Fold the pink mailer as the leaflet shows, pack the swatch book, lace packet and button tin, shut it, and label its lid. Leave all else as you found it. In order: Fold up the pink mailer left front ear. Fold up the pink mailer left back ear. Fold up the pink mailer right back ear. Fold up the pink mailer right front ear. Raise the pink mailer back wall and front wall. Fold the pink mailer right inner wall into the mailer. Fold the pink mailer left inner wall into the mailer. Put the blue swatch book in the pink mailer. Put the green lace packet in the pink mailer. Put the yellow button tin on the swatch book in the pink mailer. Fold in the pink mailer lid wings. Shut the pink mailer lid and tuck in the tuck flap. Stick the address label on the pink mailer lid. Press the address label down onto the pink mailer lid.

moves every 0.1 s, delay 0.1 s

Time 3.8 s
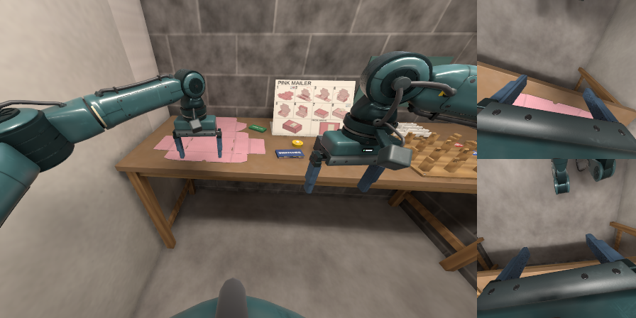C536 R555566310501600499400501496110e620524278 L470576355500600501400500496110e418532302

hold
B503499500
B510497501
B520494502
B530492502
B539489502
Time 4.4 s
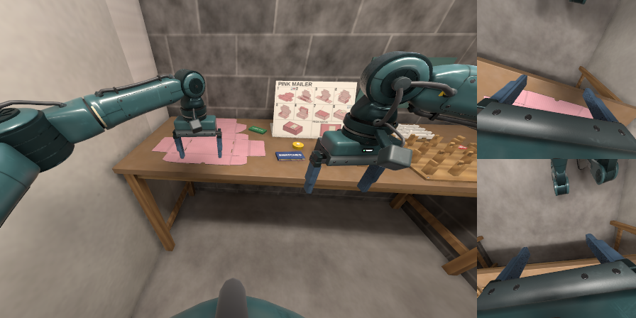C536 R555566310501600500400501496110e620524277 L470576355500600501400500496110e418532301

B546486503
B553484504
B558483504
B562483505
B564482505
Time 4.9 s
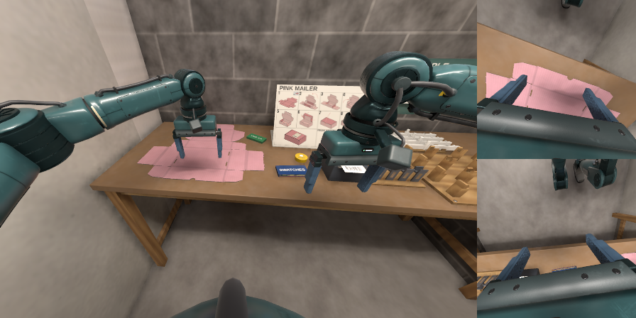C536 R555566310501600500400501496110e620524278 L470576355500600501400500496110e418532302

B565481505
B565481504
B562482504
B558483504
B553485504
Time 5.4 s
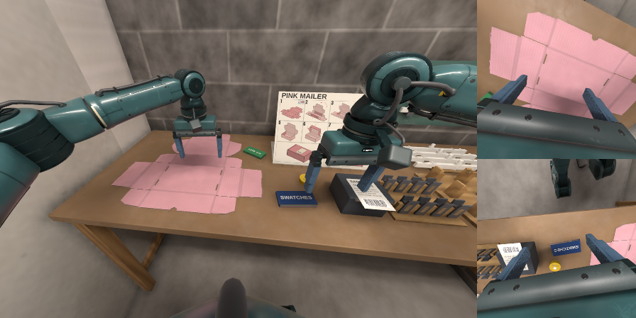C536 R555567310501600499400500496110e620524274 L470576355500600500400500496110e418532299

B547487504
B539489503
B530491502
B521494501
B511497501
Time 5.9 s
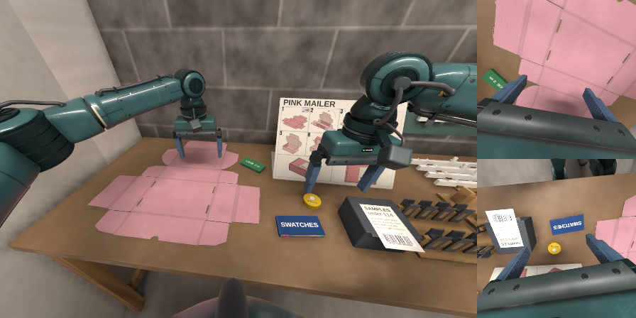C537 R555567310500600499400500496110e620523277 L470576355500600500400500496110e418532301

hold
hold
hold
hold
hold
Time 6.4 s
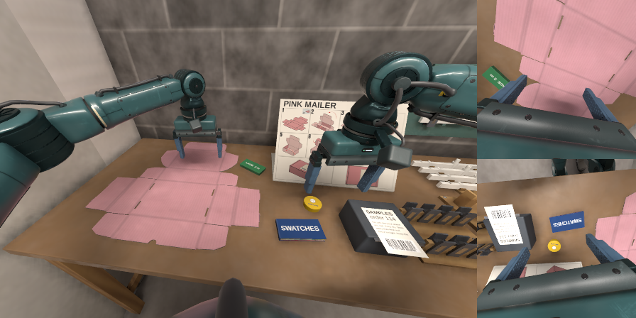C536 R555566310501600499400500496110e620524278 L470576355500600500400500496110e418532302

hold
R475504508500501500460 L478502487500501499460
R449509517500502500460 L456504473500503498460
R437511520500503500460e451489545 L445505468500503497460
R439511520500503501460e449490539 L447504468499503498461
R440511520500503501460e446493535 L448504467499503498500
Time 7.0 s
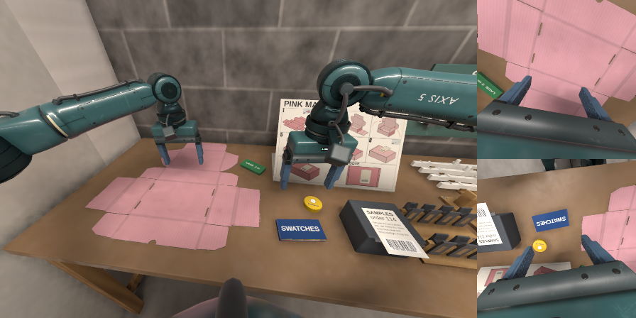C536 R538569316501600499400501499089e607520291 L456577346503600501400503499089e402535294

R439511520500503500464 L447505468499504498500
R439510520501503500500 L447508468499504498500
R440511520501503501500 L448511468499503498500
R440514520501503501500 L450519470499503497500
R441518520501503501500 L452526473499503497500
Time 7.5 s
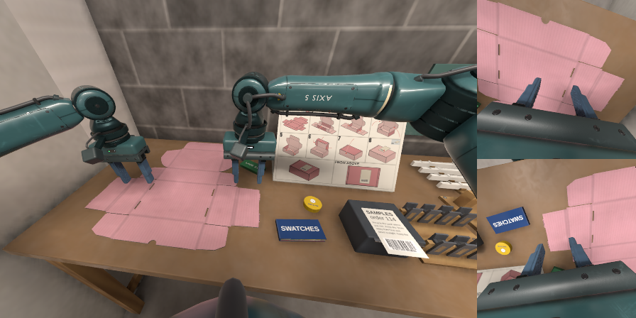C536 R505575327501600499400501504044e576520307 L428581329506600500400506506059e378540270

R444525520501503501500 L453530474499503498500
R447531519501503501500e443518503 L457528476499503499500
R448535519500503501500 L473518485
R453533518501502501500 L490507495500501500500
R471521511501502500500
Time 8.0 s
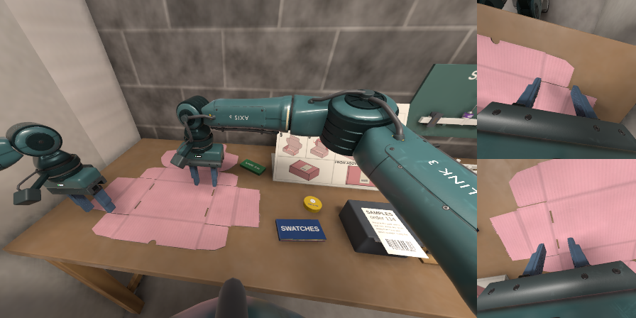C536 R475589337500600499400500510044e544529310 L406594316510599499401510511059e369544248

R490507504501501500500
L501499499
hold
hold
hold
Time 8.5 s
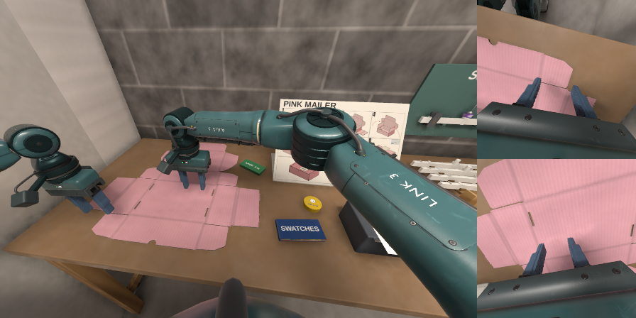C536 R467595339500600500401500511044e534534308 L405595316510599499401510511059e369544248

R501519502 L498517500
R501537504 L496533499499500499500
R500537503 L498533499
R500525501500500501500 L501520499
R500513500 L503509499
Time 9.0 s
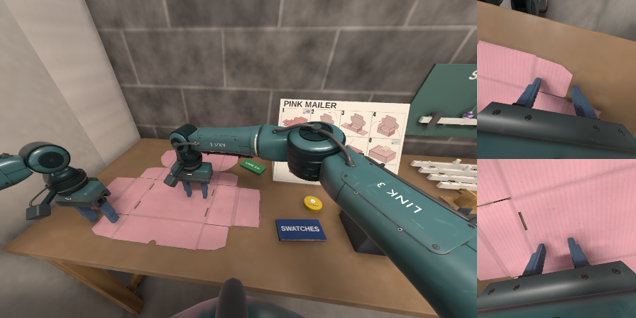C536 R468607340500600500401500511044e534540308 L405606315511599498401511511059e369546247

hold
L501503501500500500500
hold
hold
R500509500 L504502500
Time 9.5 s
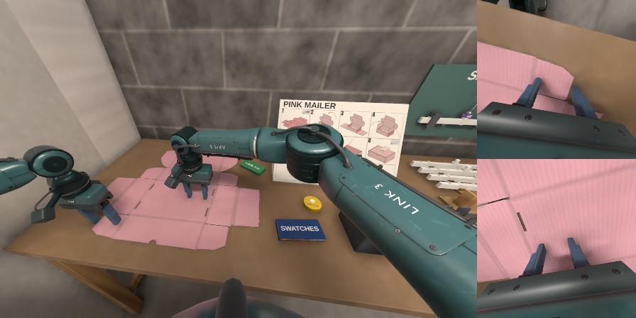C536 R467607341500600500401500511044e533541308 L405607316510600499401510511060e369547248

L507502500
L509502500e500496504
L508501500e501497503
L508498500
R500510500 L506494500
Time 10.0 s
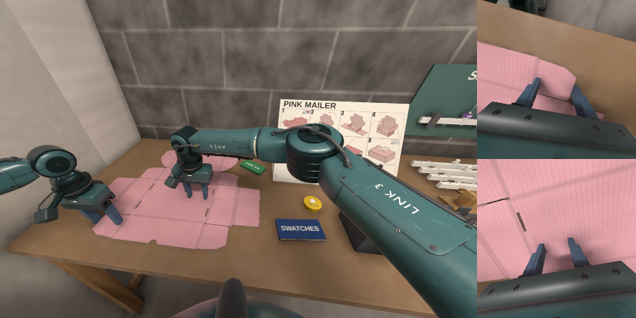C536 R468607341501600500401501511044e533541308 L407607315509600499401509510061e369546249

L505490501500501496500
L505488501499501494500
L507483501499500492500
L510478501499500490500
L514477501499501491500
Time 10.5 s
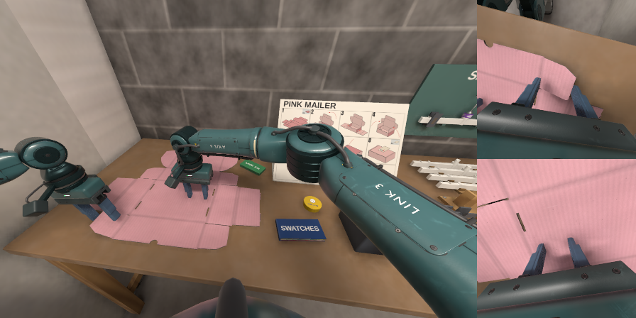C536 R468607341501600500401501511044e533541308 L408600315516599498402516510061e369545248

L514482501500501492500
L498494502500501492500
L480507504499500492500
L477521504499500493500
L488527502499500494500
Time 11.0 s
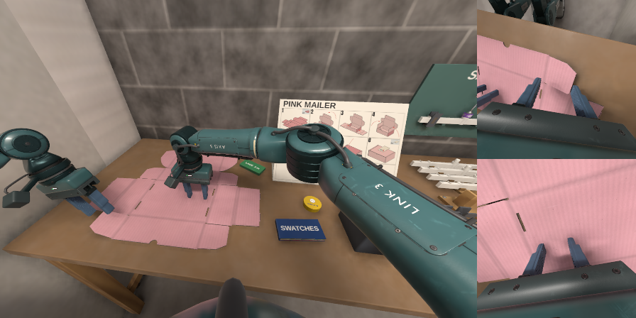C536 R468607341501600500401501511044e533541308 L405596316529596496405529510059e369545246

L504519500499500495500
L513505499500500496500
L514493500500500497500
L510485500500500497500
L513481500499500496500
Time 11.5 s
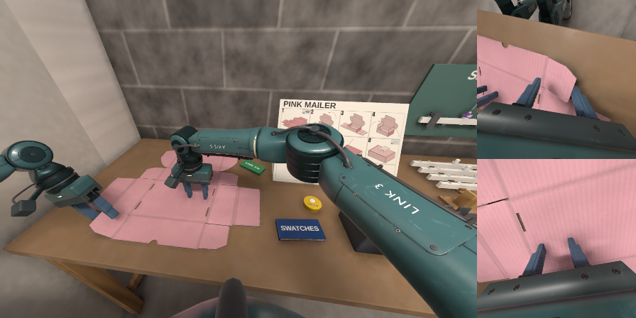C536 R468607341501600500401501511044e533541308 L408600315537593496408537510060e368546245

L517479499499500496500
L523480498
L529483497
L534491497500500499500e502496510
L536500497e502498511
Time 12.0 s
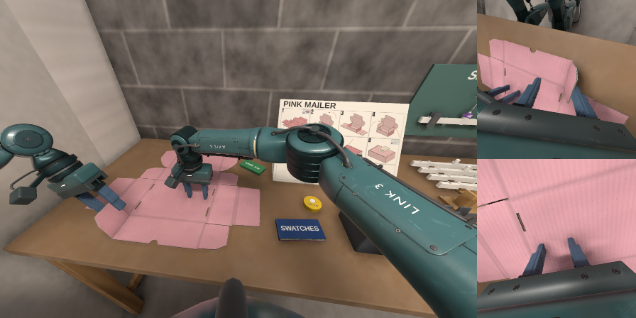C536 R468607341501600500401501511044e533541308 L420590314540592495409540510060e369545247

L535510497e503500512
L531519497
L523525498
L515527499
L508519500
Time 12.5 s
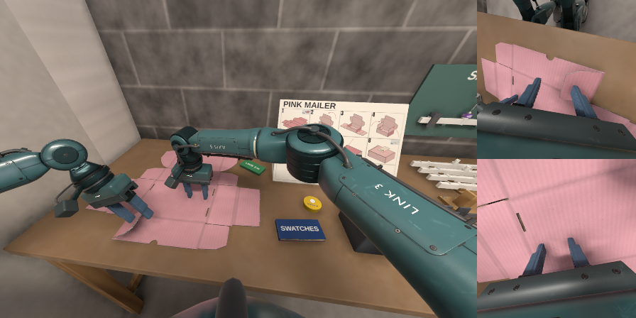C536 R468608341501600500401501511044e533541308 L436598312541591495409541510059e370546253

L502507503500500500500
L498490517500500503500
L496477533500500505500
L492475543501500506500
L487481546501500507500
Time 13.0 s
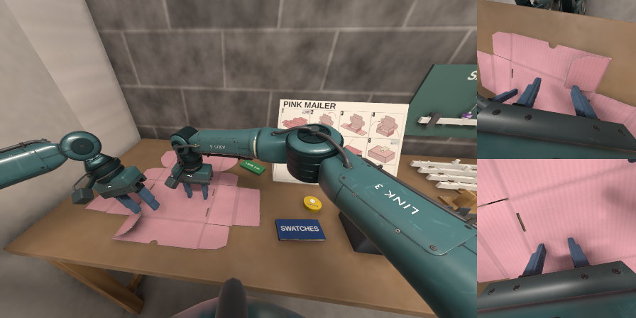C536 R468608341501600500401501511044e533541308 L436595321536593496407536510059e373546260

Re501505501 L481492546501500507500e517492530
L476500546501500507500
L473505546501500507500
L473507546501500508500
L473507546501500508500
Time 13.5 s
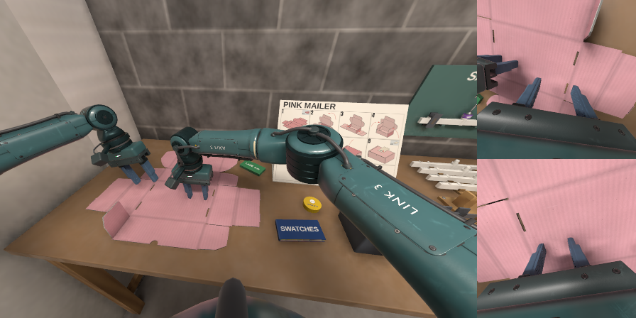C536 R468608341501600500401501511044e533541308 L424593346524597497404524510059e382544276

L473507545501500507500
L474507544502500507500
L475507541502500507500
L483516528501500505500
L493531512
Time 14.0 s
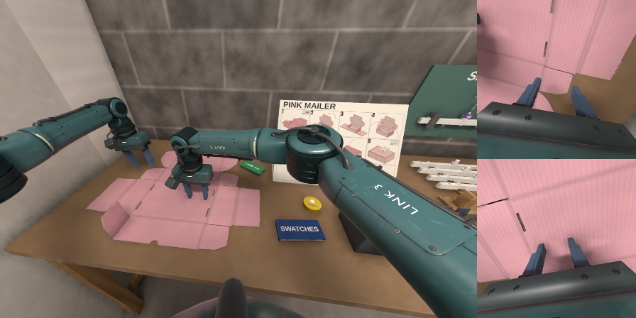C536 R468608341501600500401501511044e533541308 L411595368512599498401512511059e398544293

L498534503e502510501
L501525501e500507500
L502513501
hold
hold
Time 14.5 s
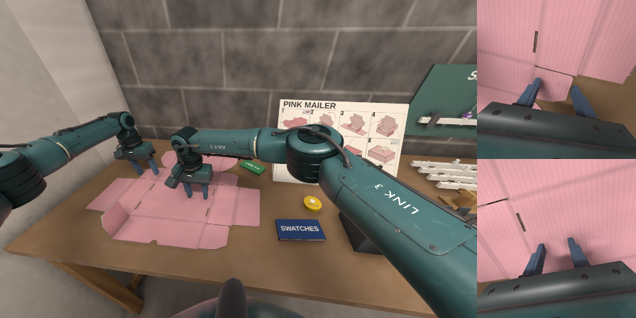C536 R468608341501600500401501511044e533541308 L411606369511599499401511511060e402547295

L503503500
L507503500
L508503500
L508502500
L507499500
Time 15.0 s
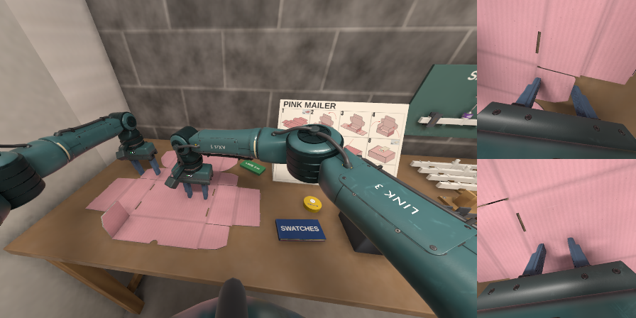C536 R468608341501600500401501511044e533541308 L412607369510600499401510510061e402547295

L506495500
L506491500499501496500
L506489500499501494500
L509484500499500492500
L512479499498500490500
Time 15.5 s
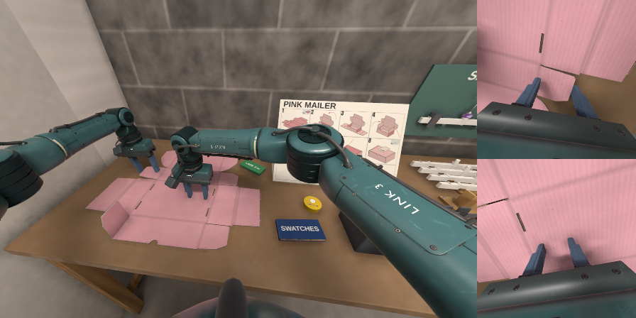C536 R468608341501600500401501511044e534541308 L413602369513599499401513511061e402546295

L516479499498501491500
L515484499499501492500
L499495501499500492500
L481509503498500492500
L478522503498500493500
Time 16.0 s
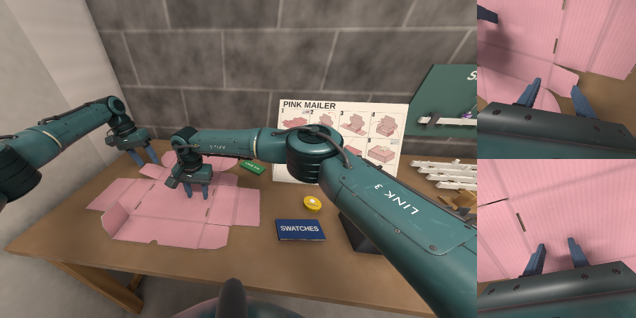C536 R468608341501600500401501511044e533541308 L414594369526596497404527510059e402544295

L489528502499500494500
L503520500500500495500
L513506499500500496500
L512493499500500497500
L510486500499500497500
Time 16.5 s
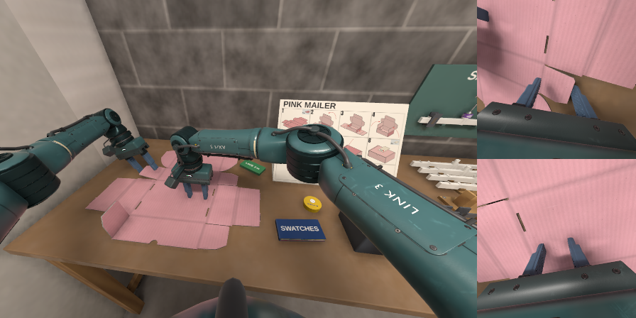C536 R468608341501600500401501511044e533541308 L413602369535593496407536510060e406549297

L513481500499500496500
L518480499499500496500
L524481498e492490495
L529483498
L533491497500500499500
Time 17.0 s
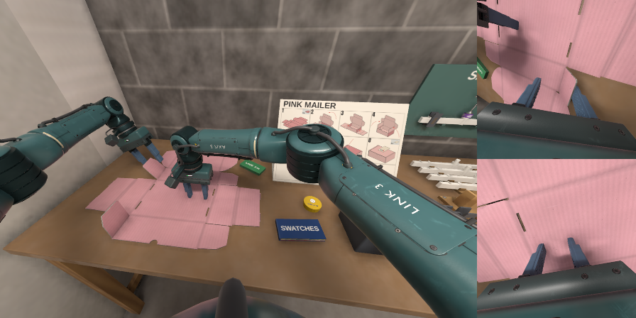C536 R468607341501600500401501511044e533541308 L423591368540592495409540510060e403545296

L536500497
L535511497
L531520497
L523526497
L515527498
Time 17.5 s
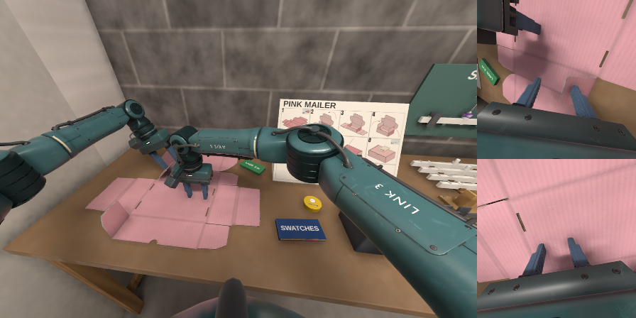C536 R468607341501600500401501511044e533541308 L440595366540591496409541510059e402547295

L507520500
L502508499500500501485
L498490487501500507500e487487494
R498507500500500501516 L494481474501500514500
R489494502500500502500 L485490467502500518500
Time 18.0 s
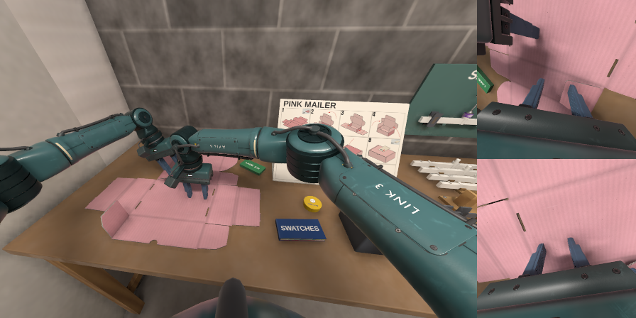C536 R468607341501600500401501511044e533541308 L443598361534594496406534510044e400549294

R484479505500500503500 L479509466502500518500
R500474513500500504500 L476520466501500518500
R522481519501500504500 L478522469501500517500
R535490523501500503500 L487523481501500511500
R537494522500500503500 L496522494
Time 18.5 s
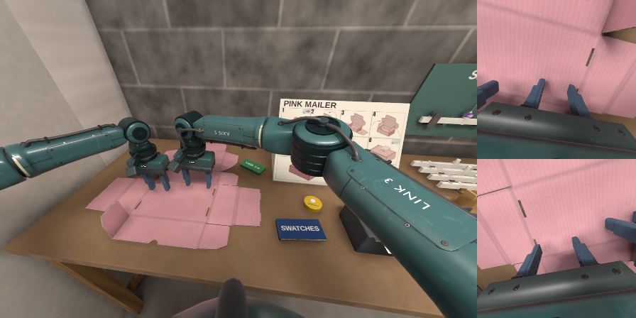C536 R470598347496600501401495511060e535537308 L433604344502600500401502511044e388544283

R539495522500500503500 L499514499
R540496522500500503500
R539497523500500502500
R535497521500500502500e526498501
R522499513e515496500
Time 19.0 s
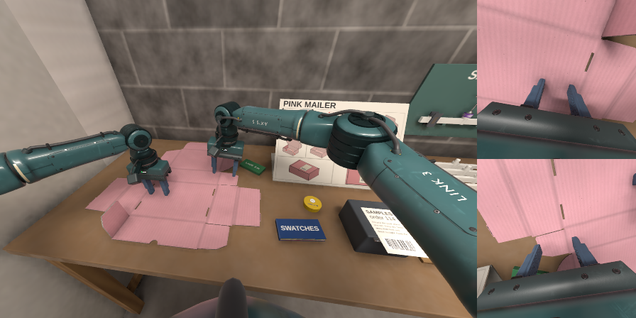C536 R489596358491600501401490511060e554536312 L432607343500600501401500510044e388546283

R508500505e505498500
hold
R499501501
hold
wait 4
R499501501
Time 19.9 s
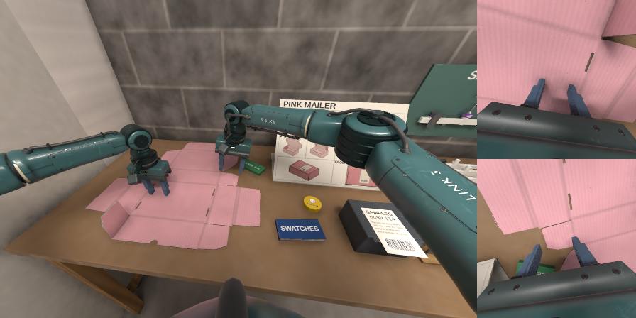C536 R495595361490599501401489511060e557536312 L432607344500600501401500510044e388546283

hold
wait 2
R500519501
R500535501
R499533501
R497520501500499500500
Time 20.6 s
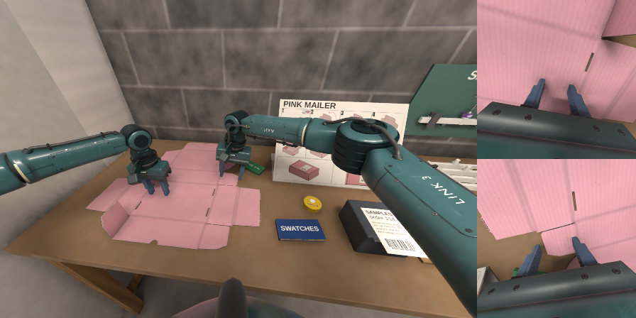C536 R495605361490599501401490511060e557540313 L432607343500600501401500510044e388546283

R494510502
R493505502
R491505502
R490503502
R492500501500500502500
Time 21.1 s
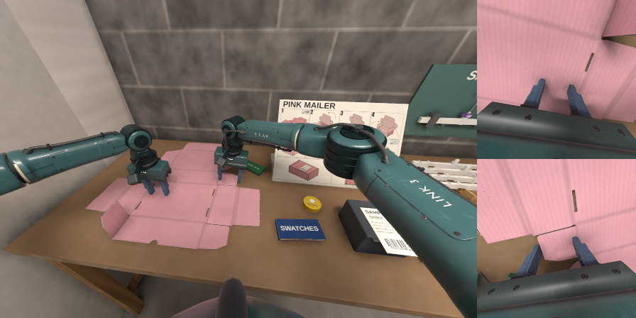C536 R493607361491600501401491510061e553543313 L432607344500600501401500510044e387546283

R493497500
R493492500500500504500 L501510500499501500500
R493488500500500506500
R491483500501499509500
R488478500501499510500
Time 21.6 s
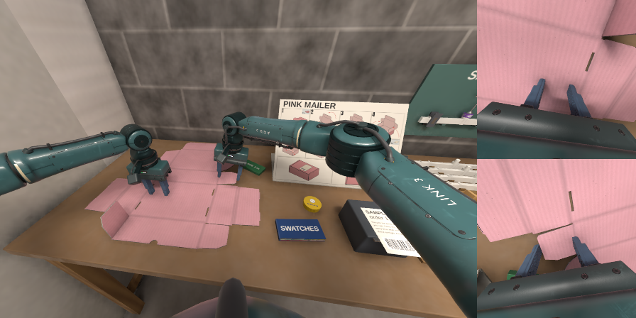C536 R492604362488599501401487511061e554541313 L432607344500600500401500511044e388546283

R483477500501500509500
R484481500500500508500
R500494499500500508500
R518508497500500508500
R521521498500500508500
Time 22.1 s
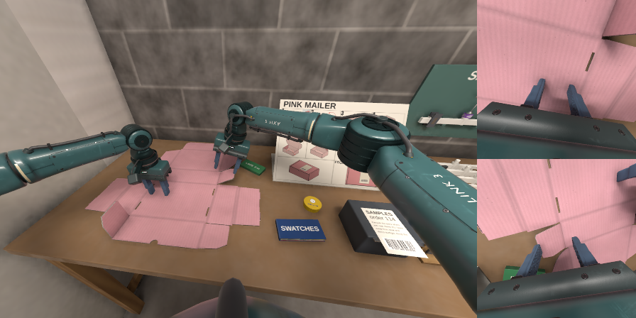C536 R491596361474597503404474510060e560539313 L432607344500600501401500511044e388546283

R511527500500500506500
R496520501500500505500
R487506502501500505500
R486493502500500504500
R489485502500500503500
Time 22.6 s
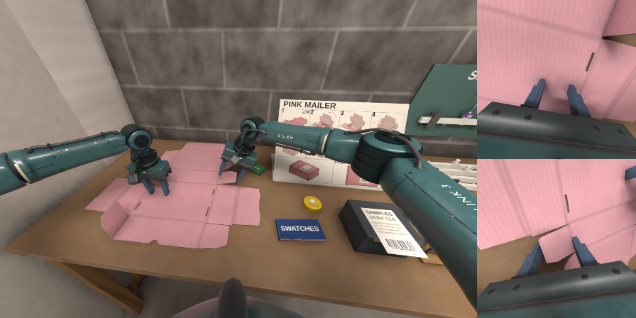C536 R492603361464593504407464509060e569545312 L432607344500600500401500511044e388546283

R486480502500500503500
R482479503500500504500
R476480503
R470483504
R465491504
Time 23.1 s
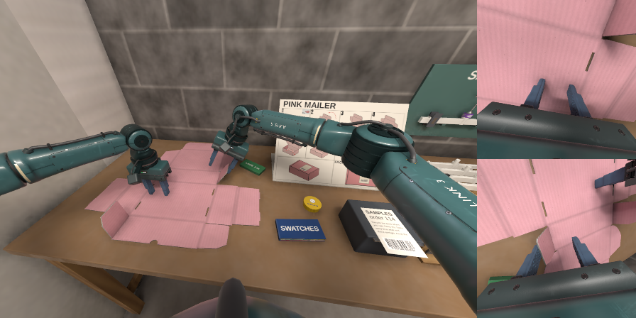C536 R483592362459591503409459509060e564542313 L432607344500600500401500511044e388546283

R463501505
R465512505
R469520504
R476526504
R484527503
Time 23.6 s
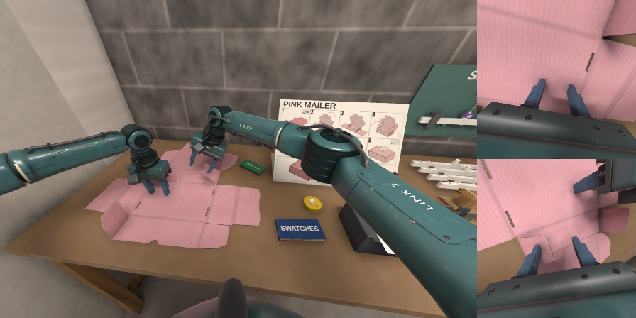C536 R465596364460591503409460509060e543544311 L432607344500600500401500511044e388546283

R492519502
R497507499
R500490485500500498500
R503478468499500495500
R509475460499500493500e530469505
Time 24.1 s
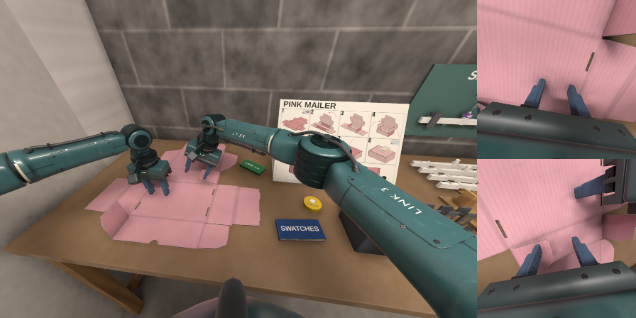C536 R462599360462592504408462509060e539546310 L432607344500600500401500511044e388546283

R514481456499500493500
R520491455499500493500
R523499458498500493500
R517503474
hold
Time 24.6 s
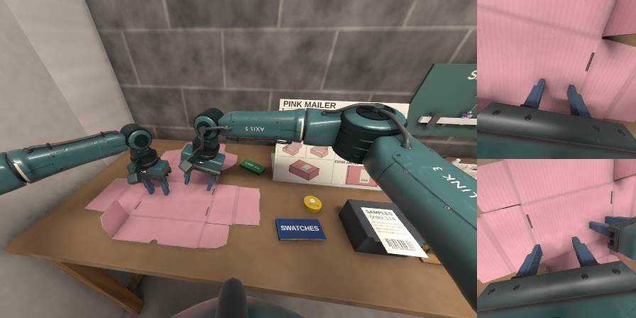C536 R470592339473596503404472510060e555533312 L432607344500600500401500511044e388546283

R501501500499500499500
hold
hold
R511503482499500497500
R522505463499500494500
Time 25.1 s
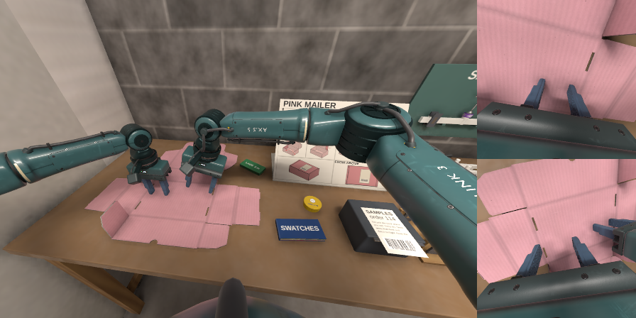C536 R472593336475597502404475510060e556532312 L432607344500600500401500511044e388546283

R527505456499500493500
R528505457499500493500
R528506456499500493500
R525509459499500493500
R515521475e503501500
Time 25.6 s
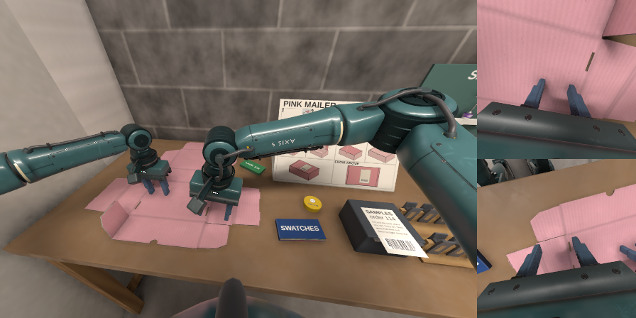C536 R487595312487599502401486510060e566527311 L432607344500600500401500511044e388546283

R505532492499500498500e497511503
R499531499e494515504
R496521501e494512503
R494510502e492504501
R493504502
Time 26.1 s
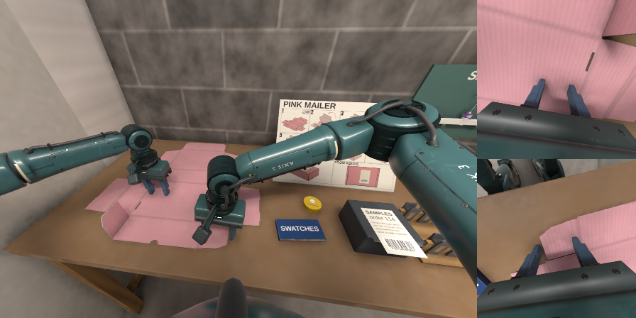C536 R489607308490599501401490511061e565531312 L432607344500600501401500511044e388546283

R490504502
R489502502
R493499501
R494495501
R495491502500500505500
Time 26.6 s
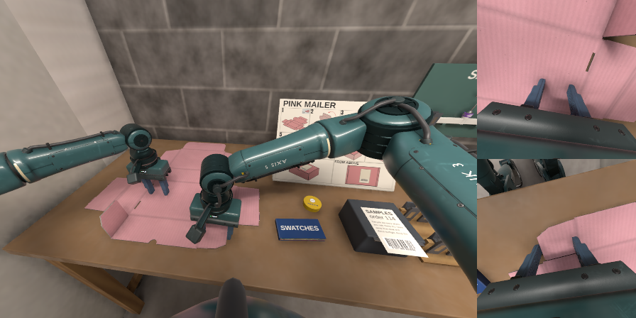C536 R487607308492600501401492511061e562530312 L432606344500600500401500511044e388546283

R496488502501500507500
R493482503501499509500
R490477503501499509500
R486477503501500509500
R486481503501500508500
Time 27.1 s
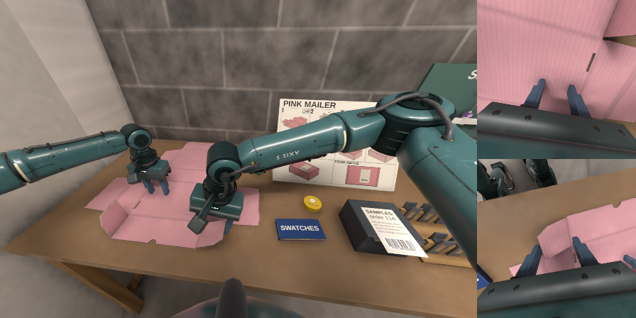C536 R485598308481598501402481510061e567528311 L432606344500600501401500511044e388546283

R502493502501500508500
R520507500501500508500
R522520499501500507500
R510527499501500506500
R495519501500500505500
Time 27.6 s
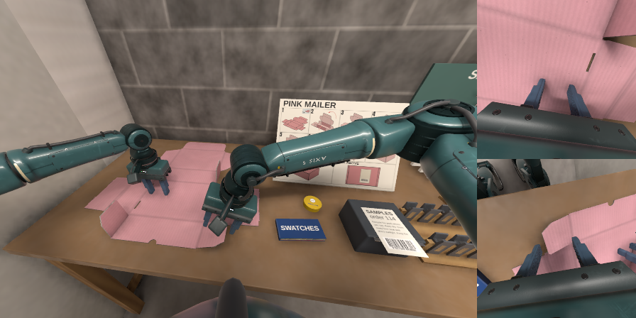C536 R490600307469595503406469510060e578531309 L432606344500600501401500511044e388546283

R487505502500500504500
R486492502501500503500
R489485502501500503500e495491500
R487480503500500504500
R483479503500500504500
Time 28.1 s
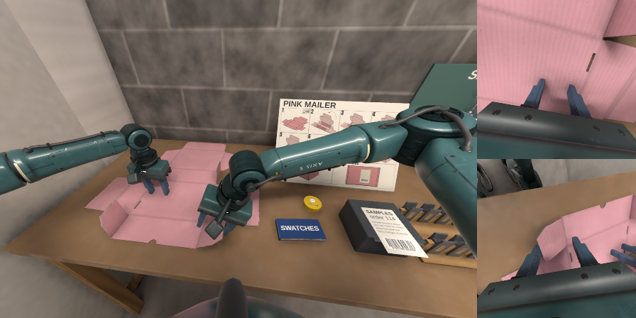C536 R484599308462593504408462510060e578533310 L432607344500600501401500511044e388546283

R476480503
R470483504
R465490505
R463500504
R465511504
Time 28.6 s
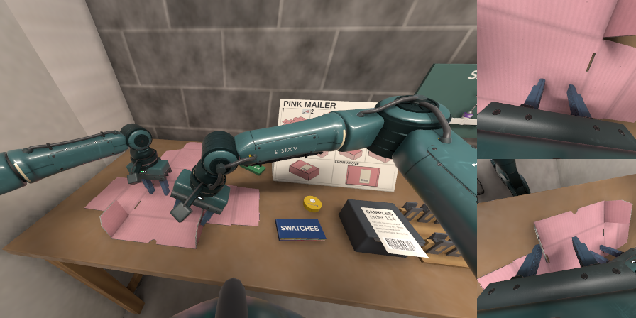C536 R469591310460592504409460510060e567530311 L432607344500600501401500511044e388546283

R469519504
R476525504500500501500
R484526502
R492519502
R497509501
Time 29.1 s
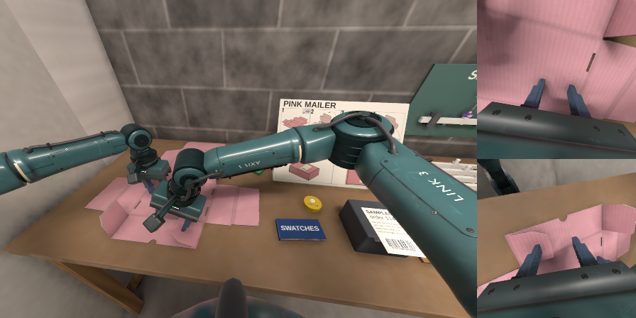C536 R457601311460591504409460510060e552536312 L432607344500600501401500511044e388546283

hold
hold
R500478501506501492486e486472495
R503455499513503484500
R516454490517504480500
R534469481517504479500 L500506500
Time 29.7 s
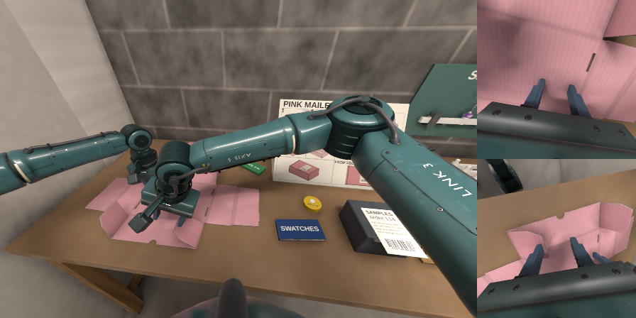C536 R457593311470595514405469508048e546527310 L432607344500600501401500511044e388546283

R547489476517504479500 L497487503
R549504474516504480500e493480490 L494465508e502483502
R533506483511503487500e490482488 L493449514
R512502494e493486491 L492451519
R502501499 L489466531500499500500
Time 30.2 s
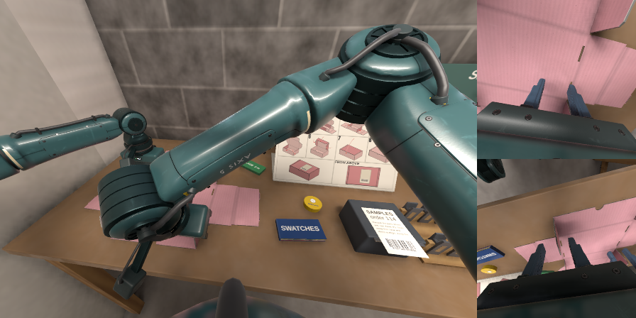C536 R477586300503591542401499510046e540508301 L430594346500600500401500511044e389540284

L488483543
L488495547
L488501546
R500500500 L491503533
L496503515
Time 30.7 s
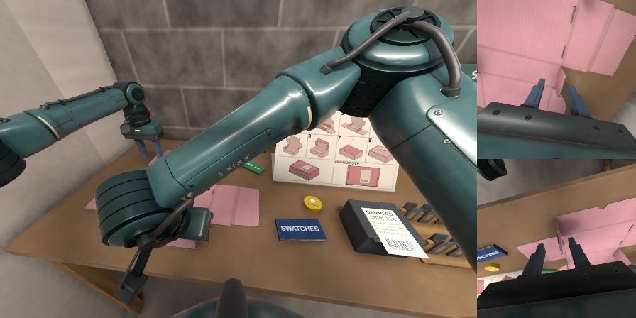C536 R477586299504591542401500511046e539507300 L424584365500600499401501510044e404537296

hold
hold
hold
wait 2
R500500499
hold
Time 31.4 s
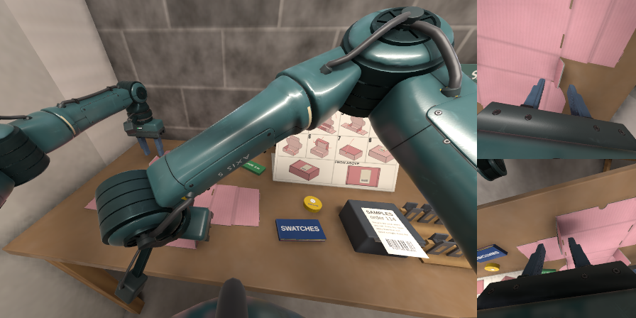C536 R477586299504591542401500511046e539507300 L422585371500600500401500510044e408537298

hold
R500502500 L500502501
R500511505 L500512501
R500522511 L500523501
R499527514 L499528501
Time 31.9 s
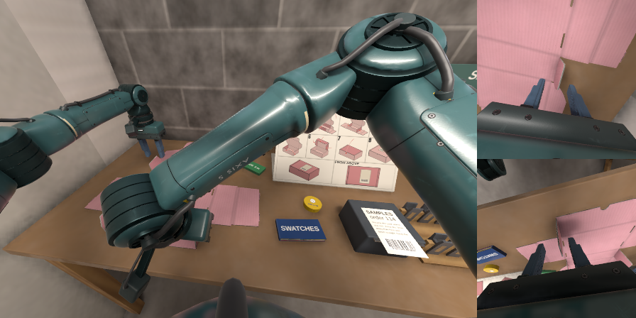C536 R477589301504591542401500511046e539508301 L422588372500600500401500510044e408538298

R499525512500500500460 L499526501500500500460
R499515507500500500460 L499516500500500500460
R500505502500500500460 L500505500500500500461
hold
hold
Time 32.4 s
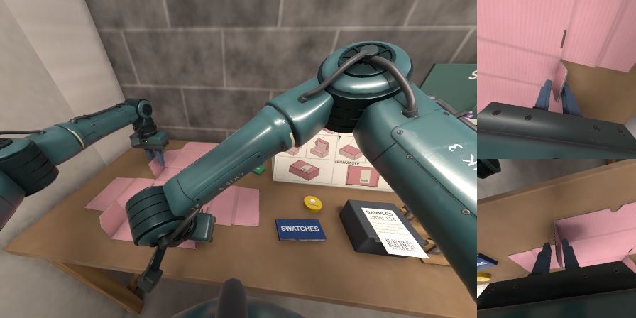C536 R477598305505591542401500511018e537514303 L422597372500600500401500510017e408543298

hold
hold
hold
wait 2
R501500500499500500500 L498500501502501500500e496497498
R501500500497500500500 L497498498509501500500e476494486
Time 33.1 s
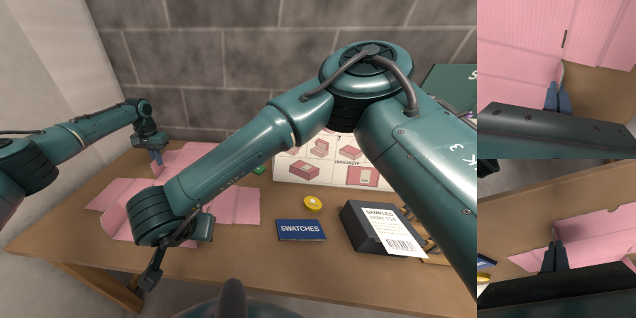C536 R477597305504591542401500510002e537514303 L423597372501600499401501510002e408543298

R501499501495500500500 L497495495517500499500
R501497502491500500500 L496493491523500498500
R501495503487501500500 L496493490526501498500
R502495505484501501500 L497494489527501497500
R502494507482501501500 L497495488528501497500
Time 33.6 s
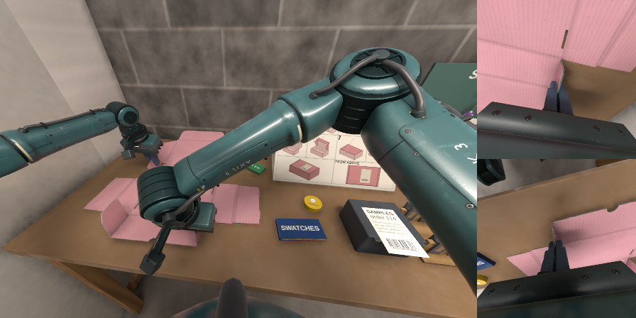C536 R477596306502595531400499510002e543516305 L422594368503596529400500510002e389541284

R502494508480500502500 L497497488527501498500
R502495509480501502500 L498499489523501498500
R502496510479501502500 L499500493
R501497511479501502500 L499502499500501500500
R501498512479501502500 L500503505490500502500
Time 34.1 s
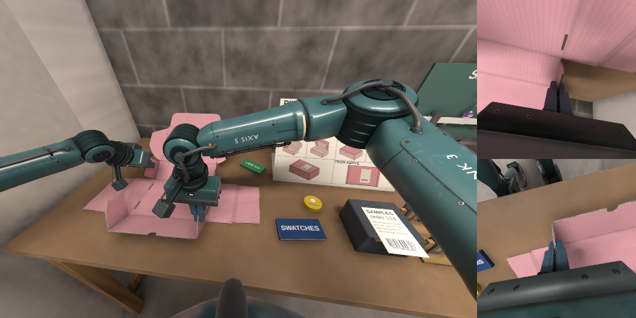C536 R478593311499600495400500510002e552525310 L421591363507575565401501510002e375546265

R501499512480501502500 L500504508485500503500
R501500511482501502500 L501504509483501503500
R501501509485500501500 L501504508485501502500
R501502506491500500500 L501503505491501502500
hold
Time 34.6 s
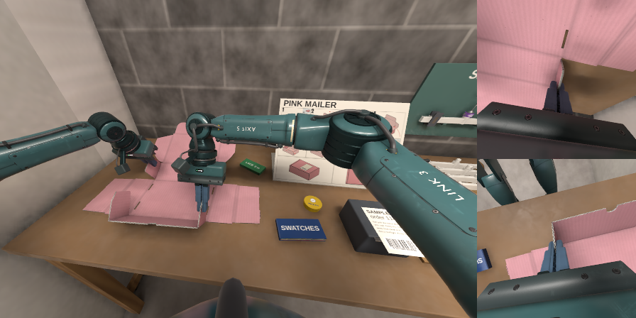C536 R478592316495591460400499510002e550537312 L421592366505590544400501510002e382543276

R500502501
hold
R500502501500501499528
hold
hold
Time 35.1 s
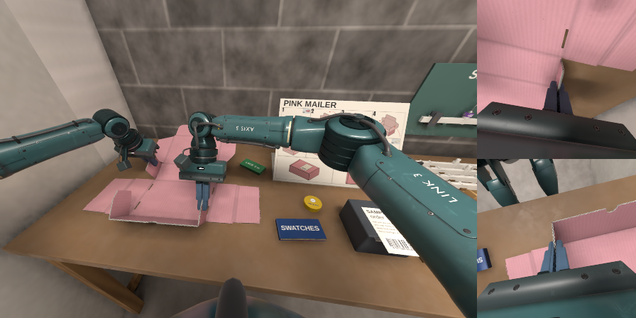C536 R478592316495590457400499510003e550537312 L422593367504591541400500509002e384543278

R500500500501500500500
hold
R500500500
R500497501
R501481509e496487499
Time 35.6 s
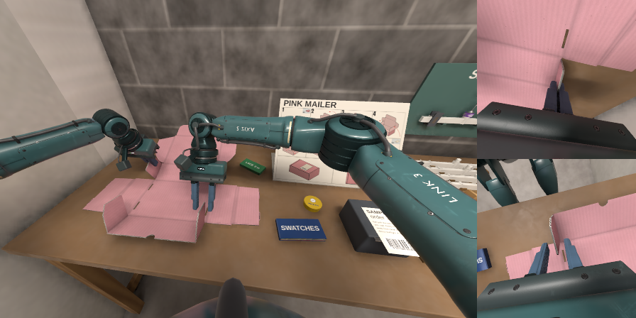C536 R478592316495590458401500510030e550538312 L422593367505591541401500510002e384543278

R503466516e495482498
R502474512e497496499
R501491504e497514502
Re499523502
R500500500e499524501
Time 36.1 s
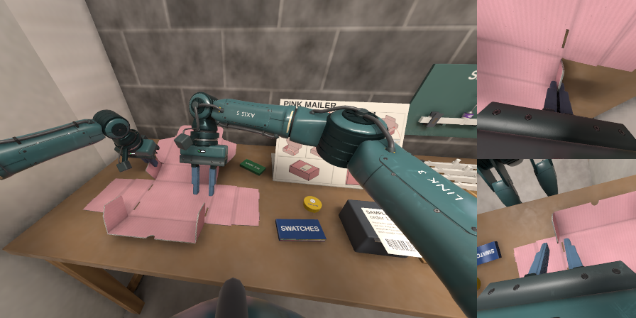C536 R479582321495590458401500510030e549536311 L422593367505591541401500510002e384543278

Re497522501
R496501499502506499530e499515500 Le500498500
R488501495507519498500
R482500492511530497500
R481500491513535497500
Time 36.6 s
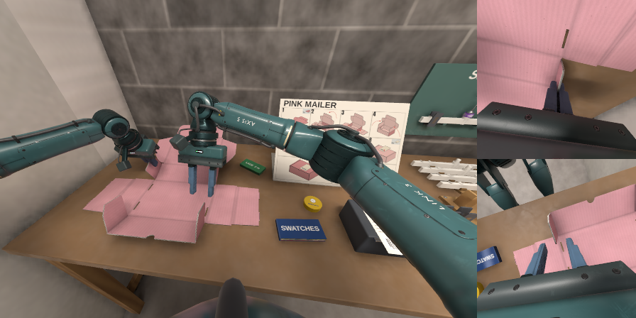C536 R477582320492593463403500523043e549545312 L422593367505591541401500510002e384542278

R481500490513536497500
R482500489512536497500
R483499488512536498500
R484499487513536498500
R485499486513536497500
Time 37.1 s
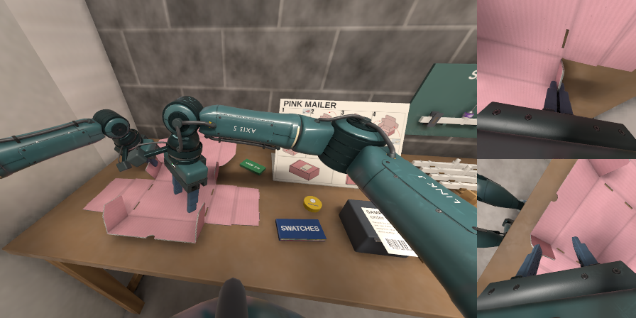C536 R467582315483599497437492577060e550538312 L422593367504591541401500510002e384542278

R485499485512536497500
R485498484512536497500
R486498482513536497500
R488506484511530497500
R494526491506516498500
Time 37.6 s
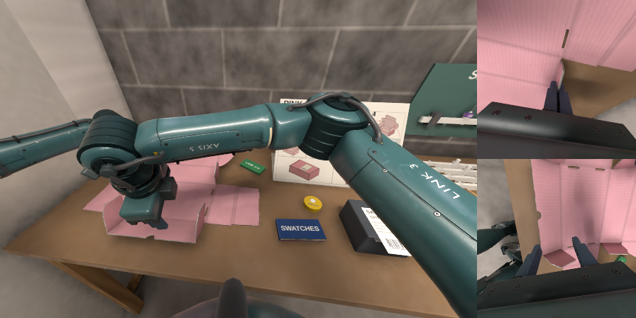C536 R459581306497596529496471596060e533527306 L422593367504591541401500510002e384542278

R498543499501505500500
R500549501
R500540503500500500500
R501520509503500500500
R502501514504500500500
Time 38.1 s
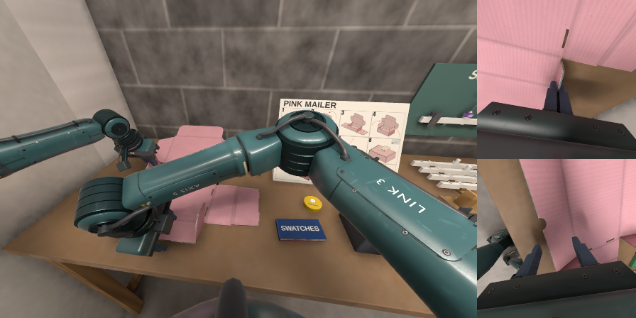C536 R458601305504594534510466593060e526535305 L422593367504591541401500510002e384542278

R502489513504500500500
R501483511503500500500
R501481513500500500500
R502484516495500500500
R502488518486500502500
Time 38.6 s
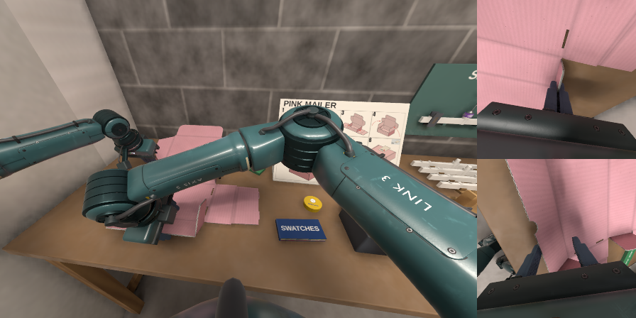C536 R458596311504592538510461592061e528532305 L421593367504591542400500510002e384543278

R502494517482500502460
R501502512484500502460
R500508507487500502460
R501510505489501502460
R501508505491501501460
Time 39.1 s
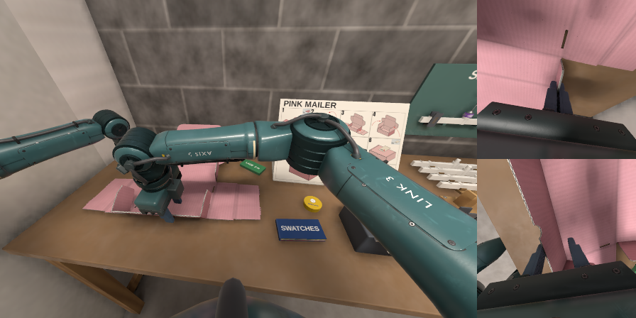C536 R459594317501599512509488599040e533536308 L421593367504590543400500509002e383543278

R500505504
R500503502498500500500
hold
L500501499499502500538
hold
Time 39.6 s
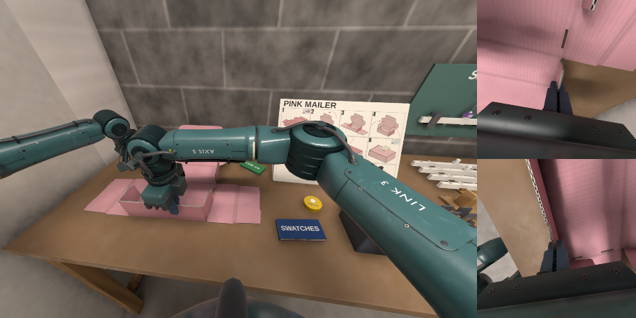C536 R459596318500600504510496599004e533539308 L422593367505591542400501510002e384543278

L499500500
hold
hold
hold
hold
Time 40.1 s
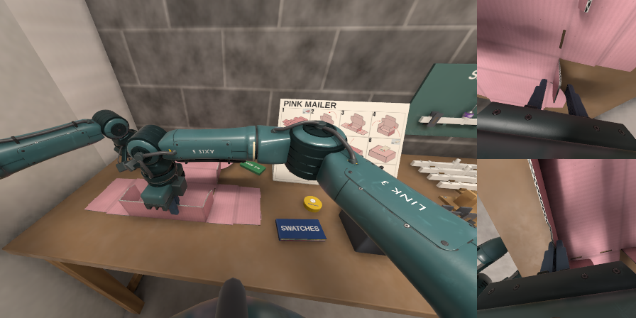C536 R459596318500600504509496599003e533539308 L422593367505591541401501511040e383543277

hold
L499492498500500500540
L498473491500500500540
L499465487499505501540
L503480491497519505540
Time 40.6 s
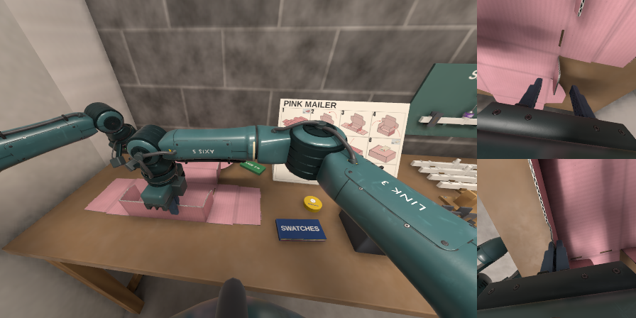C536 R459596318500600504509496599003e533539308 L421586364505591541401500511059e382541276

L505498497494530508500
L504505500493534508500e509496511
L503504501493534508500
L501503502493534508500
L500503502493534508500
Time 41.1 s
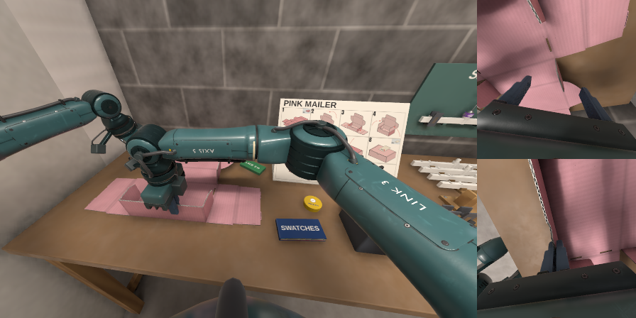C536 R459596318500600504510496599003e533539308 L423584363511596526423492563094e385538279

L499502504494534508500
L498501505494535508500
L497501507493535509500
L496501509493534509500e526493520
L496500511494534509500
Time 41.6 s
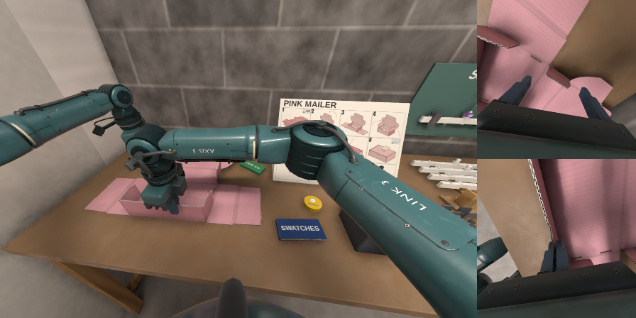C536 R459596318500600504510496599003e533539308 L422585365507600507477495597094e395538289

L496499510495529507500
L498500506497516504500
hold
hold
hold
hold
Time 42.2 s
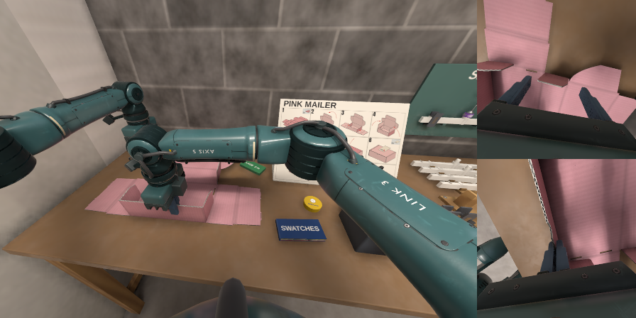C536 R459596318500600504510496599003e533539308 L420585369500600499511501599094e405536296

R501504500 L501515500
R501505500 L501530499
R500506500 L501538499
L500534498
L500521494
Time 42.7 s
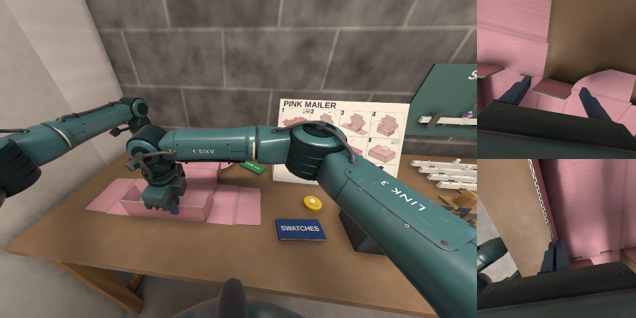C536 R459596318500600504510496599003e533539308 L421597368500600499510501599094e403541296

L499505490
L499494489
L498487488e487490490
L498482482
L497479476
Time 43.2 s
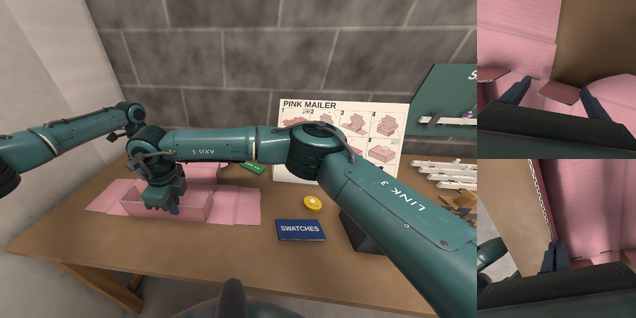C536 R459596318500600504509496599003e533539308 L420596363500600501510499599095e398542292

L496483471
L496489469
L496495467
L496501467
L497507468
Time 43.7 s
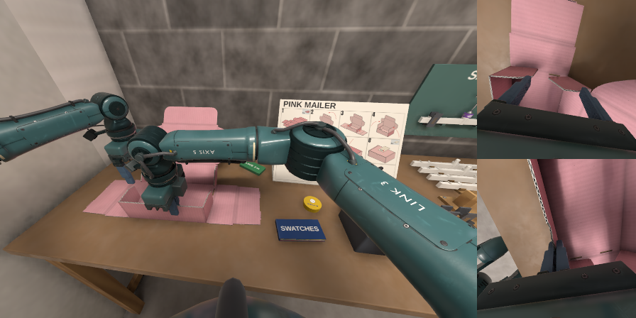C536 R459596318499600504508496600003e533539308 L419588348500600503510497599095e386538281

L497510472
L498510482
L499509492
L500508497
R500506501499502500537 L500508498e501498501
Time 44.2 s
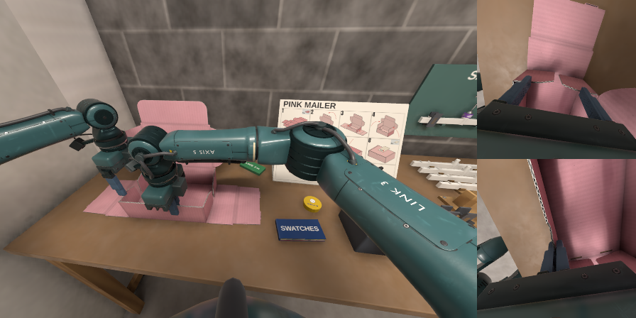C536 R459596318499600504508496600003e533539308 L419589339500600502510498599094e380539274

hold
R500504501 L500508499
R500500500500501500500
hold
hold
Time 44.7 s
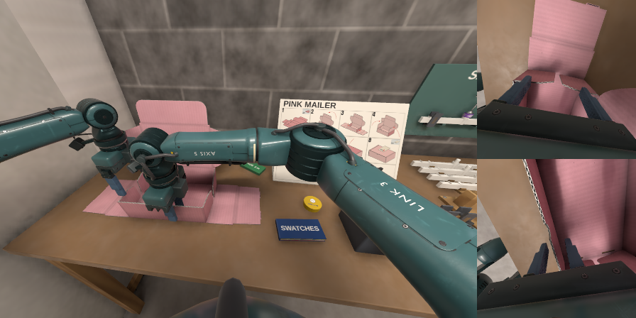C536 R459598318500600504510497599038e533540308 L419589339500600501510499599094e381538274

R499497503500498500520
R499478513501486500500
R503461522501472500500
R520465522502466501500
R539480517502465501500
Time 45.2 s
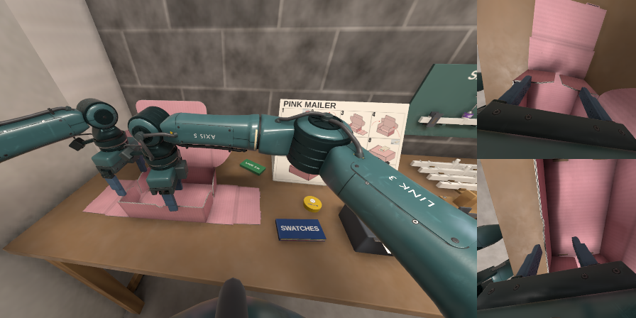C536 R460586324498600504483495598060e534536308 L419589339500600501510499599094e381538274

R550491511502465501500
R552497507501465501500
R554502506501465501500
R555507506501464500500
R553515507501464500500
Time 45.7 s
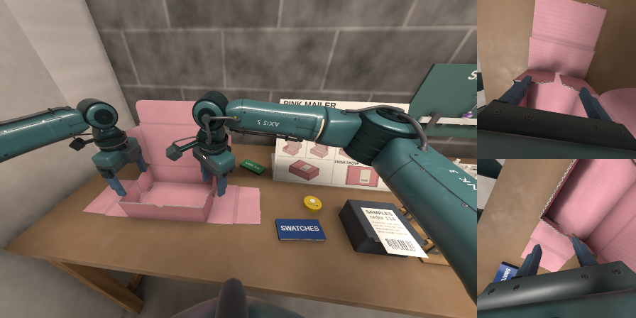C536 R488583329492600504426491567060e561535312 L419589339500600501510499599094e381538274

R551523508501465500500
R550528509502465501500
R547527508502467501500
R529518505501479500500
R510507502
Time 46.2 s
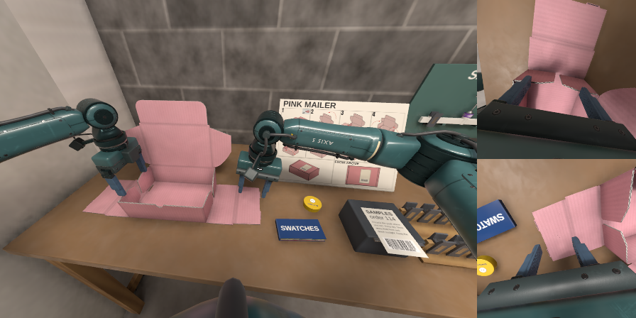C536 R514595333489599501401489511060e588544307 L419589339500600501510499599094e380538274

hold
hold
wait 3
R499501502
hold
R499501502
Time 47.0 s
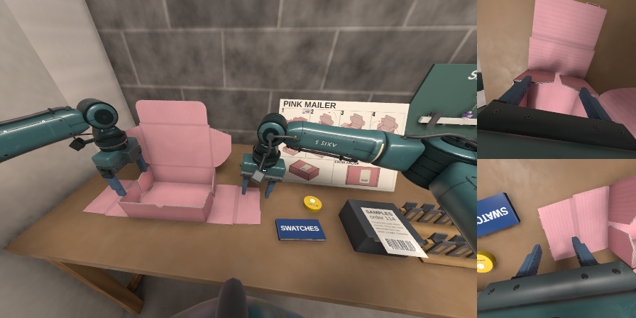C536 R515595333489599501401489509060e590545306 L419589339500600501510499599094e381538274

hold
hold
R498517501499499499500 L499508500498500500491
R497532501499498499500
R496532501 L500508499
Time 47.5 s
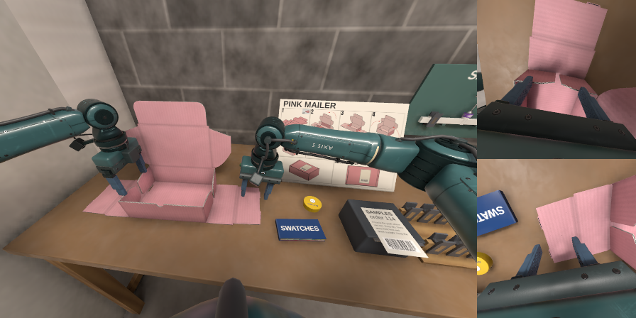C536 R514600333490600500401490508060e589546306 L419589339500600501510499599086e381538274

R496520501
R494510501 L499508499
R493503501 L499509499
R491502501
R491501500 L500509500
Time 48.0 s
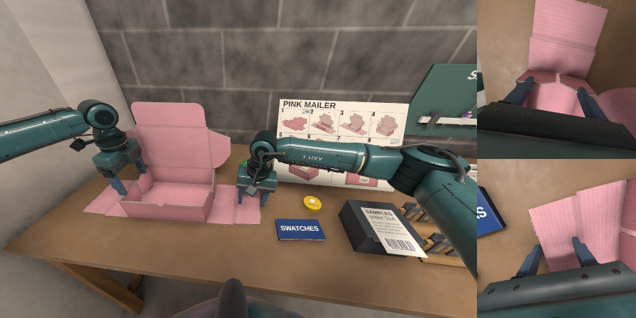C536 R512607334491600500401491507060e587550307 L419589339500600501510499599085e380539274

R494498500
R494494500
R495490500500499504500
R494487501501499506500
R491481501501500508500
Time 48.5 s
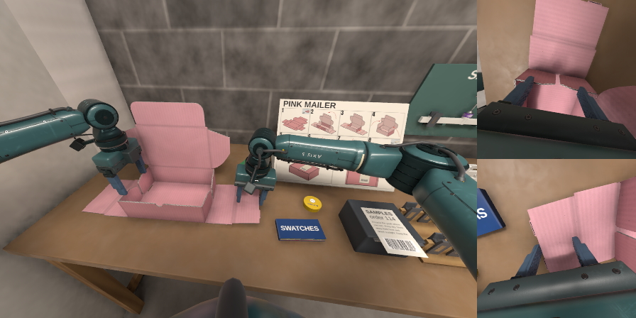C536 R511605333490599500401490507061e586549308 L419589339500600501510499599085e381538274

R488476501501500510500
R484475501500500509500
R485479501500500507500
R503492500500499506500
R523507499500499506500
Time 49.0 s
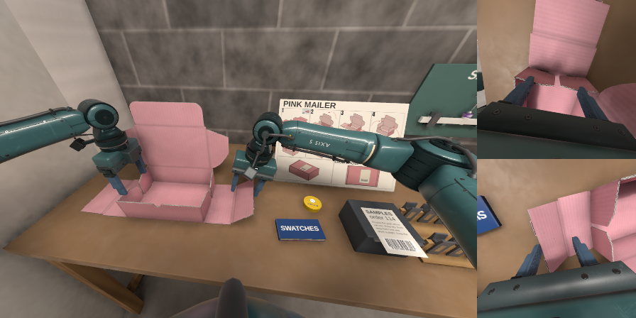C536 R506594334477597501403477507060e588547307 L419589339500600501510499599085e381538274

R524522499500500505500
R513530500500500504500
R497521501500500504500
R486505502501500506500
R484491502501500506500
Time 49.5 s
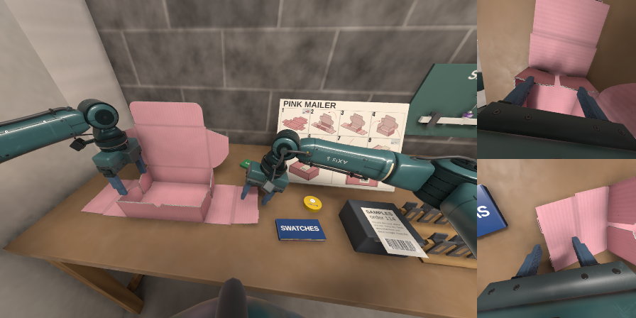C536 R512603333469595501405469506060e597554302 L419589339500600501510499599085e381538274

R488484501500500505500
R489482501500500505500
R487483502500500504500
R484486502500500500500
R483491502500500497460
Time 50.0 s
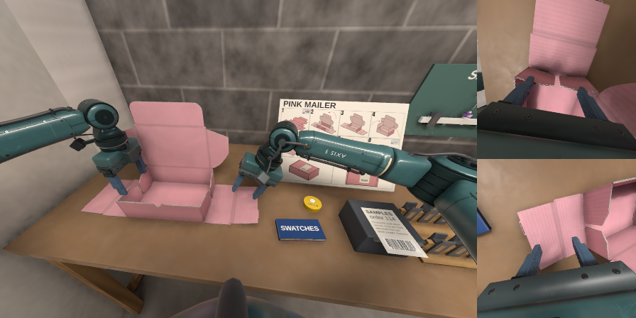C536 R506596334461592502408460506060e596553303 L419589339500600501510499599085e381538274

R493502501500500496460
R505510500499501496460
R507509500499500497460
R502504500500500499463
hold
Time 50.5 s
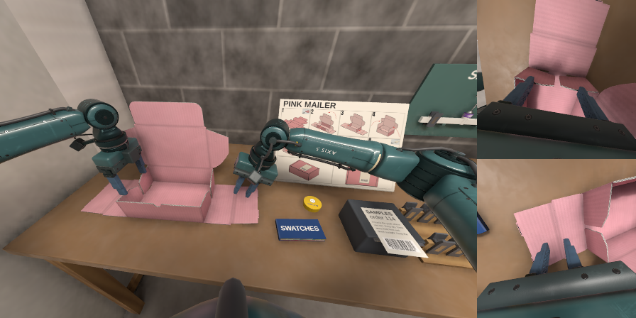C536 R504596334466594502406466506024e591551305 L419589339500600501510499599085e381538274

hold
hold
hold
hold
R500501501500500500540
R500501501500500500540
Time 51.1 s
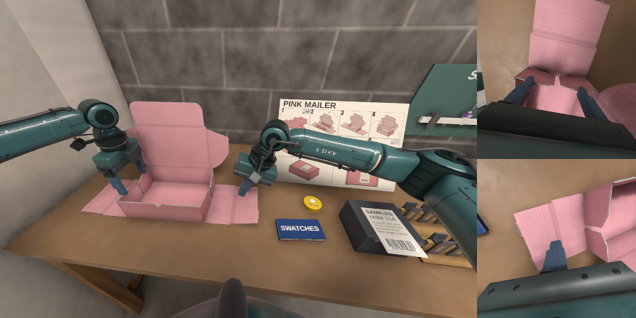C536 R504596334466594502406466507000e591551305 L419589339500600501510499599085e381538274

R500501501500500500540
R499500501499500500540
R499500501499500499540
R499500501500500499532
hold
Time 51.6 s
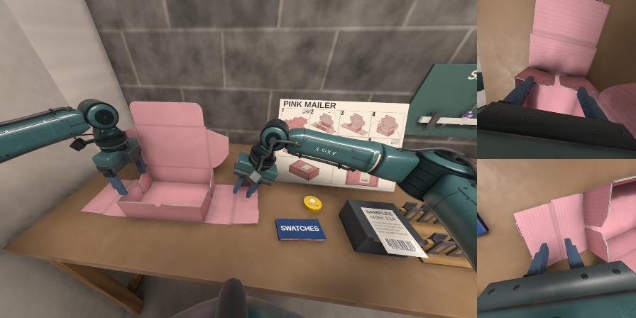C536 R504596334466594501406466507037e591551305 L419589339500600501510499599085e381538274

R500501500
hold
hold
R504502501500500497500 L498510499
R511505500499500490500 L496510500
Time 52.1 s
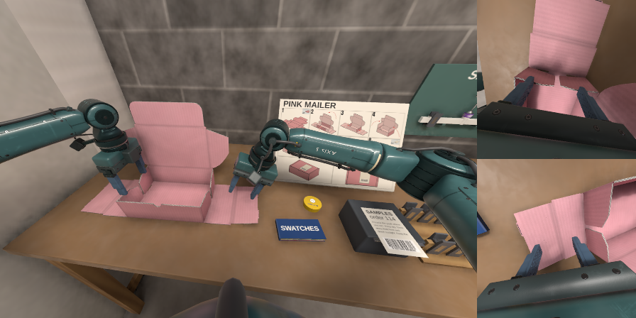C536 R504596334467594502406467507060e591551305 L419589339500600501510499599085e381538274

R516507499498500485500 L494511500
R518508499498500484500 L493511500
R515511500499500487500 L493512500
R506517500e495500502
R499521501e497504501
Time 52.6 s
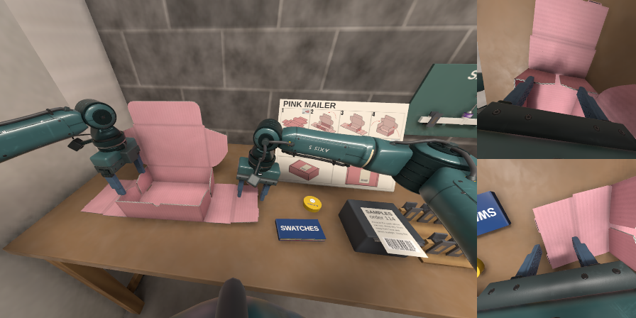C536 R512600333488599500401488507060e588548307 L418589339500600501510499599085e380539273

R496520501e496508501
R495514501
R493506501
R492503501
R492502501
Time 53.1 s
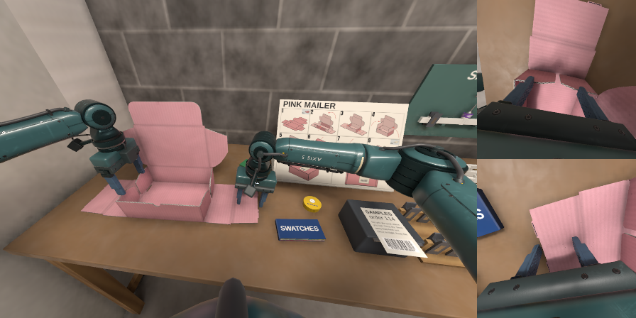C536 R511607333490600500401490507061e586550308 L417589339500600501510499599085e380539274

R494500501
R495497501
R495493501500500502500
R494489501500500504500
R492485501500500506500
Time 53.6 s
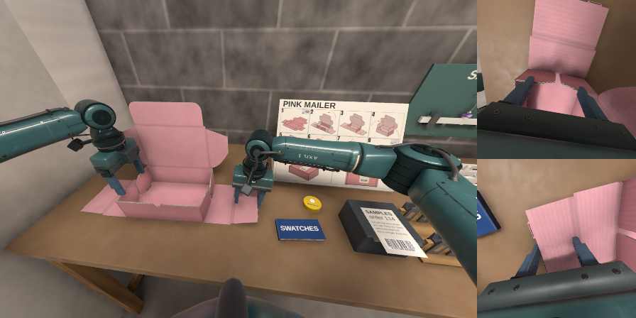C536 R509606334490600500401490507061e584550308 L417589339500600501510499599085e380539273

R489480501501499508500
R486477501501499509500
R482477502500500508500
R492486501500500506500
R513500499501500506500
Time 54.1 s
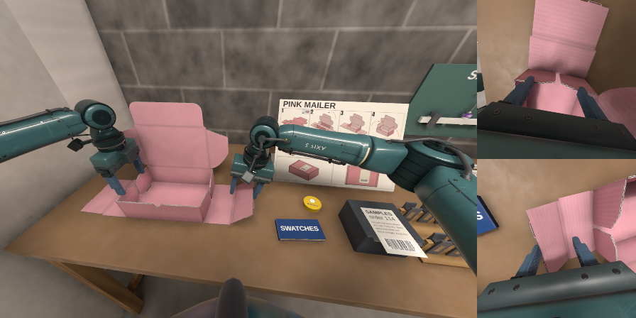C536 R504596334479598501403479507061e585548308 L417589339500600501510499599085e380539273

R523507499500500505500
R514505500
hold
hold
hold
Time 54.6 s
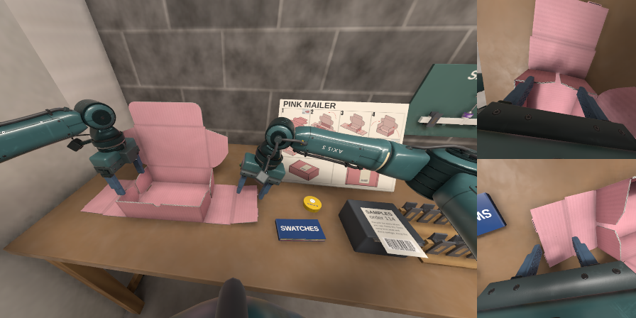C536 R510596333473596501404473507060e594550304 L417589339500600501510499599085e380539273

hold
hold
R504514501501500505500
R506525501501500510500
R501520501501500511500
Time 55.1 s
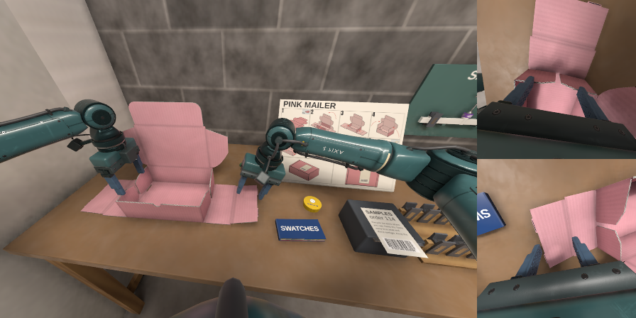C536 R511598333470595502405470507060e596551303 L417589339500600501510499599085e380539273

R492507502501500511500
R490499501500500508500
R493495501500500504500
R494491501
R491487501
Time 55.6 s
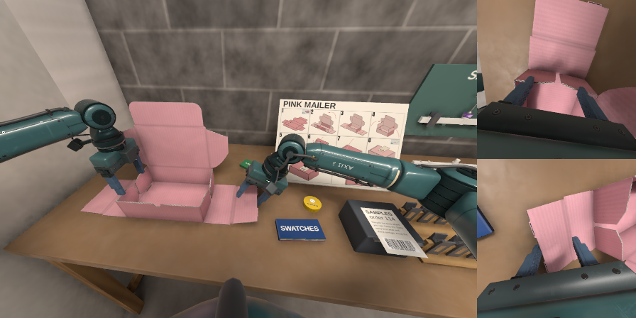C536 R509602333455589503411455506061e600557299 L417589339500600501510499599085e380539273

R487485502500500498500
R483485502499500496500
R480487502499500495500
R481492502499500494460
R491502501500500494460
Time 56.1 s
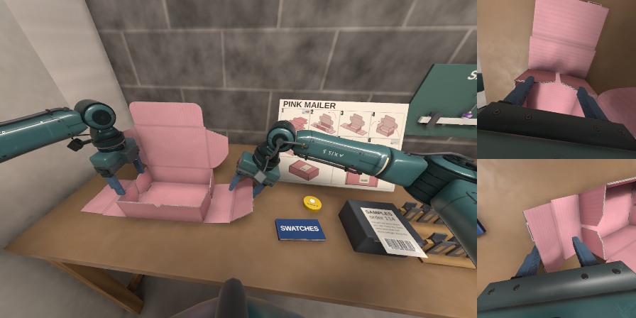C536 R504595334459591502409459507061e593552304 L417589339500600501510499599085e380539273

R502510500500500495460
R505510500499500497460
R501505500499500499462
hold
hold
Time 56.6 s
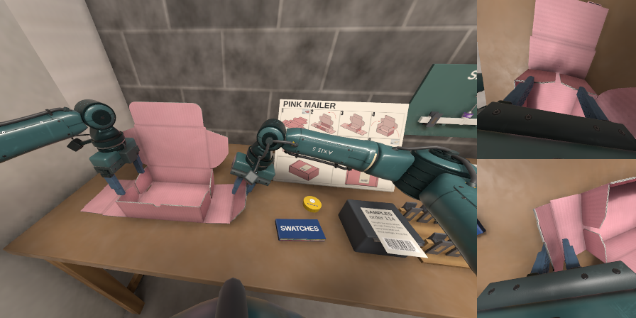C536 R502596334467594502406466507020e589551306 L417589339500600501510499599085e380539273

hold
hold
hold
R496484502499500494500 L499511499
R489467503499499489500e472470513 L499510499
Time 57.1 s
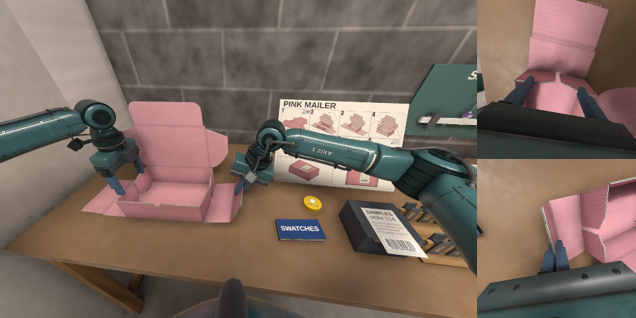C536 R501596334465594502406465507002e590552306 L417589339500600501510499599085e380539273

R479462503499499487500
R470467502499500488500
R462476503499500489500
R462484503499500491528
R479493501500500499500
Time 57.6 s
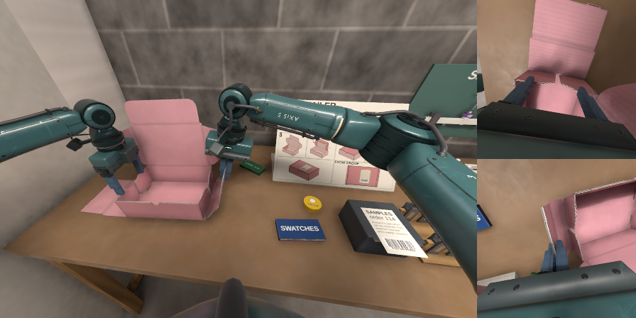C536 R489579335486599500401486507002e567536312 L417589339500600501510499599085e380539273

R501498500501500507500
R525497500501500510500
R539493499501500509500
R546493498501500507500
R548496498500500506500
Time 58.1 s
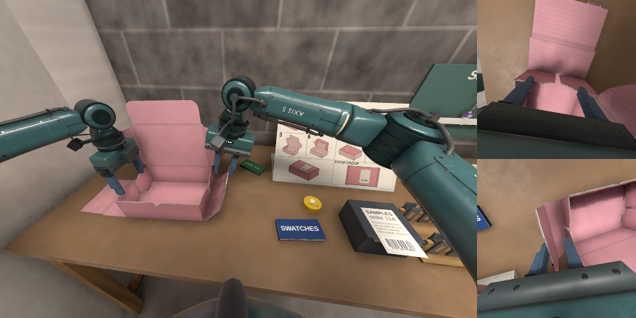C536 R494576335479598501402479507030e574537311 L417589339500600501510499599085e380539273

R548503497500500506500
R545510498500500506500
R533523499500500506500
R518535500500500506500
R500543501500500506500e513522490
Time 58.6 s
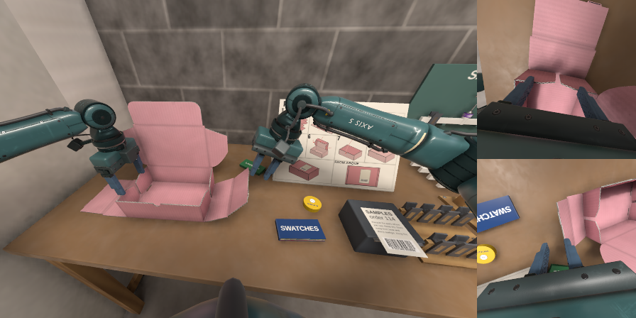C536 R517579333467594502406467507030e600544301 L417589339500600501510499599085e380539273

R484540502500500506500
R469516502
R462489503500500500520
R466475503499500493500
R472475503498500486525
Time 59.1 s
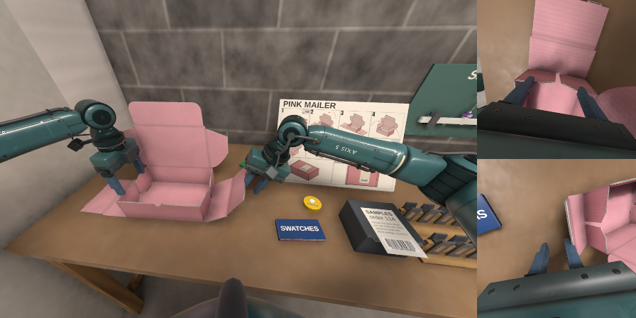C536 R510592333460591502409460506031e597551302 L417589339500600500510500599085e380539273

R471479503498500481500
R469482503499500478500
R467486502499500480500
R466492502499500483500
R466502503499500490500
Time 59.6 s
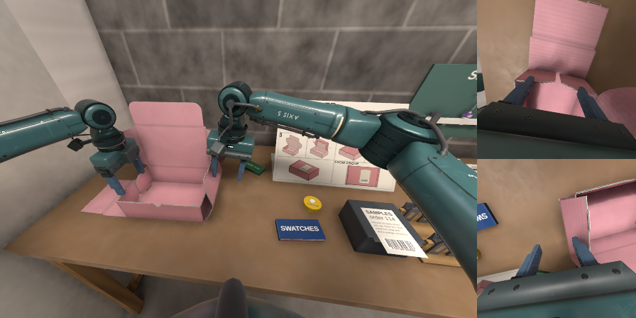C536 R492579335492600500401492507060e566536312 L417589339500600501510499599085e380539273

R468511503
R474522503
R481529502
R491534501
R501535500
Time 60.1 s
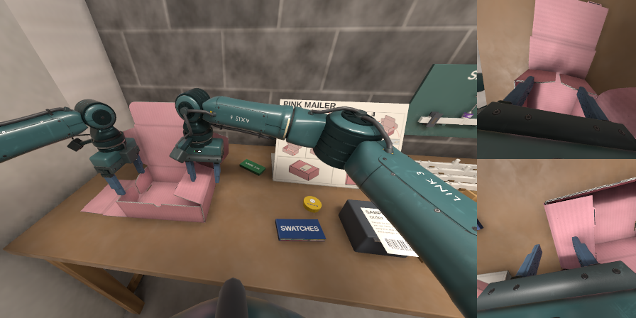C536 R477585336500600500400500507061e547536311 L417589339500600500510500599085e380539273

R510530500
R514524500502499500490
R509517503514500499500
R501512506527500497500
R496509508533500497500
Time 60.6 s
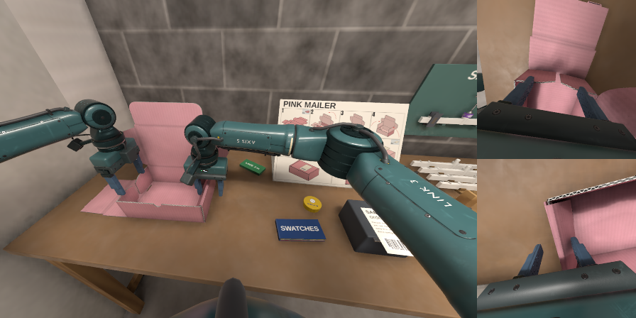C536 R480598336500600509400500507051e552542312 L417589339500600500510500599085e380539273

R496509508532500497500
R497511505520500498500
R499513502
hold
R500503501500500500460
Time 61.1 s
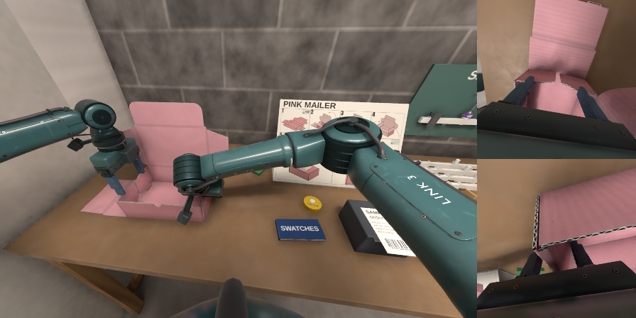C536 R479603339503587550400500507051e549539312 L417589339500600500510500599085e380539273

R500500501500500500460
R502500501499501499462
hold
hold
hold
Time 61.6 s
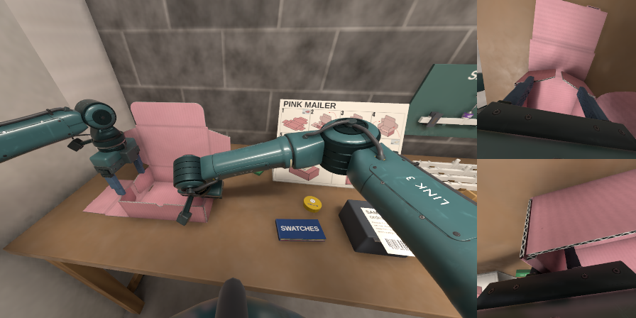C536 R478603339503587549400499507024e549539312 L417589339500600500510500599085e380539273

hold
L499510500
hold
R497502500500499500497
hold
hold
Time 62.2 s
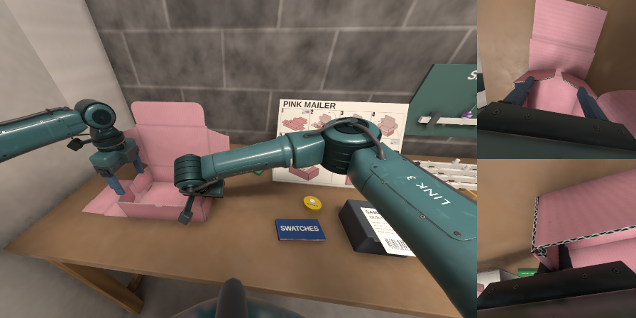C536 R479603339505587549400501507009e549539312 L417589339500600500510500600085e380539273

R497502500500500501500
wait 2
R499507501
R501512501500499501500
R501515501
R501517501500499500504
R501517501
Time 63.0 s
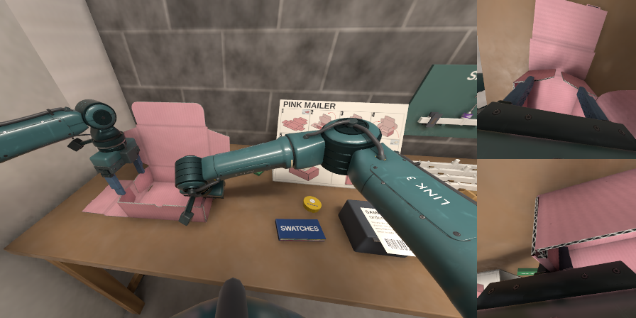C536 R479604339504586550400501507010e549539312 L417589339500600500510500599085e380539274

R501517501499500501510
R501516501499500501506
R501514501
R501514502
R502515502
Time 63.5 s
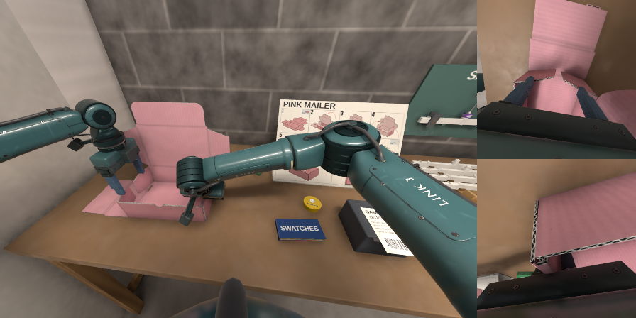C536 R479605339503588548400500507016e550541312 L417589339500600500510500599085e380539274

hold
hold
R502508503502499499492 L498492499
R502502503 L498476496499498500475
R502501503504500499500 L500476491500485499500
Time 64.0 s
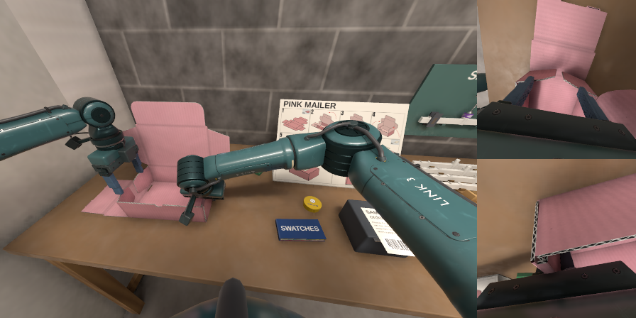C536 R479605338503589546400500507010e550540312 L417586338500600499510501600085e381538273

R503501503 L500490484499471499500
R512502501503499500500 L498499481498464499500
R525502501502498500497 L498501482498463498500e492497486
R531503501 L499501484498463498500
R531503501502498499500 L498501487498463498500
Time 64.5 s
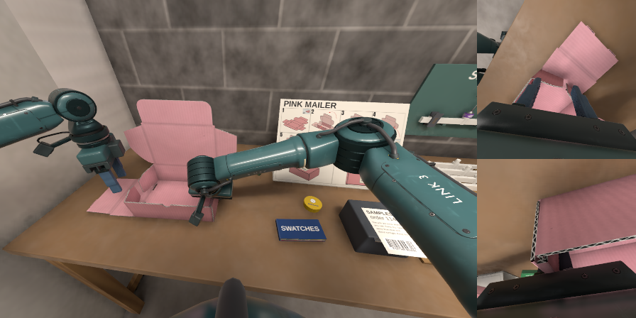C536 R486605338503588548400500506009e556539312 L417582329503600498455503589060e377536267

R531503501 L499508497497463498500
R532503500501498500500 L501515509497463498500
R532503500501498500500 L503519516498463499500
R531503501 L503521516498463499500
R531503501502498499500 L502522516499464499500
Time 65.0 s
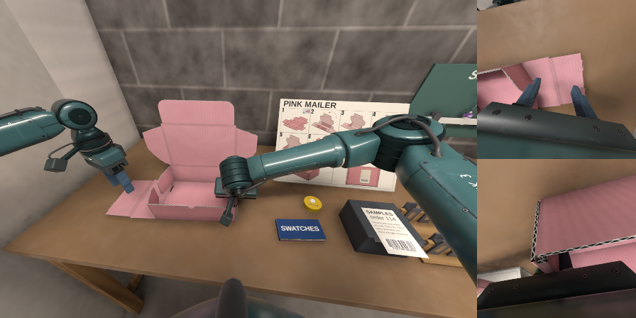C536 R502605338501588548400500503009e572537311 L417588331508600498408508539060e376538266

R529503500 L501521516499466499500e504503507
R519503500 L501513510499478499500
R508503501
hold
hold
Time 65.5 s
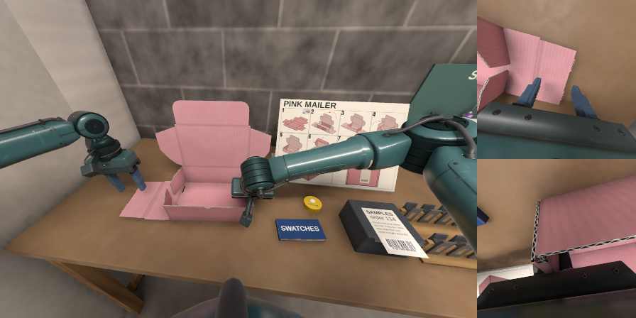C536 R512605338501588548400500502009e583536308 L417595336510599500401510501060e378540269

hold
R502506501 L500517503
R501508501 L500533504
R501509501 L502532503500501500500
L504520502
R502508501 L506510501
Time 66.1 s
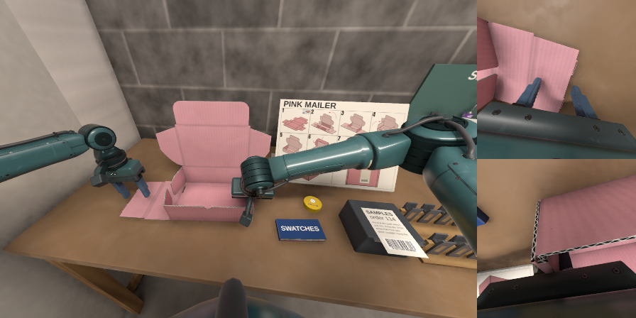C536 R512605338501588547400500502009e583537309 L417605337510599500401510501060e379544271

L507504500
L508503500
L508502500
L506499500
L505495500
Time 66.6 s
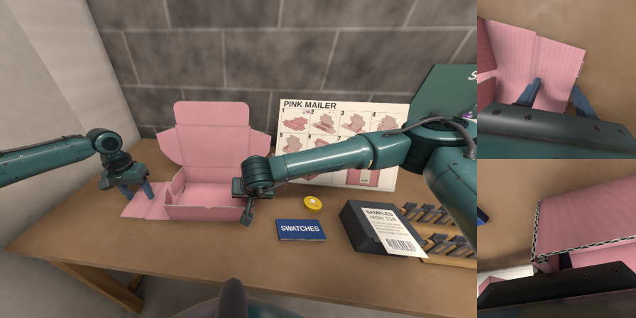C536 R512605338501588547400500502009e583537309 L420607338509600500400509501060e379544272

L506491500500500496500
L507487500500500494500
L509482500500500492500
L513477500499500491500e499492497
L518475500499501491500
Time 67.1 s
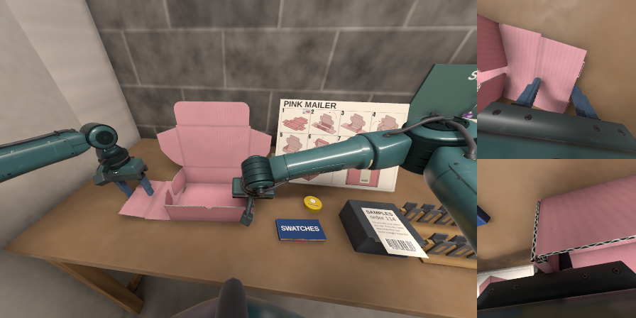C536 R512605338502588547400501502009e583537309 L421601338515599500401515501061e379543271

L518479500500501492500
L500494499500500493500
L479508500500500494500
L476521501499500492500
L485526501499500489500
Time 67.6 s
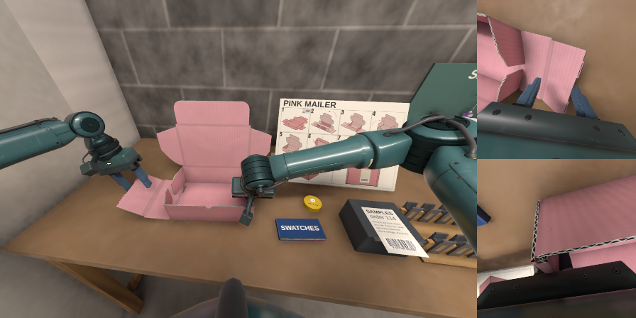C536 R512605338501588547400500502009e583536309 L421595337527596500404527502060e377542268

L498519500500500488500
L507507500500500489500
L509498501500500493500
L506495500500500496500
L506490500
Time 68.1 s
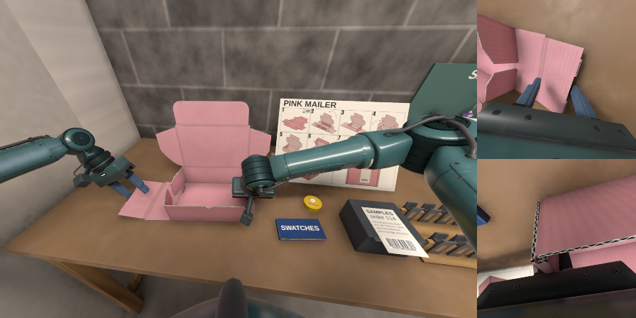C536 R512605338501588547400500502009e583536308 L419602338544590500410544502060e376546266

L508487500
L512485501500500502500
L516485500500500504500
L519487500500500505500e504491508
L519492500499500506460e506491509
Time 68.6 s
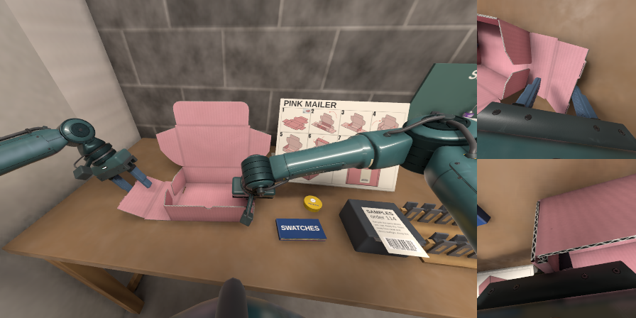C536 R512605338501588547400501502009e583536308 L424595337542591500409542502060e376544266

L509502501500500506460
L497510500500500505460
L495509500499500502460
L498505500499500501461
hold
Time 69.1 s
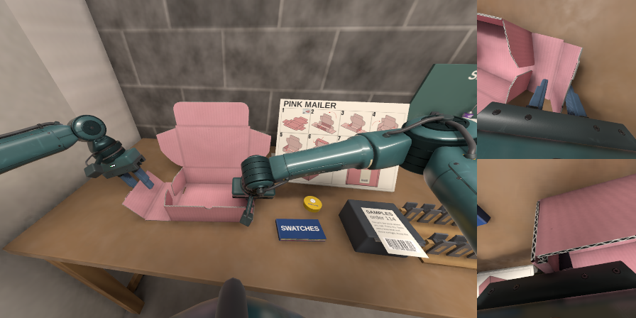C536 R512605338501588547400501502009e583537309 L427595338534594500406534501030e378543269

L502502500500501500500
L502503500
hold
hold
hold
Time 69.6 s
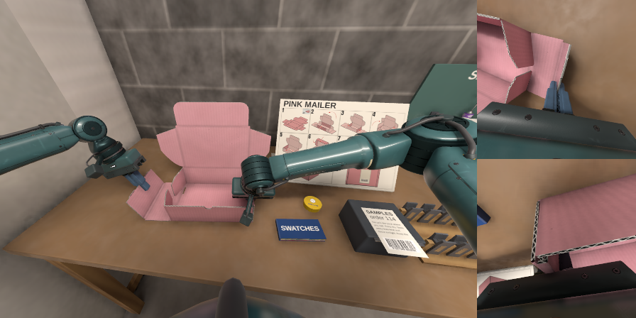C536 R512605338501589546400501502009e583537309 L427595337534594500406534502002e378543269

L507483500500500505500
L515466500500499510500
L525461500500500511500
L532467500500500510500
L542474499500500508500e523478525
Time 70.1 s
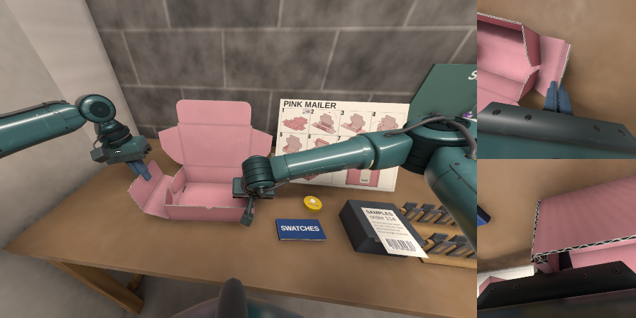C536 R512605338500588547400499502010e583537308 L432583337517598500402517501003e381538274

R498507501503500498504 L546480499500500505526e524481524
L530489499499500496500
L505496500499500488500
L475497501499499488500
R500507501 L459492502500500491500
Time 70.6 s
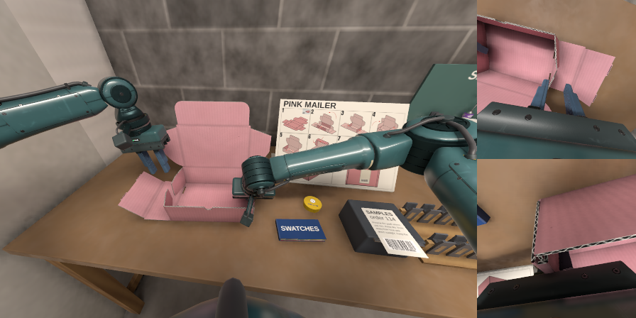C536 R512605338501588547400501501010e583537308 L443576337516599500401516501030e388532281

L453493502500500492500
L451497501500500493500
L452503501499500493500
L455509501499500494500
L466523502500500494500e492507487
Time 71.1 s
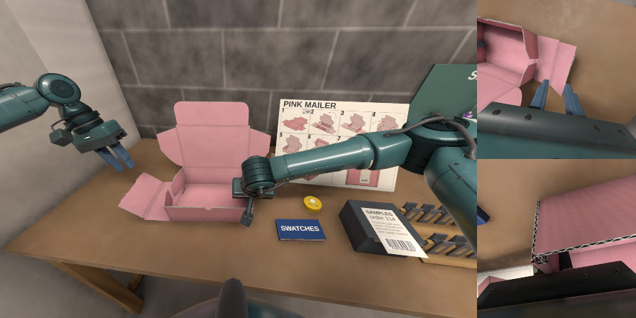C536 R512605338501588547400500501009e583537309 L418575337530595500405530501030e378537269

L481536501500500494500
L499543501500500494500
L515540500500500494500
L530515500
L538488500500499500520
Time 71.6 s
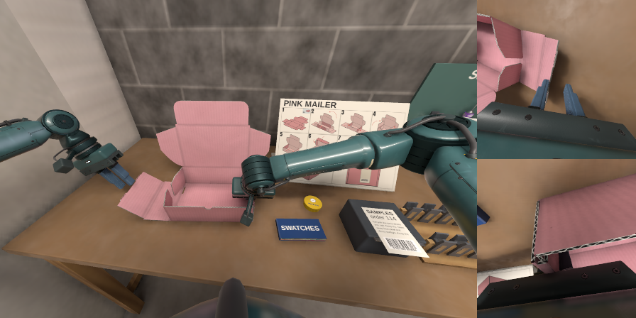C536 R512605338501588547400500501009e583536308 L415592337541591499409541501030e375542264

L534474500500499507500
L527474500500500514526
L527477500500500519500
L530481500500500521500e522475527
L532486500500501520500e526477529
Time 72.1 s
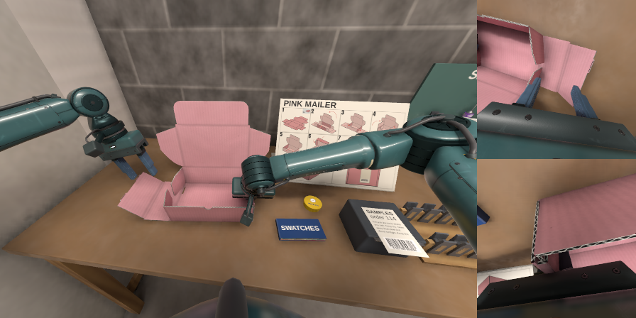C536 R512605338501588547400500501009e583536308 L432580337520598500402520501060e380537273

L533491500500501516500e528482528
L533501500500500509500
L531510500
L526521500
L519528501500500500500
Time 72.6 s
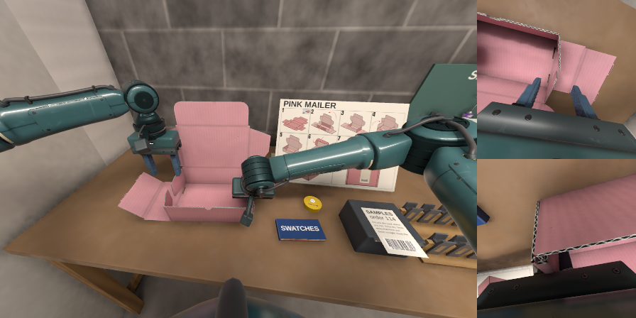C536 R512605338501588547400500501009e583537309 L449580337500600500400500501060e393530286

L508532500
L498532500
L490527501
L487522501503500500490
L492515503515500500500
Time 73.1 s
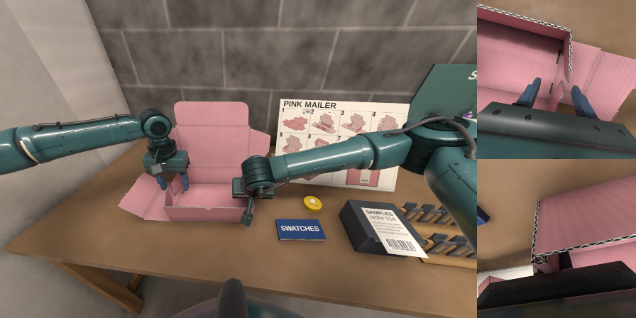C536 R512605338501588547400500501009e583537308 L451594337500600500400500501060e394537288

L500510506527500499500e480502481
L505507507533500499500
L506506507533500499500
L504509504521501499500
L502511502
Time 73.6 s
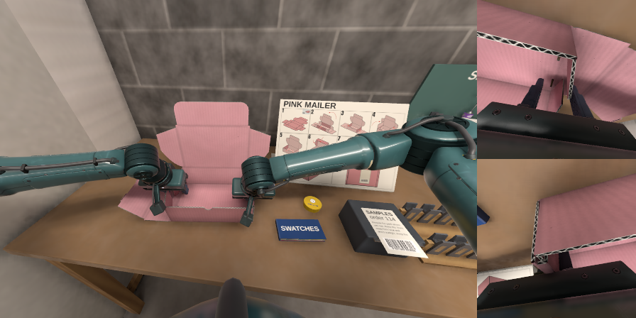C536 R512605338501588547400500501009e583537309 L451601340500588548400500501050e385540280

hold
L500501501500500500460
L500499501500500500460
L500500501500500500464
hold
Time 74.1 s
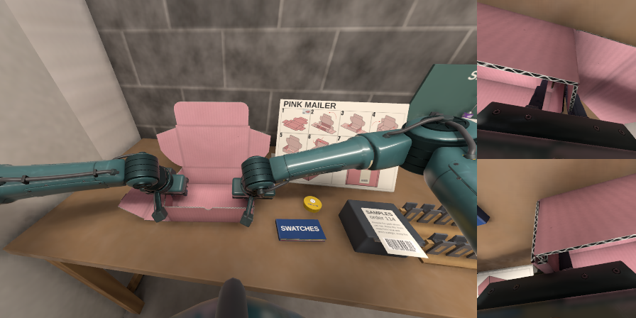C536 R512605338501588547400500501009e583537309 L451603340501586550400500501030e385543279

hold
hold
hold
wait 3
L500500500500500501525
hold
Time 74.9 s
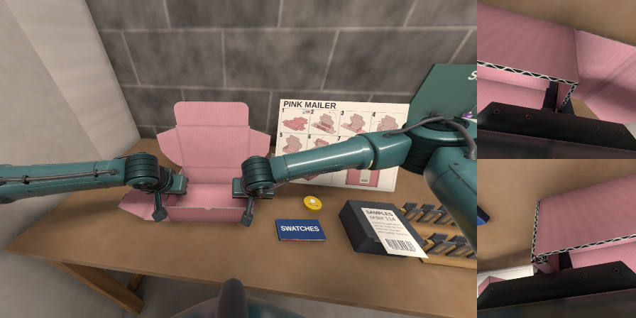C536 R512605338501588547400500501009e583537308 L451603340501586550400500501005e385543279

hold
hold
hold
hold
L500491501497500499500
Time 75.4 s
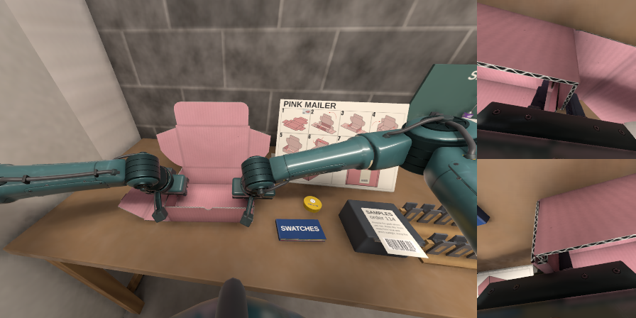C536 R512605338501588547400500501009e583537308 L451603340500586551400499501030e385542279

L500474500494500500500
L498461498492499500500
L496458495490499500500e501477498
L481466494488501497530e491483486
L459479495486502490500
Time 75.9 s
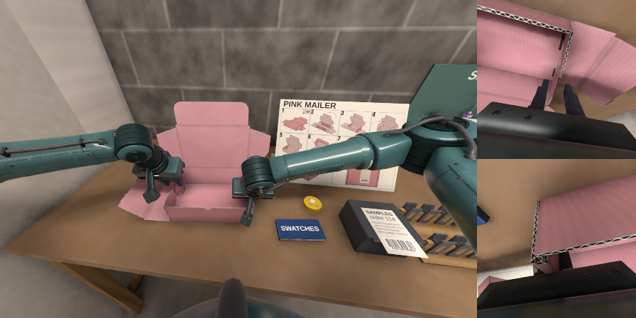C536 R512605338501588547400500501009e583537309 L450588339500591541400500501030e385535279

L443491497484503485500
L439499499483503484500
L447512501483503484500
L462531501482503483500
L483536501486503486500
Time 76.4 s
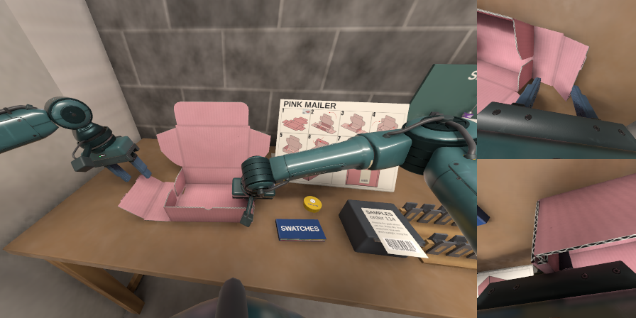C536 R512605338501588547400500501009e583537309 L423584337526596513403526502060e375538264

L506524501494502491500
L519509500499501496500
L519500500500500499500e503497504
L516496501500500501500
L517494501500500503500
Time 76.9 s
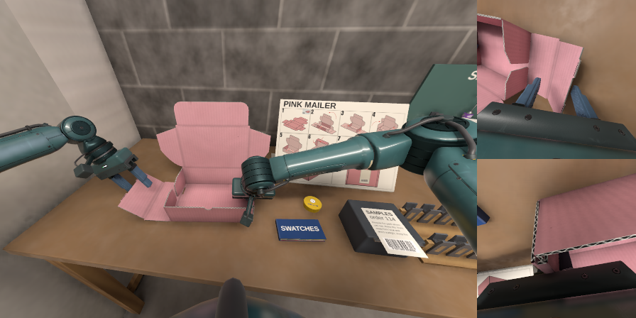C536 R512605338501588547400500501009e583537309 L425594337541591500409541501060e376543267

L511499500500500504460
L500507500500500505460
L494510501500500504460
L496506501500500502460
L499501500500500500461
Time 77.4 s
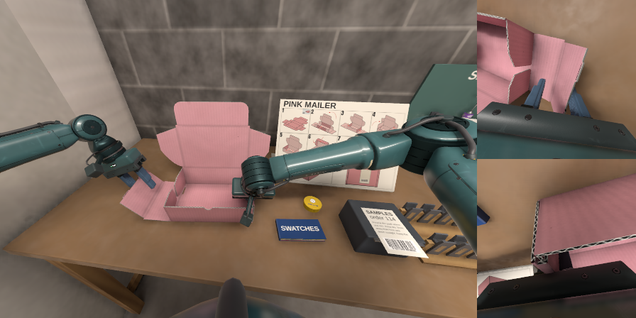C536 R512605338501588547400500501009e583537308 L428595337534594500406534501039e378542269

L500500500
hold
hold
hold
hold
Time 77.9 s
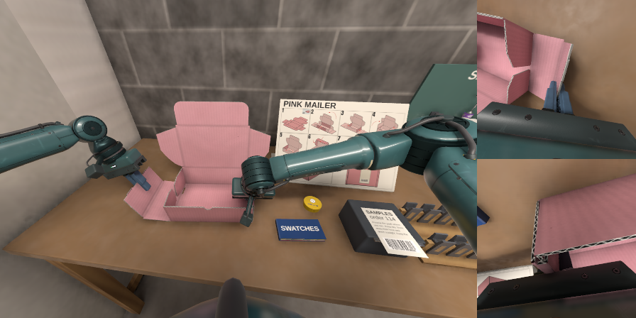C536 R512605338500588547400500501009e583537309 L428595337535594500406535501002e377542269

L505483501500500506500
L513466501500500511500
L523461501500500513500
L530467500500500511500e519477522
L537475500500500510500e523477524
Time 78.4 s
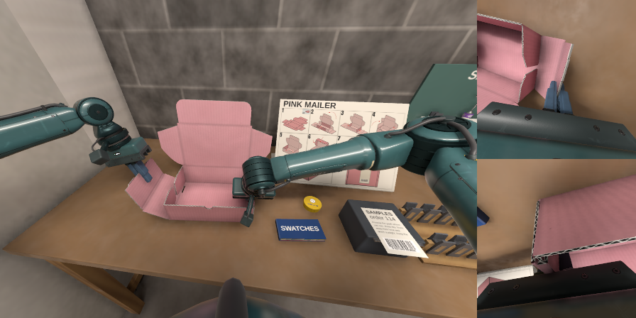C536 R512605338499588547400499501009e584537308 L433584337522598500402522501002e381536274

L538483500500500510500
L525492500500500506500
L510498500
hold
hold
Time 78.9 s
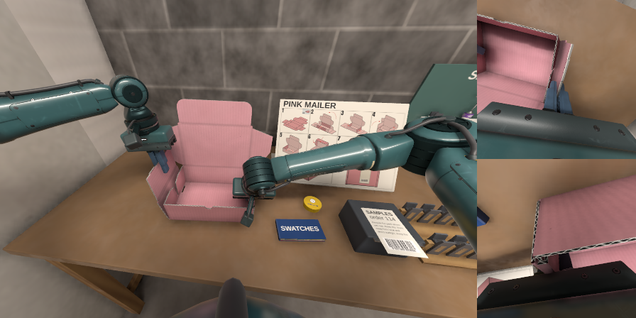C536 R512605338499588547400499501009e584537308 L447576337508600500400508501002e391529284

L495501501500500494528
L487501501500500490500
L472497501500500489500
L460492501500500490500
L454491502500500492500
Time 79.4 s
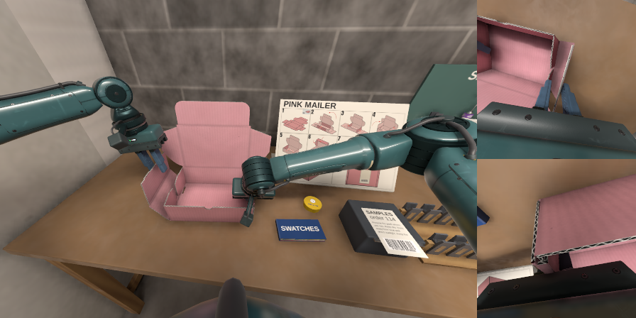C536 R512605338501588547400500501009e583537308 L441576337519598500402519501026e385532278

L453494502499500492500
L453500501499500492500e486506479
L455506501500500492500e488507481
L463518501500500492500e491510486
L474527501500500493500e494510491
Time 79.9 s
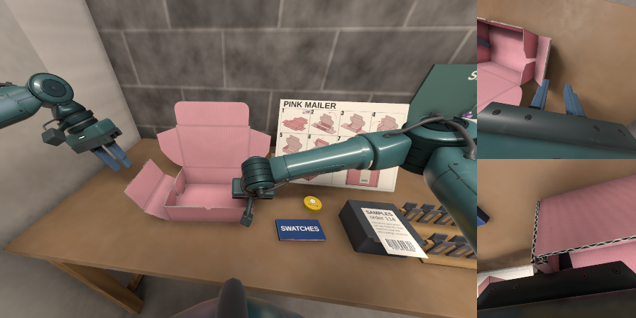C536 R512605338501588547400500501009e583537309 L416574337535594500406535501030e377536266

L486521501e496507493
L495508500500499499500
hold
hold
hold
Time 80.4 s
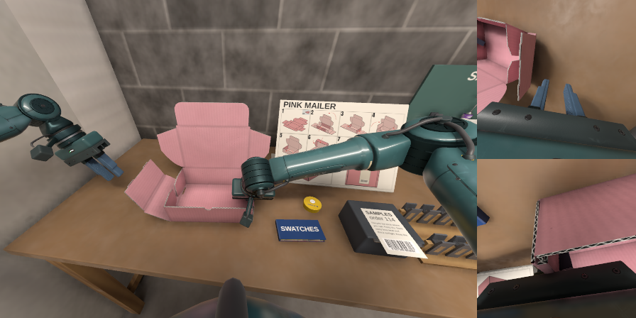C536 R512606338501588547400500501009e583537309 L409582337541591500409541501030e375539263

L506514501
L513527501
L520528501
L526520501500501500500
L531507500
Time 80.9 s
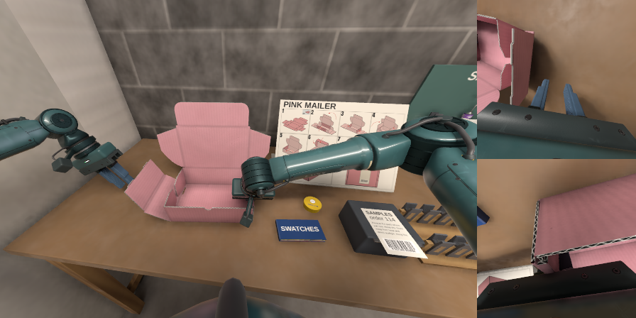C536 R512606338501588547400500501009e583537309 L415591337541591500409541501030e375542264

L533494500500500501520
L528484500500500507500
L523479500500500513528e511481516
L523478500500500518500e515478520
L527480500500500521500
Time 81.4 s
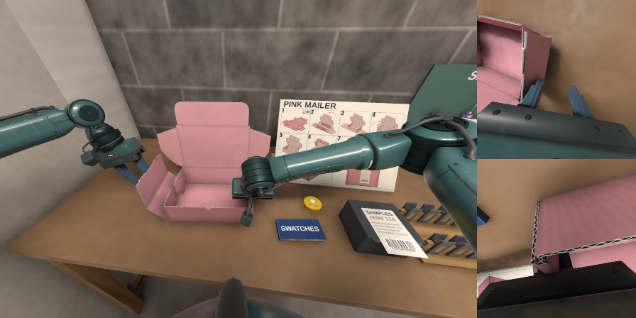C536 R512605338501588547400500501009e583536309 L430585337528596500404528501054e379538270

L530484501500500520500
L531490500500500517500
L531498500500500510500
L529506500
L525516500
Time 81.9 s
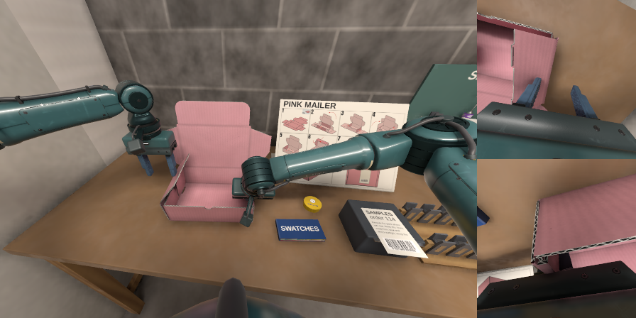C536 R512605338500588547400500502009e583537308 L446580337499600500400499501059e391529285

L520525500e509506509
L510531500e504508505
L500532500
L491529500
L487523501502500500490
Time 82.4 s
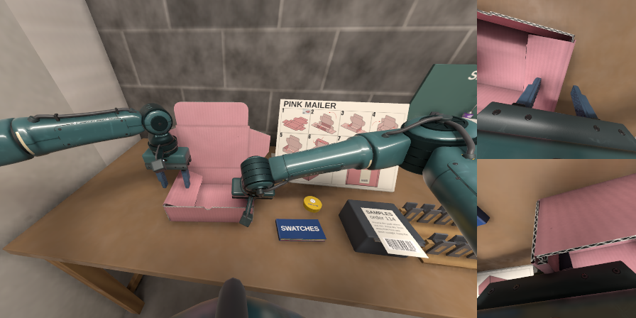C536 R512605338501588547400501502009e583537309 L452593337500600500400500501060e395533289

L491516504515500500500
L498512507528500500500
L502509508534500500500
L504508507532500500500
L503510504521500500500
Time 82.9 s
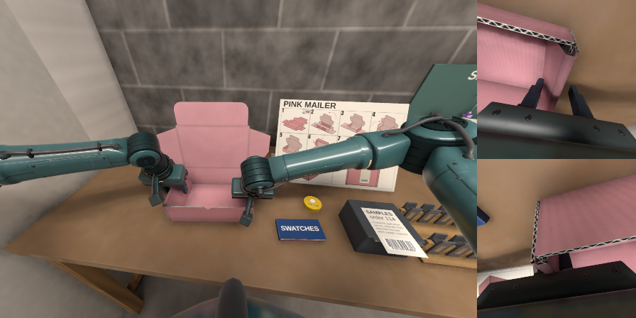C536 R512605338501588547400501502009e583537309 L450600340500592539400500501050e387537282

L501512502
L500508501501500500500
L499502501500500500460
L499500501500500500460
L499499501500500501460e501494501
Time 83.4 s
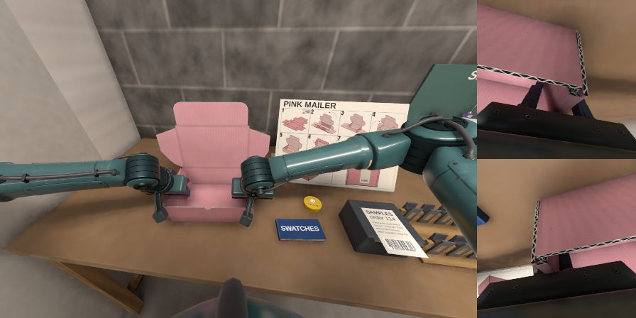C536 R512605338501588547400500501009e583537309 L452603340501586551400501501045e385541280

L496500502499499501466e500496500
Le499499499
L493502502500499502500
hold
hold
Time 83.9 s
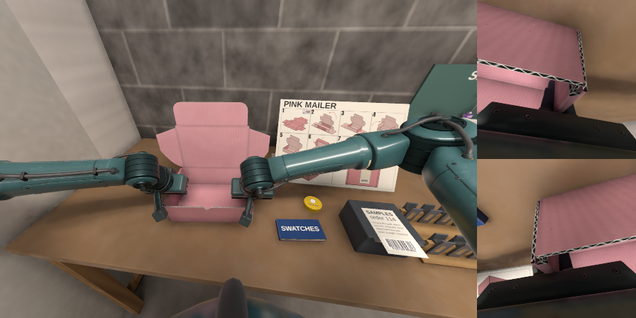C536 R512605338501588547400501502009e582537309 L451603340501586550400501501009e385540279

hold
L500501500500500500497
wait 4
L500506500
L500510500
L500514500
L500516500
L500516500
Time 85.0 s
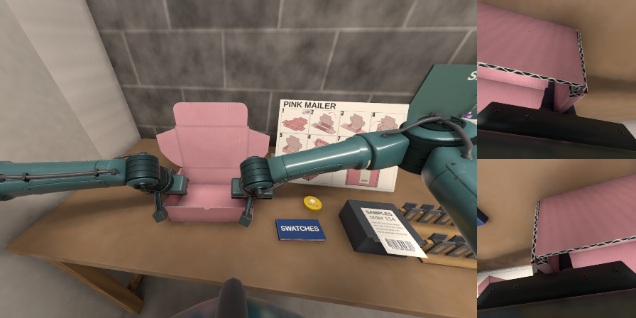C536 R511605338501588547400501502009e582537309 L451603341501586551400500501009e385540280

L500516500499500501510
L500517500499500500507
hold
L499515501
L499515501501500501500
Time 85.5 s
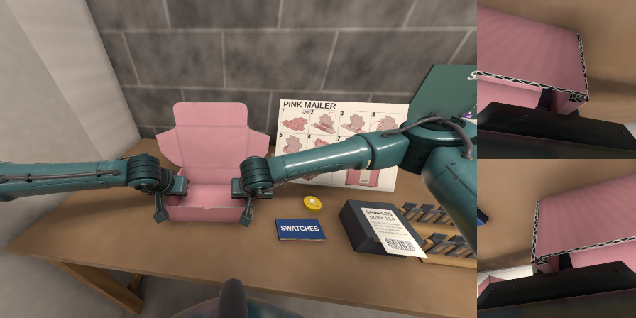C536 R511605338501588547400501502009e582537309 L451604340501587549400501501016e385541280

hold
L499515502
hold
hold
R503504502 L499508502503500501491
R503502502503500500521 L499503502503500501514
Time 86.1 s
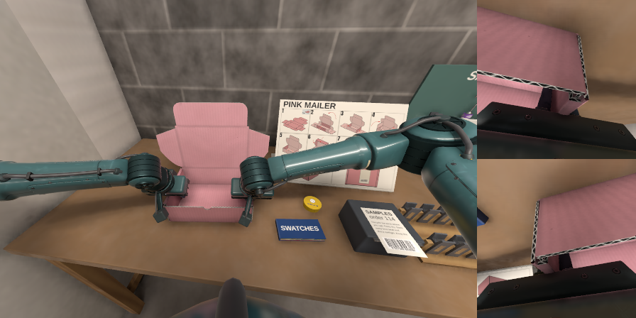C536 R511605338501588547400501502009e582537309 L451605340501588548400501501016e385541281

R503501502 L499501502
hold
hold
R501500501500499500500 L500500502500500500500
R501484502492499500500 L499484502492500500500
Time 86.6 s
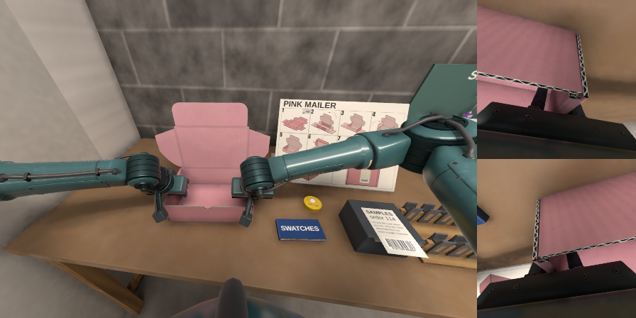C536 R512604338502587549400501502030e583536309 L451604340500587549400500501030e385541280

R500464503483499501500 L498464502484499500500
R499453501479500501500 L499452498479500500500e512471508
R498451497478499501500 L500451495478500500500
R498452489476499501500 L500451489477500500500
R499456484477499500500 L501455483477500500500
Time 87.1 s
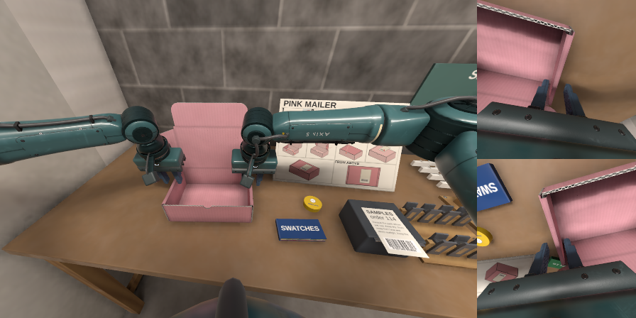C536 R512586338501598521400501501030e583528307 L450586339500598522400500501030e389530282

R499473488486499500500 L501472488485500500500
R499491495 L500491496
hold
L500501500
hold
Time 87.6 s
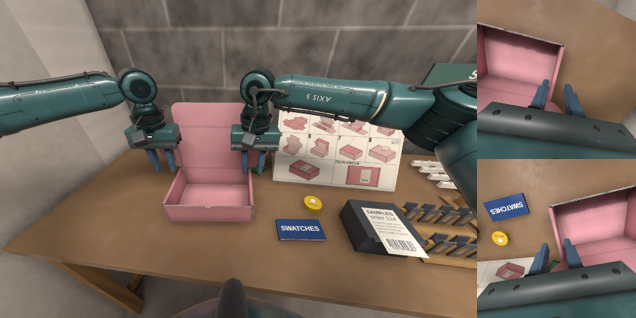C536 R511574333500600500400500500030e581525307 L450573334500600500400500500030e394525285

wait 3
R501501500 L500501500
hold
R501501500 L499501500
hold
L500501500
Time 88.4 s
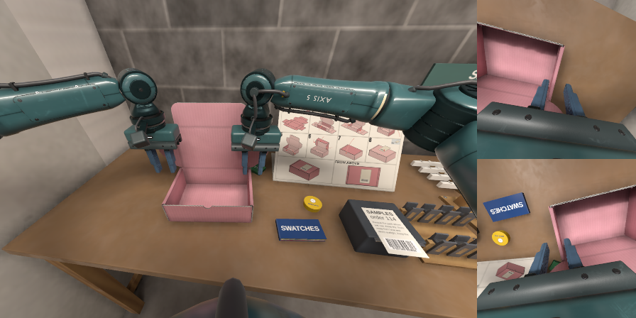C536 R512574333500600500400500500030e581525307 L450574334500600500400500500030e393525285

R502501499500503500540 L498500497
R511506492499515500540 L482498480
R520511486499528500540 L465496461e465502463
R524512482500534500540 L457495451e460506452
R526512482500535500537 L457495450e463509447
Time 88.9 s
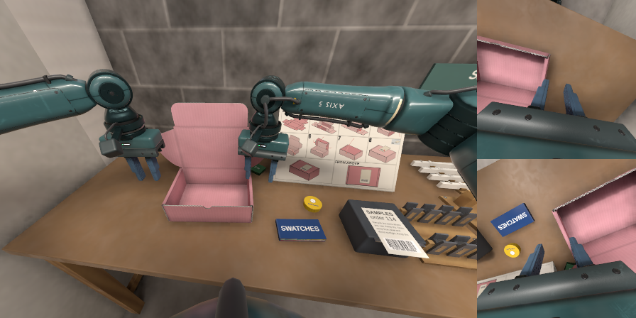C536 R518578329500600499404500528055e586525305 L441573323500600501400500500030e386526277

R526513482500535500500 L457495450
R526513482499535500500e526500485 L457495450
R525513483499535500500 L456496450
R525513483500535500500 L459496454
R525513482500535500500 L475497471
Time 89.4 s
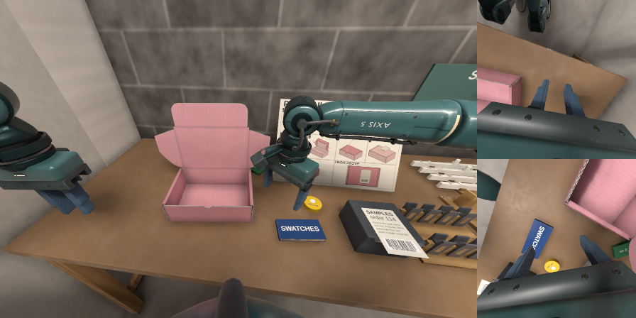C536 R531585320500600500441500581088e601526298 L418571296501600501400501500030e369535246

R526513482499534500500 L491499490
R526514483499534500500
R524512484499533500500e521505480
R515507490500521500500e513500486
Re504499495
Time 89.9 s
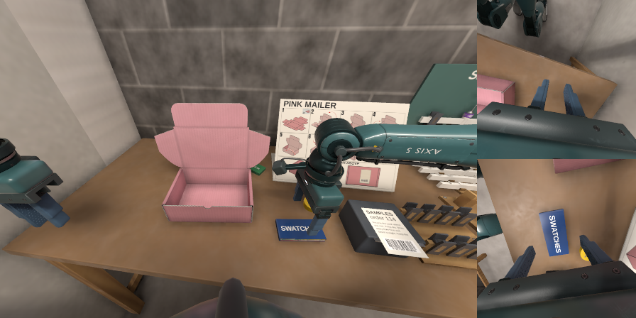C536 R545591311499600500499500600088e614530287 L413570291500600500400500500030e367539236

L500500500
R500500500
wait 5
R499499500 L500499500
hold
hold
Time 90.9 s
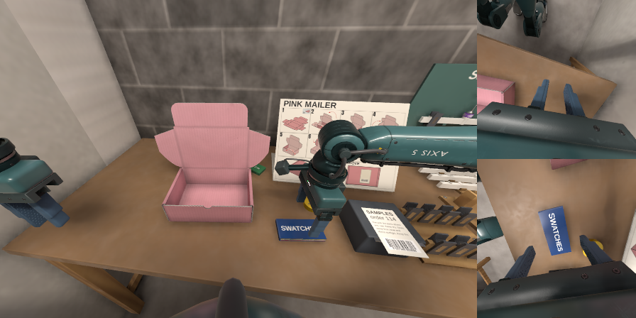C536 R545591310499600500501500600088e616529286 L414570291500600500400500500030e367539236

hold
R499518500
R498535500
R498535500
R499525500
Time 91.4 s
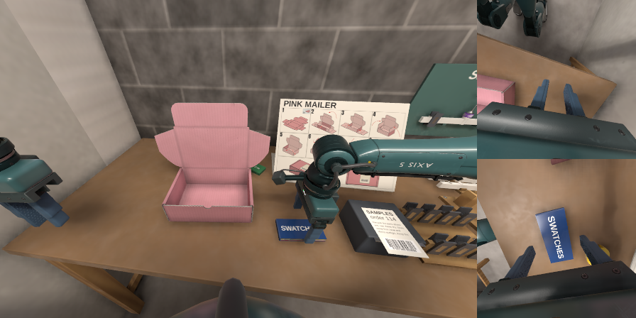C536 R544600310499600500501500600088e615532287 L414570291500600500400500500030e367539236

R500517500
R500511500
R500506500
hold
hold
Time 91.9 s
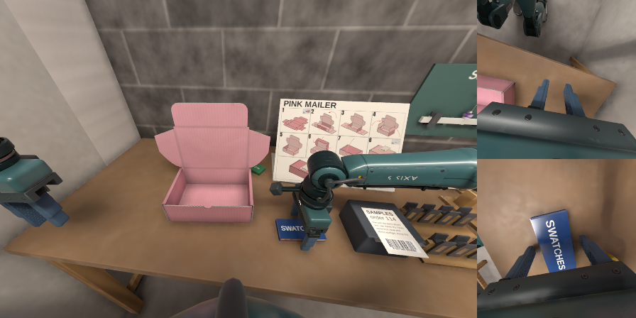C536 R544607310499600500501500600088e614536289 L414570291500600500400500500030e367539237

R500500500500500500460
R500500500500500500460
R500500500500500500460
R500500500500500500460
R500500500500500500460
R500500500500500500460
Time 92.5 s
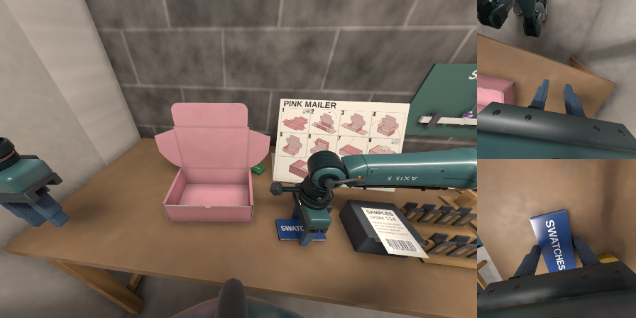C536 R544607310499600500501500600061e614536289 L414570291500600500400500500030e367539237

R500500500500500500490
R500500500500500500490
R500497500500500500490
R500485500
R500472500
R500466500e501481495
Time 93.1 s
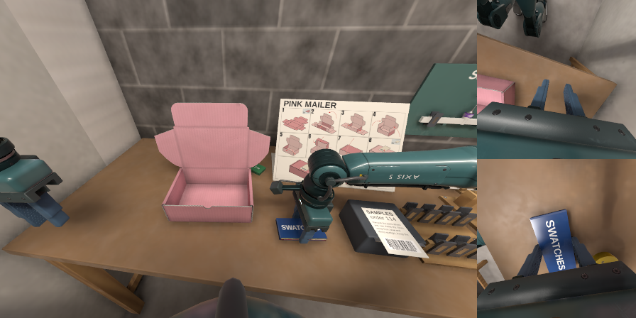C536 R544605310499600500501500600057e615535288 L414570291500600500400500500030e367539236

R500468500e500483496
R500480500
R500493500
hold
R500500500
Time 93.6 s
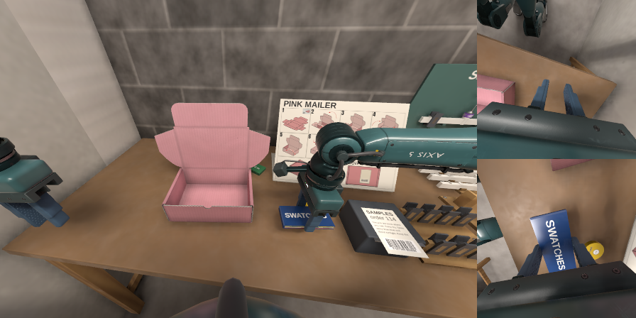C536 R544592310499600500501500600057e615530287 L414570291500600500400500500030e367539236

R499496500500498500500
R495475502500488500500
R486456506500476500500
R465465512500471499500
R446485518500470499500e451486537
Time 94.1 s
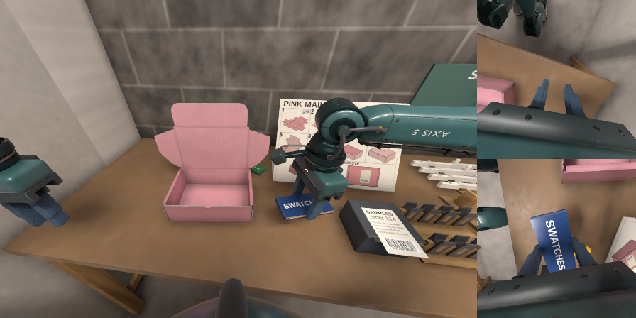C536 R540580312499600500477500597057e613526288 L413570291500600500400500500030e367539237

R437497521500470500500e442492538
R436499521500471501500e440498533
R436499521500471501500e439501527
R437498522501470501500
R437499522501470501500
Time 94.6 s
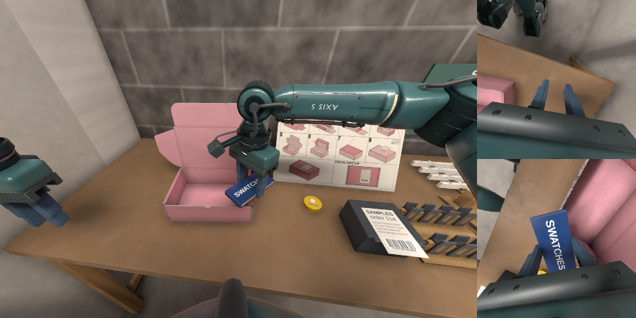C536 R506577323500600498429501570057e582522306 L414570291500600500400500500030e367539237

R437500522501471501500
R438505522501471501500
R443513521501470501500
R463535517502470501500
R484555511502473500500
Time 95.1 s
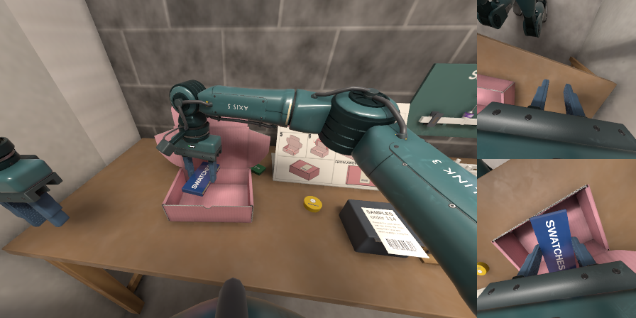C536 R474581334500600498402501522057e547527310 L414570291500600500400500500030e368539237

R496557506501483501500
R499548503
R501532501
R501518500
R500508500
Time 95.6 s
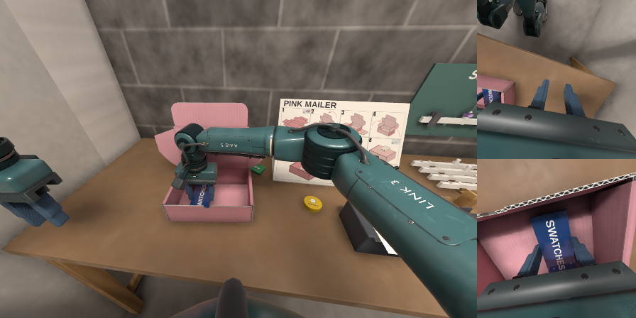C536 R472604336500600499400500501057e542541310 L414570291500600500400500500030e367539236

R500503500500500500513
hold
hold
hold
R500497500
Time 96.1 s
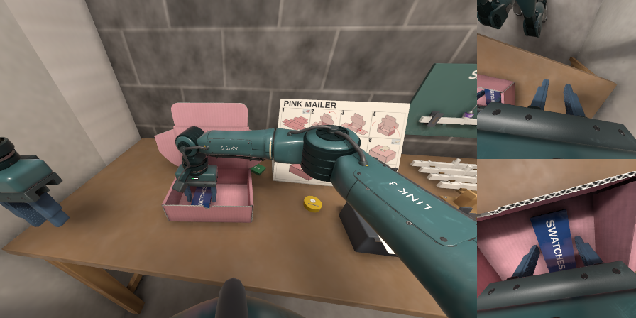C536 R472606336500600499400500501070e542542310 L414570291500600500400500500030e367539237

R500483500
R500469499
R501462496
R501462493
R500463490500500499500
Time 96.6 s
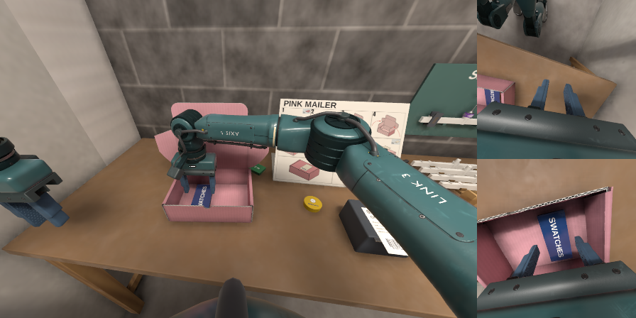C536 R472593335500600499400500501070e543536310 L414570291500600500400500500030e367539237

R499466488
R500479491
hold
R500500500
hold
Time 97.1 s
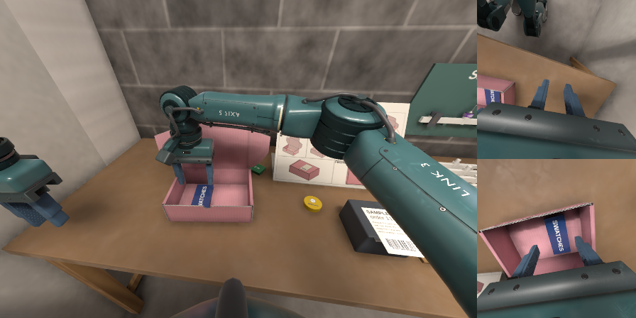C536 R472581331500600500400500501070e543529309 L414570291500600500400500500030e367539236

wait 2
B500499505
B502496518
B506491536
B509487551
B510485560
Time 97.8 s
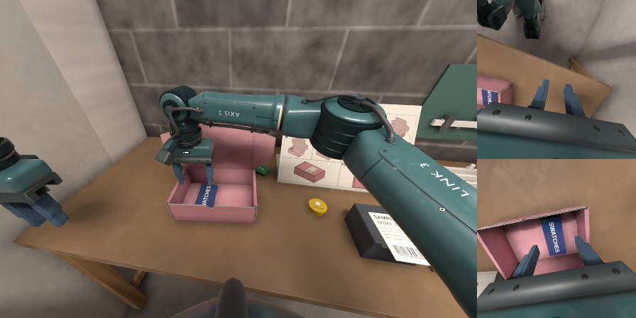C536 R472581331500600499400500501070e543529310 L414570291500600500400500500030e368539237

B510485561
B508486554
B506489541
B504494523
hold
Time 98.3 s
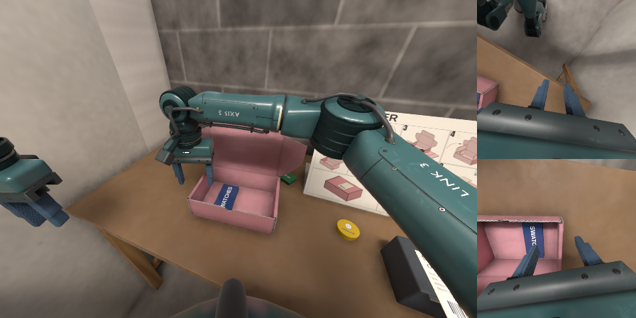C536 R472581331501600499400501501070e543529310 L414570291500600500400500500030e368539235

hold
hold
hold
hold
R523486496500512500508
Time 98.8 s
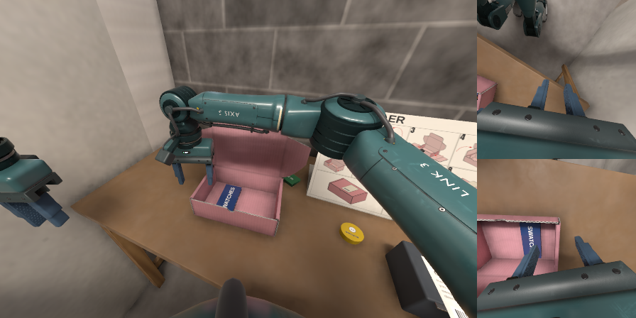C536 R472581331500600499400500501070e543529309 L414570291500600500400500500030e367539237

R545472492500523500500
R556466490500527500500
R555467490499528500500
R554467490499528500500
R555466489499528499500
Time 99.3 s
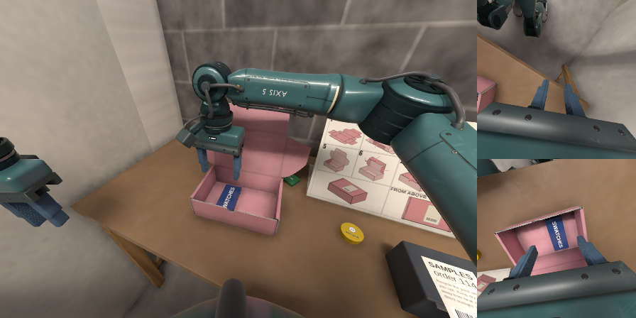C536 R493569327500600500407500537078e565521309 L414570291500600500400500500030e368539236

R555466489499528499500e548481480
R555466490500528499500e547482476
R555467490500528499500e544486474
R555468492499528500500e541489473
R554472503499528500500e535492474
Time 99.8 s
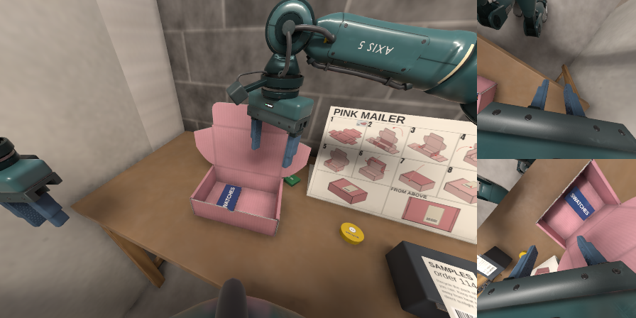C536 R522551322500600500438500578078e591513298 L414570291500600500400500500030e367539237

R552479517499529499500e526490476
R543492536500529499500e512494487
R535502550500528500500
R530508557500527500500
R527511557500528499500
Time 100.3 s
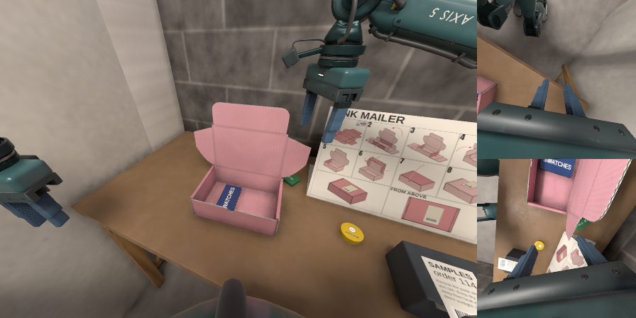C536 R547543335499600499486500599078e602510290 L414570291500600500400500500030e367539237

R517521554501528499500
R504533549501528499500
R491546538501528500500e478514520
R482554526501527500500
R482559518501527500500
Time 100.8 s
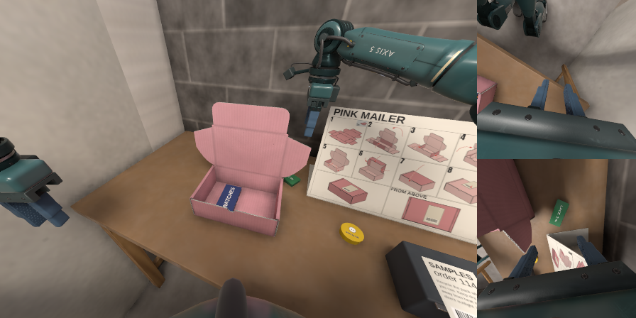C536 R553557361500600499537501593078e592516299 L414570291500600500400500500030e367539236

R486562515501528500500
R490563513500528500500
R492559511500526501500
R494537507501516500500
R498513502501505500500
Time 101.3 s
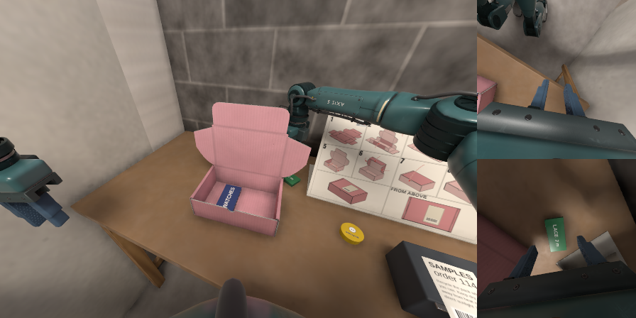C536 R546589369500600499578500563078e586529306 L414570291500600500400500500030e367539236

hold
R500499500
hold
hold
hold
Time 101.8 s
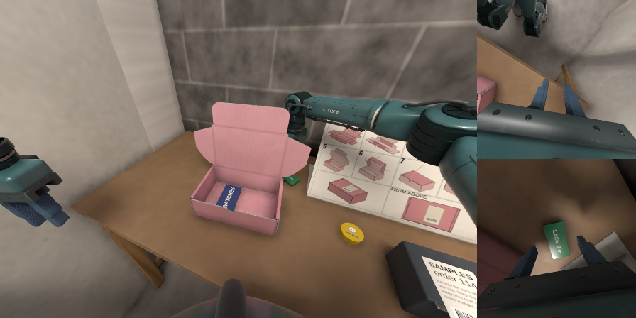C536 R546592370500600500581500559078e585531307 L414570291500600500400500500030e367539237

R500516499
R500530499500501500500
R500533499
R500525499
R500517500
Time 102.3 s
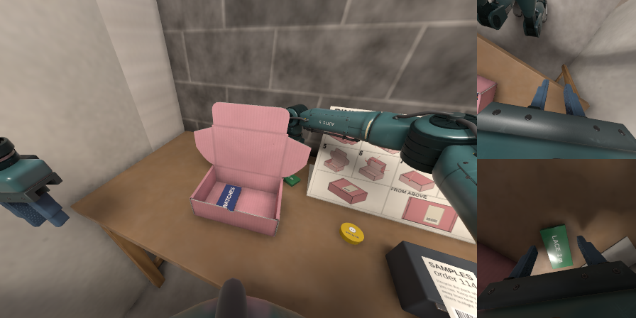C536 R546603369500600500581500558078e585535307 L414570291500600500400500500030e367539236

R500511500
R499505500
hold
R500500500
R500500500500500500460
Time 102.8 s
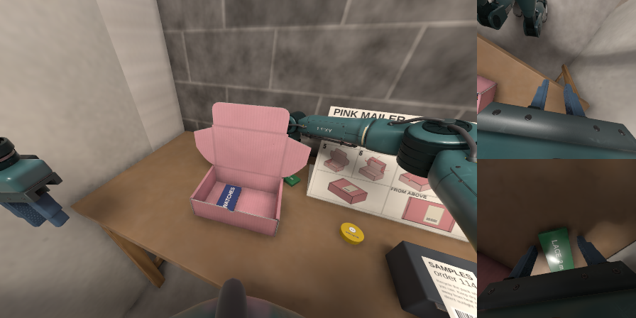C536 R546607369500600500581500558078e585538308 L414570291500600500400500500030e367539237

R500500500500500500460
R500500500500500500460
R500500500500500500460
R500500500500500500460
R500500500500500500490
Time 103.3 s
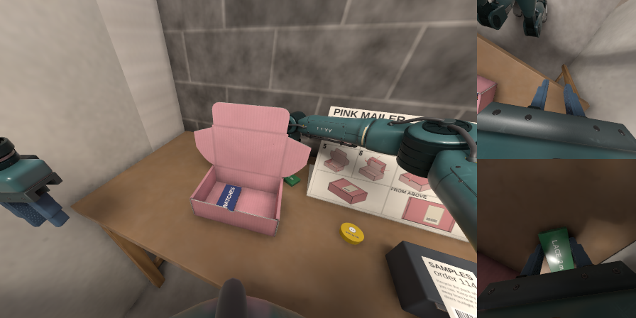C536 R546607369500600500581500558049e585538308 L414570291500600500400500500030e367539237

R500498500500500500490
R500486500500500500490
R500472500500500500490
R500465500
R501468500
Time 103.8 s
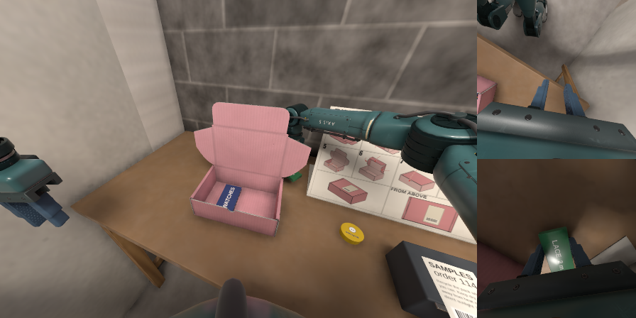C536 R546599369500600501581500558048e586535307 L414570291500600500400500500030e367539237

R500480500
R500493500
R500500500
hold
R500496500500498500500
R499474501500489500500
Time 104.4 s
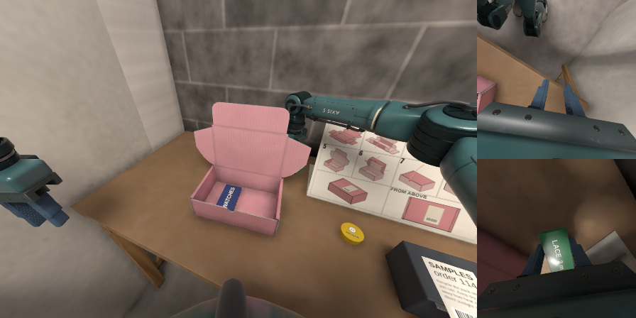C536 R546592369500600500581500558048e586531307 L414570291500600500400500500030e367539237

R498449502500478500500
R499437499500474500500
R502439493500473499500
R508444482500473499500
R514449470500473500500
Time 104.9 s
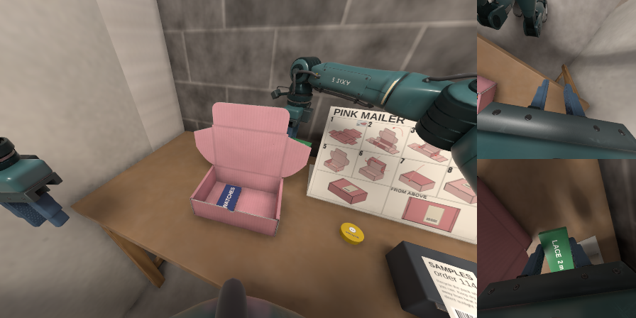C536 R546568369500600500554500584048e584521305 L414570291500600500400500500030e367539236

R514458458500473500500
R510468450499473500500
R501481443499473500500e532491475
R493492439499474500500
R489498437499474500500
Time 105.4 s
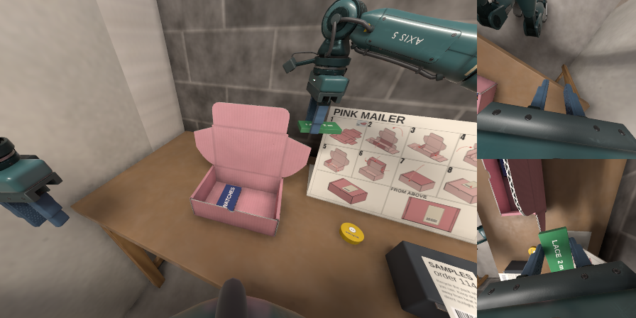C536 R550547346499600501506499600048e600513293 L414570291500600500400500500030e367539236

R487502439499473500500
R478511448499473500500
R468521462499473500500e495501505
R459531485499473500500
R455538505499473500500
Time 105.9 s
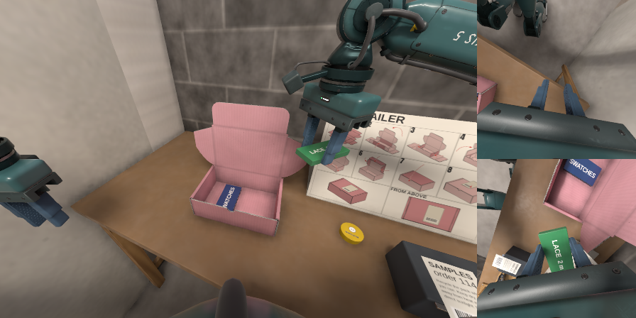C536 R541551317500600501457499590048e607514288 L413569291500600500400500500030e367539237

R453541515499473500500
R453542517500473501500
R457545516500473501500
R465549514501473501500e468522521
R478556510501474501500e482526514
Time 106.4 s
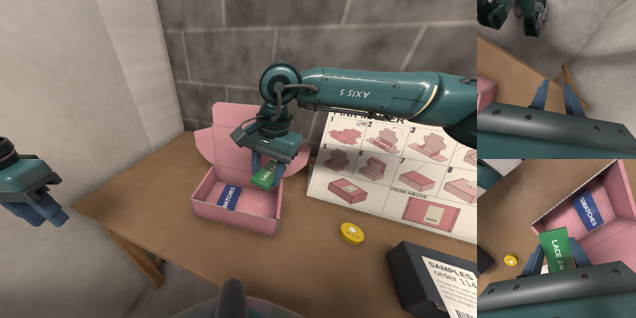C536 R517572323500600499418501558048e588522303 L414569291500600500400500500030e368539237

R491560506501476501500e493529509
R498556503500485501500
R500547501500494501500
R500532500
R500518500
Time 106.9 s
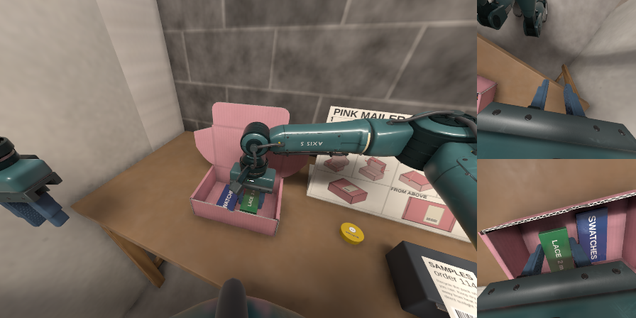C536 R511601326500600499404500527048e583536308 L414569291500600500400500500030e367539237

R500507500
R500503500500500500514
hold
hold
hold
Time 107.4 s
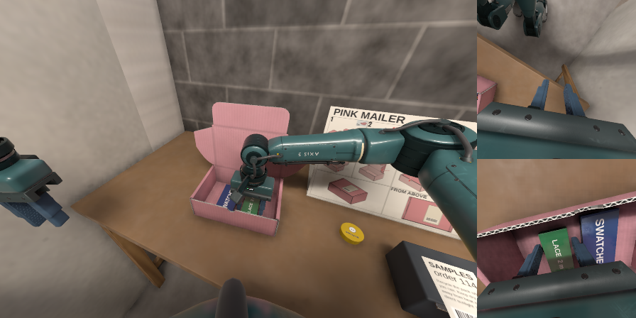C536 R511606326500600499404500527062e582539309 L414569291500600500400500500030e367539237

R500497500
R500483500
R500468499
R499462496
R498462493
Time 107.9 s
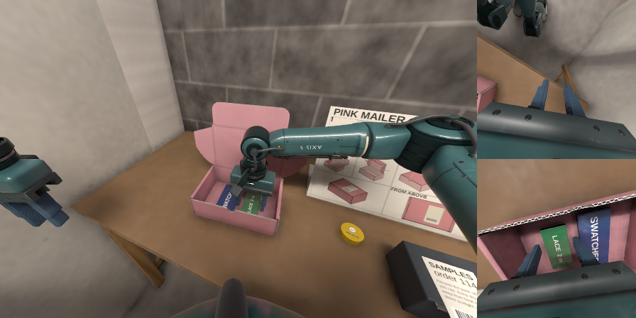C536 R511599326500600500404500527062e583535308 L414570291500600500400500500030e367539237

R497462490
R497466488
R498479492
R499493497500500499500
R500500500
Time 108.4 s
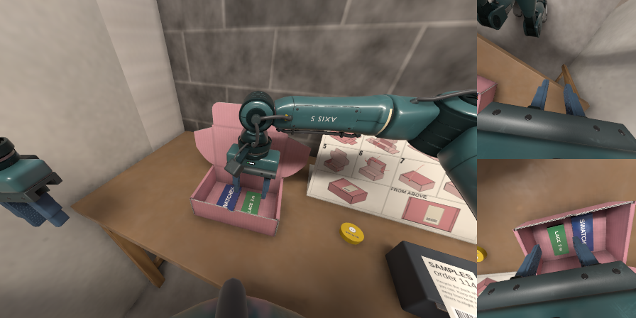C536 R510582321499600500404500527062e583527307 L414569291500600500400500500030e367539237

hold
hold
hold
R526504495500500500522
R553507490e551504478
R565508487e560506469
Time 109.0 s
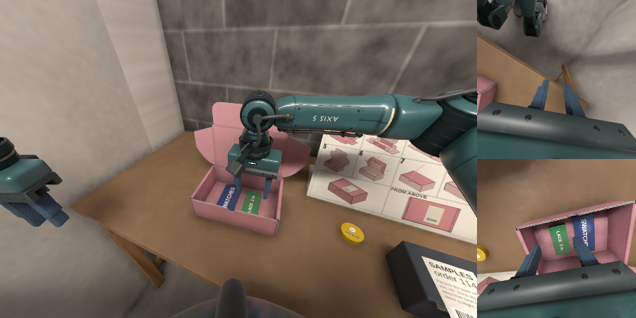C536 R514582321500600500404500527063e587527305 L414570291500600500400500500030e368539236

R564508487e556508464
R564509487e554511458
R564509488e550513453
R564509487e545514448
R564509487500500499500e539514444
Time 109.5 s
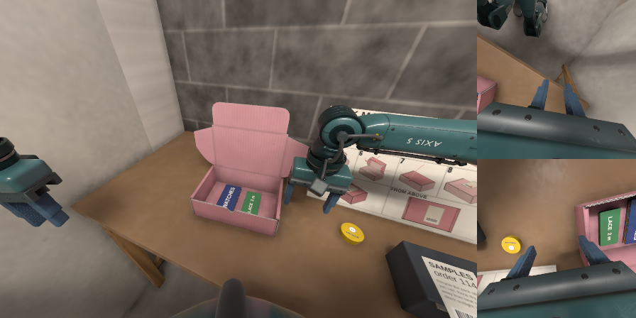C536 R545586314499600500404499527084e617532285 L414570291500600500400500500030e367539236

R564509488
R559508489
R537505492
R514502497
hold
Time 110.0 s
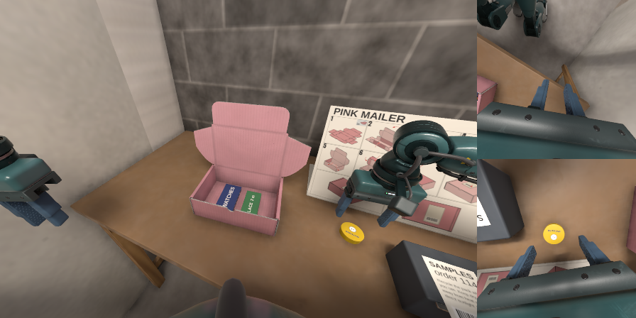C536 R578591308499600500404499527084e633539258 L413569291500600500400500500030e367539237

hold
hold
R500518500
R500534499
R500535499
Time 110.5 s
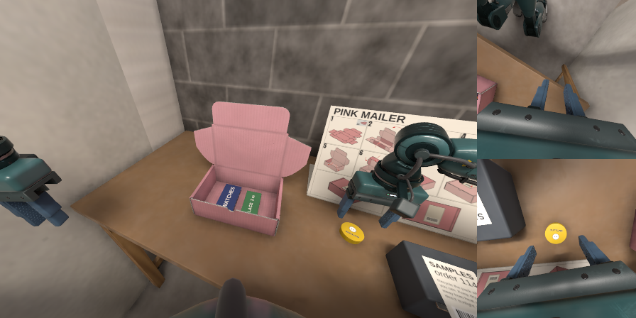C536 R578593308500600500404500527084e633540258 L414569291500600500400500500030e368539237

R499525500
R499517500
R500511500
hold
R500502500
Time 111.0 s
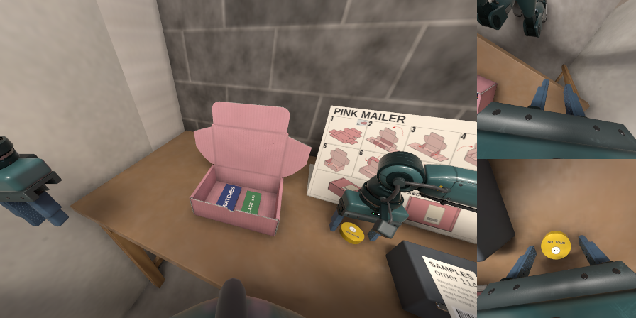C536 R578606308500600499404500527084e633543258 L414569291500600500400500500030e367539237

hold
R500500500500500500460
R500499500500500500460
R500500500500500500460
R500500500500500500460
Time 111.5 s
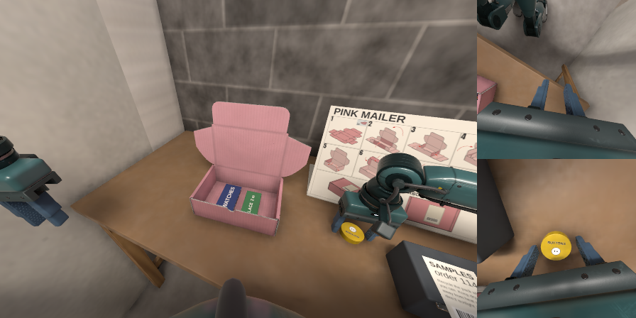C536 R578607308500600500404500527069e633543258 L414569291500600500400500500030e367539237

R500500500500500500460
R500500500500500500490
R500500500500500500490
R500500500500500500490
R500492500500500500490
R500478500
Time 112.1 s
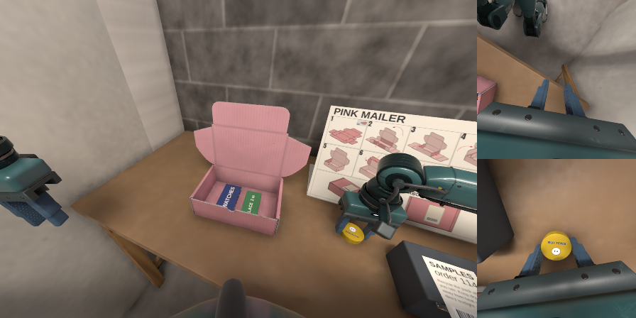C536 R578607308500600500404500527052e633543258 L414569291500600500400500500030e367539237

R500468500
R500465500
R500473500
R500487500
hold
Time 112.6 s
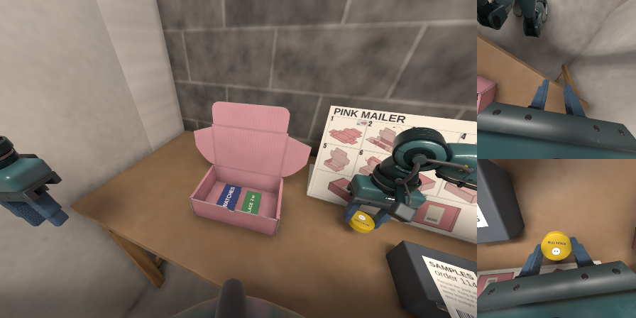C536 R578592308500600500404500527052e633541257 L414569291500600500400500500030e368539237

hold
R475490509e490489527
R449480518e478480553
R438475522e467475562
R439476521
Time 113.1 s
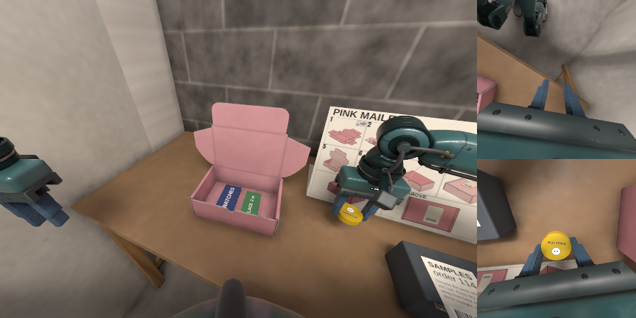C536 R568588311500600500404500527052e628537269 L414570291500600500400500500030e367539237

R439478521
R437483521
R435489520e449486542
R434495519500500501500e445489537
R434498519e441492532
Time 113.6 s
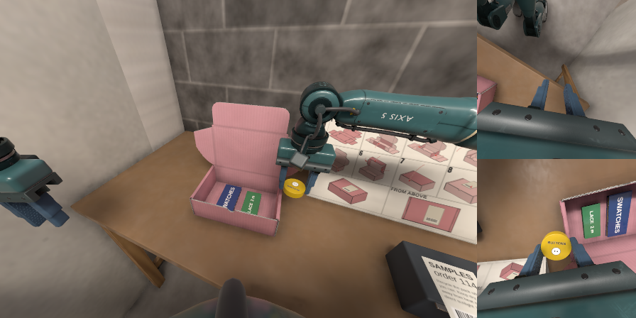C536 R534578322501600500404501527052e603526296 L414569291500600500400500500030e367539237

R434499519
R434501519
R438506519
R457527517
R478549513
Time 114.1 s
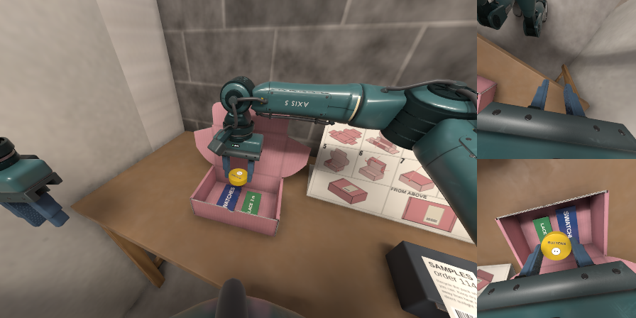C536 R499578332501600499404501527052e569525309 L414570291500600500400500500030e368539237

R493555508
R499547503
R501533501
R501519500
R501508500
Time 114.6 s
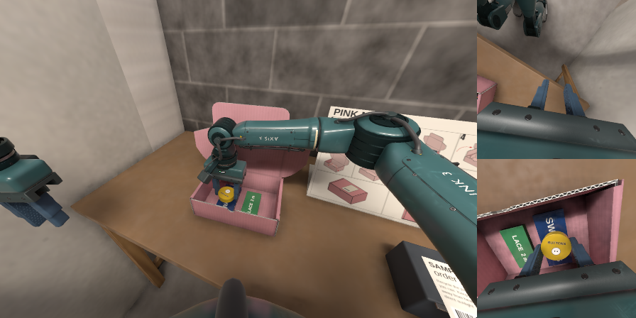C536 R493601336500600500404500527052e563537312 L414570291500600500400500500030e367539236

R500502500500500501514
R500500500
hold
hold
R500497500
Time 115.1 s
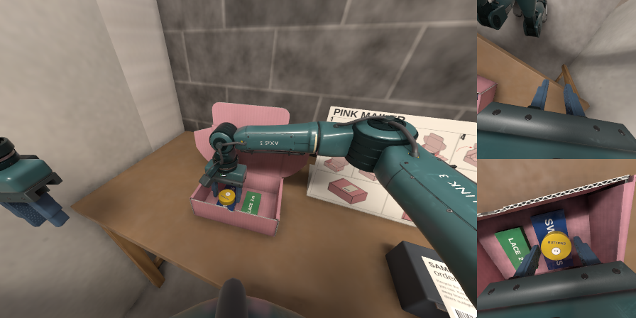C536 R493603336499600500404499527066e563538312 L414570291500600500400500500030e367539237

R500478500e499486499
R500458498e501474497
R498450490
R496455484
R497473489
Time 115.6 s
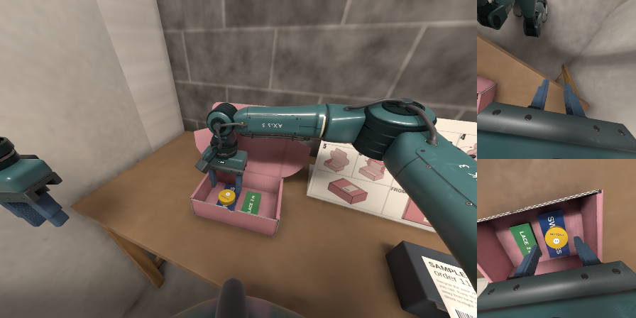C536 R492588334499600500404499527066e564530311 L414569291500600500400500500030e367539237

R499491496
hold
hold
R500500500500500499500
hold
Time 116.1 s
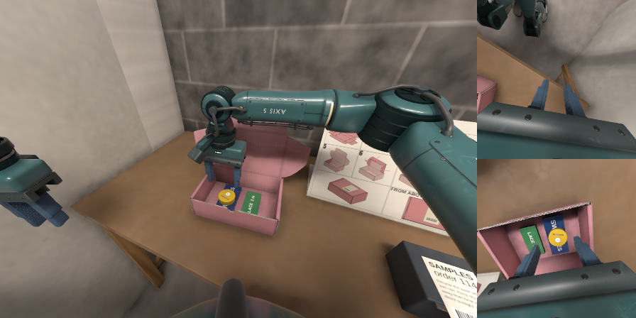C536 R492581331499600500404499527066e564526310 L414569291500600500400500500030e367539237

hold
R516493481 L513494517503514496506
R532486461 L526489534506528492500
R540484454 L533486540507534491500
R539485453 L532486540507534491500
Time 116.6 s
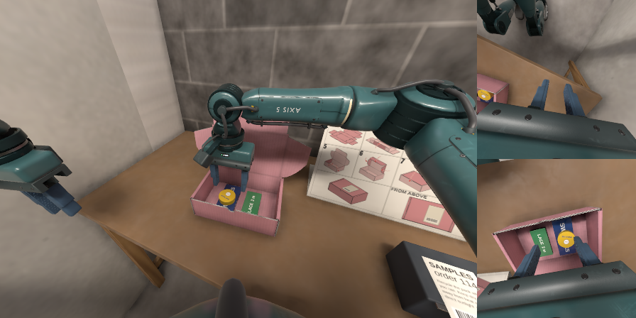C536 R498579323500600500404500527066e572524309 L419567298506600504402505521030e368536242

R539484453 L532487540507534490500
R540483453e540489480 L532486541508534490500e514488534
R540484453e539489477 L532486541508534491500e517488535
R538484458498503500470e538492475 L532486540508534491500
R530485485496514504500e536501476 L532487540507534490500
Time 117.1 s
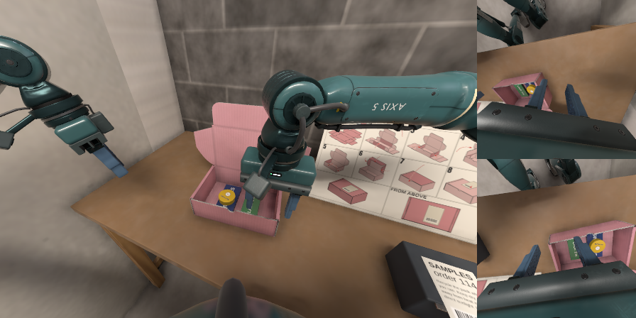C536 R517571301500600501404499527066e594518299 L434560318525597506431513571036e375529262

R521486513494527509500e535508477 L532487541507534490500
R517486527493533511500e531511478 L532488541507534491500
R517486529493534511500e527511479 L532487540508534491500
R517486529493534511500e523510480 L531486540508534491500
R517486530494534511500e520509481 L529488537507531491500
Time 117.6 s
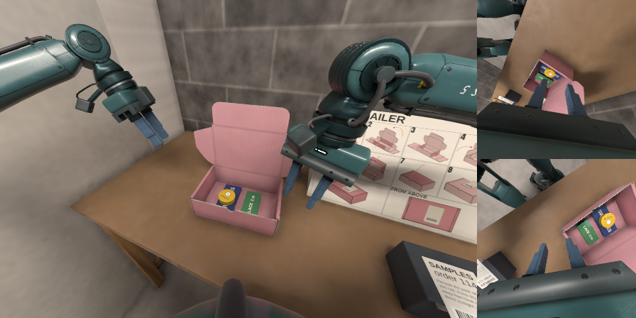C536 R532562302483598495427491568036e612522287 L453552342543590494497508600036e392527284

R517486530494534511500e518507481 L519493523504520494500
R517486529494534511500
R516485528494533511500
R516485528494533511500
R517486529494534511500
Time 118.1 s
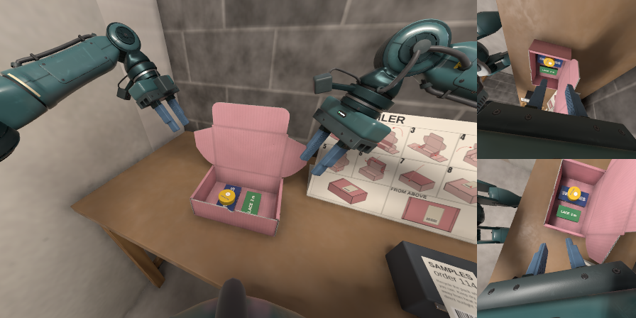C536 R541555318461592501484492598036e621526278 L461549352548586486528500596036e406526295

R516487527495532510500
R510492517497519507500
R503497506
R500500501500501500500
hold
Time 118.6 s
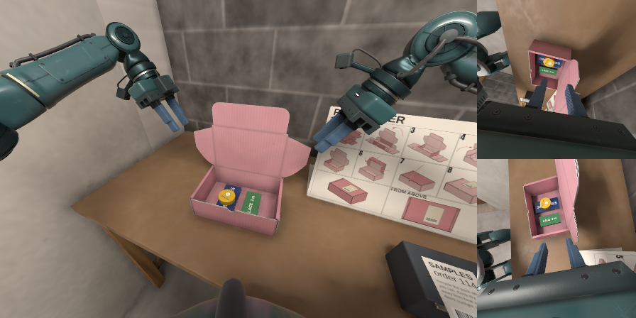C536 R547549329451586513527501596036e624528273 L461549352548587486527500596036e406526295

hold
R504500514 L506501515
R508502528e492496511 L512503528
R503513530 L517513526
R494522522 L518522515
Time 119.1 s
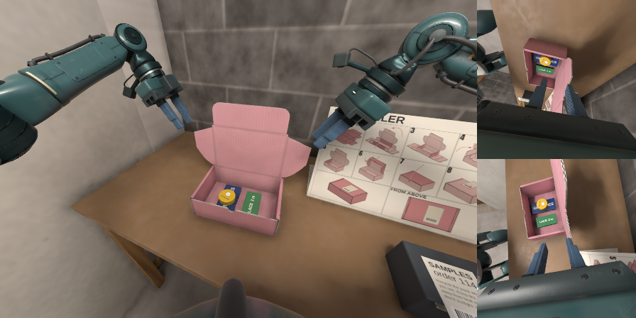C536 R549550335452587513528501596036e623527276 L463549358548586486527500596036e413526299

R487528514501500499500 L518528505
R485529508501500499464 L518530499500500500464
R490519503 L511519497
L503506498
hold
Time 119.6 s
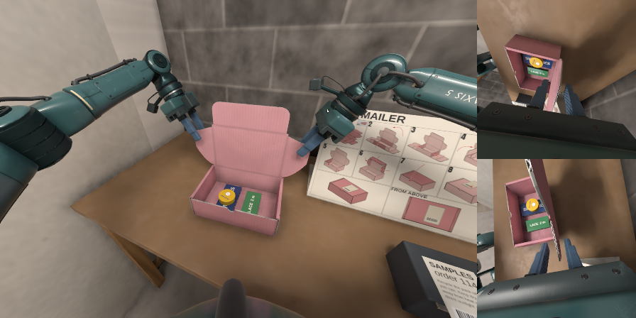C536 R543562342452587514527500596026e620529281 L472561361548587486527501596027e418532301

hold
R500500500
hold
hold
R499500499500502500500 L500500500500498500500
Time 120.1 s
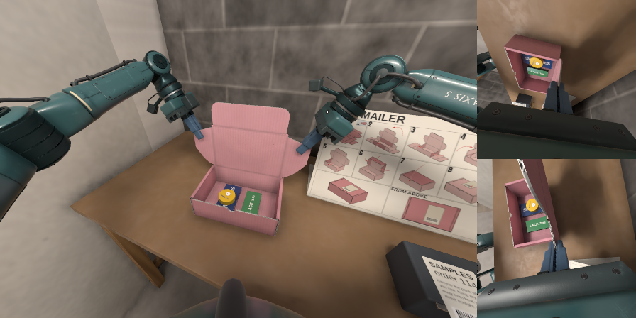C536 R543562342452587514527500596002e620529281 L472561361548587486527500596002e417532301

R498500496500514500500 L499500496500485500500e476497489
R496500492500528500500 L499500492500471500500
R494500491500535500500 L500500489500465500500
R493500491500536501500 L501500489500465501500
R492500493500536501500e494484502 L502500489499464501500
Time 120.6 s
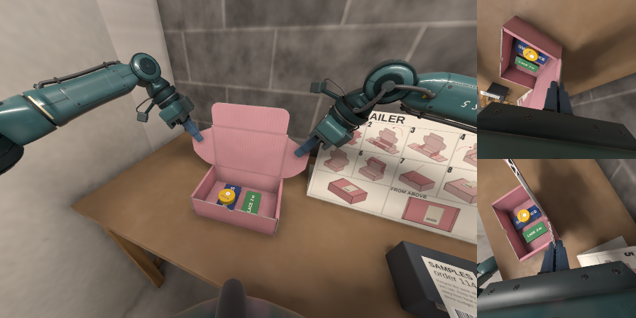C536 R542562339462587532564500577002e622528278 L472562358550586508486499599002e404531295

R491500494499536500500 L503500490499464501500
R490500495499536500500 L505500491499464501500e491482488
R490501496499536500500 L506500491499464500500
R489501497499536500500 L507500492499464500500
R489501499499536500500 L508500493499464500500
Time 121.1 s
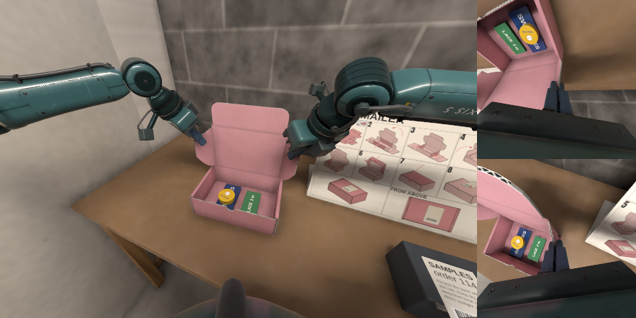C536 R537562336490586550598499520002e614518283 L474562353535586537427500569002e396524287

R489501500499536501500e461478522 L509500495499464500500
R490502501499536501500e459480520 L510500496499464500500e526477509
R490502503499536501500e458485519 L510500497499464500500e532478511
R491502504499533501500 L509500498499466500500e533483511
R495502503499521500500 L505500499500479500500
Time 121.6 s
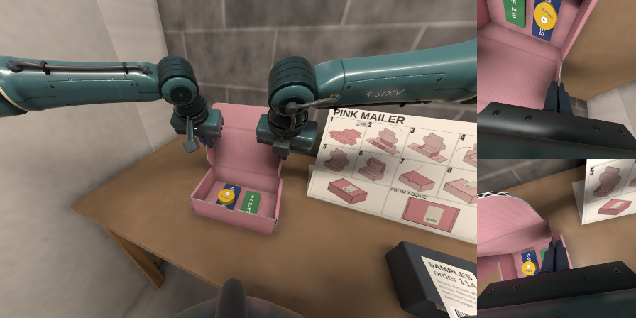C536 R531562336523586545590500455002e593507295 L480562350505586550400500509002e407513291

R499502501500506500500 L501500500500494500500
R505502498500488501500 L495500501499512500500
R509502496500474501500 L491500502499526500500
R511502496500468500500 L489500502499532500500
R511501498500467500500 L489500503499533500500e473516489
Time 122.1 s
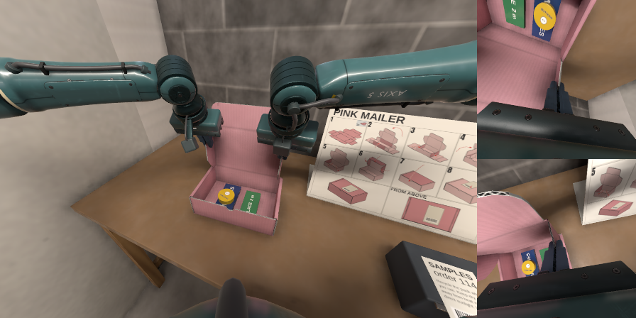C536 R532562336516586548595500468002e593508295 L478562351512586549403500523002e407514291

R511501499500466500500 L490500504499533500500
R512501500500466500500 L491500506500533500500
R511501501500466500500e533520477 L492500507500534500500
R510501502500469500528e527518479 L493500507500531500528
R507501502500481500500e515511487 L496500504500519500500
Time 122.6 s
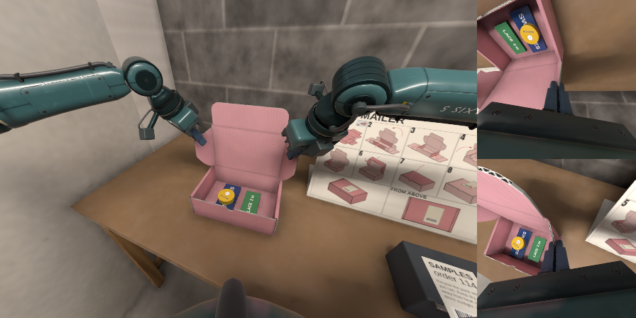C536 R537562336488587548597500525002e613518284 L474562353536587534431500572002e396524287

R503500501501493500500
L500500500501501500500
hold
hold
R501498499500500500508 L499498500500499500508
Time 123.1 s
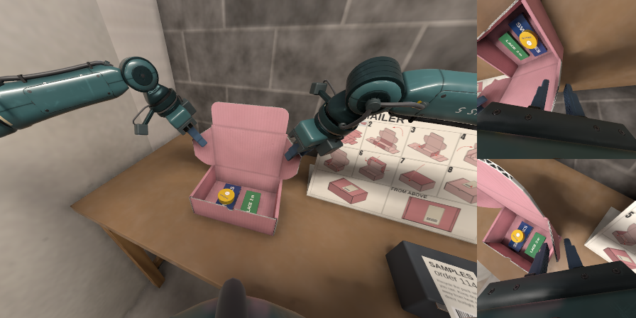C536 R538562336480586546591500541030e617520281 L473561354541587528444500583030e396526288

R503490494 L495489497
R505480489 L491480494
R506475487 L488475492
R507477488500498501500 L487477493500502499500
R515488491504488505500 L482488500501512493500e488507492
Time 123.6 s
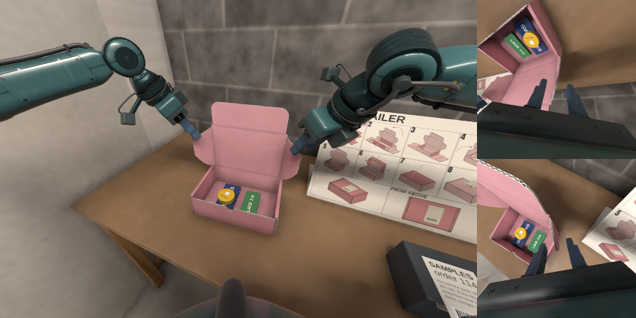C536 R541554332479586546591500541038e619519278 L469553351541587528444500583038e394524285

R523500495508477509500 L477500508502523487500e487521495
R526509499510472512500 L478510513502528483500e493529501
R523514503511472513500 L483515514502528483500
R515519508512472513500 L492520514503528483500
R506522511512472512500 L502523513503528484500
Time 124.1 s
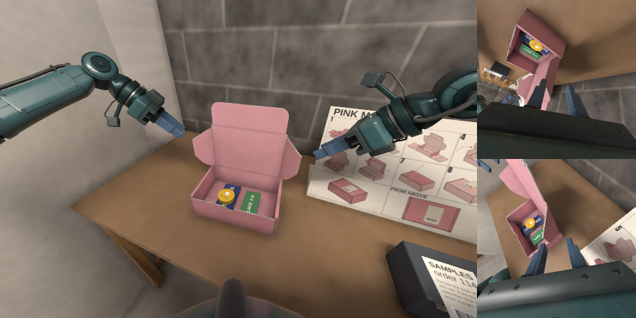C536 R551556330444572542564506576038e632534258 L459555356570571506485506599038e391534285

R502523513511474511500 L506524512502526485500
R501521512510477510500 L507521510502523487500
R500516509507482507500 L505516507502517490500
R499507505504491504500 L503508503502509495500
R499501501
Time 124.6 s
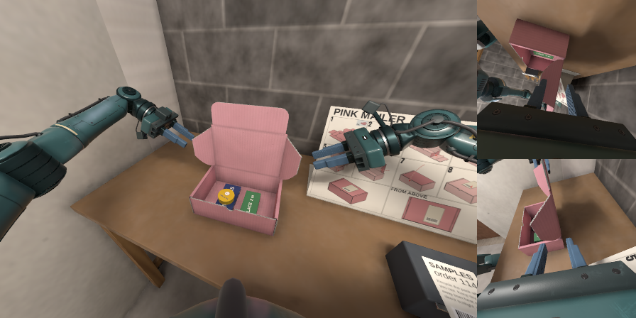C536 R552567336419554523528501596038e633541258 L461566361582553477527501596038e409545299

hold
hold
hold
hold
R487500503 L513500497
R474500507e492493520 L526500493
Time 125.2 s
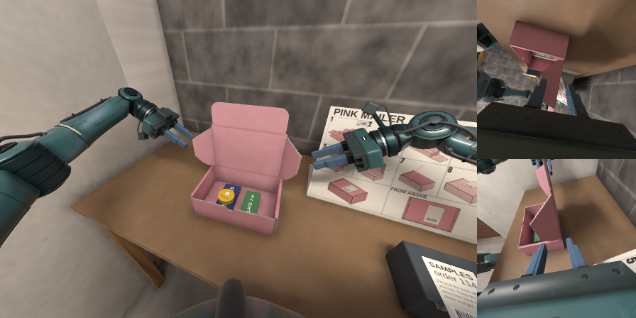C536 R552566336418553523527500596038e633541258 L461566361581553477528500596038e411545300

R468500509 L530500492499500499500e497501499
R469499509 L529500492
R469500509 L530499492
R469500509500501500500 L531500492
R468500510 L531500492500501500500
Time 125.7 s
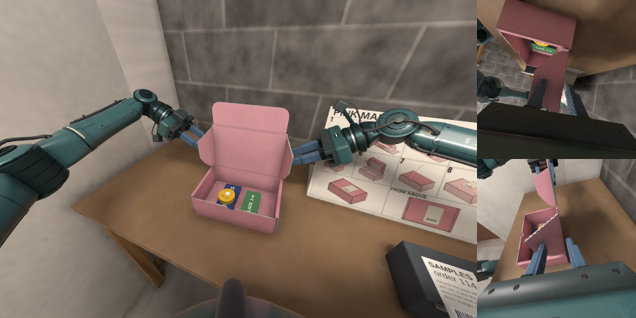C536 R537566341418553523527500596038e628538270 L476566357582553476528500596038e410547299

R470500510500501500462 L530500493500501500462
R481500510 L522500499
R493500510 L511500505
R499500506 L505500504
hold
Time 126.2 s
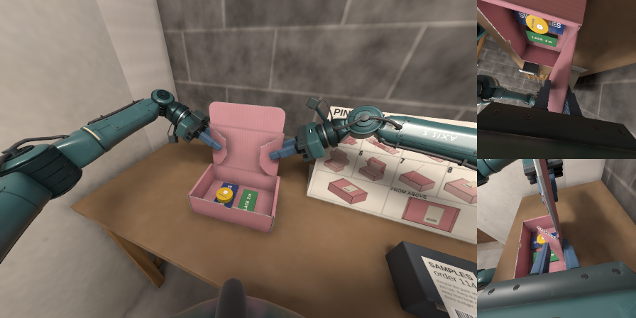C536 R525566346419554524528500596020e622536280 L489566356581553476528500596019e414548301

L500500500
R500500499501500500500 L499500500501499499500
R499501496507500498500 L498501497506499498500
R498501491513501496500 L497501492512498496500e472504487
R497502489515501495500 L496502490515498495500
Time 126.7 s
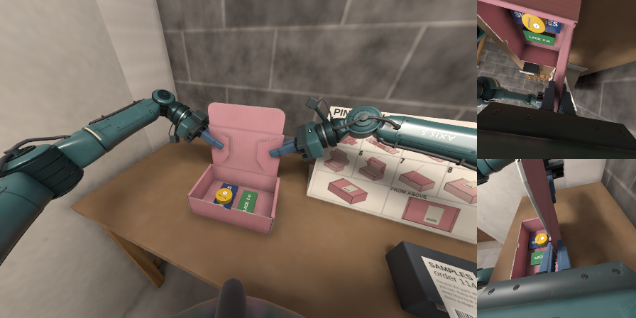C536 R525567345419553525527496596006e622536279 L489566355582553477530496595009e413548300

R497503489515501496500 L496503489515498495500
R497504489515501496500 L496503490515498495500
R497505489516501496500 L496504490515499495500
R497506489516501496500 L496505490515499495500
R497506489515500496500 L496505490514499495500
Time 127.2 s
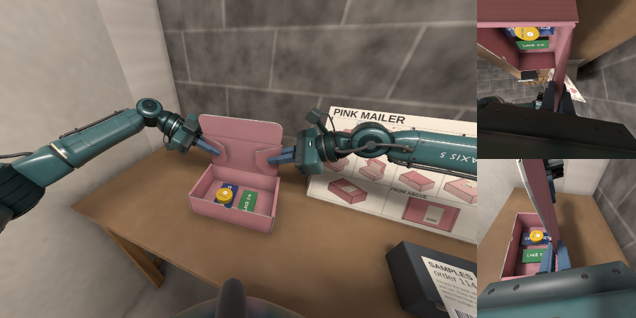C536 R523568339424551541526466590006e625534274 L487567349586550492528466590009e399553292

R497507489514500496500 L496506490514499495500
R497507490514500497500e503507495 L497506491513499495500e484509483
R499505493509501498500 L498504495508499496500e489503489
Le496501496
L500500501
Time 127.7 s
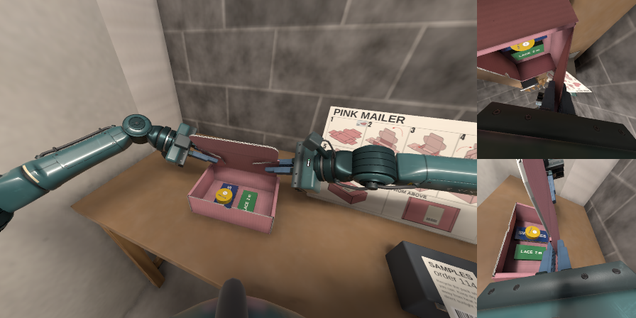C536 R521571334428544553522442579006e627536272 L486570344590544504525443578008e390557284

R501501501500500501500
hold
hold
R501501501500501501529
hold
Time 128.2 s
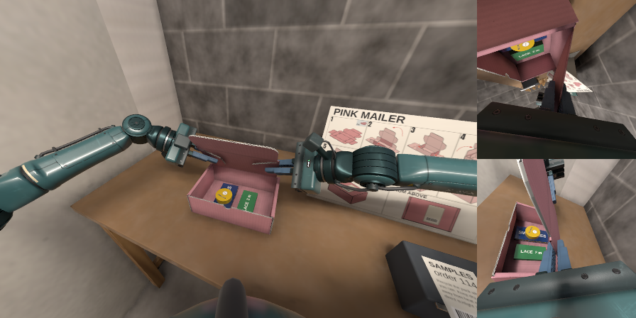C536 R521571334428544553522442579006e627536272 L486570344590544504525443578008e390557284

R501500501
hold
hold
hold
R502498499
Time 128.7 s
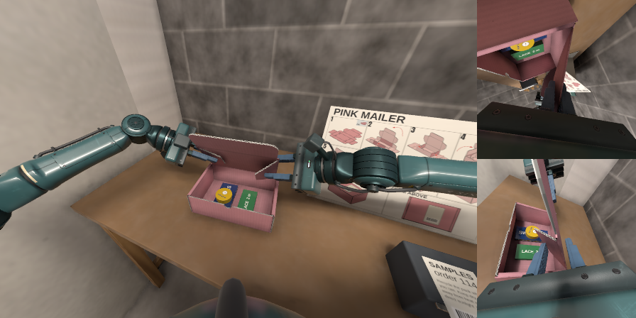C536 R522571334428544553523443579035e627536271 L485570345590544505524443579008e390557283

R513492491
R526485483
R532481478
R530480480500499498465
R522474493501494489500
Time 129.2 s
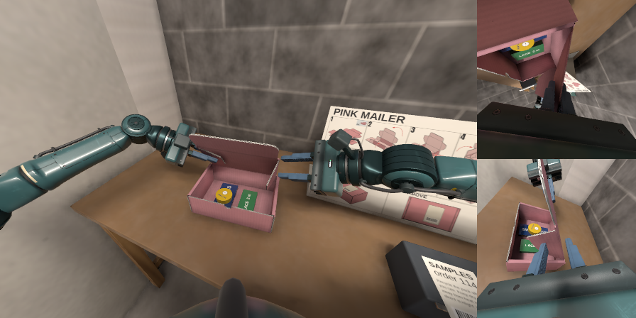C536 R531565328428543554524443578035e633537258 L485570345590544505524443579008e390557283

R515467507502488480500
R507461514502483475500
R501456517502481472500e478454540
R486463515502480470500
R465481510502479469500
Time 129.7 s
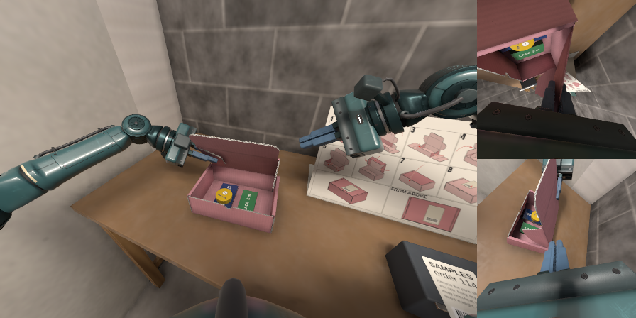C536 R538547331436566539484439577000e629526263 L485570345590544505524443579008e390557283

R450498507502479469500
R445506505503480470500e431455547
R444508504503480470500e423461539
R445508503503480469500e415469533
R445508503503479469500e409478525
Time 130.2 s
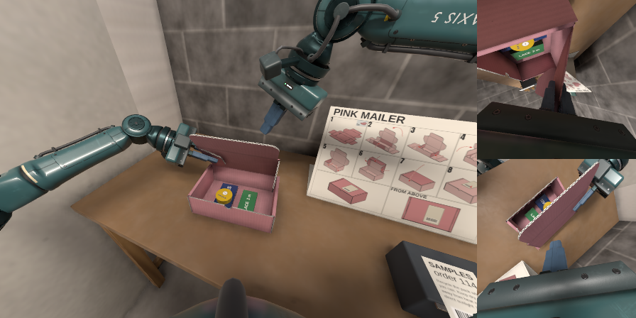C536 R514543334471593524427462557000e596501288 L486570345590544505524443579008e390557284

R445508503503479470500e406487516
R454510498503483476500e422495507
R472511488502492488500e460498500
R489514482501498497500e490499499
R495519483e500500501
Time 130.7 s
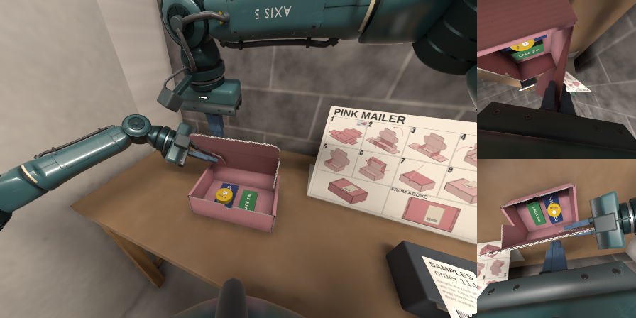C536 R490548333508596525404501529000e556495295 L486570345590543505524443579008e391557283

R494528482e500503503 L499500500500499499500
R493537478e498506504 L499500501501499498500
R494541481e496508506 L499500500504498497500
R498540491e497511508 L498501498508498496500
R500538499498500501500e498513510 L498504495512498494500
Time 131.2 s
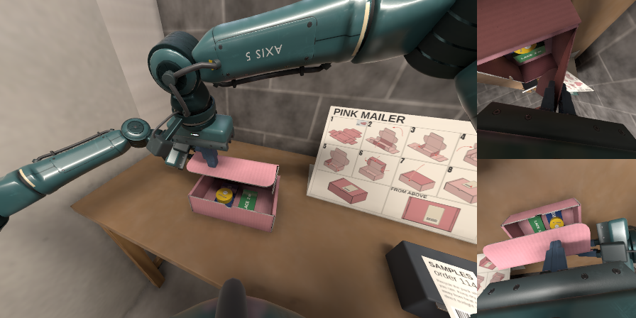C536 R487562324508596527404500529000e554496296 L485572343590543506524438575009e389559282

R501537502 L497507492516499492500
R501534500 L496510490519501492500
R500531498 L496515489520501492500
R499527495 L497516489520501493500
R498523493 L498516491517501494500
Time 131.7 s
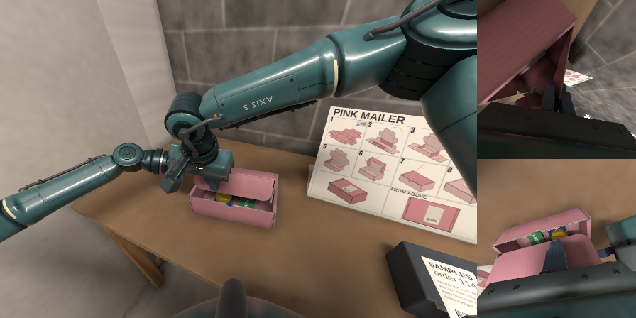C536 R487579323508597525404500529000e552503300 L484577340594528520514415551008e384568271

R498517493 L499512494512502496500
R499509496 L500507496505501498500
R500494498 L500504498
R499475497 L500503498499501500500
R503463499
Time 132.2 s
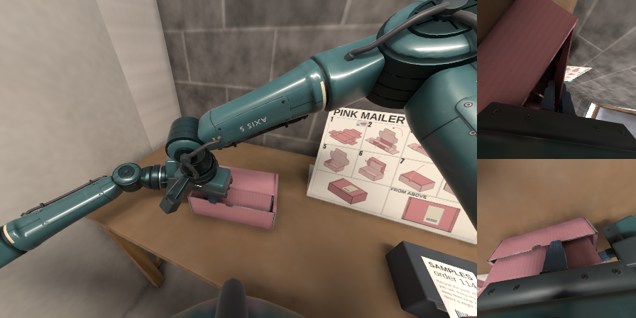C536 R486586320508597525404500529000e550504301 L483581338595518525509406533008e384576266

R510463505e516484490 L500502499
R519472515
R527485525
R528500528
R523515523
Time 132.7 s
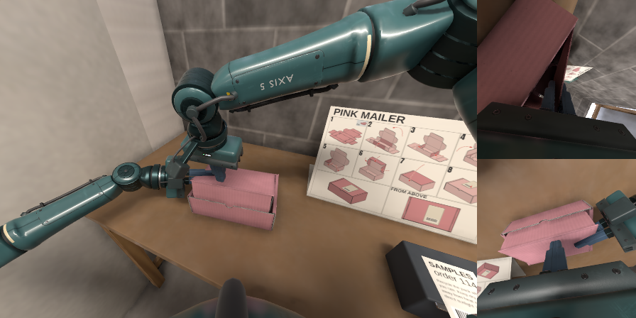C536 R493570325507597525404500529000e560499298 L483581338595518524510406532008e384576266

R515522515
R507519507
R501512502
hold
R500502499 L500502500499500499516
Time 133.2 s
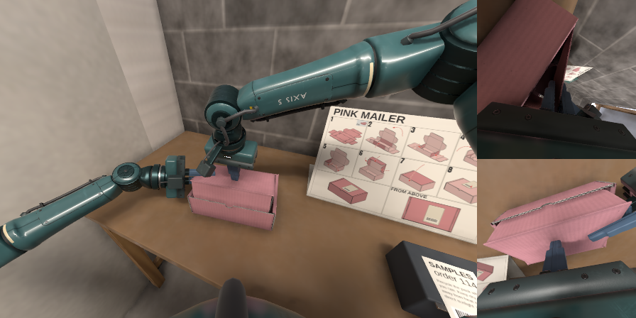C536 R500577332507597525404500529000e565504301 L483581337595518524510406532008e384576266

L500503499
L500503499
R500501500
R500501499 L494503499498501500524
R499502498 L482500498e492495491
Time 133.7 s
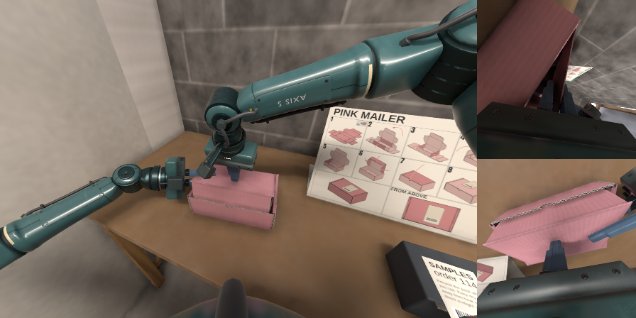C536 R500578332508597525404500529000e565504301 L483582337595518524509406533017e384576265

R499502496 L472499499e489493486
R499502495 L466500500e490498483
R499502496 L464500502e493501484
L464500503e495503485
L471500503500500500500e497503489
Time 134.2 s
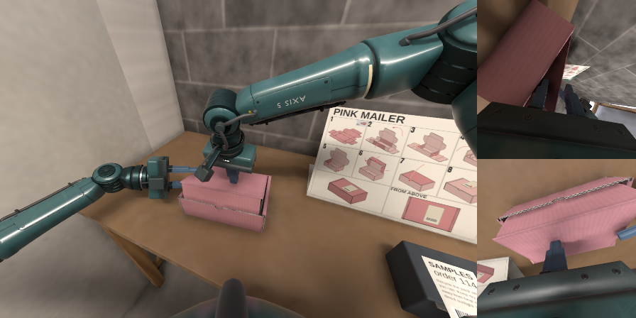C536 R499579330507597525404500529000e564503301 L470581337596518523509406533032e380575259

L486499501e499502495
hold
hold
hold
hold
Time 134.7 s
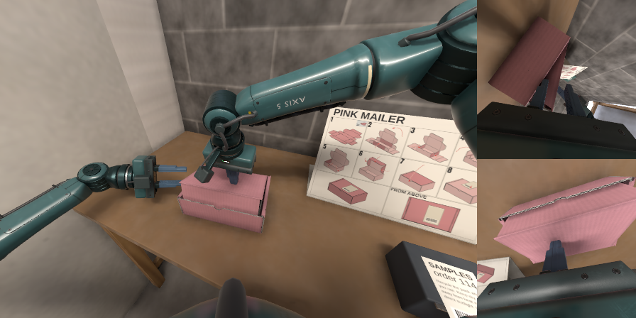C536 R499579330508597525404500529000e564503301 L462581337596518523509406533032e379576256

hold
L495498501
R500502500 L490494502
R500506498 L483486502
R500512497 L480480502
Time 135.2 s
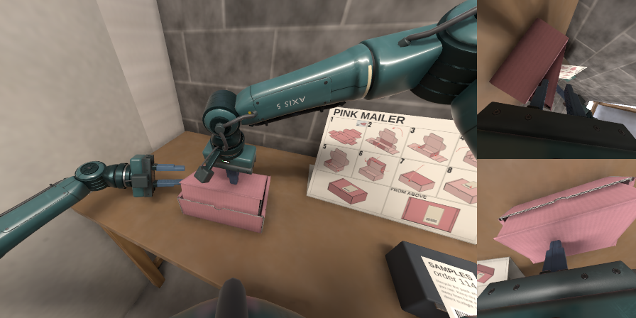C536 R499579330508597525404500529000e564504301 L460580337596518523509406533032e379576255

R499515497 L487486501
R499515497 L496495500
R500514498
R500514499
R500513499e496503501
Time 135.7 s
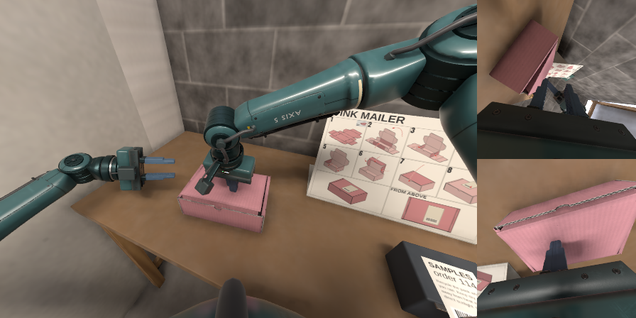C536 R499586329508596525404500529000e563506303 L455574338596518523509406533032e377573254

R500511500
R500508500
R500506500
R500496500
R500483500
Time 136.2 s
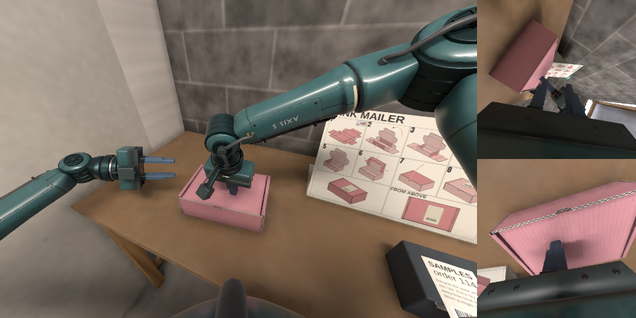C536 R499588329508596526404500529000e562506303 L455574338596518523509406533032e377573255

R500472501
R500472500
R500483500
hold
hold
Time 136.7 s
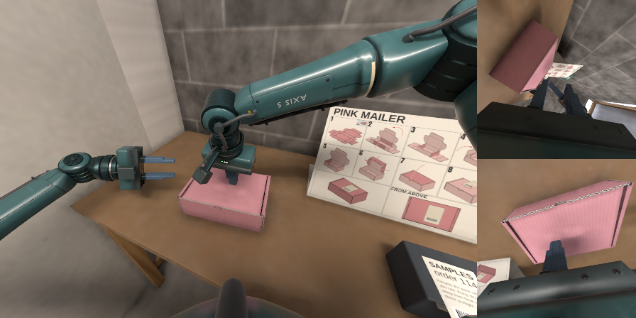C536 R499578329508597525404500529000e564502300 L455573338596518523509406533032e377573255

hold
hold
L490497499
L483494498e497498493
L487495498e499501495
hold
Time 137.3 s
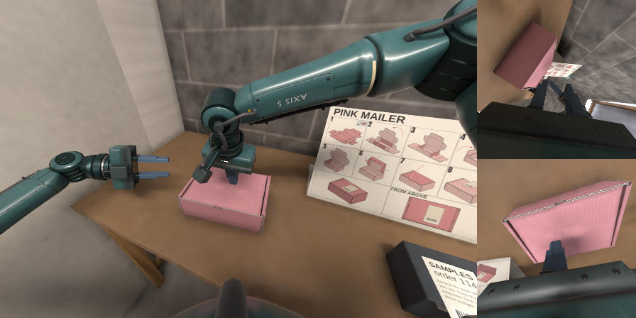C536 R499578329508597525404500529000e564502300 L451572337596518523509406533032e376572253

hold
L500500500
B499500499
B495503493
B487508480
B477514466
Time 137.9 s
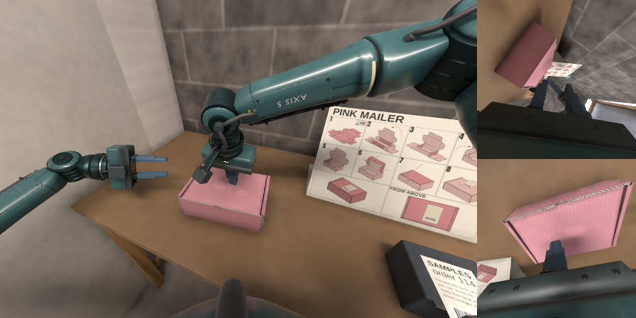C537 R499578328508597525404500529000e564502300 L450572337596518523509406533032e376573252

B467519453
B460524442
B455528434
B452531429
B450532426
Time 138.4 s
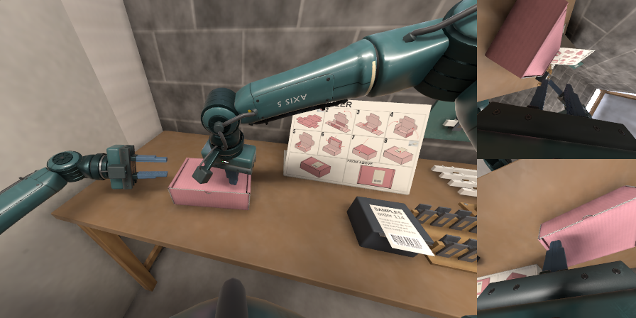C536 R499578328507597525404500529000e564503300 L450572337596518523509406533032e376573253

B450531426
B453530429
B457527436
B463523445
B470518455
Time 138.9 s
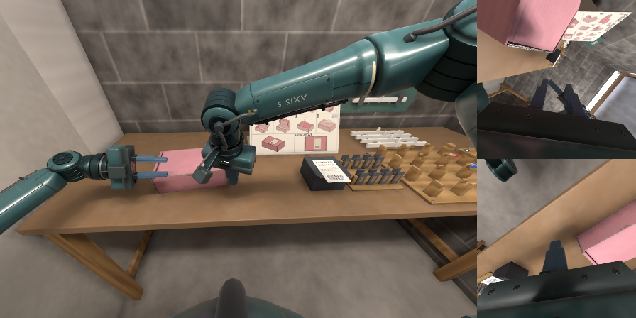C536 R499578329507597525404500529000e564503301 L450572337596518523509406533032e376573253

B479513468
B488507482
hold
hold
hold
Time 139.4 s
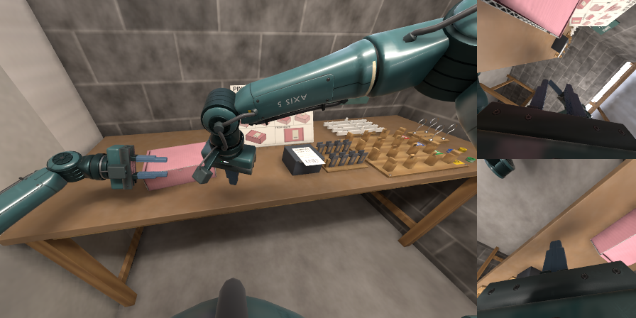C536 R499578329508597525404500529000e564503301 L450572337596518523509406533032e376573253

hold
hold
R523502508506508508540
R546503516512515516540
R557503519514518520540
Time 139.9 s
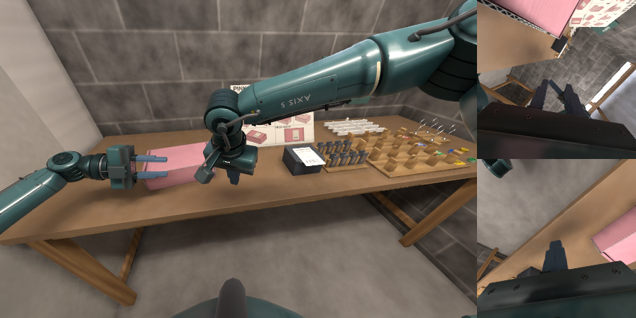C536 R503578330505596528406495533003e570502300 L450572337596517523509406533032e377573253

R555503518513518520533
R555503518513518519500e566517470
R556504518514519519500e563526467
R555504518514519520500e563543465
R556504519514519520500
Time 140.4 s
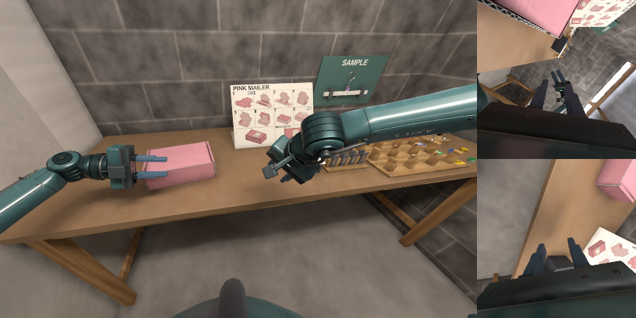C536 R533580340485583554432452555045e607510286 L450572337596518523509406533032e376573253

R558504520514519520500e549553454
R558503519515519519500e538550452
R559503519515520519500e528541453
R555503518514518519500e518528459
R534502511509511511500e509516477
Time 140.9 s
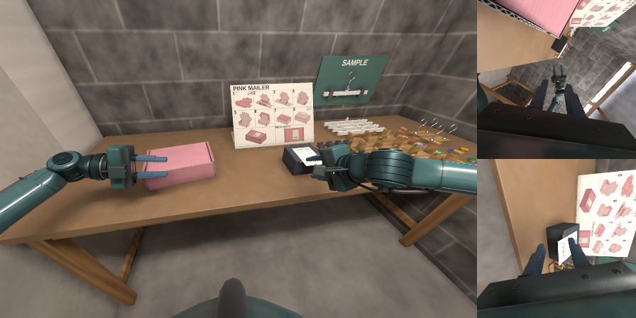C536 R563583350482558579477419554045e631536262 L450572337596518523509406533032e376573253

R512501504503504503500e502506493
hold
R499499500500500500500
hold
R500500500
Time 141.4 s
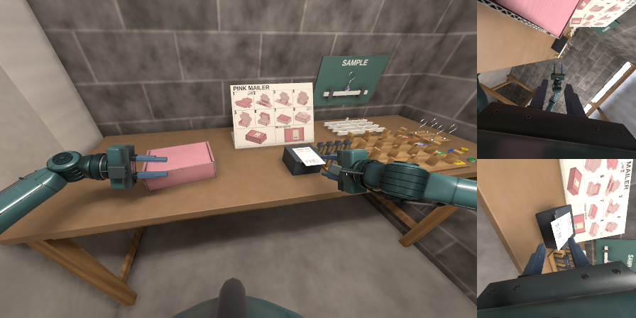C536 R572583353484550585491414549045e634540256 L450572337596518523509406533032e376573253

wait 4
R500500501
hold
hold
hold
R497505518
R495509535500501500500
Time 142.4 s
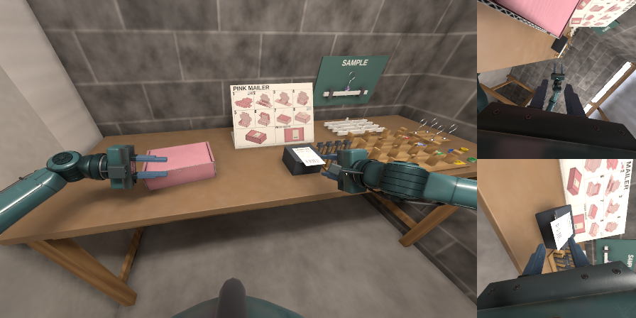C536 R572583353484550585491414550045e634540256 L450572337596518523509406533032e376573253

R495508532
R497503518
R499501508
hold
hold
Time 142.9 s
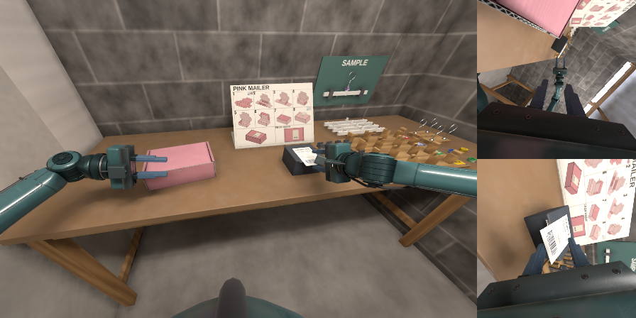C536 R570586366485550585491414550045e629538268 L450572337596518523509406533032e376573253

R500500499500500500460
R500500500500500500460
R500500500500500500460
R500499501501500500464
hold
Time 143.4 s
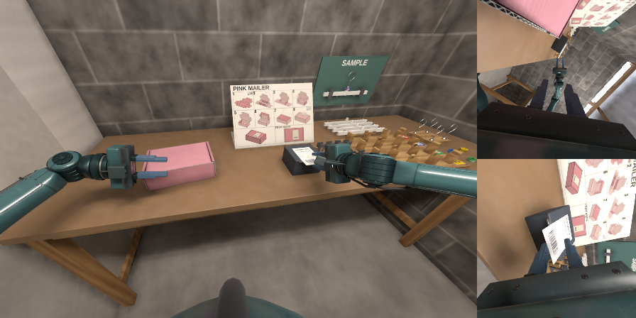C536 R570586365485551585491414550031e629538268 L450572337596518523509406533032e376573253

hold
hold
hold
R500500502
R501494494
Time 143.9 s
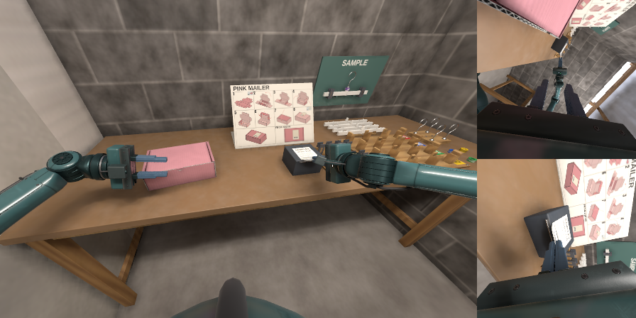C536 R570586366485550585491413549000e629538268 L450572337596518523509406533032e376573253

R502488488
R503484485
R503482485
R504474482e507495479
R504467482
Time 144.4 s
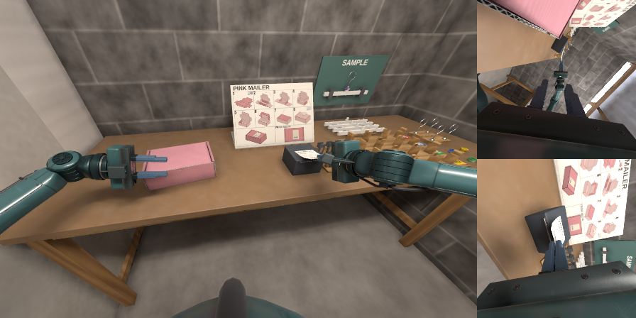C536 R571580360485550585491413549000e632538262 L450572337596518523509406533032e376573253

R503463481
R503465482
R502478489
hold
R500500500
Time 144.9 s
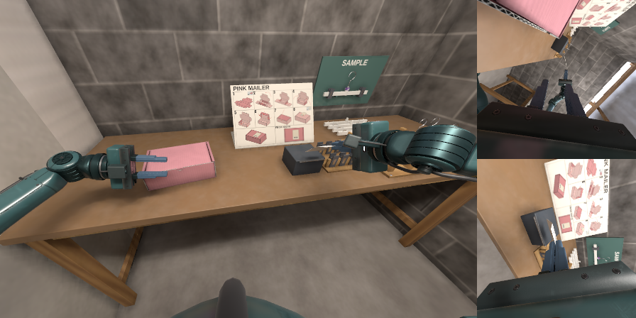C536 R573563351485550585491413549000e635538252 L450572337596518523509406533032e376573253

hold
hold
R474501505 L491502514486492504496
R448502510500498500500 L482504528473483508500
R436502511e473470558 L477504535468479510500
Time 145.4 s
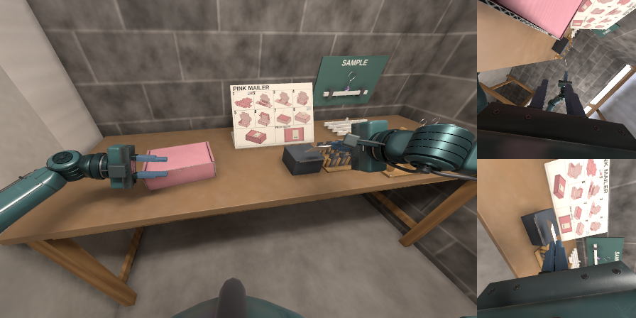C536 R569563352485550585492413549000e633536256 L449572339594522525510409541032e376571254

R438502510500498500500e466473557 L478505534467479510500
R438502510500498500500e461478555 L479504533467479510500
R437503510499497501500e457484551 L479505533467479510500
R438502510500497501500e453488546 L478504533467479510500
R440502510500498500500e450491541 L479504532467480510500
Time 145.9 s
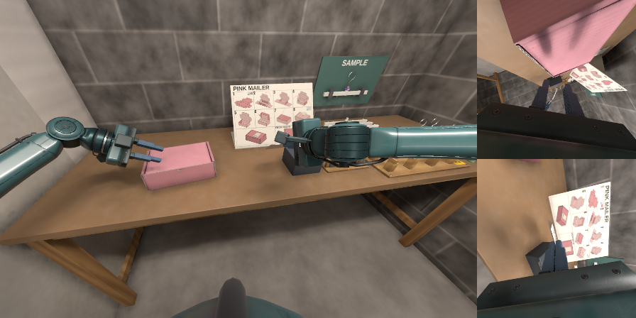C536 R535564357481550584489414549000e614523285 L437575357575557534497451587028e379561267

R443502509500498500500e452494534 L481504531470481509500
R448501508500498500500e455496527 L482504529472482509500
R448501508500498500500e455498523 L487503520479487507500
R443501509500497500500e450500521 L495501509
R440502510500497500500e446502518 L499501502498498501500
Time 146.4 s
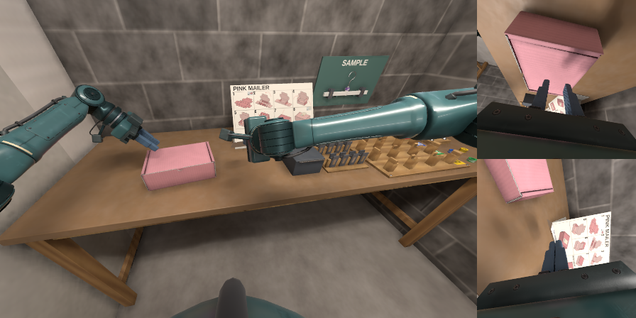C536 R505565362479550584487414549000e587520303 L426576372555581518470499595028e394549289

R439501510e445504514
R439502510500498501500e444506510 L501500500
R439502510500497501500
R438501510501497500500
R439501510501497500500
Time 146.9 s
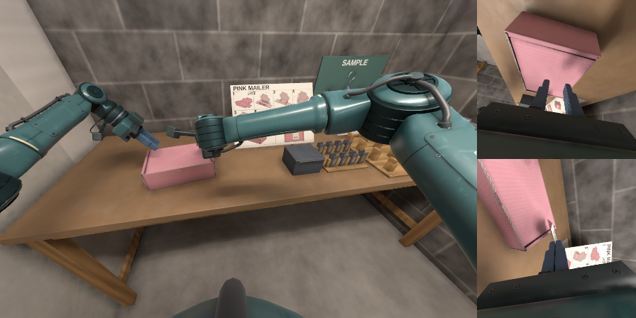C536 R472566368475551583486414549000e557522309 L426577373554582518468500595028e395548290

R453501508
R478500504
hold
hold
hold
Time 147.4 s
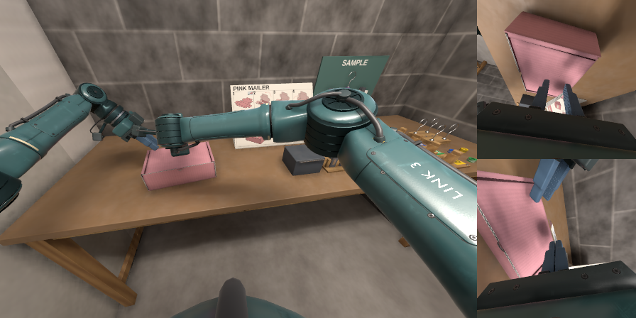C536 R452566371473550582485413548000e538527308 L426577373554582518469500595028e395548290

hold
hold
hold
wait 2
R499506501
R498512501499500500500
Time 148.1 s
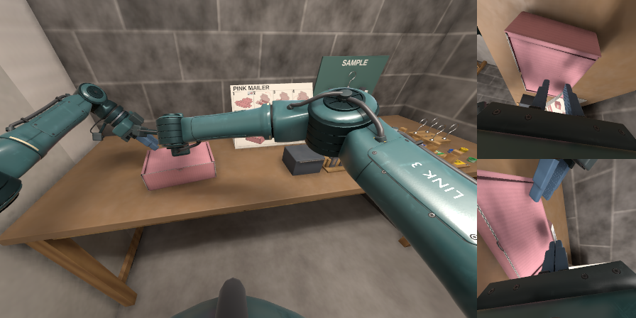C536 R453566371473550582485413547000e539527308 L426577373554582518469500595028e395548290

R498515501
R499514500
R501513497
R502513493
R503513492
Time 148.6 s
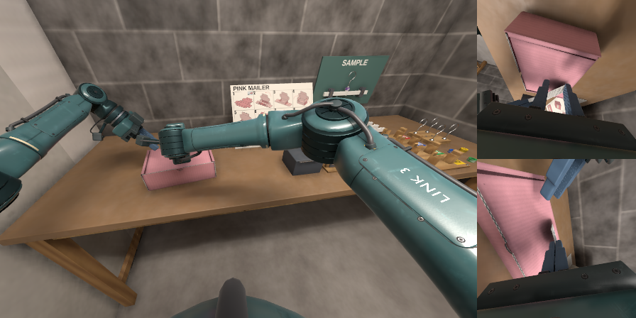C536 R452574370473550582485414548000e538530308 L426577373554582518469500595028e395548290

R502514493 L503501501
R502515494 L517501506
R501515495 L532502511500501500500
R501515497 L540502513
R500515497 L539504512
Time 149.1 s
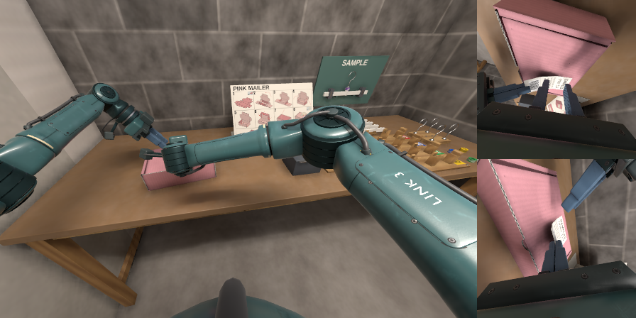C536 R453582367473550582485414548000e539534309 L435577376554582517469500595028e399549292

R500509498 L531513510
L521523507
R500501500 L510526503
L504522501
L500513500
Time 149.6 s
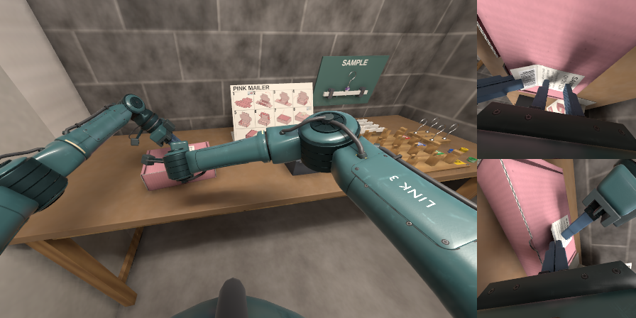C536 R453585366473550582484414548000e538536309 L448586380555582518469500595028e407552297

R499499500500500500512
R499497500
R500496500
R500497499
R500497497
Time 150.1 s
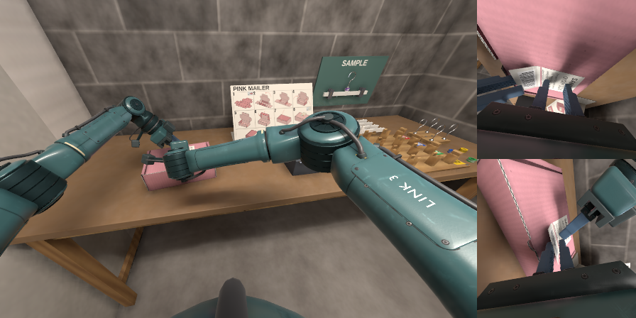C536 R453585367473550582484414548012e538536309 L448586380555581519469499595028e406554297

R503494491
R506490485
R507488481e510485500
R506490484499500500488e507485499
R500499499e499496499
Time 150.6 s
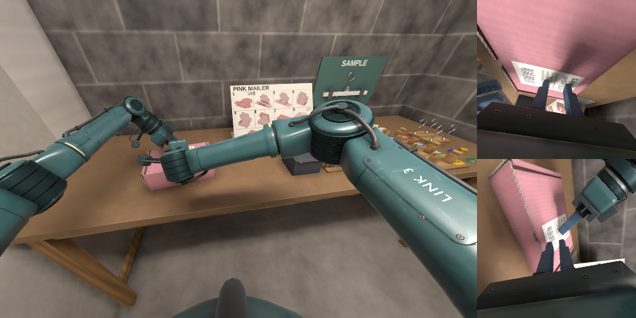C536 R456580359473550582484413548012e541532310 L448586381555581519469498595028e406554297

R494509517 Le501499501
R492514525500500500500
R492514524
R495516515
R498517506
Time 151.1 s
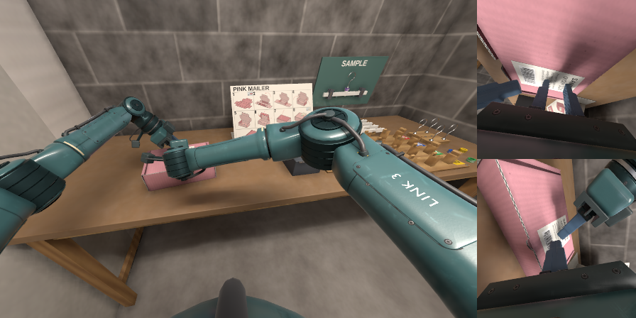C536 R453584368473550582484414548000e538534309 L448586381555581519469498595028e406553297

R500512502
R500503501 L500509500
R500494501 L500501500
R501483499499500500540 L498490499498500500532
R509470490500500500540 L486476496
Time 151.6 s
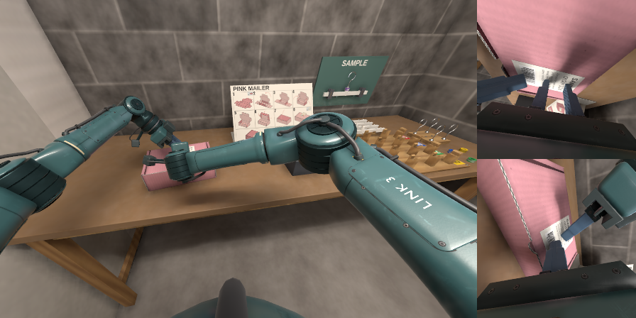C536 R453586368473550582484414548000e537536309 L448586380555582518469500595028e406553297

R516462480500500500540 L473466491
R519459477500500500540 L467464489
R518463478500500500540 L469468490
R512477486 L481480494
R505492495
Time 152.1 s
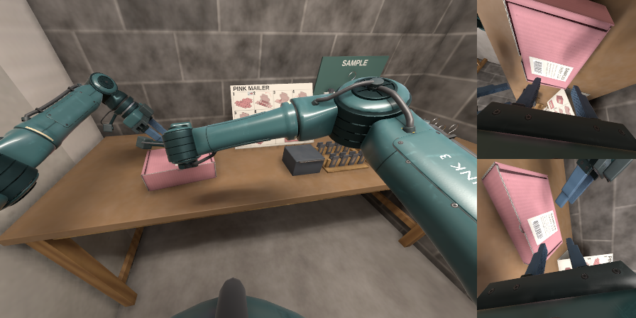C536 R461566358473550582485413548043e548523309 L434569376555582518469500595060e401546294

hold
L500501500
L500500500
hold
hold
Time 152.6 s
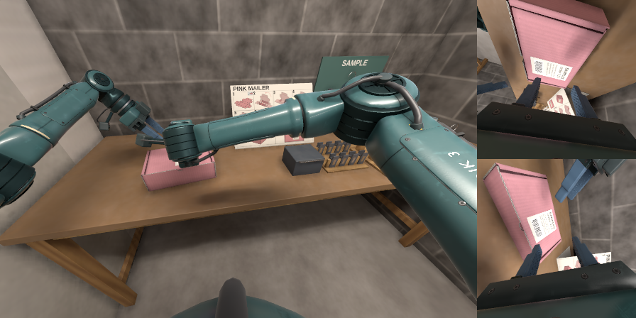C536 R462566357473550582485414548060e549522309 L433569376555582518469500595060e400545294

hold
hold
hold
hold
hold
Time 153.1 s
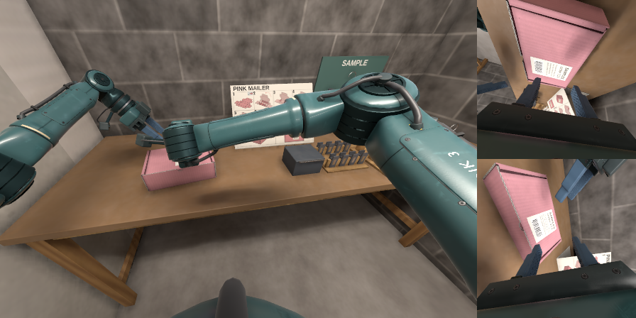C536 R462566357473550582485414548060e549522309 L433569376555582518469500595060e400545294

done
